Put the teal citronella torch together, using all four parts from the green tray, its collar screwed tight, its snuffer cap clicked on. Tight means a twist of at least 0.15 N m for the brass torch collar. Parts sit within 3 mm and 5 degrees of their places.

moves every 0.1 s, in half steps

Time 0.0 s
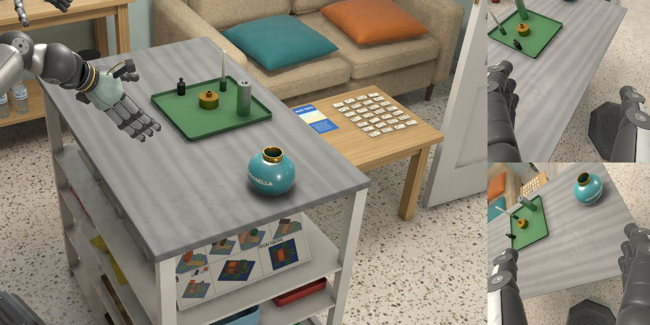C536 R451694568559564548530538413126t500425645i523574647m500574647r477574647e365677480 L370701696569558457445503416126t500576645i523426647m500426647r477426647e242665721

R498498500 L498498500
B501498496
B505492486
B510484472
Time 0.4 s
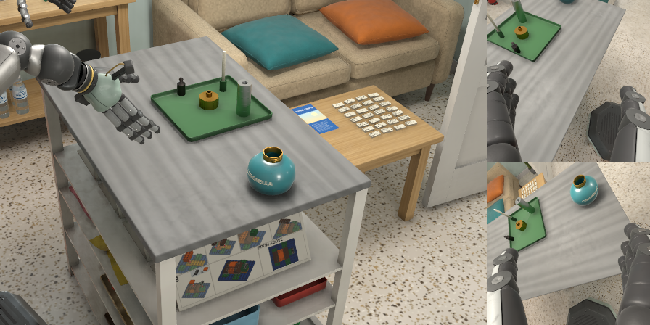C536 R452693563561564546527538412126t500425645i523574647m500574647r477574647e365677478 L375701694568558455443503418126t500576645i523426647m500426647r477426647e246665721

B514476460
B517469449
B519463439
B521460432
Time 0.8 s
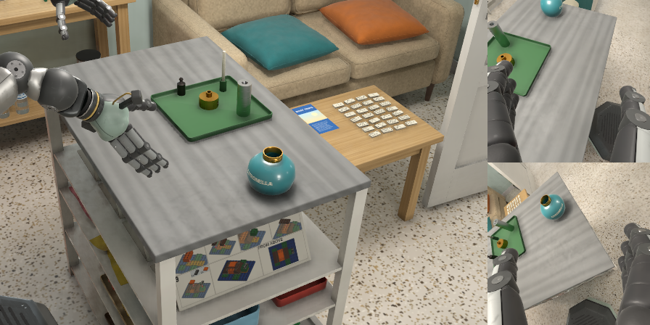C536 R461694537566565538514538409126t500425645i523574647m500574647r477574647e361677465 L403701678561558446432503427126t500576645i523426647m500426647r477426647e280665723

B522457427
B522457427
B522458429
L494498499 B521460433
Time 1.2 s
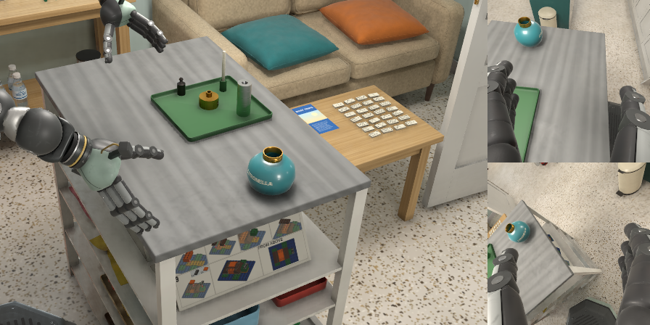C536 R465694490574565520492538408126t500425645i523574647m500574647r477574647e351677447 L443701640545558433416503446126t500576645i523426647m500426647r477426647e329665717

B519464439
B516470449
B513476460
B509484473
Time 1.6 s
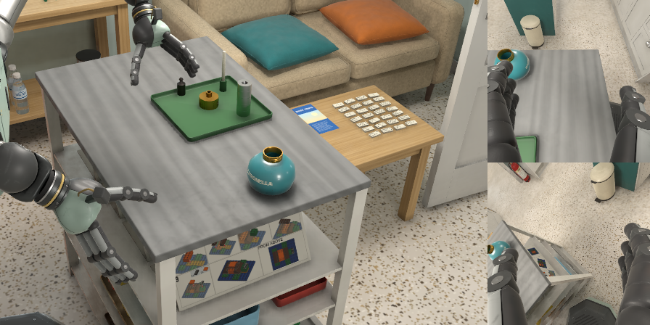C536 R462694464576565510479539410126t500425645i523574647m500574647r477574647e342677435 L461701616536559427410503457126t500576645i523426647m500426647r477426647e364665705

B505493487
hold
hold
hold
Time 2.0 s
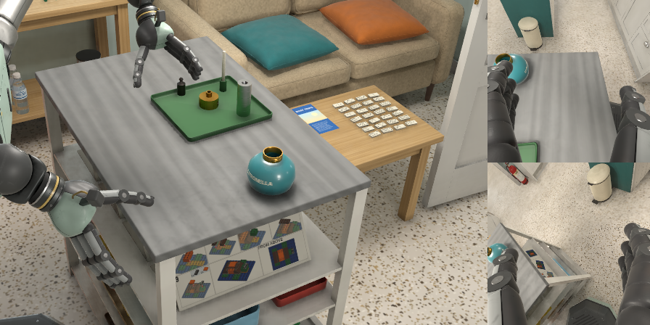C536 R461694461576564508477538410126t500425645i523574647m500574647r477574647e341677434 L463701613535558426409503459126t500576645i523426647m500426647r477426647e368666703

hold
hold
hold
hold
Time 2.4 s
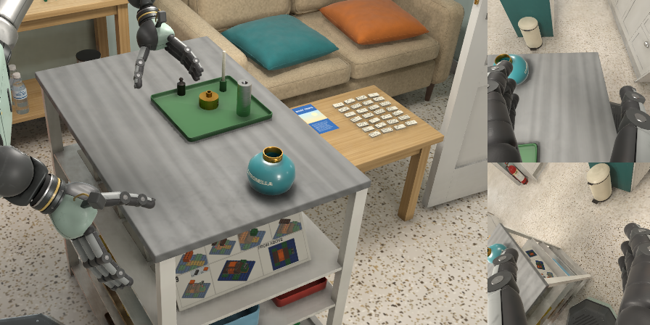C536 R462694460576565509477538410126t500425645i523574647m500574647r477574647e341677434 L463701612535558427409503459126t500576645i523426647m500426647r477426647e369665703

hold
Li500499500r500499500
Li500494497r500494497
Li500484492r500484492
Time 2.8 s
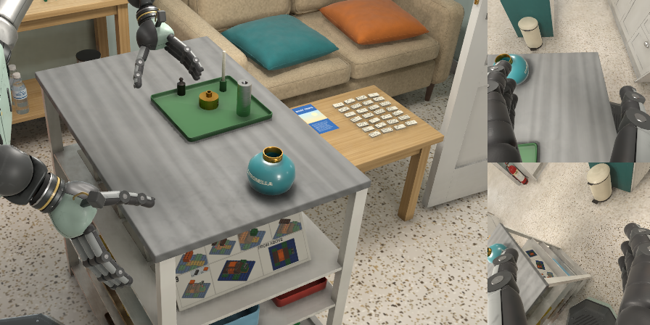C536 R461694460576565508477538410126t500425645i523574647m500574647r477574647e341677433 L463701612535558427409503459126t500576645i523425646m500426647r477425646e369665703

Li500480489r500480489
Li500482489r500482489
Li500487491r500487491
Li500490492r500490492
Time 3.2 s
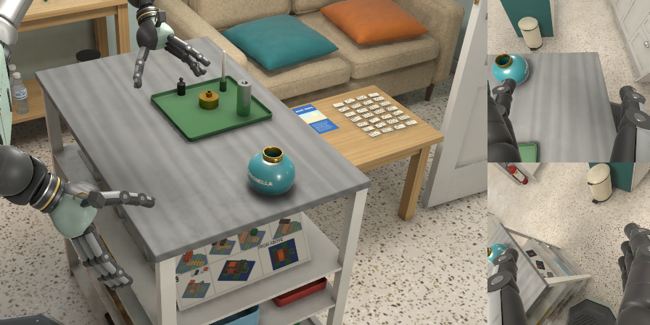C536 R461694460576565508477538410126t500425645i523574647m500574647r477574647e341677433 L463701612535558427409503459126t500576645i523402633m500426647r477402633e369665703

hold
hold
Ri500501500m500501500r500501500
Rt500494497i500507497m500507497r500507497
Rt500484490i500516491m500516491r500516491
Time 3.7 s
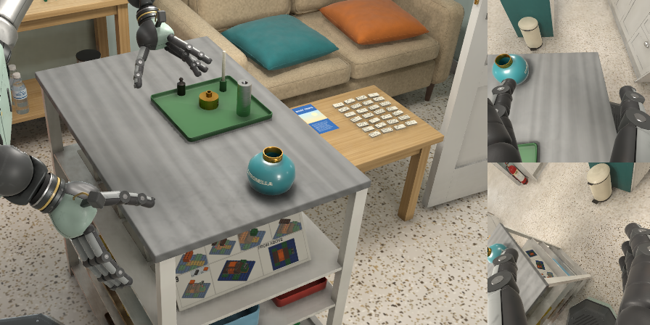C536 R461694460576565508477538410126t500424645i523575646m500575646r477575646e341677433 L463701612535558427409503459126t500576645i523397629m500426647r477397629e369665703

Rt500477483i500523485m500523485r500523485
Rt500477482i500523484m500523484r500523484
hold
hold
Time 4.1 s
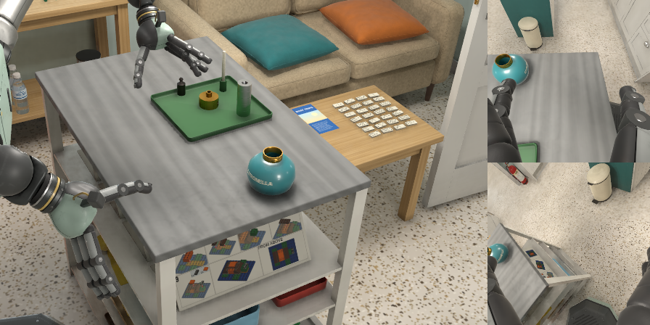C536 R461694460576565508477538410126t500402629i523600631m500600631r477600631e341677434 L463701612535558427409503459126t500576645i523397629m500426647r477397629e369665703

hold
hold
R498498502536530504500t500503503i500497502m500497502r500497502 L498498500485474534500t500498500m500503500
R498498502570560509500t500505505i500494504m500494504r500494504 L498500502470450563500t500494500m500506500
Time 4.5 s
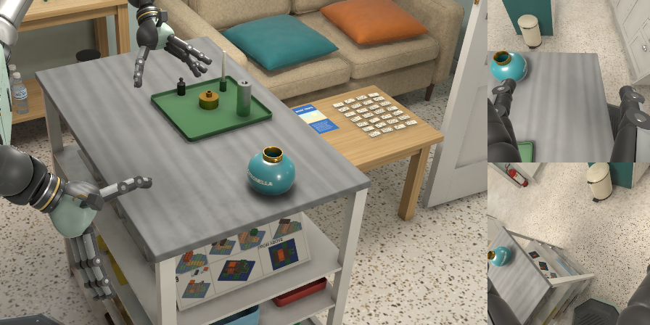C536 R461694461576564509469548418126t500398626i523601629m500601629r477601629e341677433 L463701612534558427412492452126t500575645i523397629m500427647r477397629e369666703

R498500500582570509500t500505505 L502502511478458544500t500491500m500509500
R498500500582570509500t500506505i500494503m500494503r500494503 L510504522495476515500t500489500m500510500
R496498501582570509500i500499501m500499501r500499501 L516508540504480501500t500490500m500510500
R496498499584572510500t500511507i500495503m500495503r500495503 L525514556509472498500t500492500m500511500
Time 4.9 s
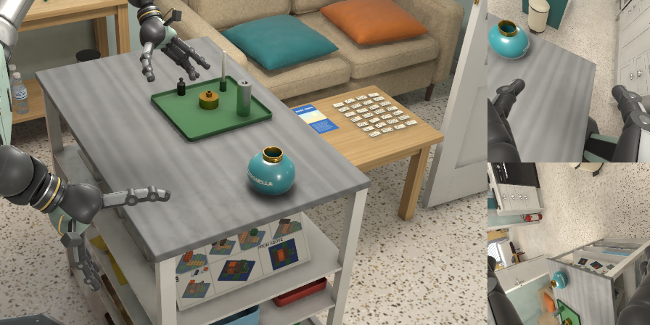C536 R462694460576565509439575475126t500403631i523595633m500595633r477595633e343680432 L465702616539559429429470436111t500565645i523397629m500437647r477397629e368668704

R498498502582570509500t500501501i500499500m500499500r500499500 L531518566509468498500t500494500m500511500
R498498502582570509500t500505503i500496502m500496502r500496502 L535518569509466498500t500494500m500511500e485498503
R498498500582570509500t500497498i500500499m500500499r500500499 L536520571511464498500t500494499m500511500
R498498500582570509500i500501500m500501500r500501500 L536518571511464496500t500493499m500511500
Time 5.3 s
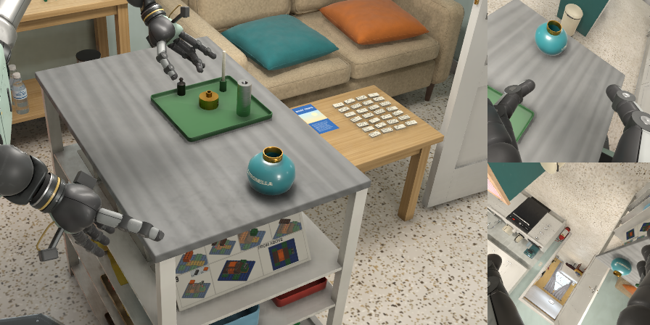C536 R461694461576565508446555563126t500409634i523592635m500592635r477592635e345682431 L474707633557563448449477417088t500557646i523397629m500451647r477397629e365668705

R498498500584572510500e495492503 L534518571511464496500t500492499m500510500
R498498500582570509500i500501500m500501500r500501500 L534518571511464498500t500492500m500505500
R496498501582570509500 L536518571509462498500t500491500m500504500
R498498502584570510500 L537520569509462498500t500491500
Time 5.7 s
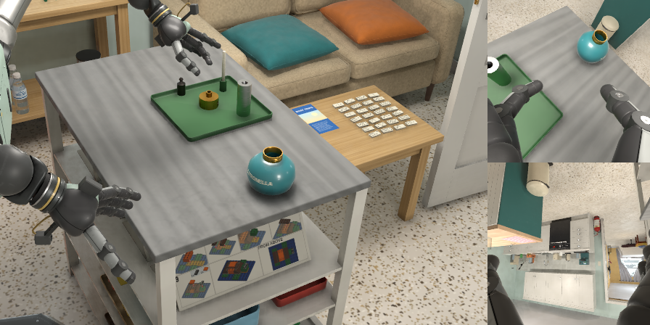C536 R461694460576565508484506599126t500406632i523594634m500594634r477594634e345682431 L482711647569565467471483406073t500550645i523397629m500459647r477397629e365668705

R498500500584570510500 L535520567511464498500t500501500m500505499e519486490
R498500500582570509500e500498500 L535518565511464498500t500491499i500503503m500520496r500503503e523482487
R498498500582570509500e486482509 L532516560511464496500t500501500i500501500m500499500r500501500e527484487
R496496501582570509500 L529518557511464496500t500497500m500495501e535494487
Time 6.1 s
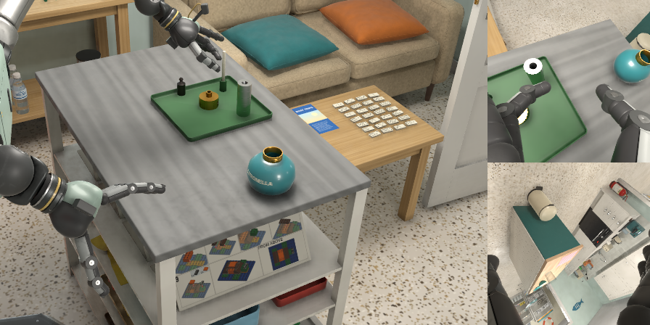C536 R462694460576565509536447577126t500406632i523594634m500594634r477594634e345681431 L490715662575565492497491400056t500544645i523398630m500470645r477398630e370665702

R496498501582570509500 L524516550509464498500t500497500i500499499m500490502r500499499e542500486
R500500502578566508500 L525518546509464498500t500497500i500496496r500496496
R506504511554540507500 L527522547509470498500i500496496r500496496
R511510527525512505500 L527526549507478497500i500496496r500496496
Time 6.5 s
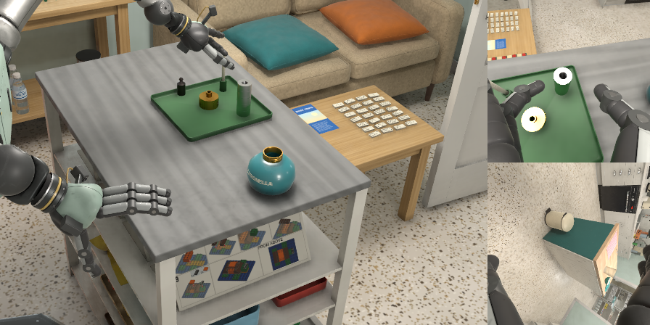C536 R462695461575565510565424508126t500406632i523594634m500594634r477594634e347682430 L497720676575563519526498403062t500541645i523400632m500462647r477400632e379665699

R522518552519500506500 L517528536504484499500i500498498r500498498
R531526574525496509500 L508526522502490498500
R537532586529496510500 L502514509502494498500
R540534590530496511500
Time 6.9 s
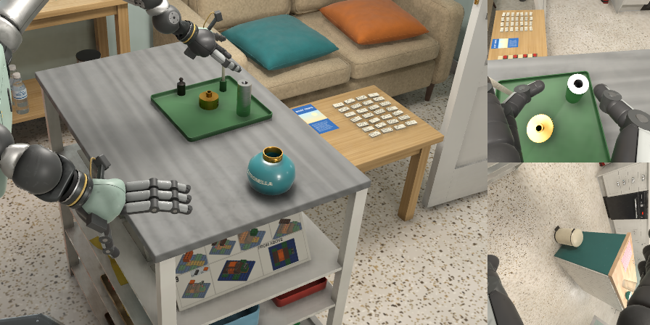C536 R469700476571567523569428495126t500406632i523594634m500594634r477594634e359683427 L500726681574562527534500406062t500541645i523401632m500462647r477401632e383666698

R540534592532496511500 L496498499500500500500
R540536592534496511500
R540536592533496509500 L498498500i500497498r500497498
R540534592533496509500 L498498500
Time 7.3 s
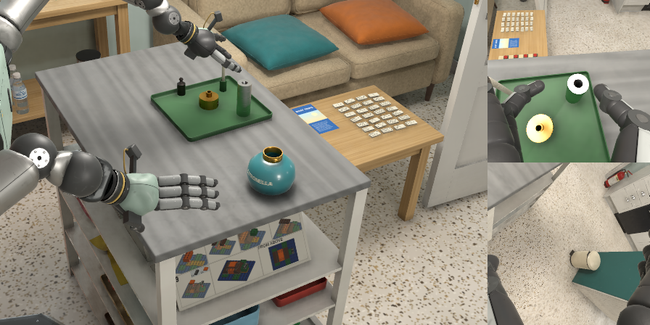C536 R479709497564565541576438480126t500406632i523594634m500594634r477594634e377687425 L500726681574562527534500406062t500541645i523401633m500462647r477401633e383666698

R540534590532496511500 Li500496496r500496496
R540534590532496511500
R540536590533496509500 Li500498498r500498498
R540536592533496509500
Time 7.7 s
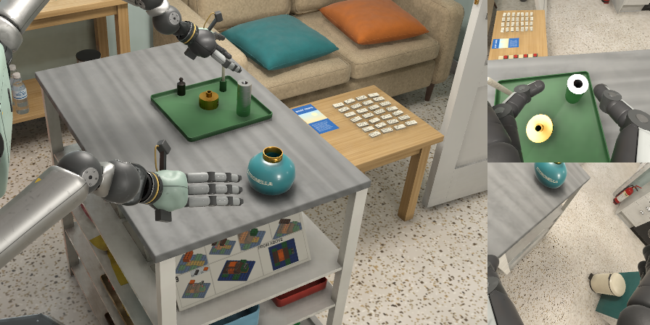C536 R488717518557558558581451468126t500406632i523594634m500594634r477594634e393694426 L501726681574562527534500406062t500541645i523398629m500462647r477398629e383666698

R540536592532496511500
R540536592532496511500
R542536591533496509500
R542538591533496509500
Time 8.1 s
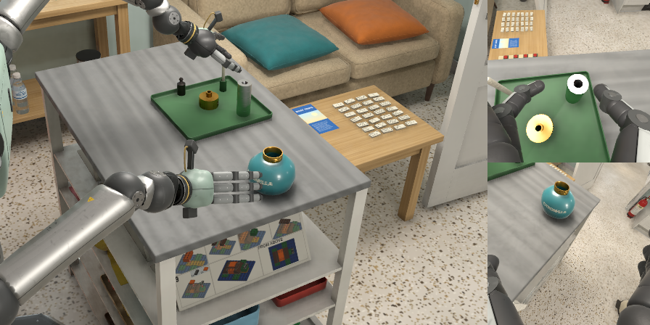C536 R498725538550546573586468461126t500406632i523594634m500594634r477594634e410704431 L500726681574562527534500406062t500541645i523397629m500462647r477397629e383666698

R540538590533496509500
R539538588535498509500
R534536579534498511500e550560545
R532534572534496511500e541560546
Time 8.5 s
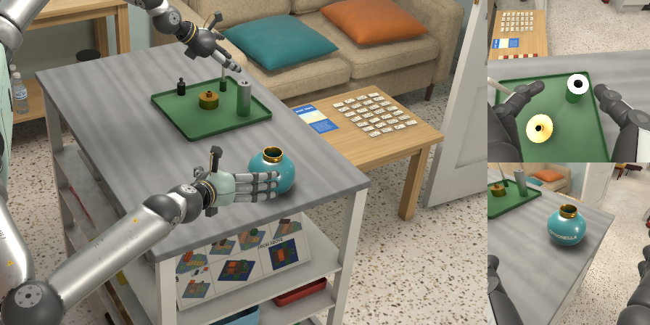C536 R505732556545532583589484458126t500406632i523594634m500594634r477594634e423717441 L500726681574562527534500406062t500541645i523397629m500462647r477397629e383666698

R529536565529498508500e539560549
R524540558522498505500
R518532541514498503500
R508528522510500502500
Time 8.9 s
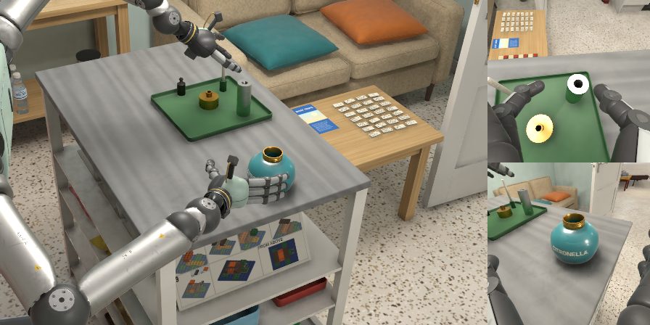C536 R512740570541518589591498458126t500406632i523594634m500594634r477594634e430729450 L500726681574562527534500406062t500541645i523397629m500462647r477397629e383666698

R500514508
hold
hold
hold
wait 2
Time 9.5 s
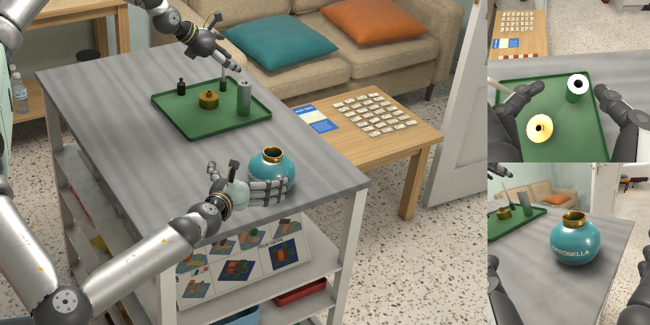C536 R513743572542515590591500458126t500406632i523594634m500594634r477594634e430731451 L500726681574562527534500406062t500541645i523397629m500462647r477397629e383666698

R498496498
L496496499
R496496499
hold
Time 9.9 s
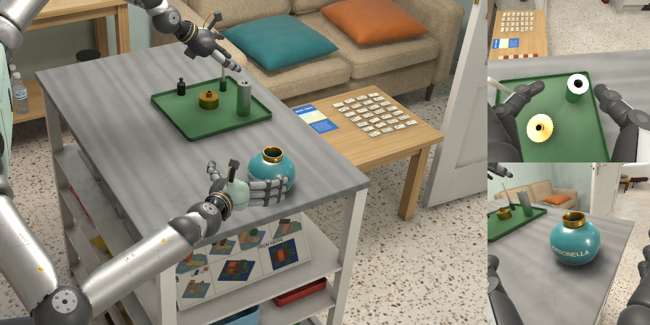C536 R513743572542515590591500458126t500406632i523594634m500594634r477594634e429731451 L500725681574562527534500406062t500541645i523397629m500462647r477397629e383666698

R498498500
hold
R501502504t500503502i500497501m500497501r500497501 L500502498t500497500m500502500
R507508514t500504504i500494504m500494504r500494504 L505508497t500494499i500502502m500509498r500502502
R518522530i500496503m500496503r500496503 L515518497t500499500i500500501m500501500r500500501
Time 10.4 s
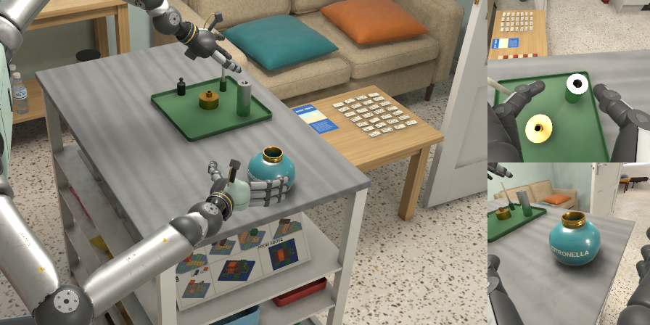C536 R514744573542515590591500458126t500407633i523591635m500591635r477591635e430732452 L501726681574562527534500406058t500539645i523397629m500464647r477397629e384666697

R530536551t500504504i500495504m500495504r500495504 L524528495t500497500m500504500
R537546565500500502500t500506504i500495504m500495504r500495504 L528536494t500500501m500497500
R540548570t500510506i500495503m500495503r500495503 L526538495t500499500m500499500
R537540565t500504502 L521538496500500500500i500499499m500498500r500499499
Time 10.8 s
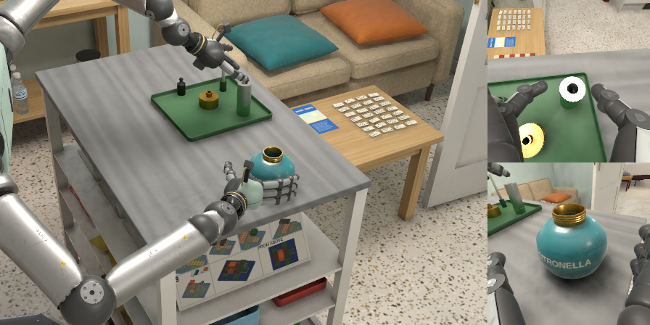C536 R522753586541516590591501459126t500413638i523586640m500586640r477586640e438739466 L507734680573562527534500406055t500538645i523398630m500465646r477399630e390669695

R529528557e531512564 L513536495
R521518545t500503502i500497503m500496503r500496503 L505530495t500497500m500503500
R515508534t500506504i500493504m500493504r500493504 L500522498t500493500m500507500
R508506522t500510506i500490506m500490506r500490506 L498514500t500490500m500511500
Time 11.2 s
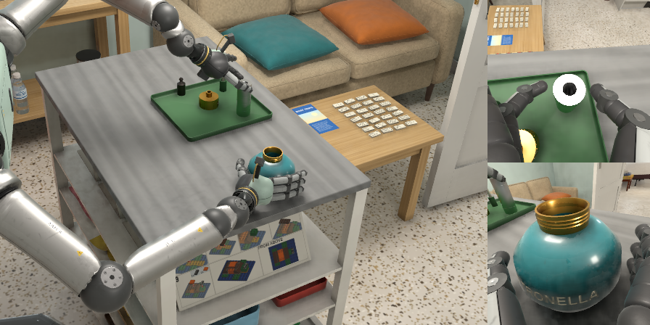C536 R528758597541516590591501458126t500417640i523582642m500582642r477582642e444741477 L510741679573562527534500406051t500536645i523399630m500467647r477399630e393672694

Rt500512504i500488504m500489504r500489504 Lm500507500
Rt500508503i500488503m500489503r500489503 Lt500492498i500500499m500512497r500500499
Rt500496498i500490501m500490501r500490501 Lt500499500i500499499m500501500r500499499
Rt500492496i500491500m500490500r500490500 Lt500493499i500499499m500510498r500499499
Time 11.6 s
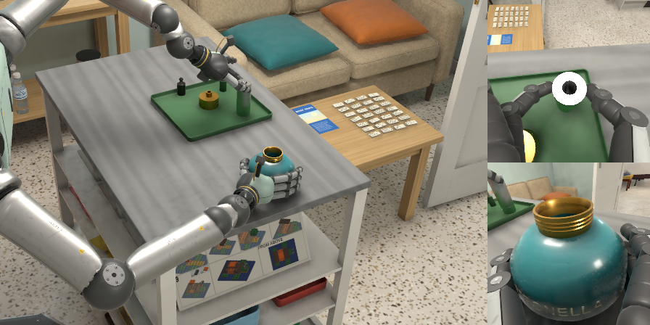C536 R528759598541516590591500458126t500426645i523569647m500570647r477570647e444741479 L509742679573562527534500406036t500528645i523400631m500474646r477400631e393672695

Ri500491500m500501500r500490500 Lt500482495i500501500m500526491r500501500
Rt500496498i500495500r500495500 Lt500471489i500503503m500541480r500503503
Rt500500501i500499500m500500501r500499500 Lt500470487i500506505m500542477r500506505
Rt500520507i500495501m500490501r500494501 Li500506504m500541478r500506504
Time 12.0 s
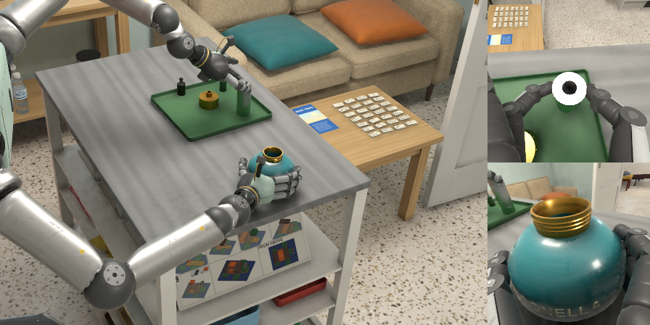C536 R529759598541516590591500458126t500418641i523561647m500569646r477561646e444741479 L509742679573562527534500406033t500527645i523404635m500476646r477404635e393672695

Rt500534510i500488502m500482502r500487502 Lt500472489i500506504m500540480r500506504
Rt500542508i500482502m500479502r500481502 Lt500473490m500539481
R498492500t500535506i500480502m500477503r500479502 L498492500t500474490i500506504m500538482r500506504
R498480502t500533505i500478502m500475503r500477502 L498482500i500507504r500507504
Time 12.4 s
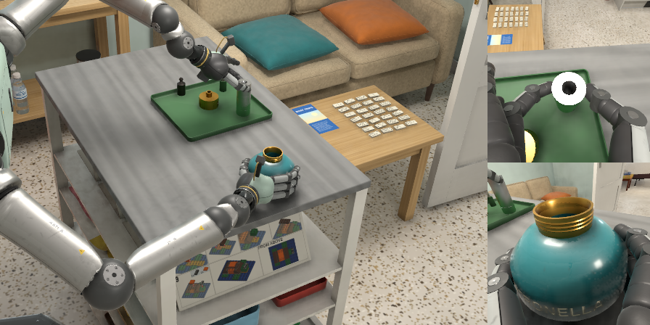C536 R528759598541516590591501458117t500431646i523562647m500566646r477562647e444741479 L509742679573562527534500406033t500526644i523410639m500476646r477410639e393672695

R485470511500498498500 L496470491500502500500t500475490m500537482
R460464533502490498500t500531504 L492458478500506500500
R436464552502484498500 L487448463500510500500t500475491i500503502m500537483r500503502
R420474561500480498500t500533504i500484501m500479502r500479502 L482448449500514500500i500503502r500503502
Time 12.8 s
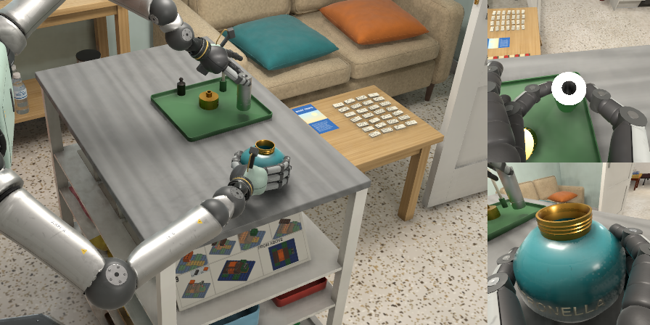C536 R521755605535516592593501464114t500433646i523557648m500565647r477563647e444741479 L509734675574563524530500405033t500526644i523417643m500476646r477417643e391669694

R415480566500478498500e513498527 L481454437500518500500
R416488568500478500500e512500531 L482460431500520500500i500501500r500501500
R421492565500480500500e511504535 L483462427500520500500
R429492556500482500500e509504533 L483462427500520500500t500476491
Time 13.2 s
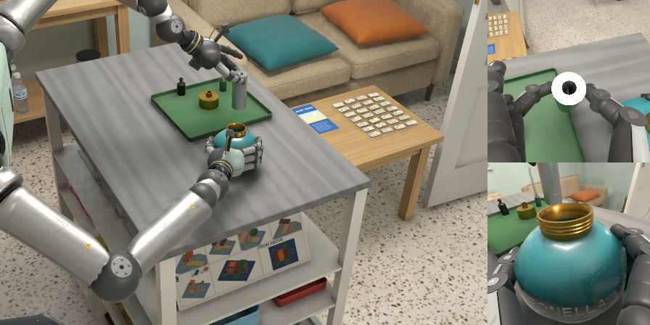C536 R502754620520516597598500479114t500434646i523557647m500566646r477564646e446742485 L505725660577563513516500401033t500526644i523419644m500476646r477419644e389665693

R444498543500486500500e506504528 L483460427500520500500i500501500m500536483r500501500
R462506527500490500500e502506521 L483462427500520500500i500503501r500503501
R479516512e499506514 L484462431500518500500
R491518502e498506508 L484466439500516500500
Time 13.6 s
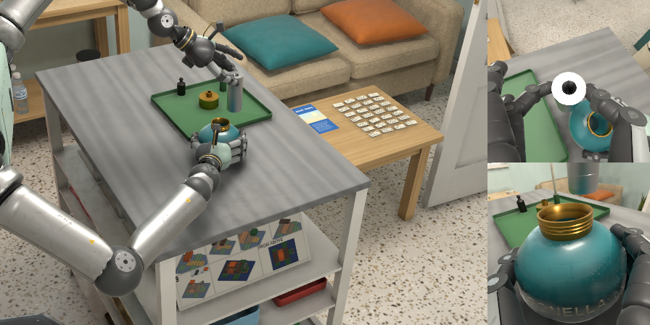C536 R494757627513516598599501487114t500434646i523557647m500566646r477564646e446744489 L502717645578563501501500400033t500526644i523421645m500476646r477421645e389660691

R497510497e499504506 L486474450500514500500
R497508497e499502504 L491482467500510500500
Re501500504 L495490483
hold
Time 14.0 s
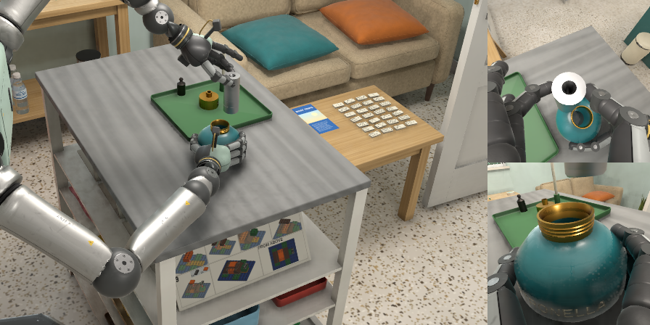C536 R494757627513515598599500487114t500434646i523558647m500566646r477564646e446744490 L500713636578563496494500400033t500526644i523422645m500476646r477422645e390658690

L498498498500502500500
hold
L498498502
L493498494
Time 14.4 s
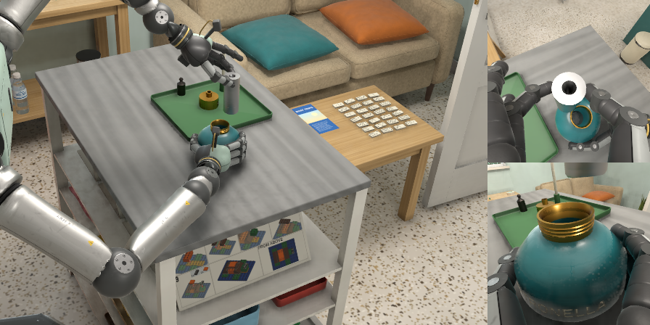C536 R494757627513515598599500487114t500434646i523558647m500566646r477564646e446744490 L500713636578563495493500400033t500526644i523422645m500476646r477422645e389658690

L483500482
L474500470
L467502460
L471508463
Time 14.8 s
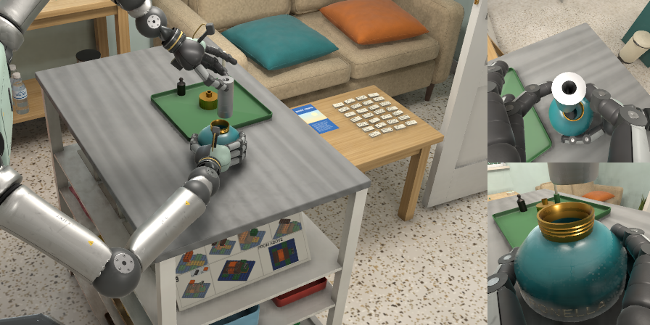C536 R494757627513515598599500487114t500434646i523558647m500566646r477564646e446744490 L496714631578563495493500400033t500526644i523422645m500476646r477422645e390657688

L482518478
Rt500530504i500483501m500477503r500477502 L493522494
L498524500
L498526502
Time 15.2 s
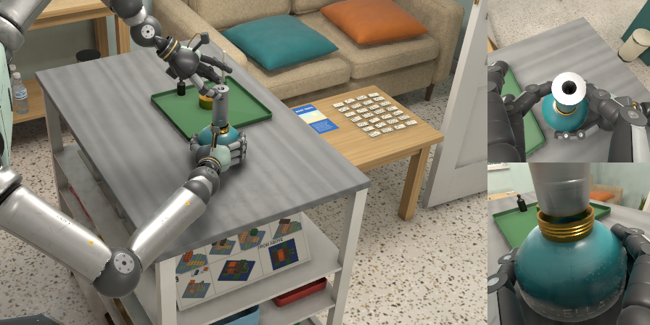C536 R494757627513515598599500487114t500434646i523558647m500566646r477564646e446744490 L494719628578563495493500400033t500526644i523422645m500476646r477422645e392658688

L498532500
L498546500
L498562500
L496566499
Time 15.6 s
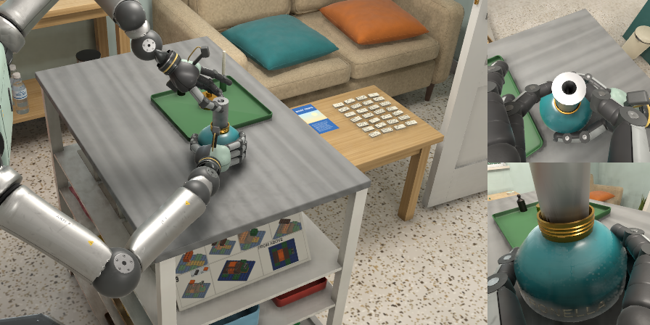C536 R494757627513515598599500487114t500434646i523558647m500566646r477564646e446744490 L494727628578563495493501400033t500526644i523422645m500476646r477422645e395663689

L496560499e518526500
L498546500t500487496m500520493
L498530500t500499500m500501500
L498516502t500501500m500499500
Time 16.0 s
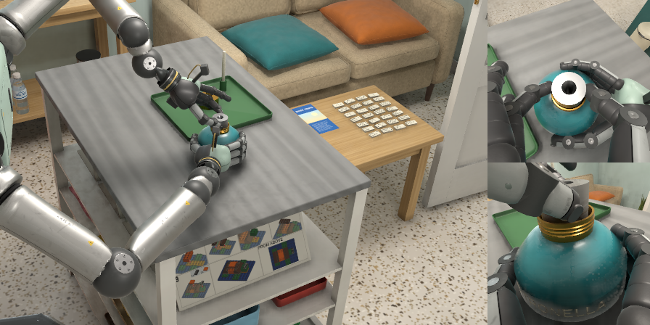C536 R494757627513515598599500487114t500434646i523558647m500566646r477564646e446744490 L494740628578563495493501400034t500527644i523422645m500475646r477422645e397667689

L498504500
Lt500501500
Lm500500499
Lt500505500i500498499m500496500r500498499
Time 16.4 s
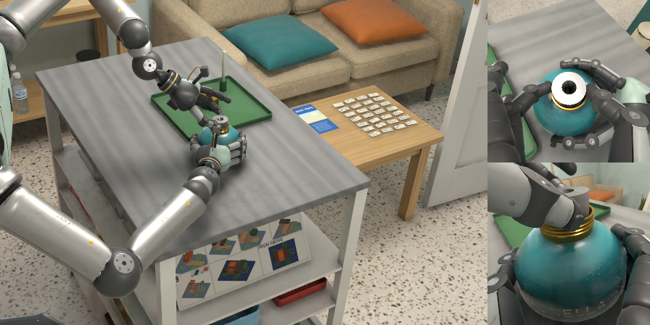C536 R494757627513515598599500487114t500434646i523558647m500566646r477564646e446744490 L494741628578563495493501400038t500529645i523422645m500473647r477422645e398668690

Lt500508500i500488493m500492500r500488493
Lt500510500i500483491r500483491
Lt500506500i500484490r500484490
Lt500502500i500487491m500499500r500487491
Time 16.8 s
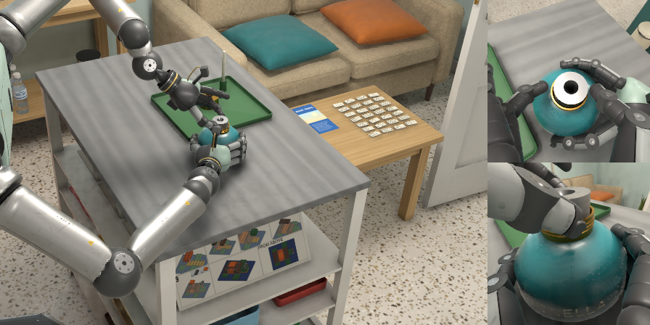C536 R494757627513515598599500487114t500434646i523558647m500566646r477564646e446744490 L494741628578563495493501400053t500537645i523406636m500466646r477406636e398668690

Lt500499500i500495496r500495496
L498494500i500492493r500492493
L498484500i500496497r500496497
R496504499 L497470505500498500500t500498500i500496496m500502500r500496496
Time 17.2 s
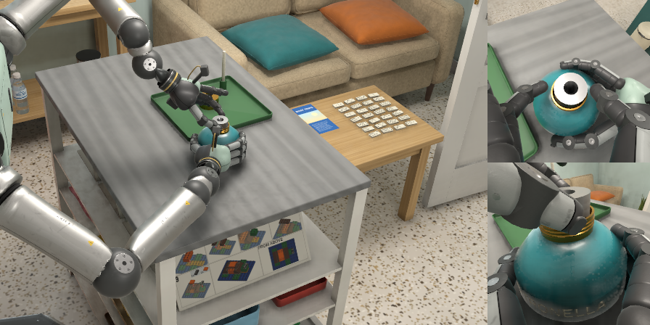C536 R494757627513515598599500487114t500434646i523558647m500566646r477564646e446744490 L494740628578563495493501400052t500536645i523400631m500466646r477400631e397667690

R496502499 L497454524500494498500t500495500m500505500
R496500499 L499450545500490498500i500498498r500498498
R496498499 L497462571500486498500t500495500m500505500
L497478589500482498500t500495500m500505500e462502525
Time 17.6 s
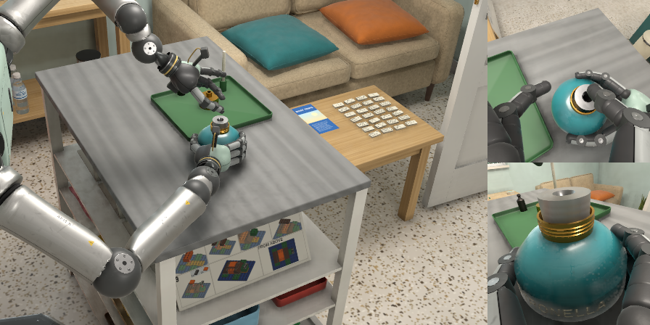C536 R494757627513515598599500487114t500434646i523558647m500566646r477564646e446744490 L494730638579562501500501400044t500532645i523397629m500471646r477397629e391665693

L496486597500480498500t500495500e462506525
L496486597501478496500t500499500m500501500e464510523
L496486597500478498500t500492498i500503503m500513497r500503503
L498484598500480498500t500499500i500500501m500501500r500500501
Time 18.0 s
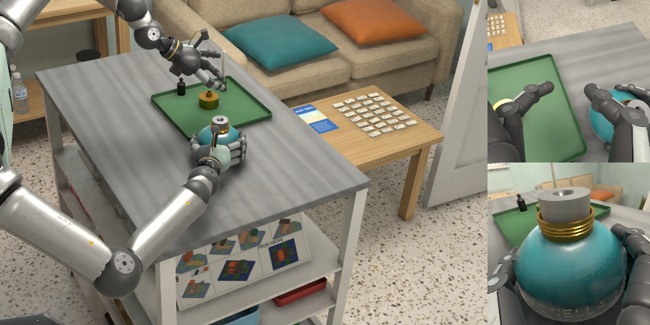C536 R494757627513515598599500487114t500434646i523558647m500566646r477564646e446744489 L493728660579560513516500401035t500528645i523397629m500475646r477397629e382667699

L498484596501480496500t500495499i500501501m500507498r500501501
L498486598503478497500t500501501i500499499m500495502r500499499
L498486596502480498500m500496501e481506510
L498486598500480498500e482506508
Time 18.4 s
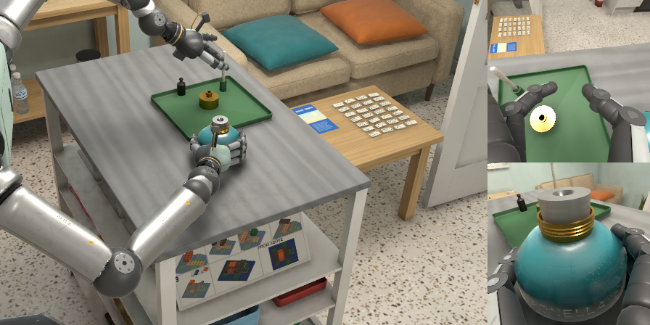C536 R494757627513516598599500487114t500434646i523558647m500566646r477564646e446744489 L494725682577559525531501405032t500526645i523399631m500477646r477399631e375670703

L496484595501478496500e486508507
L496484595501478496500e491508506
L499484590500480498500
L498488579500484498500
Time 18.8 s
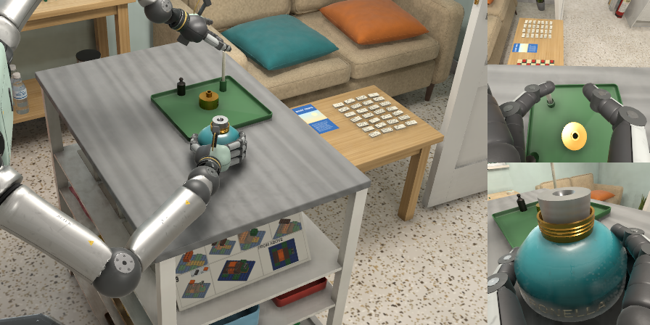C536 R494757627513516598599500487114t500434646i523558647m500566646r477564646e446744489 L493722704573558537546500411034t500527645i523399631m500475646r477399631e371672705

L497490553502488498500
L498492530502492498500
L499494512
hold
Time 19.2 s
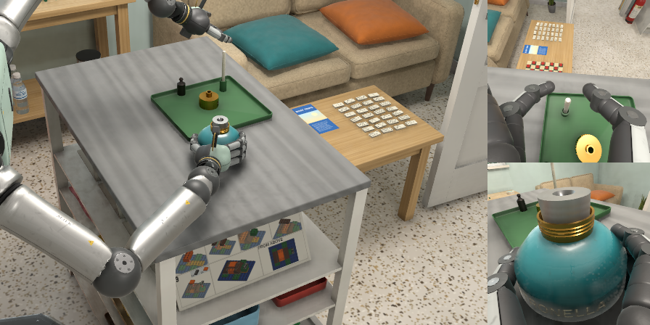C536 R494757627513516598599500487114t500434646i523558647m500566646r477564646e446744489 L493721712571557542551500414034t500527645i523399631m500475646r477399631e371673705

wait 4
Rt500529504m500476503 L497496495
hold
hold
hold
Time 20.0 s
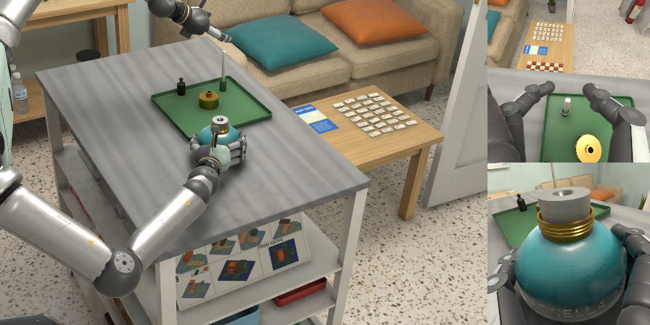C536 R494757627513516598599500487114t500434646i523558647m500566646r477564646e446744489 L493721712571557542551500414034t500527645i523399631m500475646r477399631e371673705

L497506497t500496500m500504500
L497516497t500498499m500503499
L497532497t500494499i500501500m500509498r500501500
L497546495t500498500i500498498m500502500r500498498e509528506
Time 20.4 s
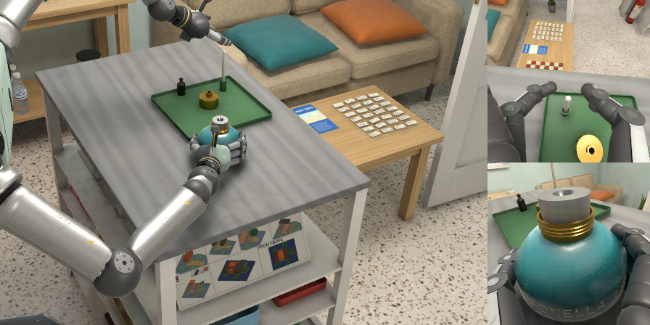C536 R494757627513516598599500487114t500434646i523558647m500566646r477564646e446744489 L493725712571557542551500414028t500524644i523399631m500478646r477399631e371674706

L497548495t500498500i500498498m500502500r500498498e509530506
L498542498t500494499i500499499m500507498r500499499
L498532500t500498501i500497497m500501501r500497497
L497522497t500496500m500502501
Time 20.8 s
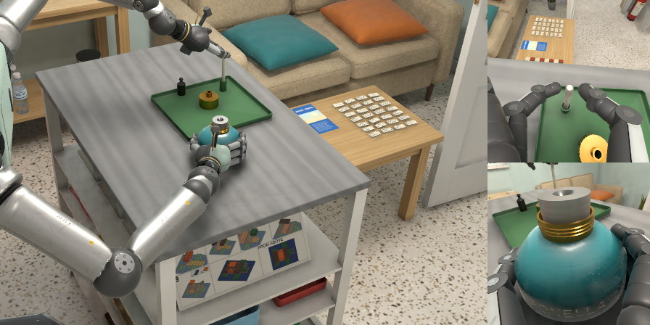C536 R494757627513516598599500487114t500434646i523558647m500566646r477564646e446744489 L493735712571557542551500414019t500520644i523402633m500484645r477402633e372679707

L497508497t500497501m500501502
Lt500496500m500504500
Lt500496500m500505500
L498498498t500495500m500505500
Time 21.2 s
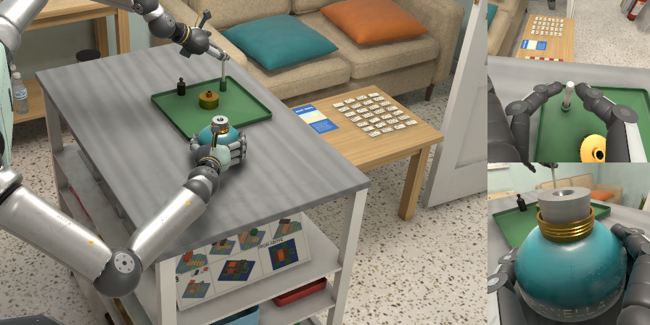C536 R494757627513516598599500487114t500434646i523558647m500566646r477564646e446744489 L493736712571557542551500414014t500517645i523402633m500486646r477402633e372680707

Lt500495500m500505500
Lm500505500
Lt500499500m500501500
Lt500496498i500497497m500508496r500497497
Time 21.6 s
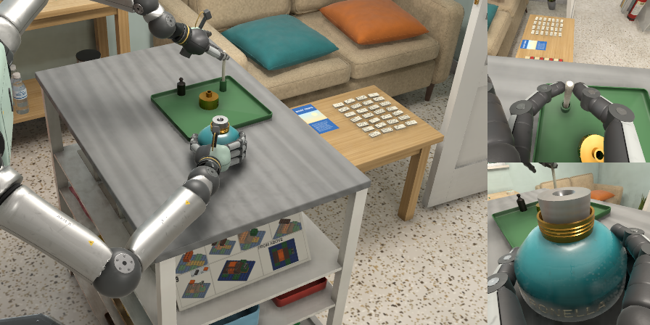C536 R494757627513516598599500487114t500434646i523558647m500566646r477564646e446744489 L493736712571557542551500414008t500514645i523402633m500489647r477402633e372680707

L497496497t500491496i500500499m500515493r500500499
L497484497t500488494i500503503m500519490r500503503
L498468498i500505504m500518492r500505504
L498444498t500488495i500505503r500505503
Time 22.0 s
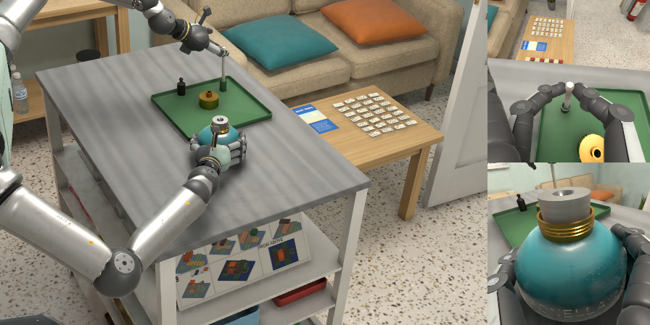C536 R494757627513516598599500487114t500434646i523558647m500566646r477564646e446744489 L493732712571557542551500414005t500513644i523406636m500490646r477406636e371679707

L498424489i500505503r500505503
L500428459500508500500i500504502r500504502
L501446429500516500500i500507504r500507504
L501462410500520500500e511474488
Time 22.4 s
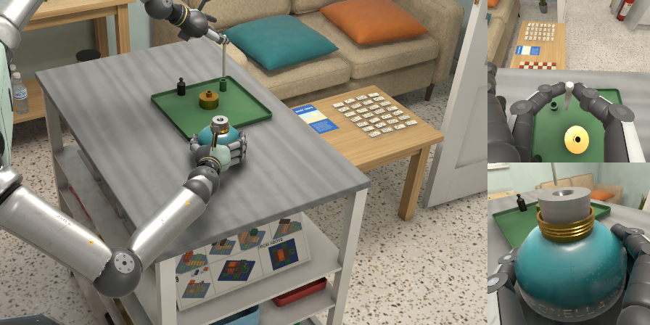C536 R494757627513516598599500487114t500434646i523558647m500566646r477564646e446744489 L494719701574557536544500410005t500513644i523413641m500490646r477413641e371674705

L502472402500522500500i500507504r500507504
L503474400500522500500i500506503r500506503
L503476400500522500500
L502476402500522500500i500504502r500504502
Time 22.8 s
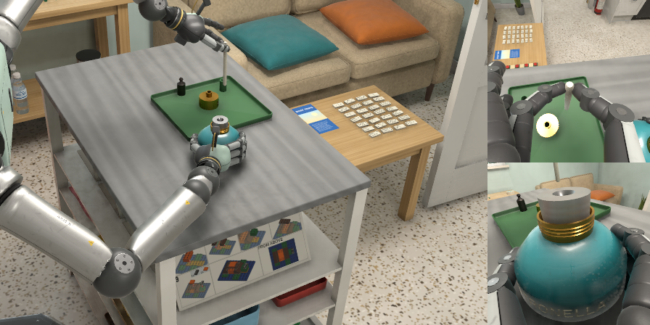C536 R494757627513516598599500487114t500434646i523558647m500566646r477564646e446744489 L495714679579556523528500404005t500513644i523419644m500490646r477419644e374670703

L502476402500522500500
L502476402500522500500e525474481
L502476402500524500500e525472477
L502476402500522500500
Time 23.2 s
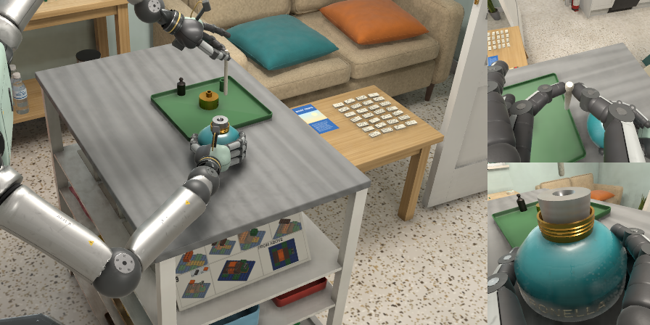C536 R494757627513516598599500487114t500434646i523558647m500566646r477564646e446744489 L496709657582557510511500401005t500513644i523421645m500490646r477421645e379664699

L500478402498522500500
L501478408498522500500
L501480418500520500500
L500484441500514500500
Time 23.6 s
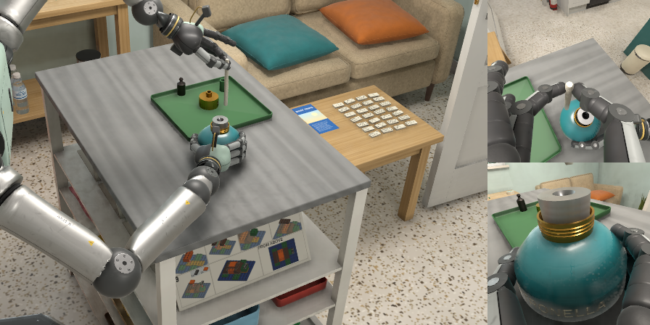C536 R494757627513516598599500487114t500434646i523558647m500566646r477564646e446744489 L496705640582557498498500400005t500513644i523421645m500490646r477421645e385660694

L500490463500508500500
L497494483500504500500
hold
L498498500
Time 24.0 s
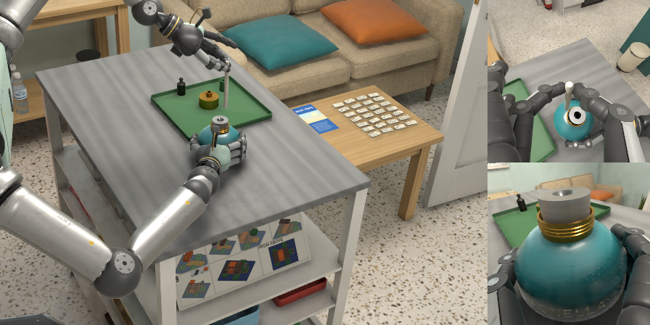C536 R494757627513516598599500487114t500434646i523558647m500566646r477564646e446744489 L497704635582557495494500400005t500513644i523421645m500490646r477421645e386659692

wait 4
L496498501
hold
Rt500528504m500475503
hold
hold
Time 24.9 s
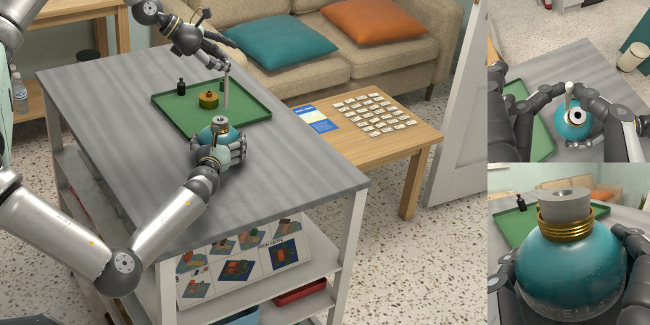C536 R494757627513516598599500487114t500434646i523558647m500566646r477564646e446744489 L497704635582557495494500400005t500513644i523421645m500490646r477422645e386660693

L493500486
L486502470502500500500e512484484
L483504464
L485508466504500501500
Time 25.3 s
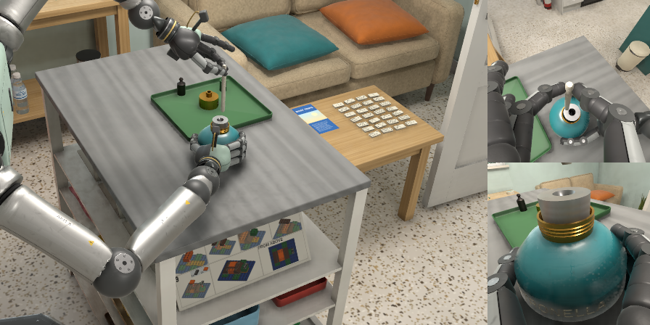C536 R494757627513516598599500487114t500434646i523558647m500566646r477564646e446744489 L495705630582557496494501400005t500513644i523421645m500490646r477421645e387657690

L488516477
L494520491
L496522499
L496526499
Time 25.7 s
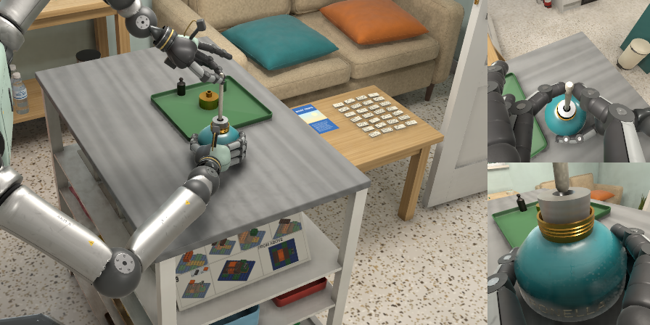C536 R494757627513516598599500487114t500434646i523558647m500566646r477564646e446744489 L494709628582557496494502400005t500513644i523421645m500490646r477421645e390657689

L496540499
L498554500
L498566500
L496570499e517532506
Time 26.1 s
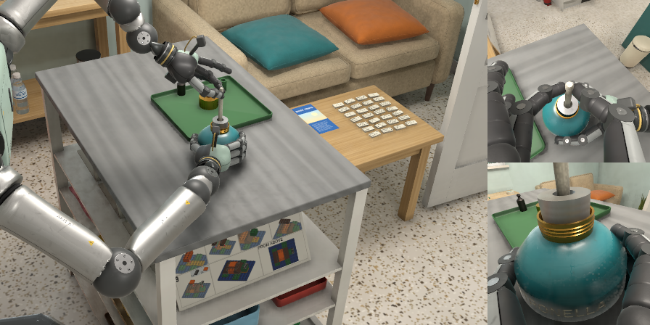C536 R494757627513516598599500487114t500434646i523558647m500566646r477564646e446744489 L494721628582557496494502400005t500513644i523421645m500490646r477421645e393663690

L497560497498500498500e516526503
L497546497t500491497i500501500m500514494r500501500
L496534499500500500500t500497499i500501500m500505498r500501500
L498522500t500501500i500499500m500499500r500499500
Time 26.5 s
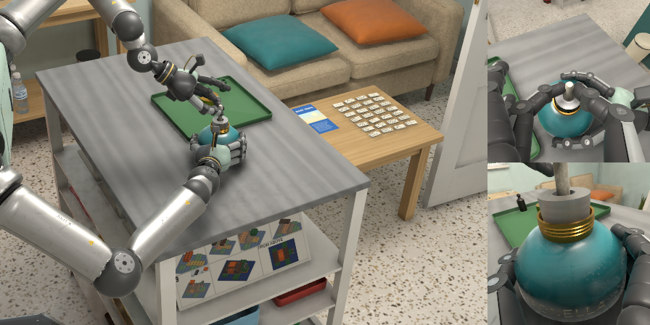C536 R494757627513516598599500487114t500434646i523558647m500566646r477564646e446744489 L493732628582557496494502400005t500513644i523422645m500490646r477422645e395668691

L498510500i500499500r500499500
Lt500501500
Lm500499500
Lt500503500m500497500
Lt500507500i500492496m500493500r500492496
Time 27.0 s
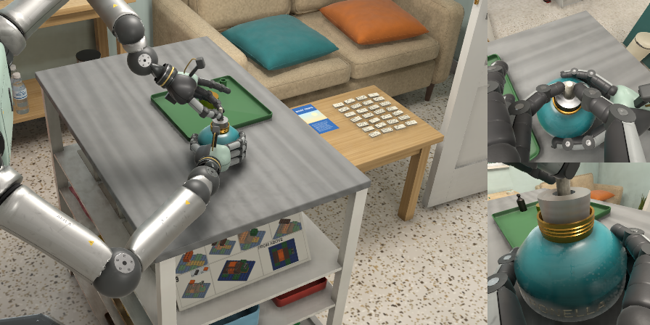C536 R494757627513516598599500487114t500434646i523558647m500566646r477564646e446744489 L493734628582557496494502400010t500515645i523421645m500487647r477421645e396669691

Lt500507500i500487492r500487492
Lt500504500i500483489r500483489
Li500485489r500485489
Li500488491r500488491
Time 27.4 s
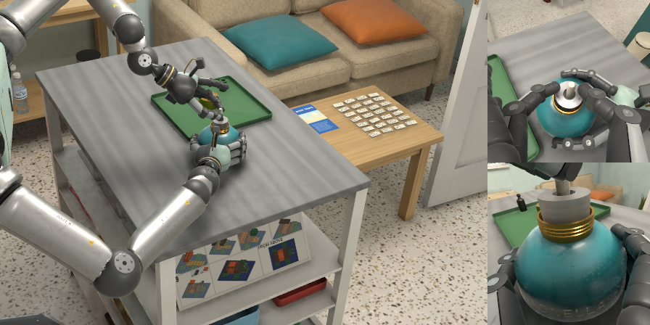C536 R494757627513516598599500487114t500434646i523558647m500566646r477564646e446744489 L494734628582557496494502400021t500520645i523406636m500481647r477406636e396669691

L498488500
L498474500i500496497r500496496
L496456507500498500500t500504500i500498498m500496500r500498498
L493438521500496502500t500507500m500493500
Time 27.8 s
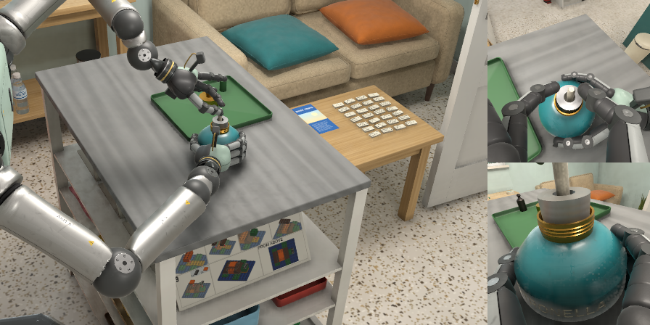C536 R494757627513516598599500487114t500434646i523558647m500566646r477564646e446744489 L494730628582557496494502400022t500521645i523398630m500481647r477399630e394666691

L488448547499488504500t500510500m500490500
L484482574498478508500t500512500m500489500
L484512593496472509500t500513500m500488500e474502515
L483526599496472509500t500513500m500488500
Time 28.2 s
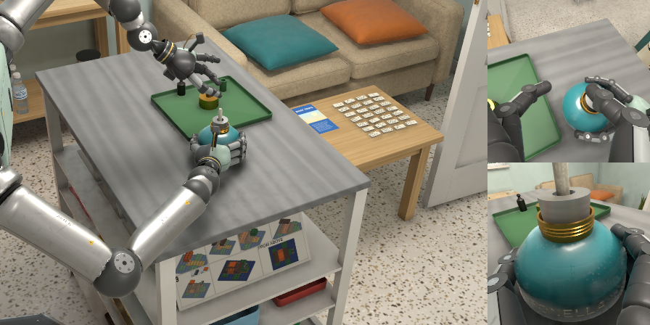C536 R494757627513516598599500487114t500434646i523558647m500566646r477564646e446744490 L491724644579561507509500400046t500532645i523398629m500469647r477398629e387664695

L481528598498472510500t500513500m500488500
L481530598498472510500t500512500m500488500
L482530596498472510500m500492500
L482530596498472510500e487512512
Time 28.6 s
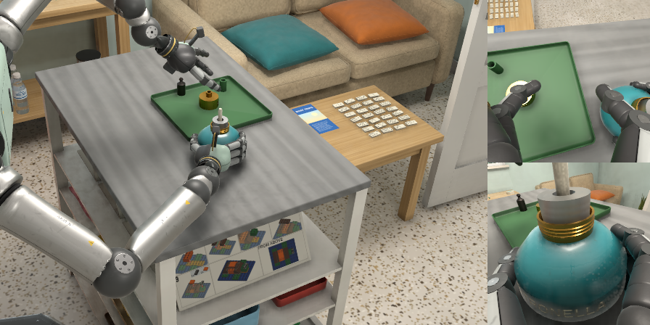C536 R494757627513516598599500487114t500434646i523558647m500566646r477564646e446744489 L487731666571567521529499404072t500545645i523398629m500456647r477398629e382669699

L484528595498472510500
L483526588498474508500
L484522574498478508500
L490512549499486504500
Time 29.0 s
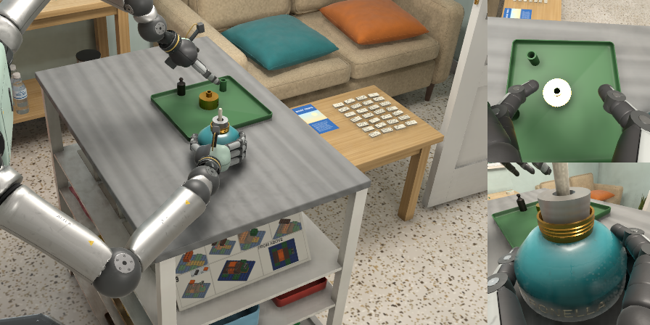C536 R494757627513516598599500487114t500434646i523558647m500566646r477564646e446744489 L484738686561572532547499412075t500547645i523398629m500454647r477398629e379672702

Rt500527504i500482502m500474503r500476502 L495506525500492502500
hold
hold
L497496497502500500500
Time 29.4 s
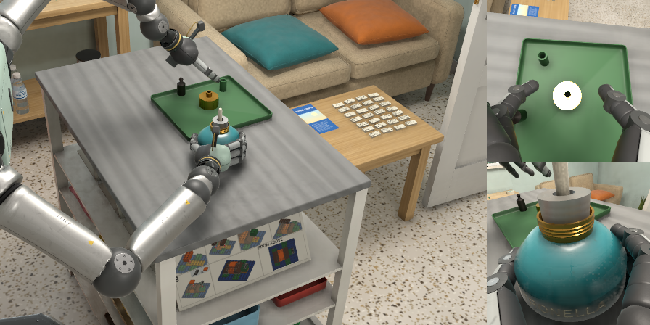C536 R494757627513516598599500487114t500434646i523558647m500566646r477564646e446744489 L483739689559573534550499413075t500547645i523398629m500454647r477398629e378672702

hold
L498498498
hold
hold
L498498498
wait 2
L498496498
Lt500505501i500503503m500495501r500504503
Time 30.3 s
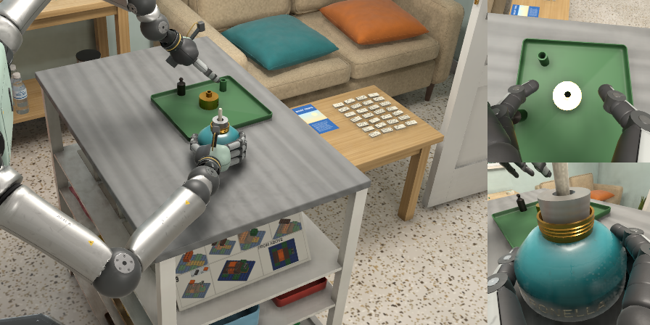C536 R494757627513516598599500487114t500434646i523558647m500566646r477564646e446744489 L484739689559573534550500413075t500547645i523398629m500454647r477398629e379672702

L498498498t500514503i500512510m500487502r500512510
Lt500521502i500522515m500482502r500522515
Lt500523499i500524514m500477499r500524514
Lt500517498i500519510r500519510
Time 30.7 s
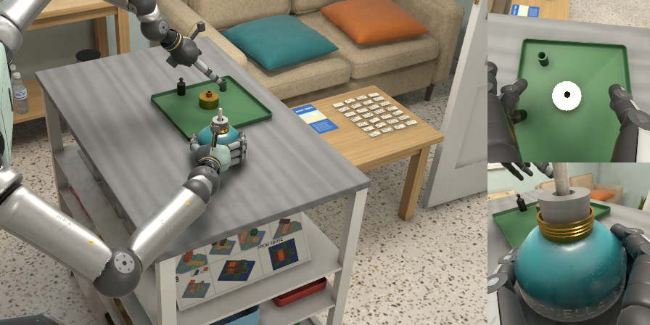C536 R494757627513516598599500487114t500434646i523558647m500566646r477564646e446744489 L484739689559573534550500413112t500565647i523416642m500436649r477416642e379672702

Lt500511498m500490498
hold
Lt500502499
Lt500499500i500502500m500501500r500502500
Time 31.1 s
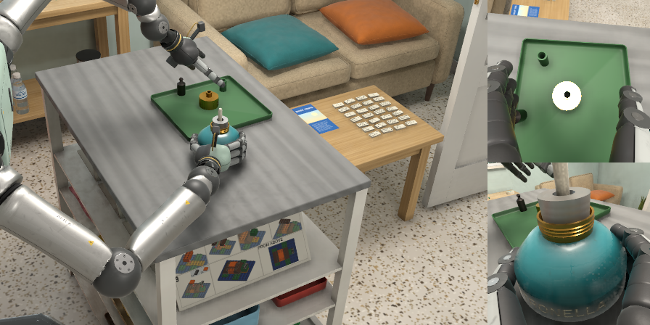C536 R494757627513516598599500487114t500434646i523558647m500566646r477564646e446744489 L484739689559573534550500413126t500576645i523426647m500427647r477426647e379672702

L498504498t500495500i500505500m500505500r500505500
L498512498t500492500i500508500m500508500r500508500
L496518499t500490500i500510500m500510500r500510500
L496522499t500491499i500511499m500510499r500511499
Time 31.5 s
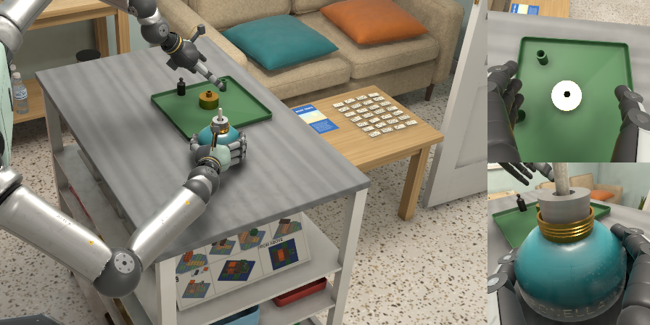C536 R494757627513516598599500487114t500434646i523558647m500566646r477564646e446744489 L484741689559573534550500414116t500568646i523434647m500435647r477434647e379673702

L496530499t500492499i500510499m500510499r500511499
L498536498t500493499i500510499m500510499r500511499e511510498
L498538498t500494499i500510500m500510500r500510500e511510498
L498534498t500493499i500511500m500511500r500506500e510512500
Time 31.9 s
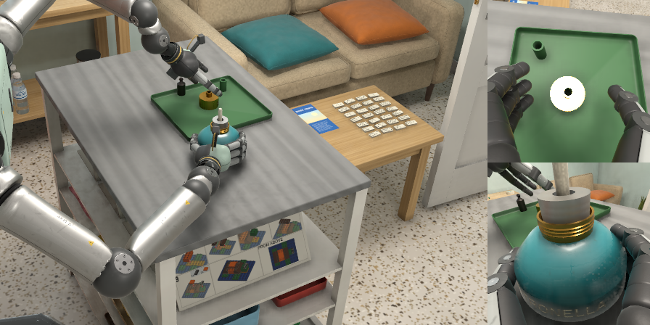C536 R494757627513516598599500487114t500434646i523558647m500566646r477564646e446744489 L484749689559573534550500413095t500559645i523447646m500447646r477448646e381676703

L496532499t500492499i500506500m500506500r500506500
L496528499t500491500i500505500m500505500r500506500
L498526498t500491500i500503500m500503500
L498520498t500497501i500505500m500505500r500504500
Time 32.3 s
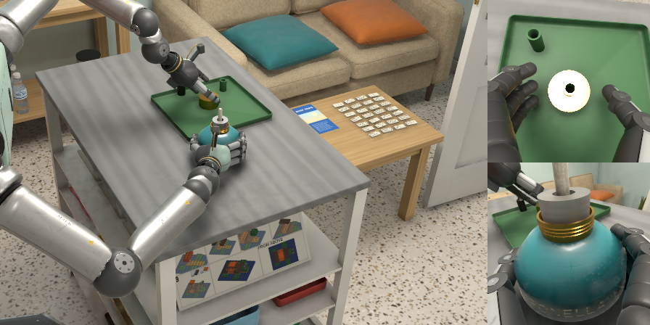C536 R494757627513516598599500487114t500434646i523558647m500566646r477564646e446744489 L484756689559573535550500413079t500551645i523454646m500454646r477454646e382678703

L497516497t500502500i500501500m500501500r500502500
L496514499t500499500i500504500m500504500r500504500
L498508500t500496499i500506500m500506500r500507500
Lt500491500i500510500m500510500r500510500
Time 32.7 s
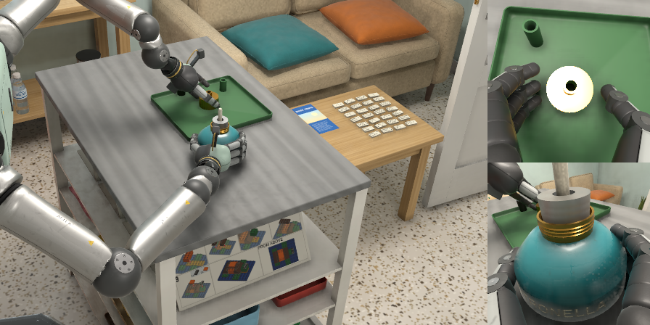C536 R494757627513516598599500487114t500434646i523558647m500566646r477564646e446744489 L484760689559573535550500414074t500550645i523458646m500458646r477458646e382680703

Lt500489500i500511500m500511500r500512500
Lt500488500i500505500m500505500r500506500
Lt500488500i500505500m500505500r500505500
Lt500496500i500502500m500502500r500502500
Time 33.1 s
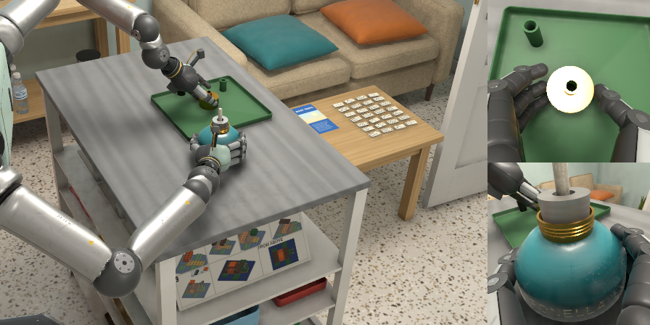C536 R494757627513516598599500487114t500434646i523558647m500566646r477564646e446744489 L484760689559573535550500413055t500538645i523467646m500466646r477467646e382680703

Lt500487498i500508499m500509499r500508499
Lt500477494i500513498m500516497r500513498
Lt500472492i500514497m500518496r500515497
Lt500470491i500514497m500522495r500517496
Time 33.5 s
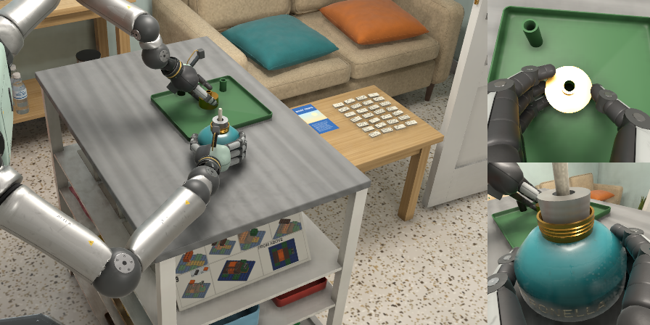C536 R494757627513516598599500487114t500434646i523558647m500566646r477564646e446744489 L484760689559573534550500413051t500535645i523476645m500466647r477470646e382680703

Lt500473492m500524495r500518496
Lt500477493i500503499m500523495r500516496
Lt500481495i500498501m500518497r500515497
L496498501t500484497i500496502m500517497r500513498
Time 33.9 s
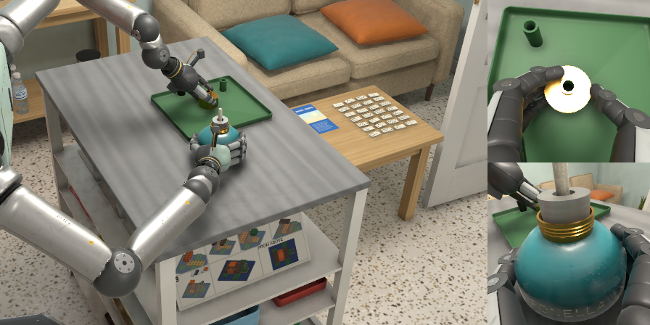C536 R494757627513516598599500487114t500434646i523558647m500566646r477564646e446744489 L484760689559573534550500413050t500534644i523486643m500466647r477470646e382680703

Lt500487497i500495502m500515497r500511498
L498498500t500488498i500496501
Lt500489498i500497501m500516497r500510498
Lt500489498i500497500r500509498
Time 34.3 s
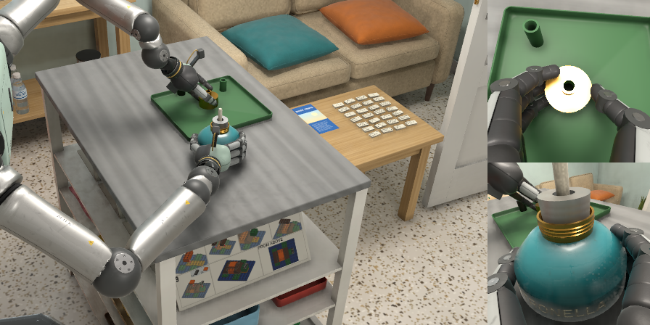C536 R494757627513516598599500487114t500434646i523558647m500566646r477564646e446744489 L483760689559573535550500413051t500535645i523480645m500466647r477470647e382680703

L498490498t500488498i500499500
L498478498r500509498
L501460486500504500500t500486497i500501500r500510498
L503440466500508500500t500485497m500516497
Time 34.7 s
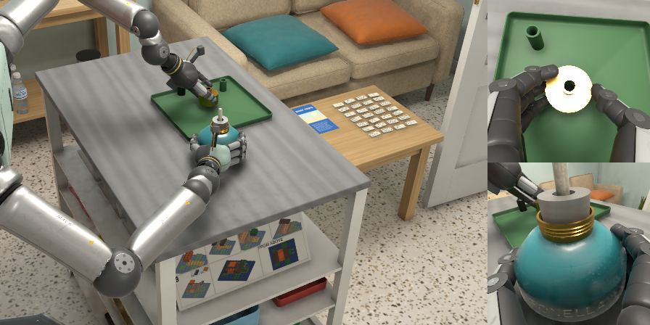C536 R494757627513516598599500487114t500434646i523558647m500565646r477564646e446744489 L484756688560573534549500413051t500535645i523479645m500466647r477471647e381678703

L506430444500514500500
L509432426500520500500e512464482
L512438417500524500500e517464479
L512440415500524500500e519466477
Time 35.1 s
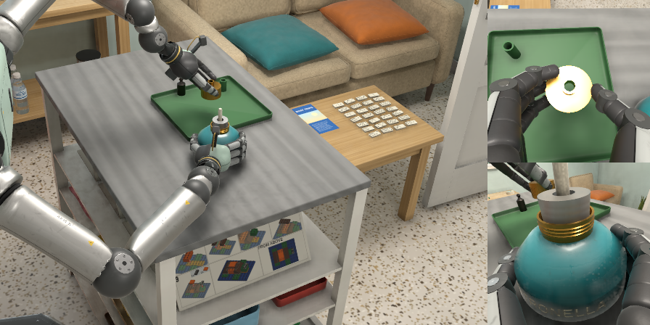C536 R494757627513516598599500487114t500434646i523558647m500565646r477564646e446744489 L486742674564573525536500407051t500535645i523480645m500467647r477471647e383671700

L512442415500524500500e521468476
Rt500526503i500483501m500473503 L512440415500524500500e522468474
L512440415500524500500
L512442417500522500500
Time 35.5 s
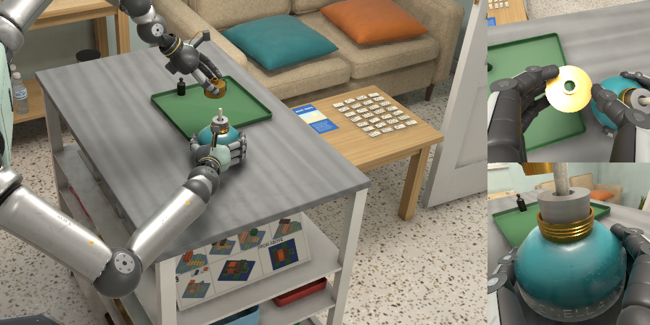C536 R494757627513516598599500487114t500434646i523558647m500565646r477564646e446744489 L489729655567573513519500402051t500535645i523480645m500467647r477471647e387664694

R496498499 L512442415498524500500t500486497m500515497r500509498
L512440415498526500500
L511452419500524500500
L511474420500522498500e527482469
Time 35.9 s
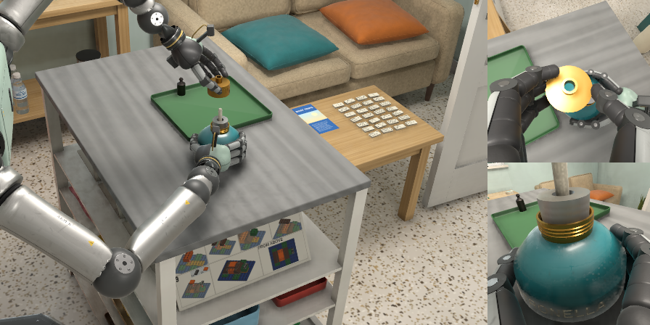C536 R494757627513516598599500486113t500434646i523557647m500565646r477563646e446744489 L492718638568573502503500400051t500535645i523480645m500467647r477471647e392658688

L509496439500516498500
L502514470
L498518491498502500500
L496510499
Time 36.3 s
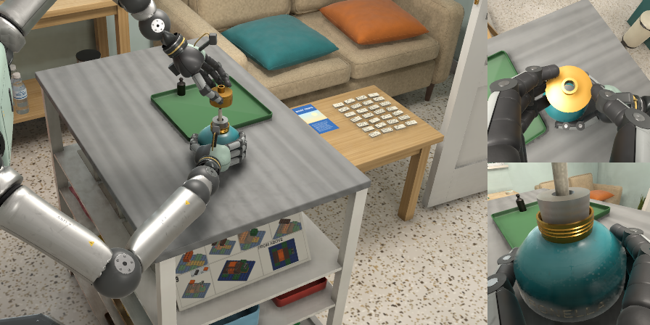C536 R494757627513516598599500486113t500434646i523557647m500565646r477563646e446744489 L494719627568573496494500400051t500535645i523480645m500467647r477471647e395658685

hold
hold
R496498499500498500500 L498506500502500502500
L498516500503500505500
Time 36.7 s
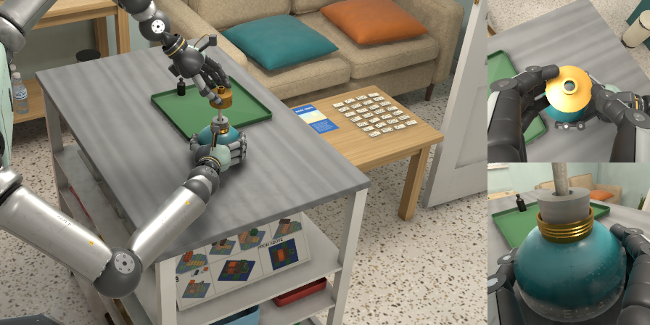C536 R494757627513516598599500486113t500434646i523557647m500565646r477563646e446744489 L494720628568573495494500400051t500535645i523480645m500467647r477471647e395658685

L497530497
L496542499
L496538501
L498524500
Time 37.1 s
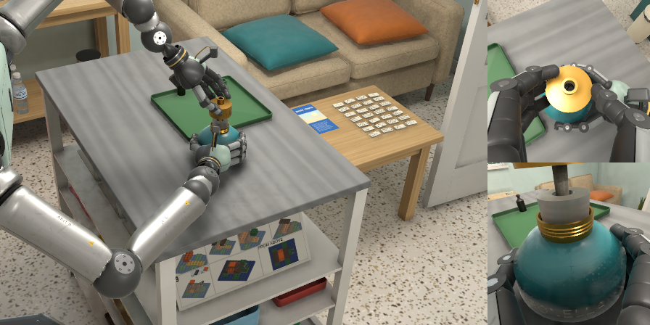C536 R494757627513515598599500486113t500434646i523557647m500565646r477563646e446744489 L494728628567574496494501400051t500535645i523480645m500467647r477471647e398661685

L496520499
L496520499
L498520500
L497520497t500490498m500512498r500507499
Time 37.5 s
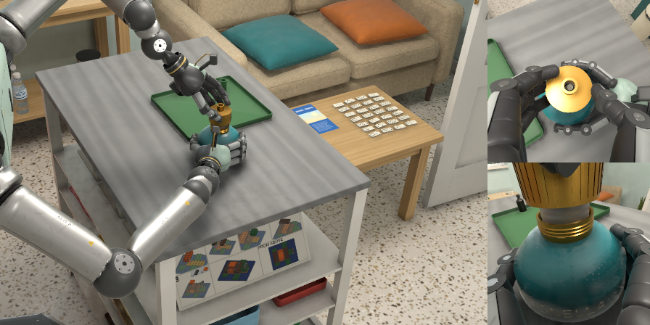C536 R494757627513515598599500486113t500434646i523557647m500565646r477563646e446744489 L494733628567574496494501400051t500535645i523480645m500467647r477471647e399664686

L497518497t500497500m500504500r500502500
L498514500t500501500m500499500r500499500
L498508500i500499500
Lt500501500i500498500m500499500r500499500
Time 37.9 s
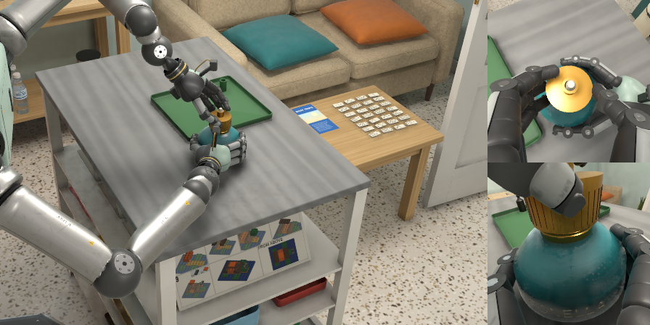C536 R494757627513515598599500486113t500434646i523557647m500565646r477563646e446744489 L494737628567574496493501400054t500538645i523480645m500465647r477470647e400665686

Lm500499500r500499500
Lt500502500i500496500m500497500r500497500
Lt500506500i500490501m500494500r500492500
Lt500510500i500483502m500492500r500489500
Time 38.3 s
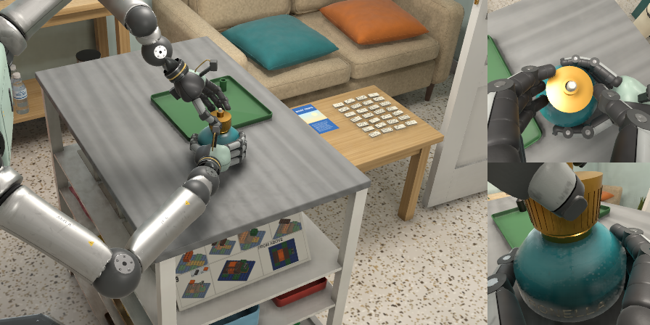C536 R494757627513515598599500486113t500434646i523557647m500565646r477563646e446744489 L494737628567574496494501400061t500541645i523473646m500462647r477465647e400665686

Lt500508500i500483501m500495499
L496496499t500503500
Lt500499500
Li500497500
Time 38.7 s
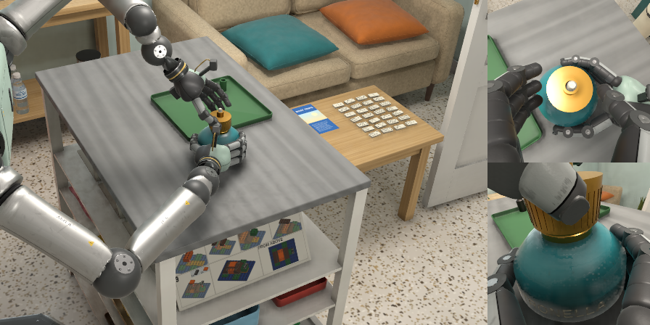C536 R494757627513515598599500486113t500434646i523557647m500565646r477563646e446744489 L494737628567574496494501400070t500545645i523459646m500458646r477458647e400665686

L498498500501500506500e506490489
L500498500501500513500
L500498498502500521500
L502498498502500529500
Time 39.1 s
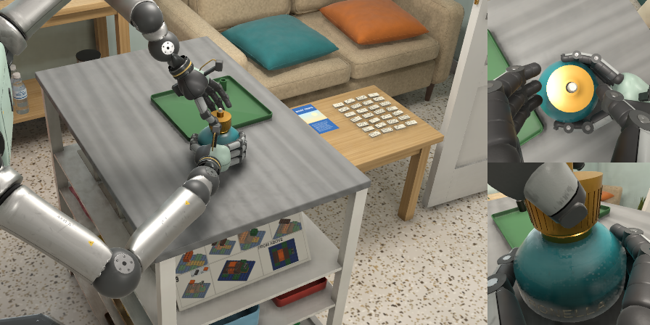C536 R494757627513515598599500486113t500434646i523557647m500565646r477563646e446744489 L494737628557582497493501400069t500545645i523458646m500458646r477458647e402663683

L502498498501500533500
L502500498503500535500
L502500498503500535500
L502500498503500535500
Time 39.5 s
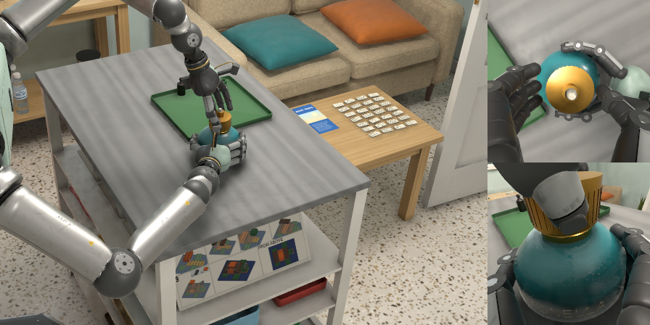C536 R494757627513515598599500486113t500434646i523557647m500565646r477563646e446744489 L494738628533594498493501400069t500544645i523458646m500458646r477458647e409660673

L502500498503500535500
L502500498503500535500e543488413
L500502498501500533500e543488403
L500498498502500529500e536496405
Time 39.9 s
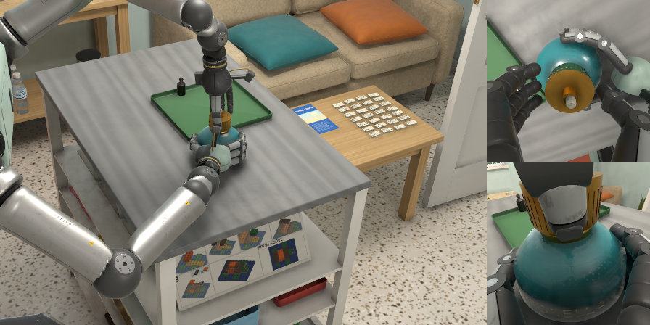C536 R494757627513515598599500486113t500434646i523557647m500565646r477563646e446744489 L495738627508600500493500400069t500544645i523458646m500458646r477458647e417657655

L500500500502500521500
L500498500502500511500e517504448
hold
hold
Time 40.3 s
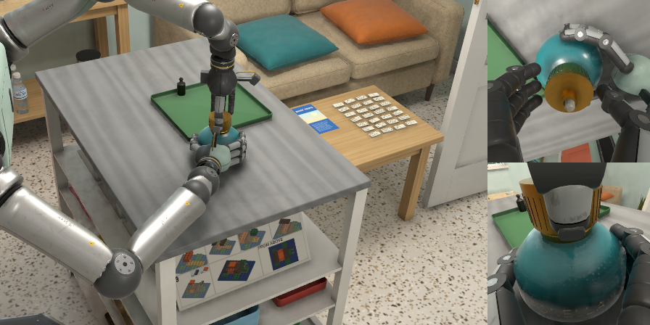C536 R494757627513515598599500486113t500434646i523557647m500565646r477563646e446745489 L495738627500600501493501400069t500544645i523458646m500458646r477458647e421657645

hold
hold
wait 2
L494500501
hold
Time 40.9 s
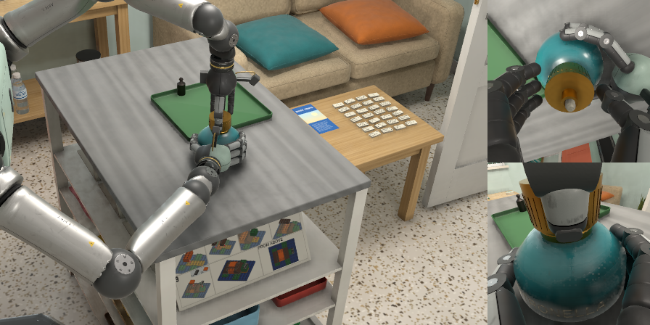C536 R494757627513515598599500486113t500434646i523557647m500565646r477563646e446745489 L495738627500600501493501400069t500544645i523458646m500458646r477458647e421657645

hold
L496498499500484500500
L495498497500464500500
L497498497500434500500e508508493
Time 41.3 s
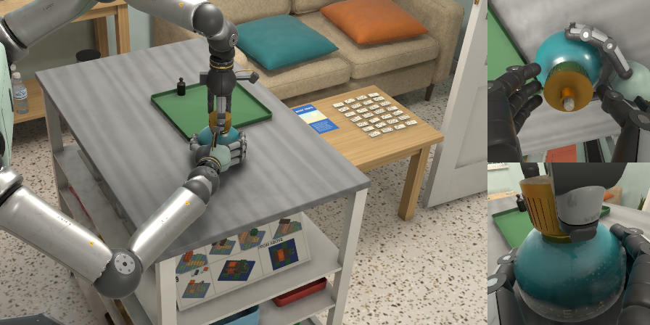C536 R494757627513515598599500486113t500434646i523557647m500565646r477563646e446745489 L495738627500600501513500401069t500544645i523458646m500458646r477458647e421657646

L496498499500408500500e504502493
L496498499500398500500e504502493
L496498501500394500500e505506495
L496498501500394500500e505508497
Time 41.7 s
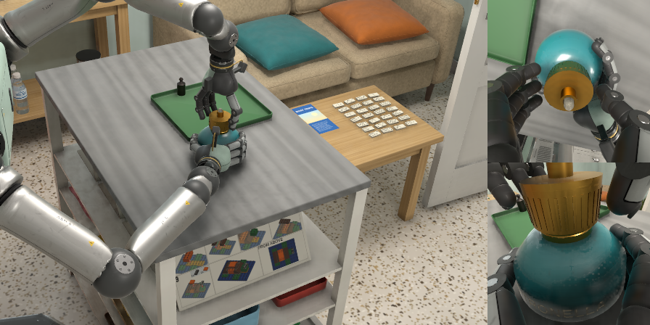C536 R494757627513515598599500486113t500434646i523557647m500565646r477563646e446744489 L495738627500600500579500439069t500544645i523458646m500458646r477458647e421657645

L496498501500396500500e503506495
L496498499500394500500e503504495
L496498499500394500500e505506495
L496500501500394500500e507508495
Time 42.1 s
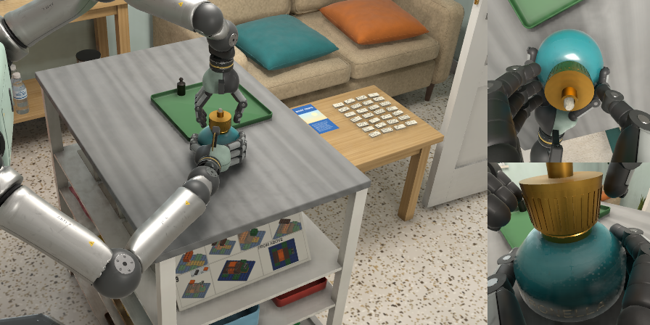C536 R494757627513515598599500486113t500434646i523557647m500565646r477563646e446744489 L495738627500600500599500515069t500544645i523458646m500458646r477458647e421657646

L496500501500394500500e506506493
L496498499500396500500e504502493
L496498499500396500500e506504493
L496498499500394500500e506504493
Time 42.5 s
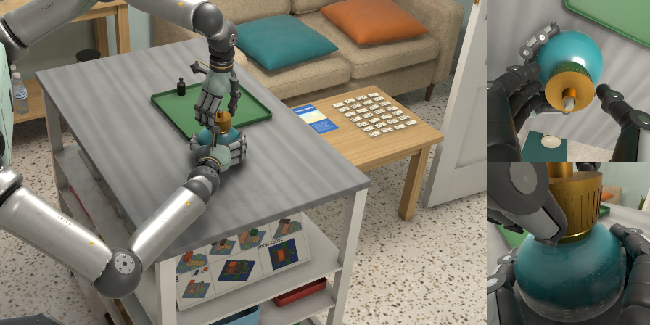C536 R494757627513515598599500486113t500434646i523557647m500565646r477563646e446744489 L495738627501600500566499575069t500544645i523458646m500458646r477458647e421657646

L496498501500394500500e506504491
L496498501500394500500e504502491
L496498499500396500500e504504491
L496498499500394500500e506506493
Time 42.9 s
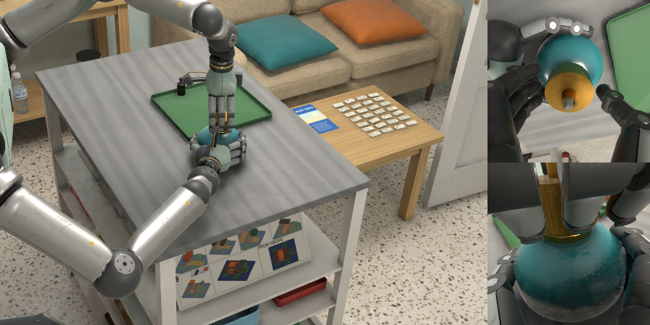C536 R494757627513515598599500486113t500434646i523557647m500565646r477563646e446745489 L495738627500600500481500598069t500544645i523458646m500458646r477458647e421657645

L496498499500396500500e508508493
L496500501500396500500e508506491
L496500501500394500500e506504491
L496498501500394500500e506506493
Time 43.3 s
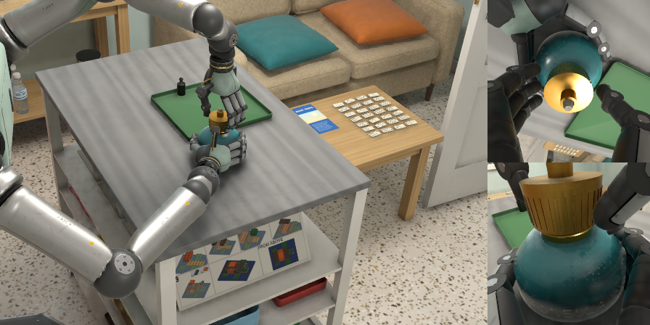C536 R494757627513515598599500486113t500434646i523557647m500565646r477563646e446744489 L495738627500600501416500555069t500544645i523458646m500458646r477458647e421657645

L496498499500396500500e508508493
L498498500500396500500e506506493
L498498500500394500500t500498500i500502500m500502500r500502500e506508493
L496498501502394500500t500495500i500505500m500505500r500505500
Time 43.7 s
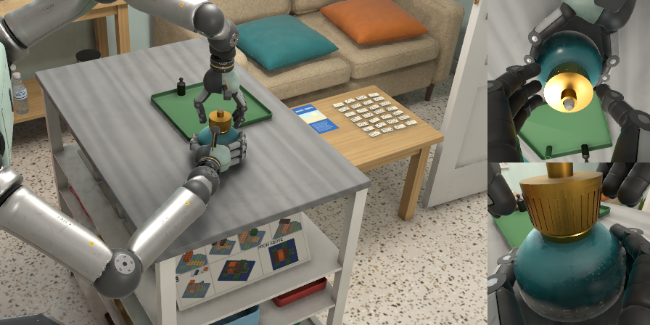C536 R494757627513515598599500486113t500434646i523557647m500565646r477563646e446744489 L495738627500600500401500487069t500544645i523459646m500458646r477458647e421658645

L496498501502402500500t500492500i500509500m500509500r500509500e509516496
L496498499500440498500t500489500i500511500m500511500r500511500
L496498499500486500500t500490500i500505500m500505500r500505500
L496500501500544500500t500495500i500505500m500499500r500505500e499490487
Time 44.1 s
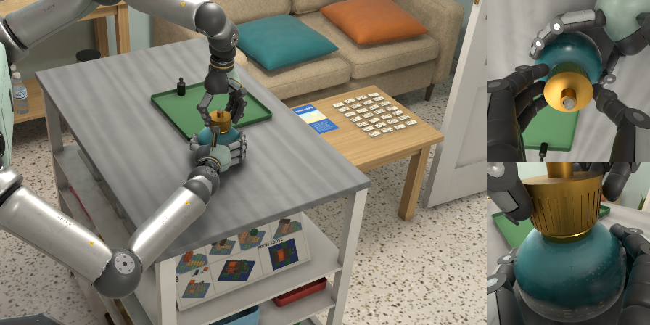C536 R494757627513515598599500486113t500434646i523557647m500565646r477563646e446744489 L495738627500600501416500445053t500536645i523468647m500465647r477468647e422659645

L496500499500588500500t500495499m500503500
L494500501500606500500t500483495i500508498m500510498r500509498
L496500501498610500500t500473491i500513497m500517497r500514497
L498498502498610500500t500472490i500513496m500519496r500513496e498496491
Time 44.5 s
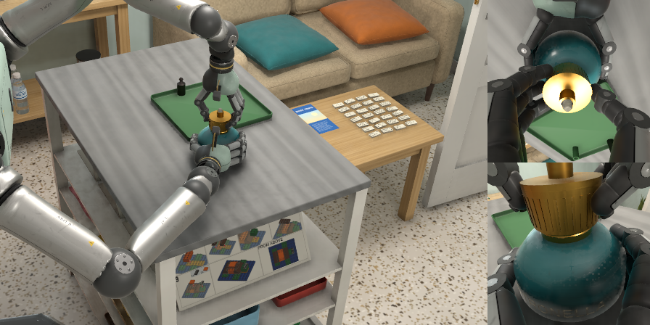C536 R494757627513515598599500486113t500434646i523557647m500565646r477563646e446744490 L494738627500600501404500527050t500533644i523473646m500465646r477472646e420654644

L498498500500610500500t500473492i500511498m500519496r500513497
L498498500500608500500t500476493i500509498m500518497r500511498e503504495
L498498500498610500500t500478494i500508499m500517497r500509498e508510502
L498498500498608500500t500480495i500507499m500516498e507508497
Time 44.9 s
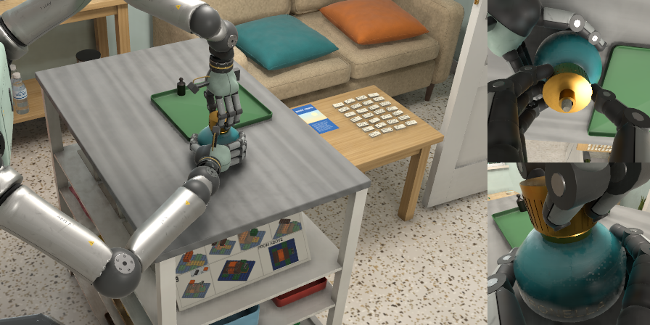C536 R494757627513515598599500487113t500434646i523557647m500565646r477563646e446744490 L494738627500600500455500589050t500533644i523473646m500465646r477472646e419654644

L498498498500610498500t500481496i500506499m500515498r500508499e506506493
L498498498500610498500t500482496r500507499e508508493
L497498497500610500500t500483496i500505499m500513498e506506493
L497498497500608500500t500483496i500504499r500506499e506506493
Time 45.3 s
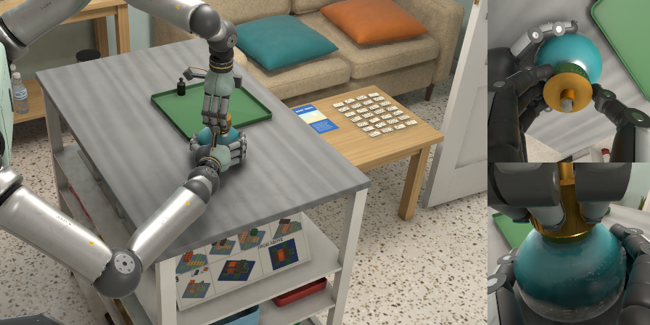C536 R494757627513515598599500487113t500434646i523557647m500565646r477563646e446744489 L495738627501600501536499593050t500534645i523473646m500466647r477473646e419654644

L497498497500610500500t500484497m500512498r500505499e506506493
L497498497498610500500t500485497i500503499e505506495
L497498497498610500500e508506493
L495498497500608500500m500511498e506506493
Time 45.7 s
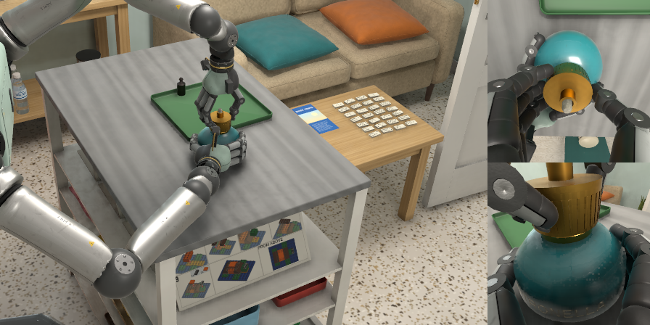C536 R494757627513515598599500487113t500434646i523557647m500565646r477563646e446744489 L495739627501600500594499535051t500534645i523473646m500466647r477472647e419654644

L495498497500610500500e508506493
L495498497500608500500e506506493
L495498497500610500500e506508493
L495498497500608500500e506506491
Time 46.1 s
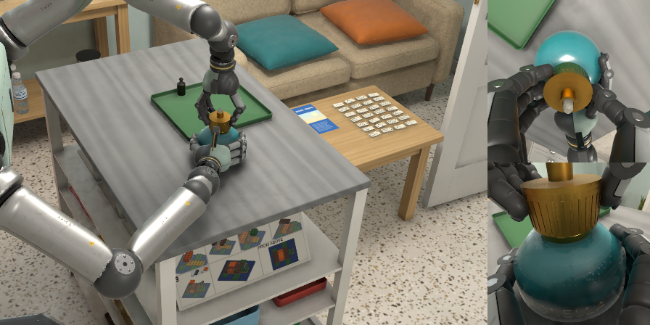C536 R494757627513515598599500487113t500434646i523557647m500565647r477563646e446744489 L495739627501600500593499464051t500534645i523473646m500466647r477472647e419654644

L494498499500608502500e506506491
L492498498500610502500e506506491
L492498498500608500500t500489498i500503500m500509499r500503499e505504495
Rt500528504i500485501m500475503r500477502 L494498499498610500500t500496500i500501500m500503500r500501500e505506495
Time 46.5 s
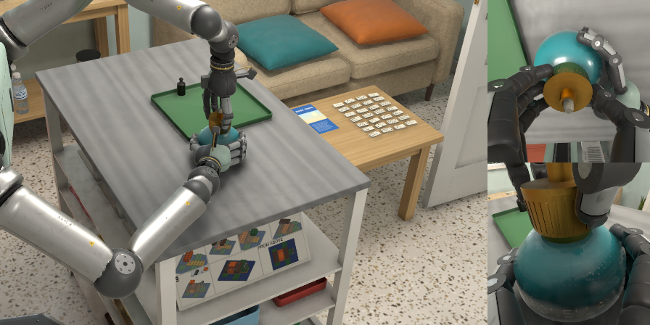C536 R494757627513515598599500487113t500434646i523557647m500565647r477563646e446744489 L495739627500600500526500403051t500534645i523473646m500465647r477472647e420654644

L494500501498608500500t500501500i500499500m500499500r500499500
L494500501500608500500
L494500501500602500500t500501500i500499500m500499500r500499500
L494498501500564500500t500501500i500499500m500499500r500499500
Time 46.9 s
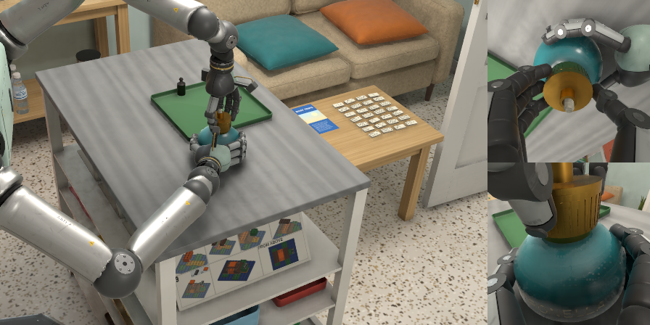C536 R494757627513515598599500487113t500434646i523557647m500565647r477563646e446744490 L495739627500600500452500413055t500536645i523471646m500464647r477471647e418651641

L496498501t500503500i500497500m500497500r500497500
L496498499500502500500t500507500i500491500m500494500r500491500
Lt500509500i500485500m500492500r500487500
Lt500506500i500489500m500494500
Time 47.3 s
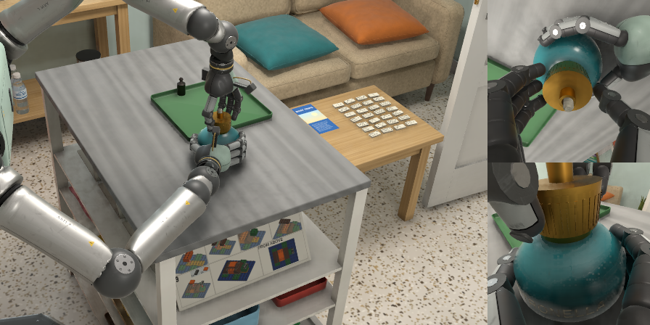C536 R494757627513515598599500487114t500434646i523557647m500565647r477563646e446744489 L495739627500600501448500414067t500542645i523461647m500458647r477462647e417650641

L498498500500484500500i500494500m500498500
L498498502500444500500m500501500
L498500502500410500500r500499500
L498500502500398500500
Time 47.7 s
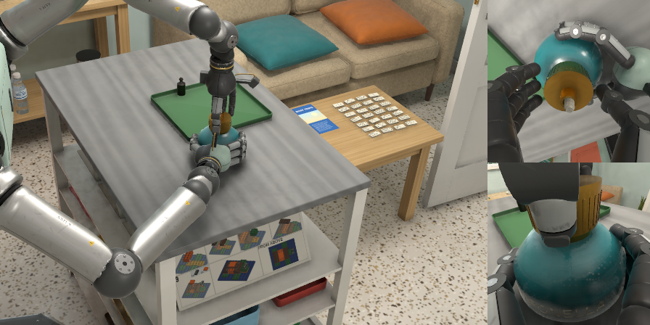C536 R494757627513515598599500487114t500434646i523557647m500565647r477563646e446744490 L495739627500600500494500400069t500544645i523458646m500457647r477458647e419652643

L496498499500398500500
L498498500500398500500
L498498502502398500500
L496500499502398500500e510518500
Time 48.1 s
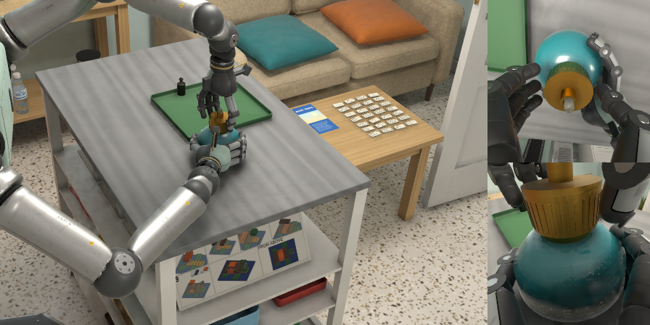C536 R494757627513515598599500487113t500434646i523557647m500565647r477563646e446744489 L495739627500600500567500425069t500544645i523458646m500457647r477458647e421657645

L496500499500398500500e505508497
L496498501500398500500e503502495
L496496501500396500500e504502493
L496498499500396500500e505506495
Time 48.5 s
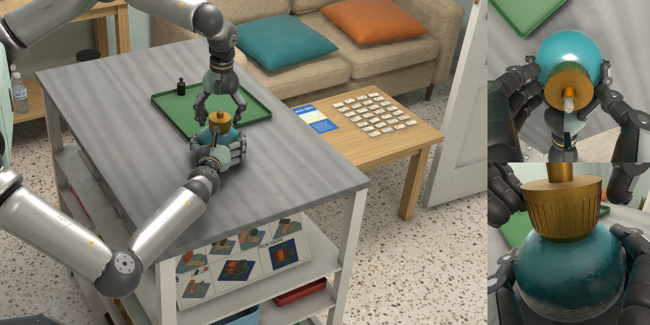C536 R494757627513515598599500487113t500434646i523557647m500565647r477563646e446744489 L495739627500600500600500494069t500544645i523458646m500457647r477458647e421657646

L496500499500398500500e505506495
L496500501500398500500e506502493
L496498501500398500500e506502491
L496498499500398500500e506504491
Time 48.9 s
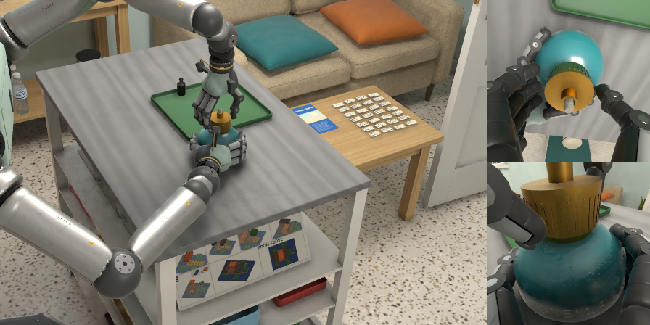C536 R494757627513515598599500487113t500434646i523557647m500565647r477563646e446744489 L495739627501600500575500567069t500544645i523458646m500457647r477458647e421657646

L496498499500398500500e508508493
L496498501500396500500e506506493
L498500502500396500500e504502491
L496498499500398500500e506504491
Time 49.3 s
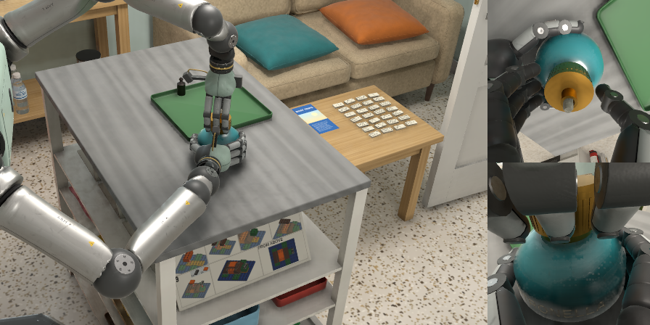C536 R494757627513515598599500487113t500434646i523557647m500565647r477563646e446744489 L495739627501600500506500600069t500544645i523458646m500457647r477458647e421657646

L496498499500398500500e508508493
L496500501500396500500e506506493
L496498501500396500500e506504493
L496498499500396500500e506504491
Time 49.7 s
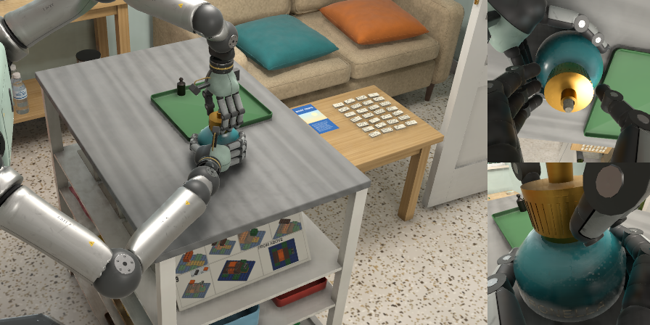C536 R494757627513515598599500487113t500434646i523557647m500565647r477563646e446744489 L495739627500600501441500581069t500544645i523458646m500457647r477458647e421657646

L496498499500398500500e506506491
L496498501500398500500e506506493
L498498502500396500500e506504493
L498500502500398500500e508508493
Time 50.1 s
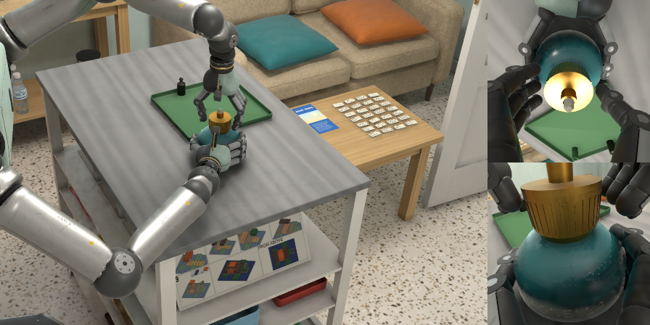C536 R494757627513515598599500487113t500434646i523557647m500565647r477563646e446744489 L495739627500600501400500505069t500544645i523458646m500457647r477458647e421657645

L496500499500396500500t500497500i500503500m500502500r500503500e507512495
L496498499500396500500t500494500i500506500m500506500r500506500e507514497
L496496499500414500500t500491500i500510500m500509500r500510500
L496498501500454500500t500489500i500510500m500511500r500510500
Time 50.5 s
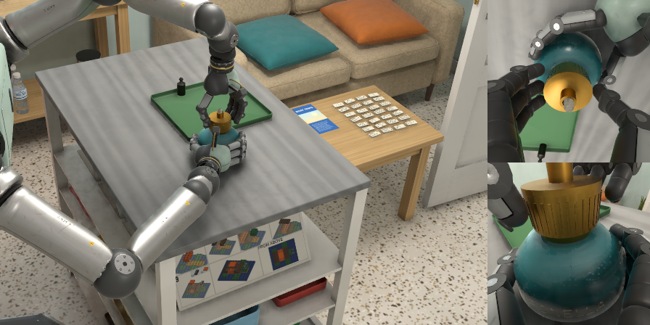C536 R494757627513515598599500487113t500434646i523557647m500565647r477563646e446744489 L495739627500600500417500444060t500540645i523463646m500462647r477463647e422659646

L496500501500504500500t500494499i500503500m500503499r500503500
L496500501500560500500t500484497i500507499m500508499r500507499
L496500499500596498500t500474492i500511497m500513497r500511497e495482485
L496498501500608498500t500471490i500514497m500517497r500514497
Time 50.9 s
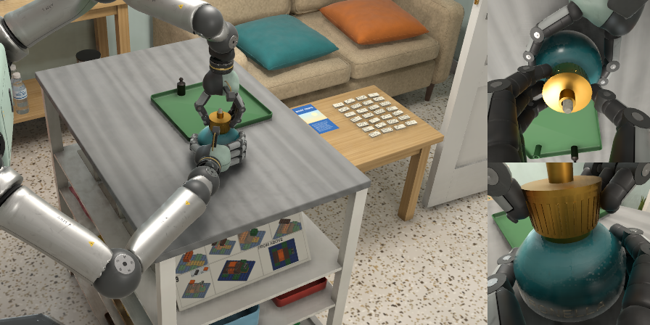C536 R494757627513515598599500487113t500434646i523557647m500565647r477563646e446744489 L494739627500600501403500476051t500533645i523471646m500465647r477471646e421657645

L498498502500610500500t500471490i500513497m500521495r500514497
L500498500500610500500t500474492i500511498m500520496r500512497
L500498500498610500500t500477493i500509499m500519497r500510498e502498492
L498498500498610500500t500479494i500507499m500517497r500509498e507508497
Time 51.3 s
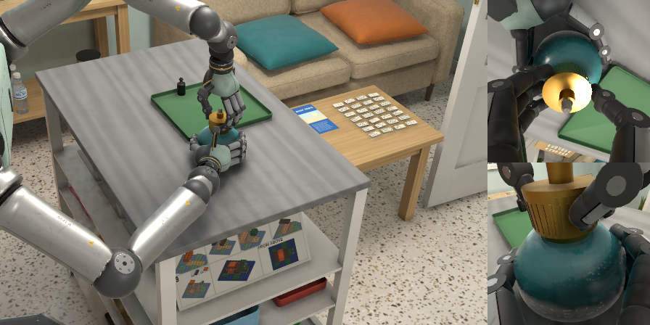C536 R494757627513515598599500487113t500434646i523557647m500565647r477563646e446744490 L494739627500600500423500564050t500532644i523473646m500465647r477472646e419654644

L498498498500610500500t500480495i500506499m500516497r500508499e507510497
L498498498500612498500t500482495r500507499e505506495
L498498498500612500500t500482496i500505499m500515498e505506495
L497498497500608500500t500483496r500506499
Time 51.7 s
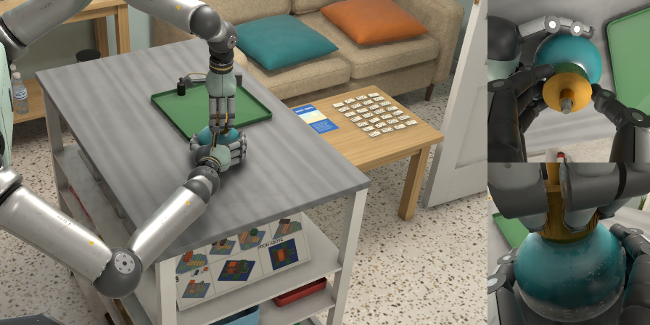C536 R494757627513515598599500487113t500434646i523557647m500565647r477563646e446744489 L495739627500600501497499600050t500533645i523473646m500465647r477472646e420654644

L497498495500608500500m500514498e504504493
L497498495500610500500t500484496i500504499e505510495
L497498497498610500500m500513498r500505499e507508497
L495498497498612500500e507508497
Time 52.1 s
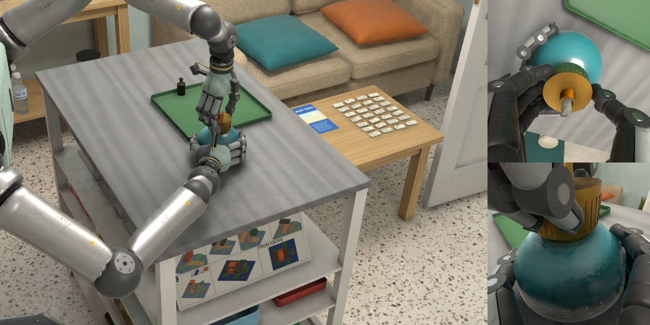C536 R494757627513515598599500487113t500434646i523557647m500565647r477563646e446744489 L495739627501600500572499569051t500533645i523473646m500465647r477472646e419654645

L495498497500610500500e506506493
L495498497500608500500m500512498e506506491
L495498497500610500500e506506493
L495498497500610500500e506506493
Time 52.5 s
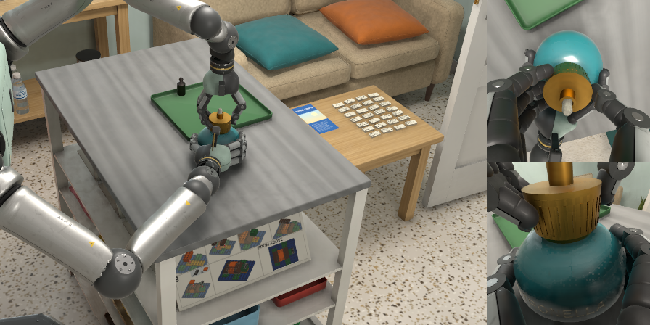C536 R494757627513515598599500487113t500434646i523557647m500565647r477563646e446744489 L495739627501600500600499493051t500534645i523473646m500465647r477472646e419654644

L495498497500610500500e506506493
L492498498500610502500e506506493
L492498498500610502500e506506493
L494500499498610500500e505506495
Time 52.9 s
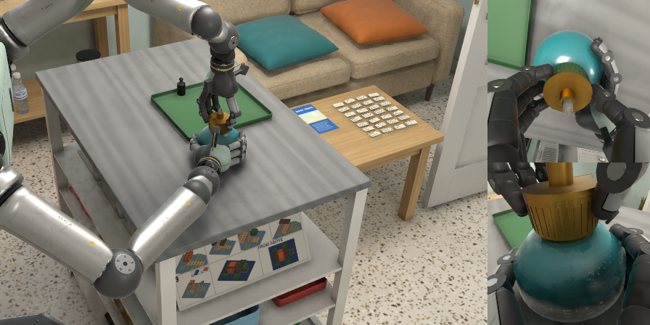C536 R494757627513515598599500487113t500434646i523557647m500565647r477563646e446744489 L495739627500600500562500421051t500533645i523473646m500465647r477472646e420654644

L494498499498608500500t500490498i500502500m500507499r500503499e505506495
L494498501500610500500t500499500i500501500m500501500r500501500e504504493
L494500501500610500500t500501500i500499500m500499500r500499500e504502491
L494500501500608500500
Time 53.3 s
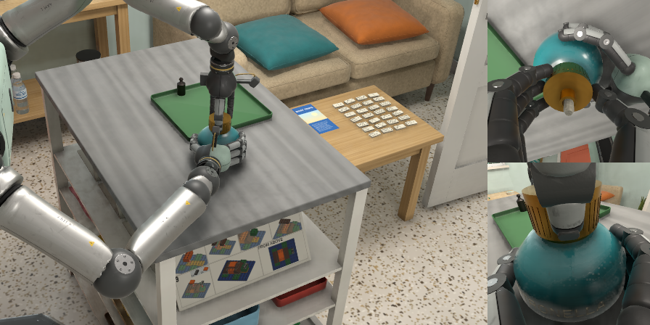C536 R494757627513515598599500487113t500434646i523557647m500565647r477563646e446744489 L495739627500600500483500401054t500535645i523472646m500464647r477471646e420654644

L494500501500592500500t500501500i500499500m500499500r500499500
L496498501500550500500i500499500m500499500r500498500
Lt500504500i500496500m500496500r500495500
Lt500508500i500488500m500493500r500489500
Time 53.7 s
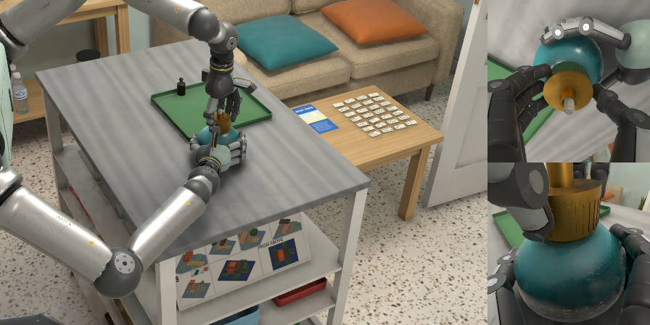C536 R494757627513515598599500487113t500434646i523557647m500565647r477563646e446744490 L495739627500600501452501412056t500537645i523470646m500463647r477470646e418652642

Lt500510499i500486500m500493499r500489500
L496498499500498500500t500506499i500490500m500496499
L496498499500468500500t500502500m500499499
L498498500500424500500m500501500r500498500
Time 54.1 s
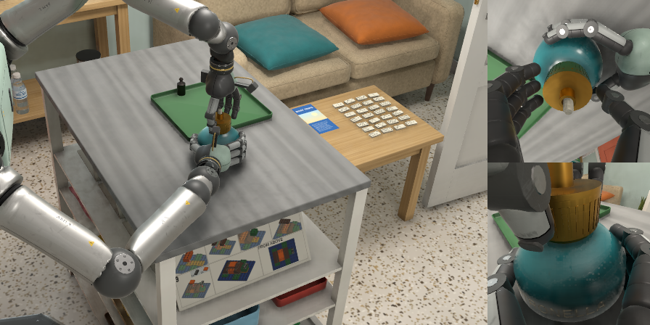C536 R494757627513515598599500487113t500434646i523557647m500565647r477563646e446744490 L495739627500600501469500405069t500544645i523458646m500457646r477459646e419652642

L498500502500398500500
L496500501500392500500
L496498501500394500500
L496498501500394500500
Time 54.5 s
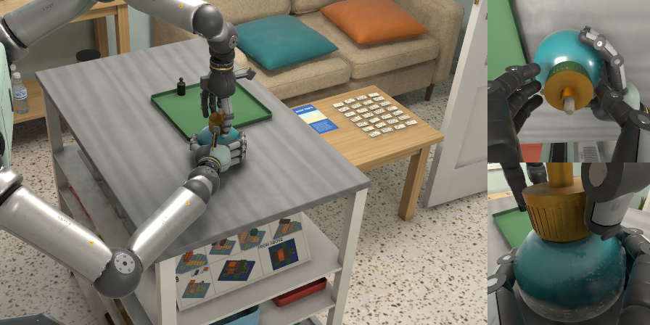C536 R494757627513515598599500487113t500434646i523557647m500565647r477563646e446744489 L495739627500600500548500412068t500544645i523458646m500458646r477459646e421657646

L496500499502394500500e507512495
L498498500502394500500e501498488
L498498500500392500500e504502493
L496498501500394500500e505506497
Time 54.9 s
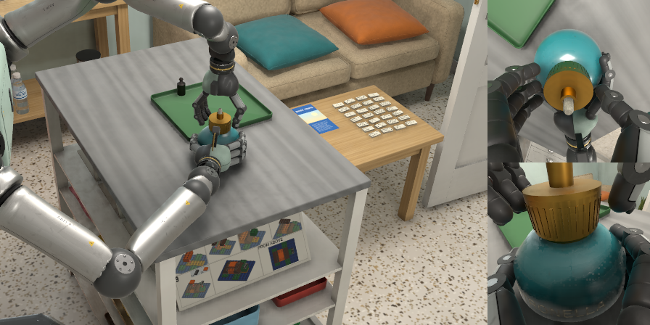C536 R494757627513515598599500487113t500434646i523557647m500565647r477563646e446744490 L495740627500600500597500475068t500544645i523458646m500458646r477459646e421658646

L496500501500394500500e505504495
L496498499500394500500e504504493
L496498499500394500500e506506493
L496498499500394500500e506504493
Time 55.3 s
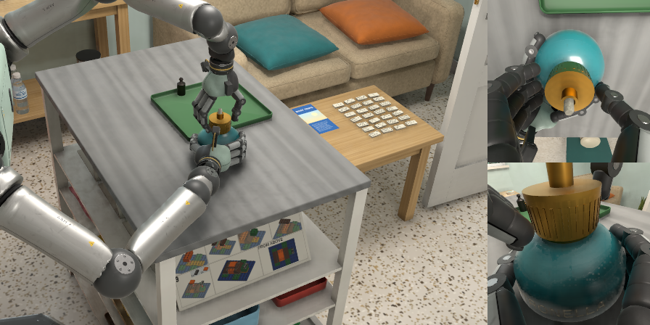C536 R494757627513515598599500487113t500434646i523557647m500565647r477563646e446744489 L495740627501600500585500553068t500544645i523458646m500458646r477459646e421658646

L498498502500392500500e506504493
L496498501500392500500e506504493
L496498499500392500500e506506493
L496498499500394500500e508508493
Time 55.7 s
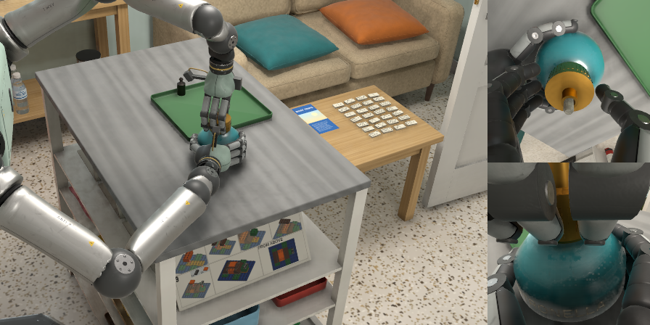C536 R494757627513515598599500487113t500434646i523557647m500565647r477563646e446744489 L495739627501600500519500598068t500544645i523458646m500458646r477459646e421658646

L496500501500394500500e506504493
L496500501500394500500e506504493
L496498499500392500500e506506491
L496498499500392500500e506504489
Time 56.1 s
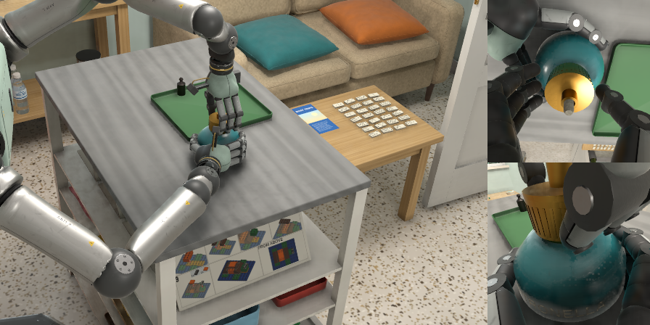C536 R494757627513515598599500487113t500434646i523557647m500565647r477563646e446744489 L495740627500600501441500581068t500544645i523458646m500458646r477459646e421658646

L498498502500394500500e506504491
L498498502500394500500e506504493
L496498501500392500500e506504493
L496498499500394500500t500499500i500501500m500501500r500501500e506506493
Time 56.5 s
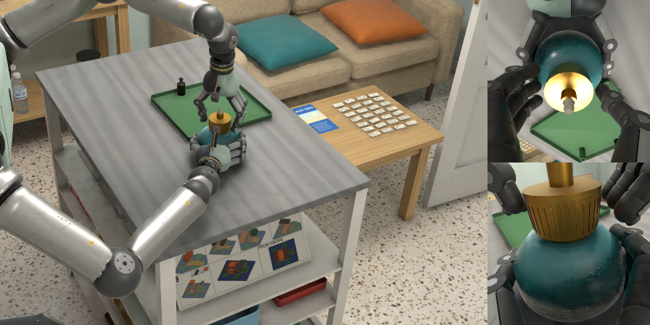C536 R494757627513515598599500487113t500434646i523557647m500565647r477563646e446744489 L495739627500600501401500513068t500544645i523458646m500458646r477459646e421658646

L496498499500392500500t500496500i500504500m500504500r500504500
L496500499500394500500t500492500i500508500m500508500r500508500e509514498
L496500501500426500500t500489500i500511500m500510500r500510500
Lt500498500i500501500m500501500r500501500
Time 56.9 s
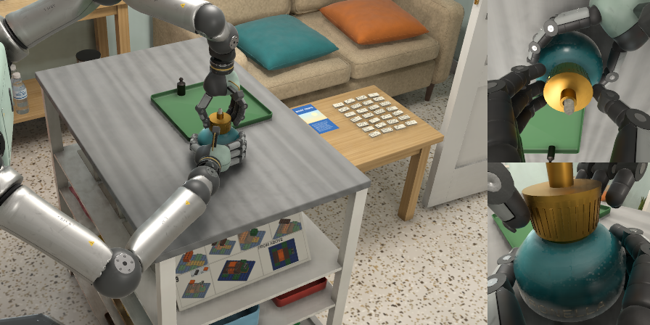C536 R494757627513515598599500487113t500434646i523557647m500565647r477563646e446744489 L495739627500600500413500451055t500536645i523466646m500464647r477466646e422659646

L496500501500526500500t500490499i500505500m500505500r500505500e499494487
L496500501500578500500t500480495i500509499m500511498r500509498
L496498501500604500500t500469490i500516497m500517497r500516497
L498498502500610498500t500472490m500517496
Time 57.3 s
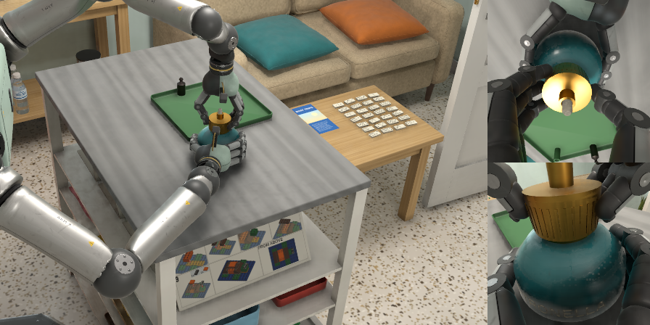C536 R494757627513515598599500487113t500434646i523557647m500565647r477563646e446744490 L494740627500600501400500507051t500533644i523473645m500464647r477472645e421656645

L500498500500610498500t500471490i500511498m500522496r500513498e498492489
L500498500498610500500t500474492i500509499m500521496r500511498e504500493
L500496500498612500500t500476493i500507499m500520496r500510498e506504493
L498498498500610500500t500478494i500506499m500519497r500508498e506506493
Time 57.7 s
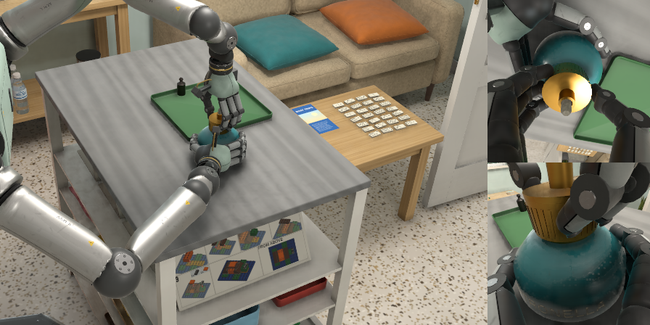C536 R494757627513515598599500487113t500434646i523557647m500565647r477563646e446744489 L494740627500600501439500579051t500533644i523473646m500464647r477473646e419654645

L498498498500610500500t500480495i500505499m500517497r500507499e506506493
L498498498500610500500t500481495i500504499r500506499e508508493
L497498495500610500500t500482495m500516497e507510495
L497498495500610500500t500482496
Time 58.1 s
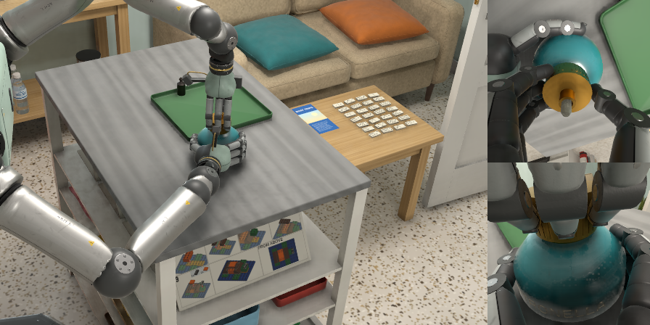C536 R494757627513515598599500487113t500434646i523557647m500565647r477563646e446744489 L495740627501600501517499599051t500533645i523473646m500464647r477473646e420655645

L497498495498610500500i500503500m500515498r500505499e504502493
L497498495498612500500t500483496e505508495
L495498497500612500500m500514498e507510495
L495498497500610500500e508508493
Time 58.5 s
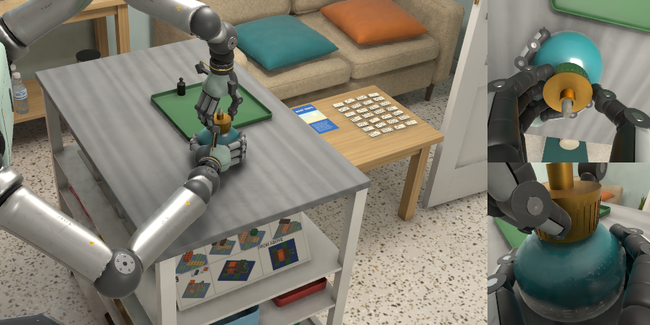C536 R494757627513515598599500487113t500434646i523557647m500565647r477563646e446744489 L495740627501600501585499553051t500534645i523473646m500465647r477473646e420655645

L495498497500610500500e507508495
L495498497500610500500t500484496i500502499r500504499
L495498497498610500500e506504493
L493498496498610500500e507510497
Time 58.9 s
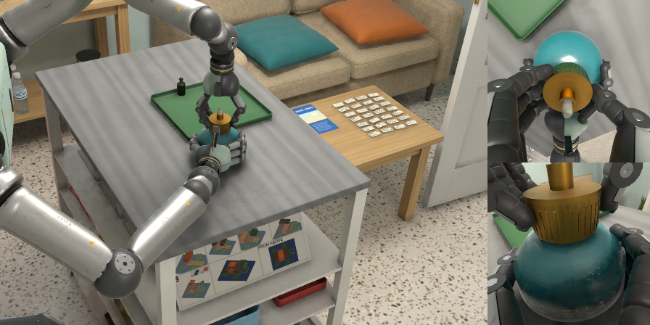C536 R494757627513515598599500487113t500434646i523557647m500565647r477563646e446744489 L495740627501600500596499472051t500534645i523473646m500465647r477473646e420654644

L494498499500608500500e505508495
L494498499500608500500e506506493
L494498499500610500500e506506493
L494498501500610500500t500483496e505508495
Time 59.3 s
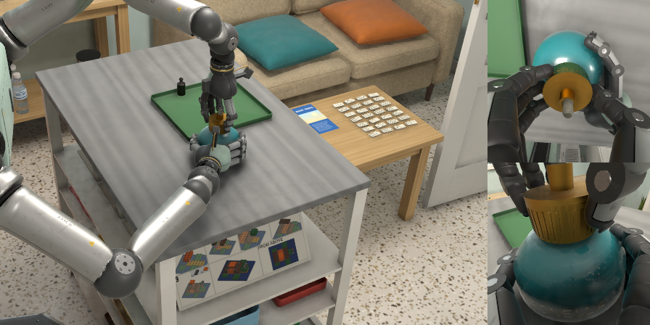C536 R494757627513515598599500487113t500434646i523557647m500565647r477563646e446744489 L495740627500600500554500416051t500534645i523473646m500465647r477473646e420655644

L494498501500610500500e506504493
L494498501500610500500e504502493
L498498502498594500500t500482496i500505499
L500500502498574500500t500484497m500513498r500502500
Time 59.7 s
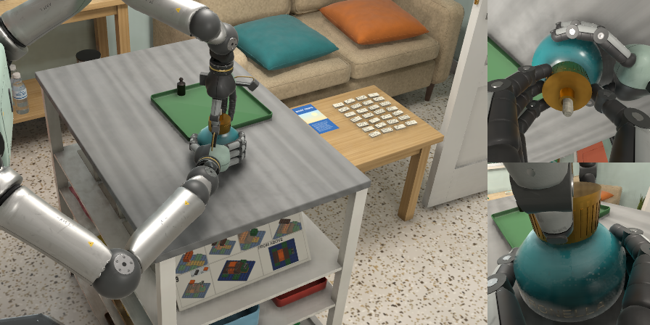C536 R494757627514516598599500486113t500434646i523557647m500565647r477563646e446745489 L494740627500600500473500404052t500533645i523471646m500464647r477474646e419654643

L497500503500562500500t500493499i500502500m500507499r500501500
L498500502500558500500t500501500i500499500m500501500r500499500
L500500500500540500500i500499500m500499500
L500498500500518500500t500501500i500499500r500499500
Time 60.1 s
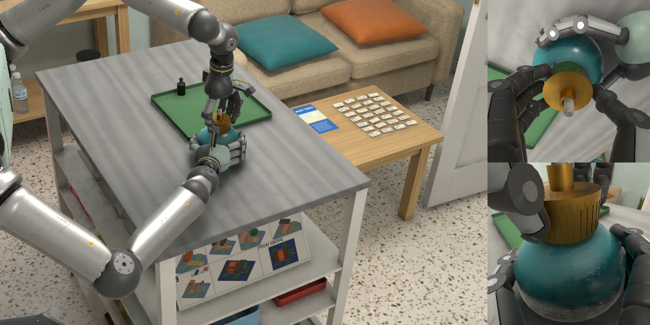C536 R494757627514515598599500486113t500434646i523557647m500565647r477563646e446745489 L495740627499600501443500418054t500535645i523470646m500463647r477473646e418652641

Li500499500m500499500r500499500
Lt500501500i500498500m500498500r500498500
Lt500505500i500493500m500495500r500492500
Rt500529504i500486501m500476503 Lt500510499i500489500m500492499r500485500
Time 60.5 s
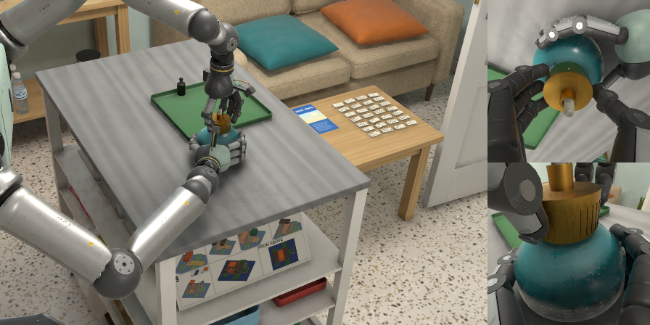C536 R494757627514515598599500486113t500434646i523557647m500565647r477563646e446745489 L495740627499600501442500419057t500537645i523468646m500462647r477471646e418652641

Lm500494499r500487500
Lt500505500m500497500r500492501
Lm500501500
hold
Lt500499500
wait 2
L498498502
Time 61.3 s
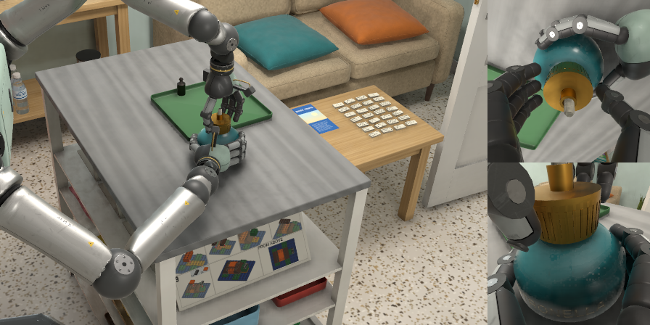C536 R494757627514516598599500486113t500434646i523557647m500565647r477563646e446745489 L495740627499600501442500418069t500544645i523459646m500458647r477458647e418652641

L498498502500488498500
L498498500500446498500
L498494500500420500500
L498484502500448500500
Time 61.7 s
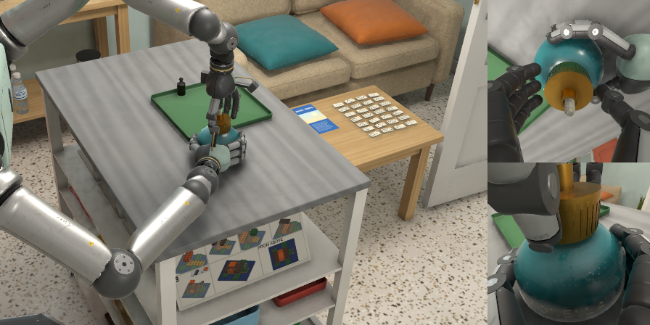C536 R494757627514516598599500486113t500434646i523557647m500565647r477563646e446745489 L495740627500600501466501406069t500544645i523459646m500458647r477458647e419653643

L495468503500484500500t500497500i500503500m500502500r500502500
L489448514499496496500t500494500i500506500m500506500r500506500
L481446533500494492500t500491500i500509500m500509500r500509500
L468470563501488484500t500495500i500505500m500506500r500505500
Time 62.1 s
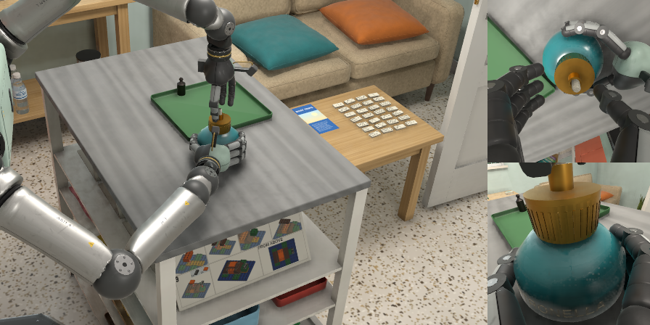C536 R494757627514515598599500486113t500434646i523557647m500565647r477563646e446745489 L493730630503600500482501402060t500540645i523463646m500462647r477463647e415648646

L457498585503484478500t500495500i500505500m500505500r500505500
L454510592501484476500t500495500i500503500m500505500r500504500e431510631
L454510591501482474500t500494500m500503500e431526624
L456510593501482474500t500500501i500500501m500501500r500501500e425532611
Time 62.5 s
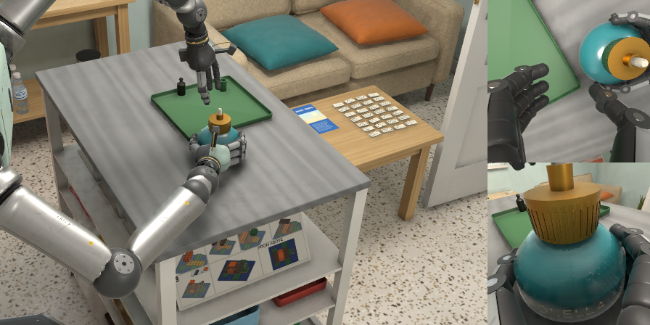C536 R494757627514516598599500486113t500434646i523557647m500565647r477563646e446744489 L485732650521598503496504400049t500534645i523468646m500468647r477468647e399649674

L456510591501482476500t500499500i500501500m500501500r500501500e423542602
L454512591501482476500
L456512591503482474500
L457510589503482476500t500499500e417558572
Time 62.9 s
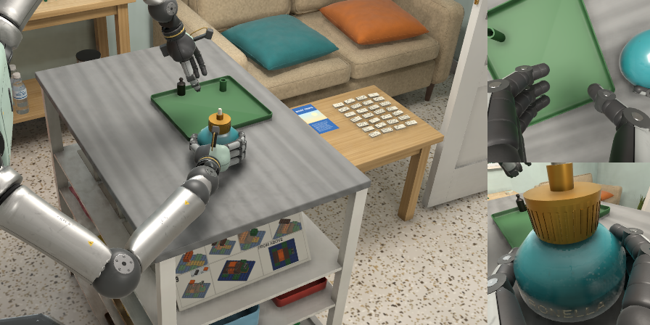C536 R494757627514516598599500486113t500434646i523557647m500565647r477563646e446744489 L476734671539592508510505401047t500533645i523468646m500468647r477468647e380658695

L457510589501482476500e414572568
L456512591501482476500e412576557
L457512589503482476500e412584549
L460510582503482476500
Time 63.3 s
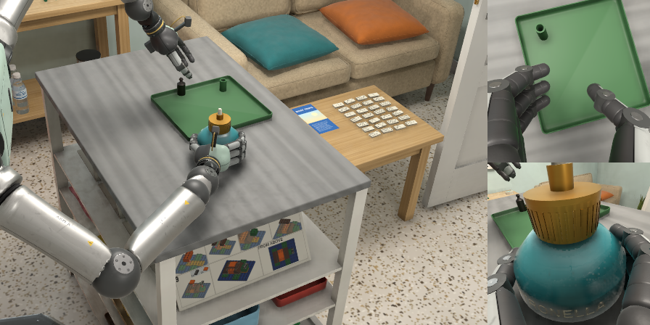C536 R494757627514516598599500486113t500434646i523557647m500565647r477563646e446744489 L467737691554583515524502403046t500533645i523468646m500468647r477468647e360675708

L464510572502484480500
L475504550501490486500
L484502529502494490500
hold
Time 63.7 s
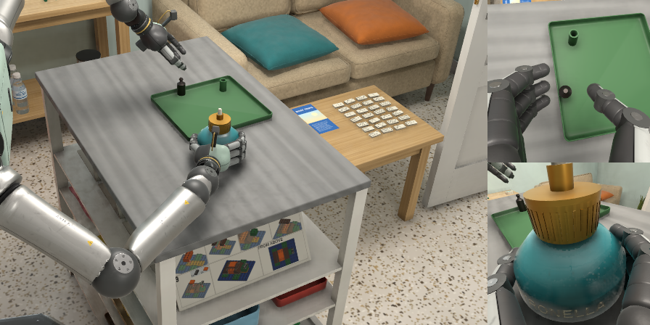C536 R494757627514516598599500486113t500434646i523557647m500565647r477563646e446744489 L461739703561576520532500405046t500533645i523468646m500468647r477468647e347687712

L498498500500498500500
hold
hold
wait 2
L499498496
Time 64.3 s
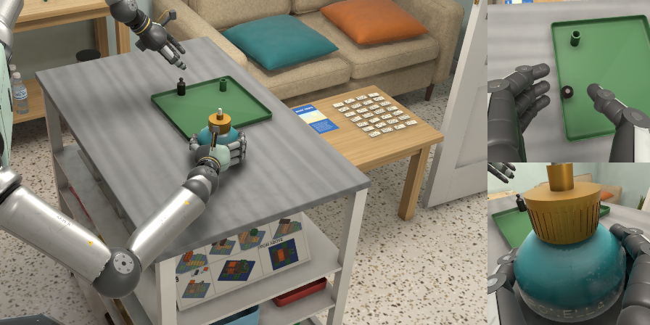C536 R494757627514516598599500486113t500434646i523557647m500565647r477563646e446744489 L461739704561576521533500406046t500533645i523468646m500468647r477468647e347687712

hold
hold
L498510498t500499500m500501500r500501500
L500526498t500496500i500504500m500505500r500505500
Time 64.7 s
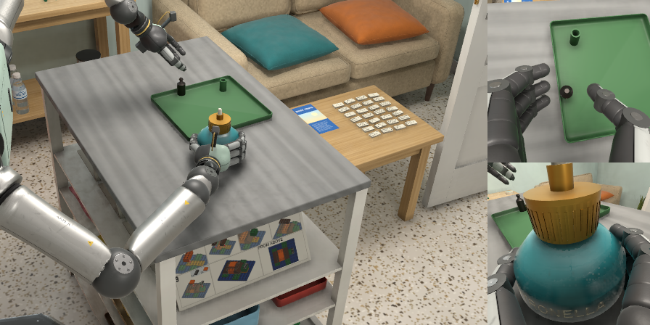C536 R494757627514516598599500486113t500434646i523557647m500565647r477563646e446744489 L461741704561576521533500406046t500532645i523469646m500469647r477469647e347688712

L500544500t500495500i500505500
L500556500500500498500t500496500
L500558498t500493498m500504499r500504499
L498554498t500499500m500502500r500502500
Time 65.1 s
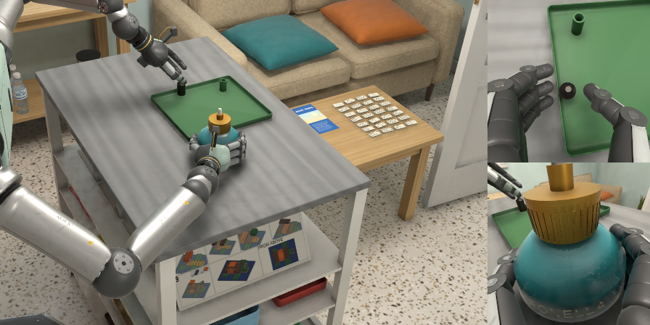C536 R494757627514516598599500486113t500434646i523557647m500565647r477563646e446744489 L462753704562576522533500406035t500527644i523473646m500474646r477474647e347691712

L498542500t500496500i500504500m500504500r500505500
L498528500t500494501i500507500m500507500r500507500
L498514498t500491500i500510500m500505500r500505500
Lt500495500i500505500m500505500r500505500
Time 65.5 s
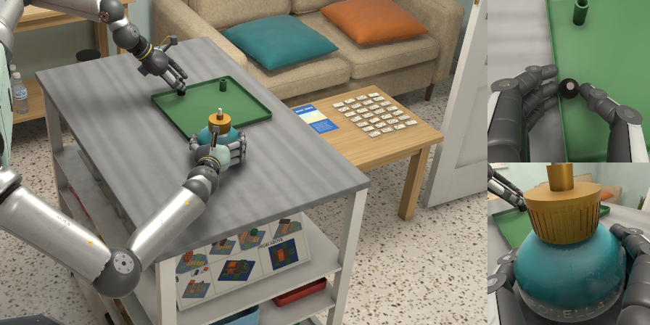C536 R494757627514516598599500486113t500434646i523557647m500565647r477563646e446744489 L462759704562576522533500406024t500521645i523480646m500480646r477480647e347693713

Lt500495500i500505500m500505500r500505500
Lt500495498i500502499m500503499r500503499
L498498498t500483493i500507497m500508497r500508497
Lt500474487i500512495m500513494r500514494
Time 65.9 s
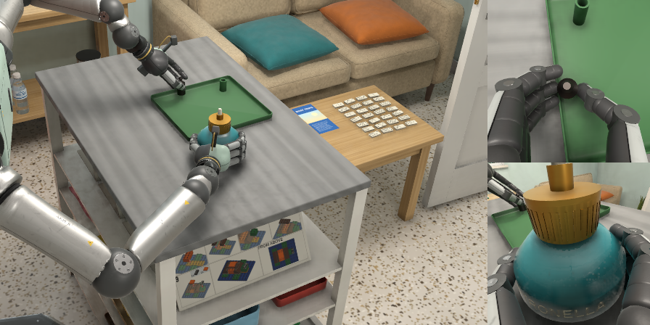C536 R494757627514516598599500486113t500434646i523557647m500565647r477563646e446744489 L462759704562575522533500406020t500518644i523484645m500480647r477481647e347693713

L498496498t500477489i500510496m500514495r500513495
L498486498t500480491i500507498m500518494r500514495
L499472496502502500500t500483493m500520493
L507454477500504500500m500523492r500510497
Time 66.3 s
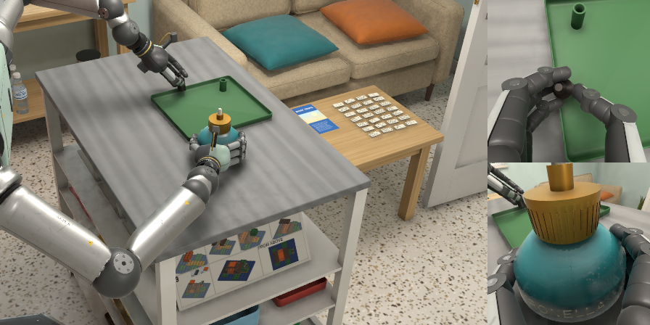C536 R494757627514516598599500486113t500434646i523557647m500565647r477563646e446744489 L462755703562576521532500405018t500512642i523494642m500476648r477490644e347692712

L513442456500508500500t500487495i500500501m500522492r500506498
L522442435500512500500t500489496i500499501m500518495r500499501
L528450418500514500500t500493498i500497502m500515496r500496502
L529454412500514500500t500498500i500494503m500512497r500493503
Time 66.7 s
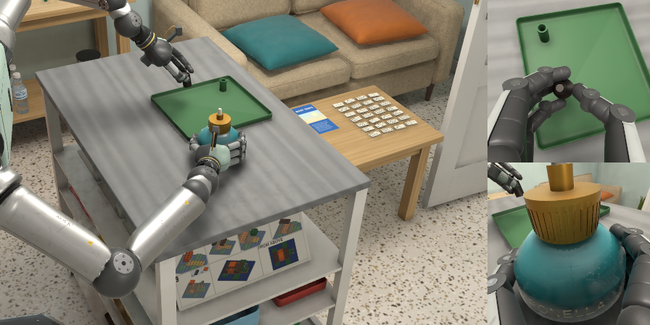C536 R494757627514516598599500486113t500434646i523557647m500565647r477563646e446744489 L467744690564575516525500403019t500513643i523493643m500476648r477491644e355686711

L526456414500516500500t500500501i500494502m500512497r500493503
L529454412500516500500t500501500i500494502m500510497r500494502
L528454414500516500500t500501500r500499500
L528454414500516500500i500497501m500507498
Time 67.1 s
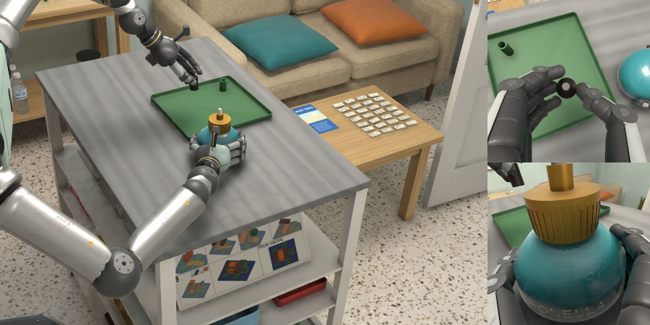C536 R494757627514516598599500486113t500434646i523557647m500565647r477563646e446744489 L474734669565575508512500401021t500518645i523486646m500479647r477484646e366676707

L528454414500516500500m500507498e556452469
L529454412500516500500t500497499m500507498
L528456416500516500500t500495498i500501500r500501500
L527458420500514500500m500507498
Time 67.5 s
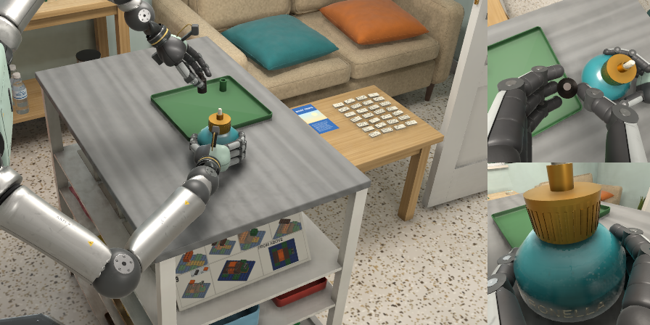C536 R494757627514516598599500486113t500434646i523557647m500565647r477563646e446744489 L481724650565576500500500400020t500518645i523485646m500480647r477485646e378667700

L523462429498512500500t500494498m500508498r500501500
L515472446498510500500r500501500
L509482467500506500500
L503492486500504500500
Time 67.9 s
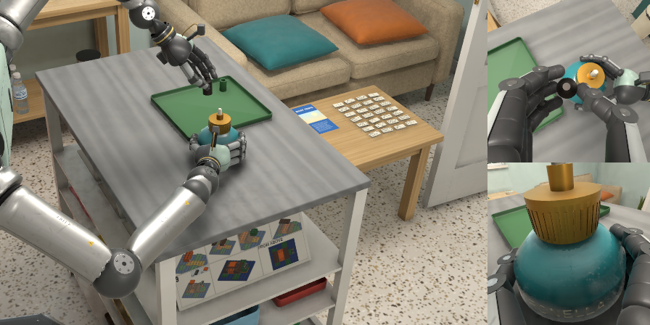C536 R494757627514516598599500486113t500434646i523557647m500565647r477563646e446744489 L484719639565576496494500400020t500518645i523486646m500480647r477486646e385662694

hold
hold
L498498500
L499498496
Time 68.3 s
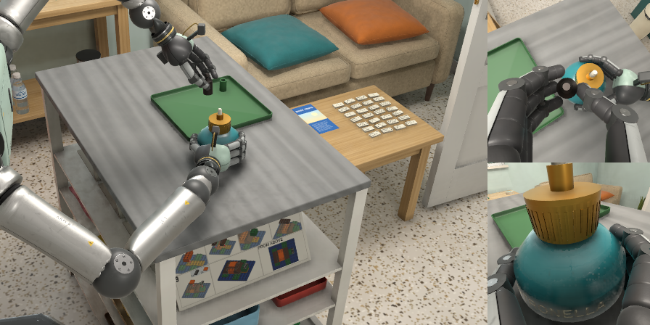C536 R494757627514516598599500486113t500434646i523557647m500565647r477563646e446744489 L485719640565576495493500400020t500518645i523486646m500480647r477486646e385662694

L504498489502500500500
L513498478504500501500e526480473
L527500459507500504500
L536500444509500506500
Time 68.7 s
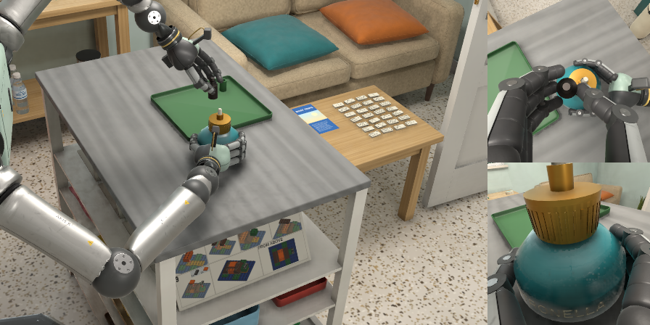C536 R494757627514516598599500486113t500434646i523557647m500565647r477563646e446744489 L489719633564577498493504400020t500518645i523486646m500480647r477486646e391658689

L531504449507500506500
L522508466505500503500
L510514484
L499518496
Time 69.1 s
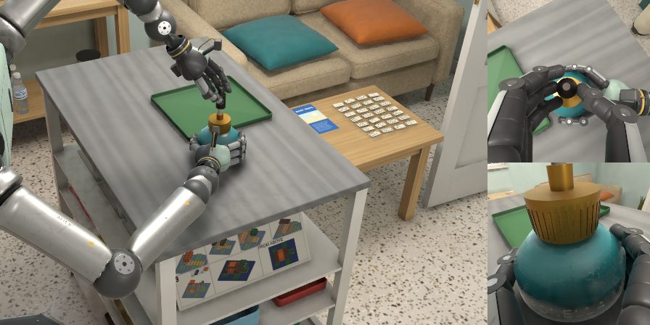C536 R494757627514516598599500486113t500434646i523557647m500565647r477563646e446744489 L494722627562579501493507400020t500518645i523486646m500480647r477486646e400656680

L496520499
L498520500
L498522500
Rt500530504 L498522502t500497499m500506498
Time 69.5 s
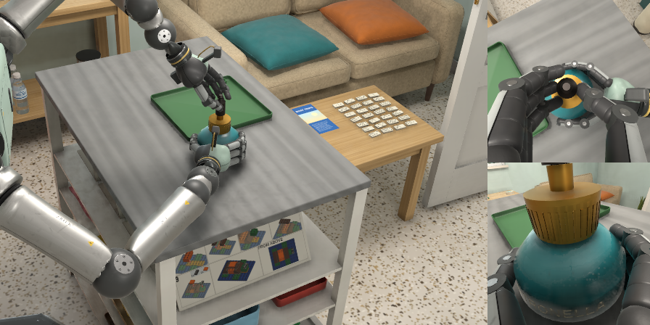C536 R494757627514516598599500486113t500434646i523557647m500565647r477563646e446744489 L494727627562579501493507400020t500518645i523486646m500480647r477486646e401658680

L498518502t500499500m500502500
L498516500t500501500m500499500
Li500499500r500499500
Lt500501500i500498500m500499500r500498500
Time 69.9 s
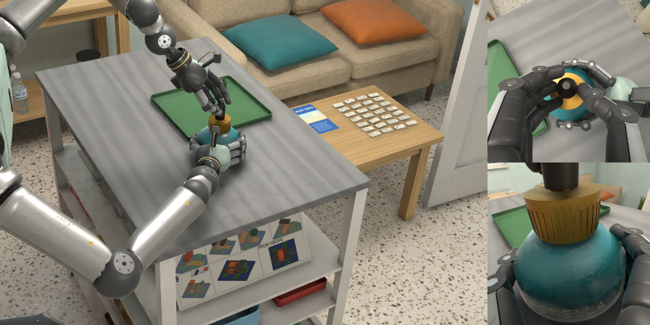C536 R494757627513516598599500486113t500434646i523557647m500565647r477563646e446744489 L494730627562579501493507400023t500519645i523486646m500478647r477486646e402660681

Lt500501500m500499500
Lt500503500i500496500m500497500r500496500
Lt500507499i500492500m500494499r500492500
Lt500507500i500491501r500491501
L496500501m500497500
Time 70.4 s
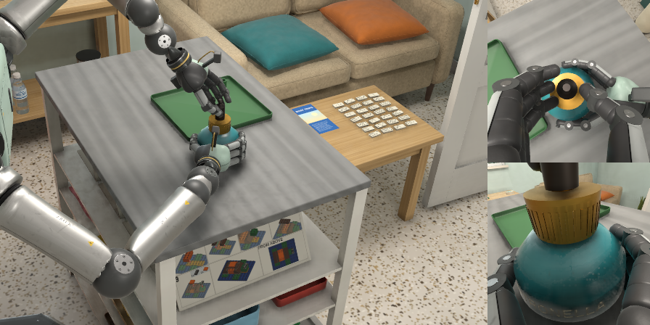C536 R494757627513516598599500486113t500434646i523557647m500565647r477563646e446744489 L494730627562579501493507400030t500522645i523481646m500475647r477481646e402660681

Lm500501500
L498498502i500498500
hold
L498498500
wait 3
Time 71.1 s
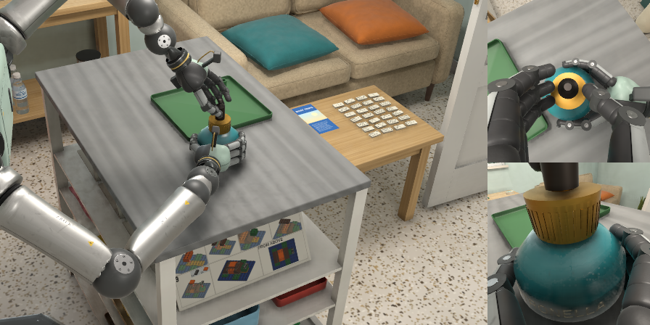C536 R494757627513516598599500486113t500434646i523557647m500565647r477563646e446744489 L494730627562579501493507400034t500526645i523475647m500475647r477476647e401660681

L498494500
L498490500
L498484500t500496500i500504500m500504500r500504500
L498480502t500495500i500505500m500505500r500505500
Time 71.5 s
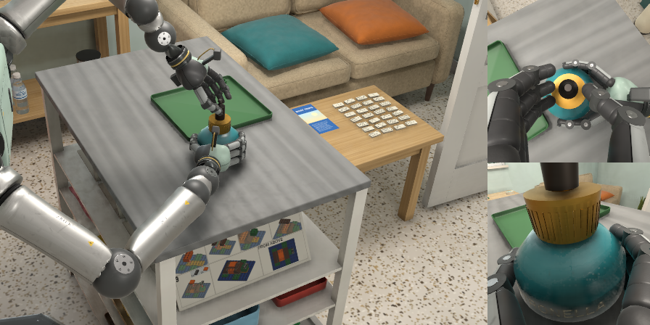C536 R494757627513516598599500486113t500434646i523557647m500565647r477563646e446744489 L494727627562578501493507400031t500525645i523476647m500476647r477477647e401659681

L498476502t500495500i500505500m500505500r500505500
L498472502t500495500i500505500m500505500r500505500
L498470502t500495500i500505500m500505500r500505500
L498474500t500495500i500505500m500505500r500505500
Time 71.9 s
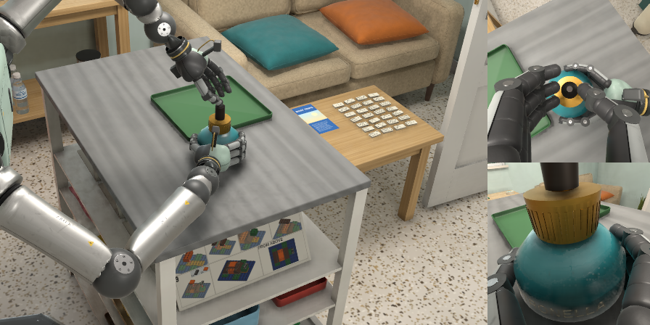C536 R494757627513516598599500486113t500434646i523557647m500565647r477563646e446744489 L494722627562578501493507400020t500519645i523482647m500482647r477483647e400657681

L498480500t500495500i500505500m500505500r500505500
L500484500t500495500i500505500m500505500r500505500
Lt500495500i500505500m500505500r500505500
L498502502t500499500i500501500m500501500r500501500
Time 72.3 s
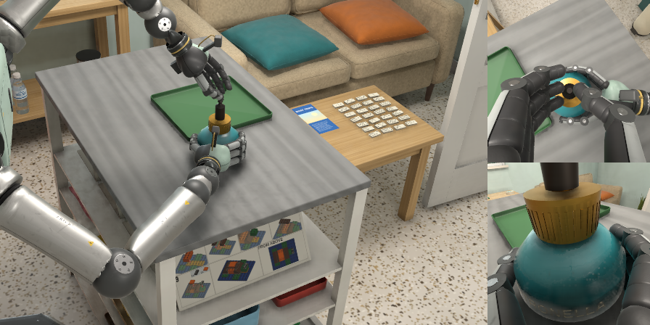C536 R494757627513516598599500486113t500434646i523557647m500565647r477563646e446744489 L494719627562579501493507400010t500515645i523487647m500487647r477488647e399656680

L496512501t500492497i500504498m500505498r500504498
L498516500t500499500i500502500m500502500r500502500
L498516500t500495498i500503499m500503499r500503499
L498516500t500490495i500505498m500505498r500505498e507502495
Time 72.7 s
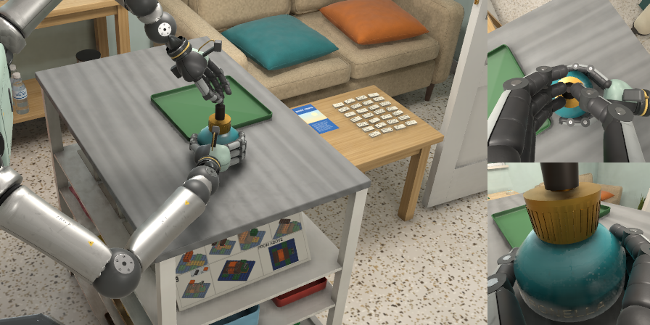C536 R494757627513516598599500486113t500434646i523557647m500565647r477563646e446744489 L494723627562578501493507400003t500511644i523490646m500490646r477491646e400657681

L498516500t500492496i500504498m500504498r500504498
L496518501t500493497m500505498
L496520501t500495499m500507498r500502500
L497518503t500498500i500499501m500505499r500500501
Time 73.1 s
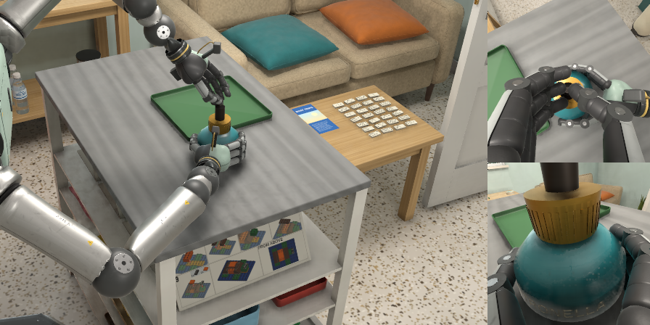C536 R494757627513516598599500487113t500434646i523557647m500565647r477563646e446744490 L494723627563578501493507400002t500509643i523493644m500489646r477494645e400657681

Lt500499500i500498501m500502500r500499501
Lt500499500
hold
R498502502t500515503i500493501m500488502r500488502 L497510503t500499500m500501500
Rt500501500i500500501m500500501r500500501 L497498503t500499500i500501500m500501500r500500501
Rt500499500i500501500m500501500r500501500 L493474505t500501500i500500499m500499500r500499500
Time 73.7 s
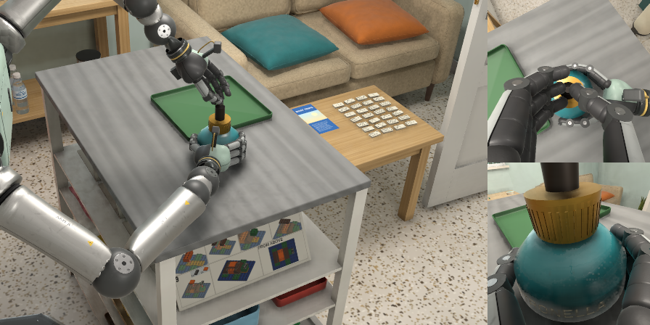C536 R494757627513515598599500487116t500433645i523558648m500567646r477565646e446744490 L494723627562579501493507400004t500510643i523492645m500489646r477493645e400657681

L485440503i500499500
Rt500500501i500501500m500500501r500499500 L465424503t500503500i500497500m500497500r500496500
Rt500500501m500500501r500501500 L436432503t500508501i500492501m500494500r500491501
Rt500496500i500505500m500504500r500505500 L418446503502500500500t500512501i500488501m500491500r500488501
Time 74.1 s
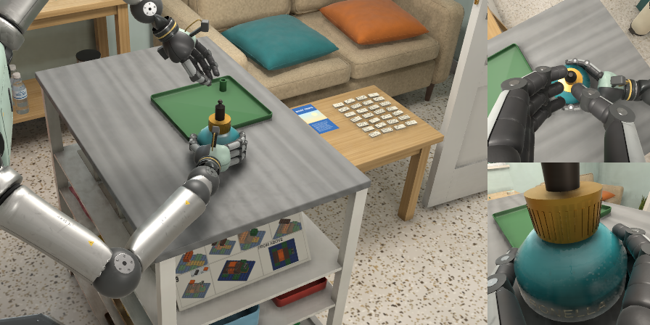C536 R493757627513516598599500487121t500430645i523560647m500569647r477567646e446744490 L484708628562578501493507400011t500514644i523488645m500485646r477488645e393651682

Rt500493500i500514500m500506500r500508501 L415458507t500514501i500486501m500488500r500486501e440468514
Rt500491498i500516498m500511497r500511499 L429470506t500514501i500486501m500487500r500486501e441466508
Rt500486493i500517495m500514494r500510497 L451480502t500514501i500487501m500487501r500486501e462480504
R499496494t500496498i500501499m500503499r500499500 L474490499t500511500i500490500r500489500
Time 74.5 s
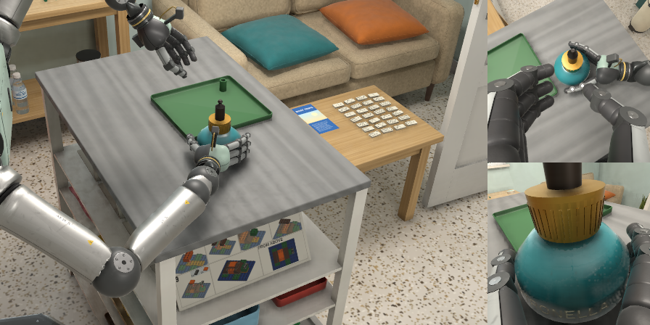C536 R493758627513516598599500487126t500420643i523578645m500581643r477578645e446744490 L470702629562578501493507400040t500529645i523472647m500471647r477472647e381645685

R499496484t500498498i500501499r500499500 Lt500508500i500493500m500494500r500493500
R495492464t500498499i500502499m500500499r500502499 L498498500
R492484443t500494496i500508495m500505496r500508495
R489474428t500492495i500509494m500508495r500509494e487480436
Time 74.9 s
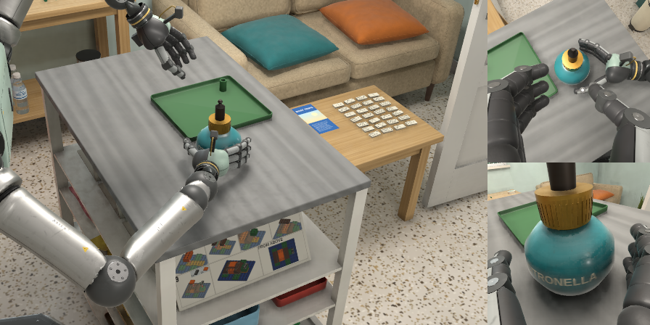C536 R492755618513516598599500487126t500417640i523581643m500582642r477580643e444743483 L470702629562579501493507400050t500534645i523467646m500467646r477467647e380645685

R488466420t500495496m500505496e484472429
R490460422t500497498
R490456432i500502499r500502499 L498500500
R492462451
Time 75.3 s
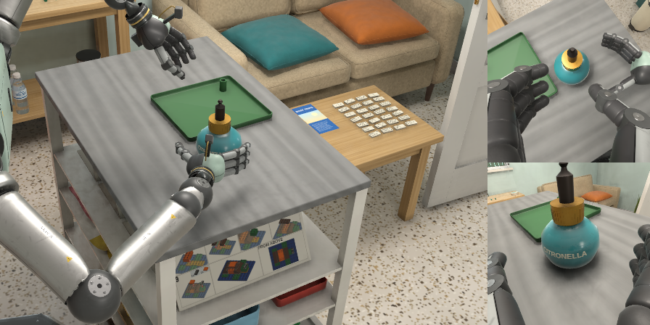C536 R490748603513516598599500487126t500413638i523585639m500586639r477585639e440737468 L470702629562579501493507400050t500535645i523467646m500467646r477467647e380645685

R494472468
R495482483
hold
R498498500
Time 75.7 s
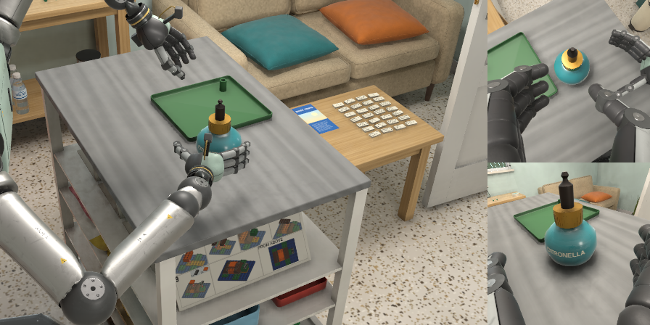C536 R490744599513516598599500487126t500412638i523586639m500586639r477586639e438735464 L470702629562579501493507400050t500535645i523467646m500467646r477467647e380645685

hold
hold
hold
hold
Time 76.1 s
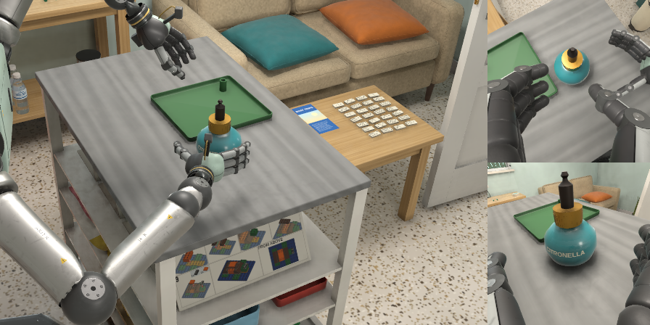C536 R490744599513516598599500487126t500412638i523586639m500586639r477586639e438735464 L470702629562579501493507400050t500535645i523467646m500467646r477467647e380645685

hold
hold
hold
hold
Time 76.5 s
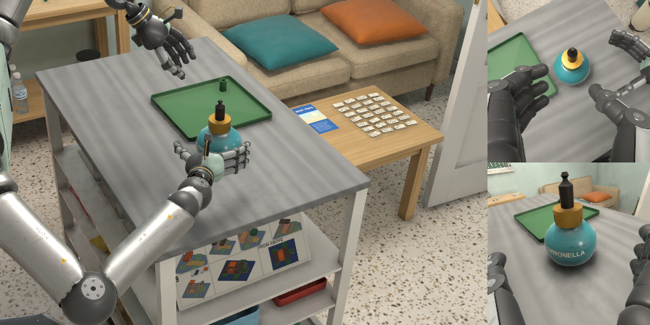C536 R490744599513516598599500487126t500412638i523586639m500586639r477586639e438735464 L470702629562579501493507400050t500535645i523467646m500467646r477467647e380645685

done
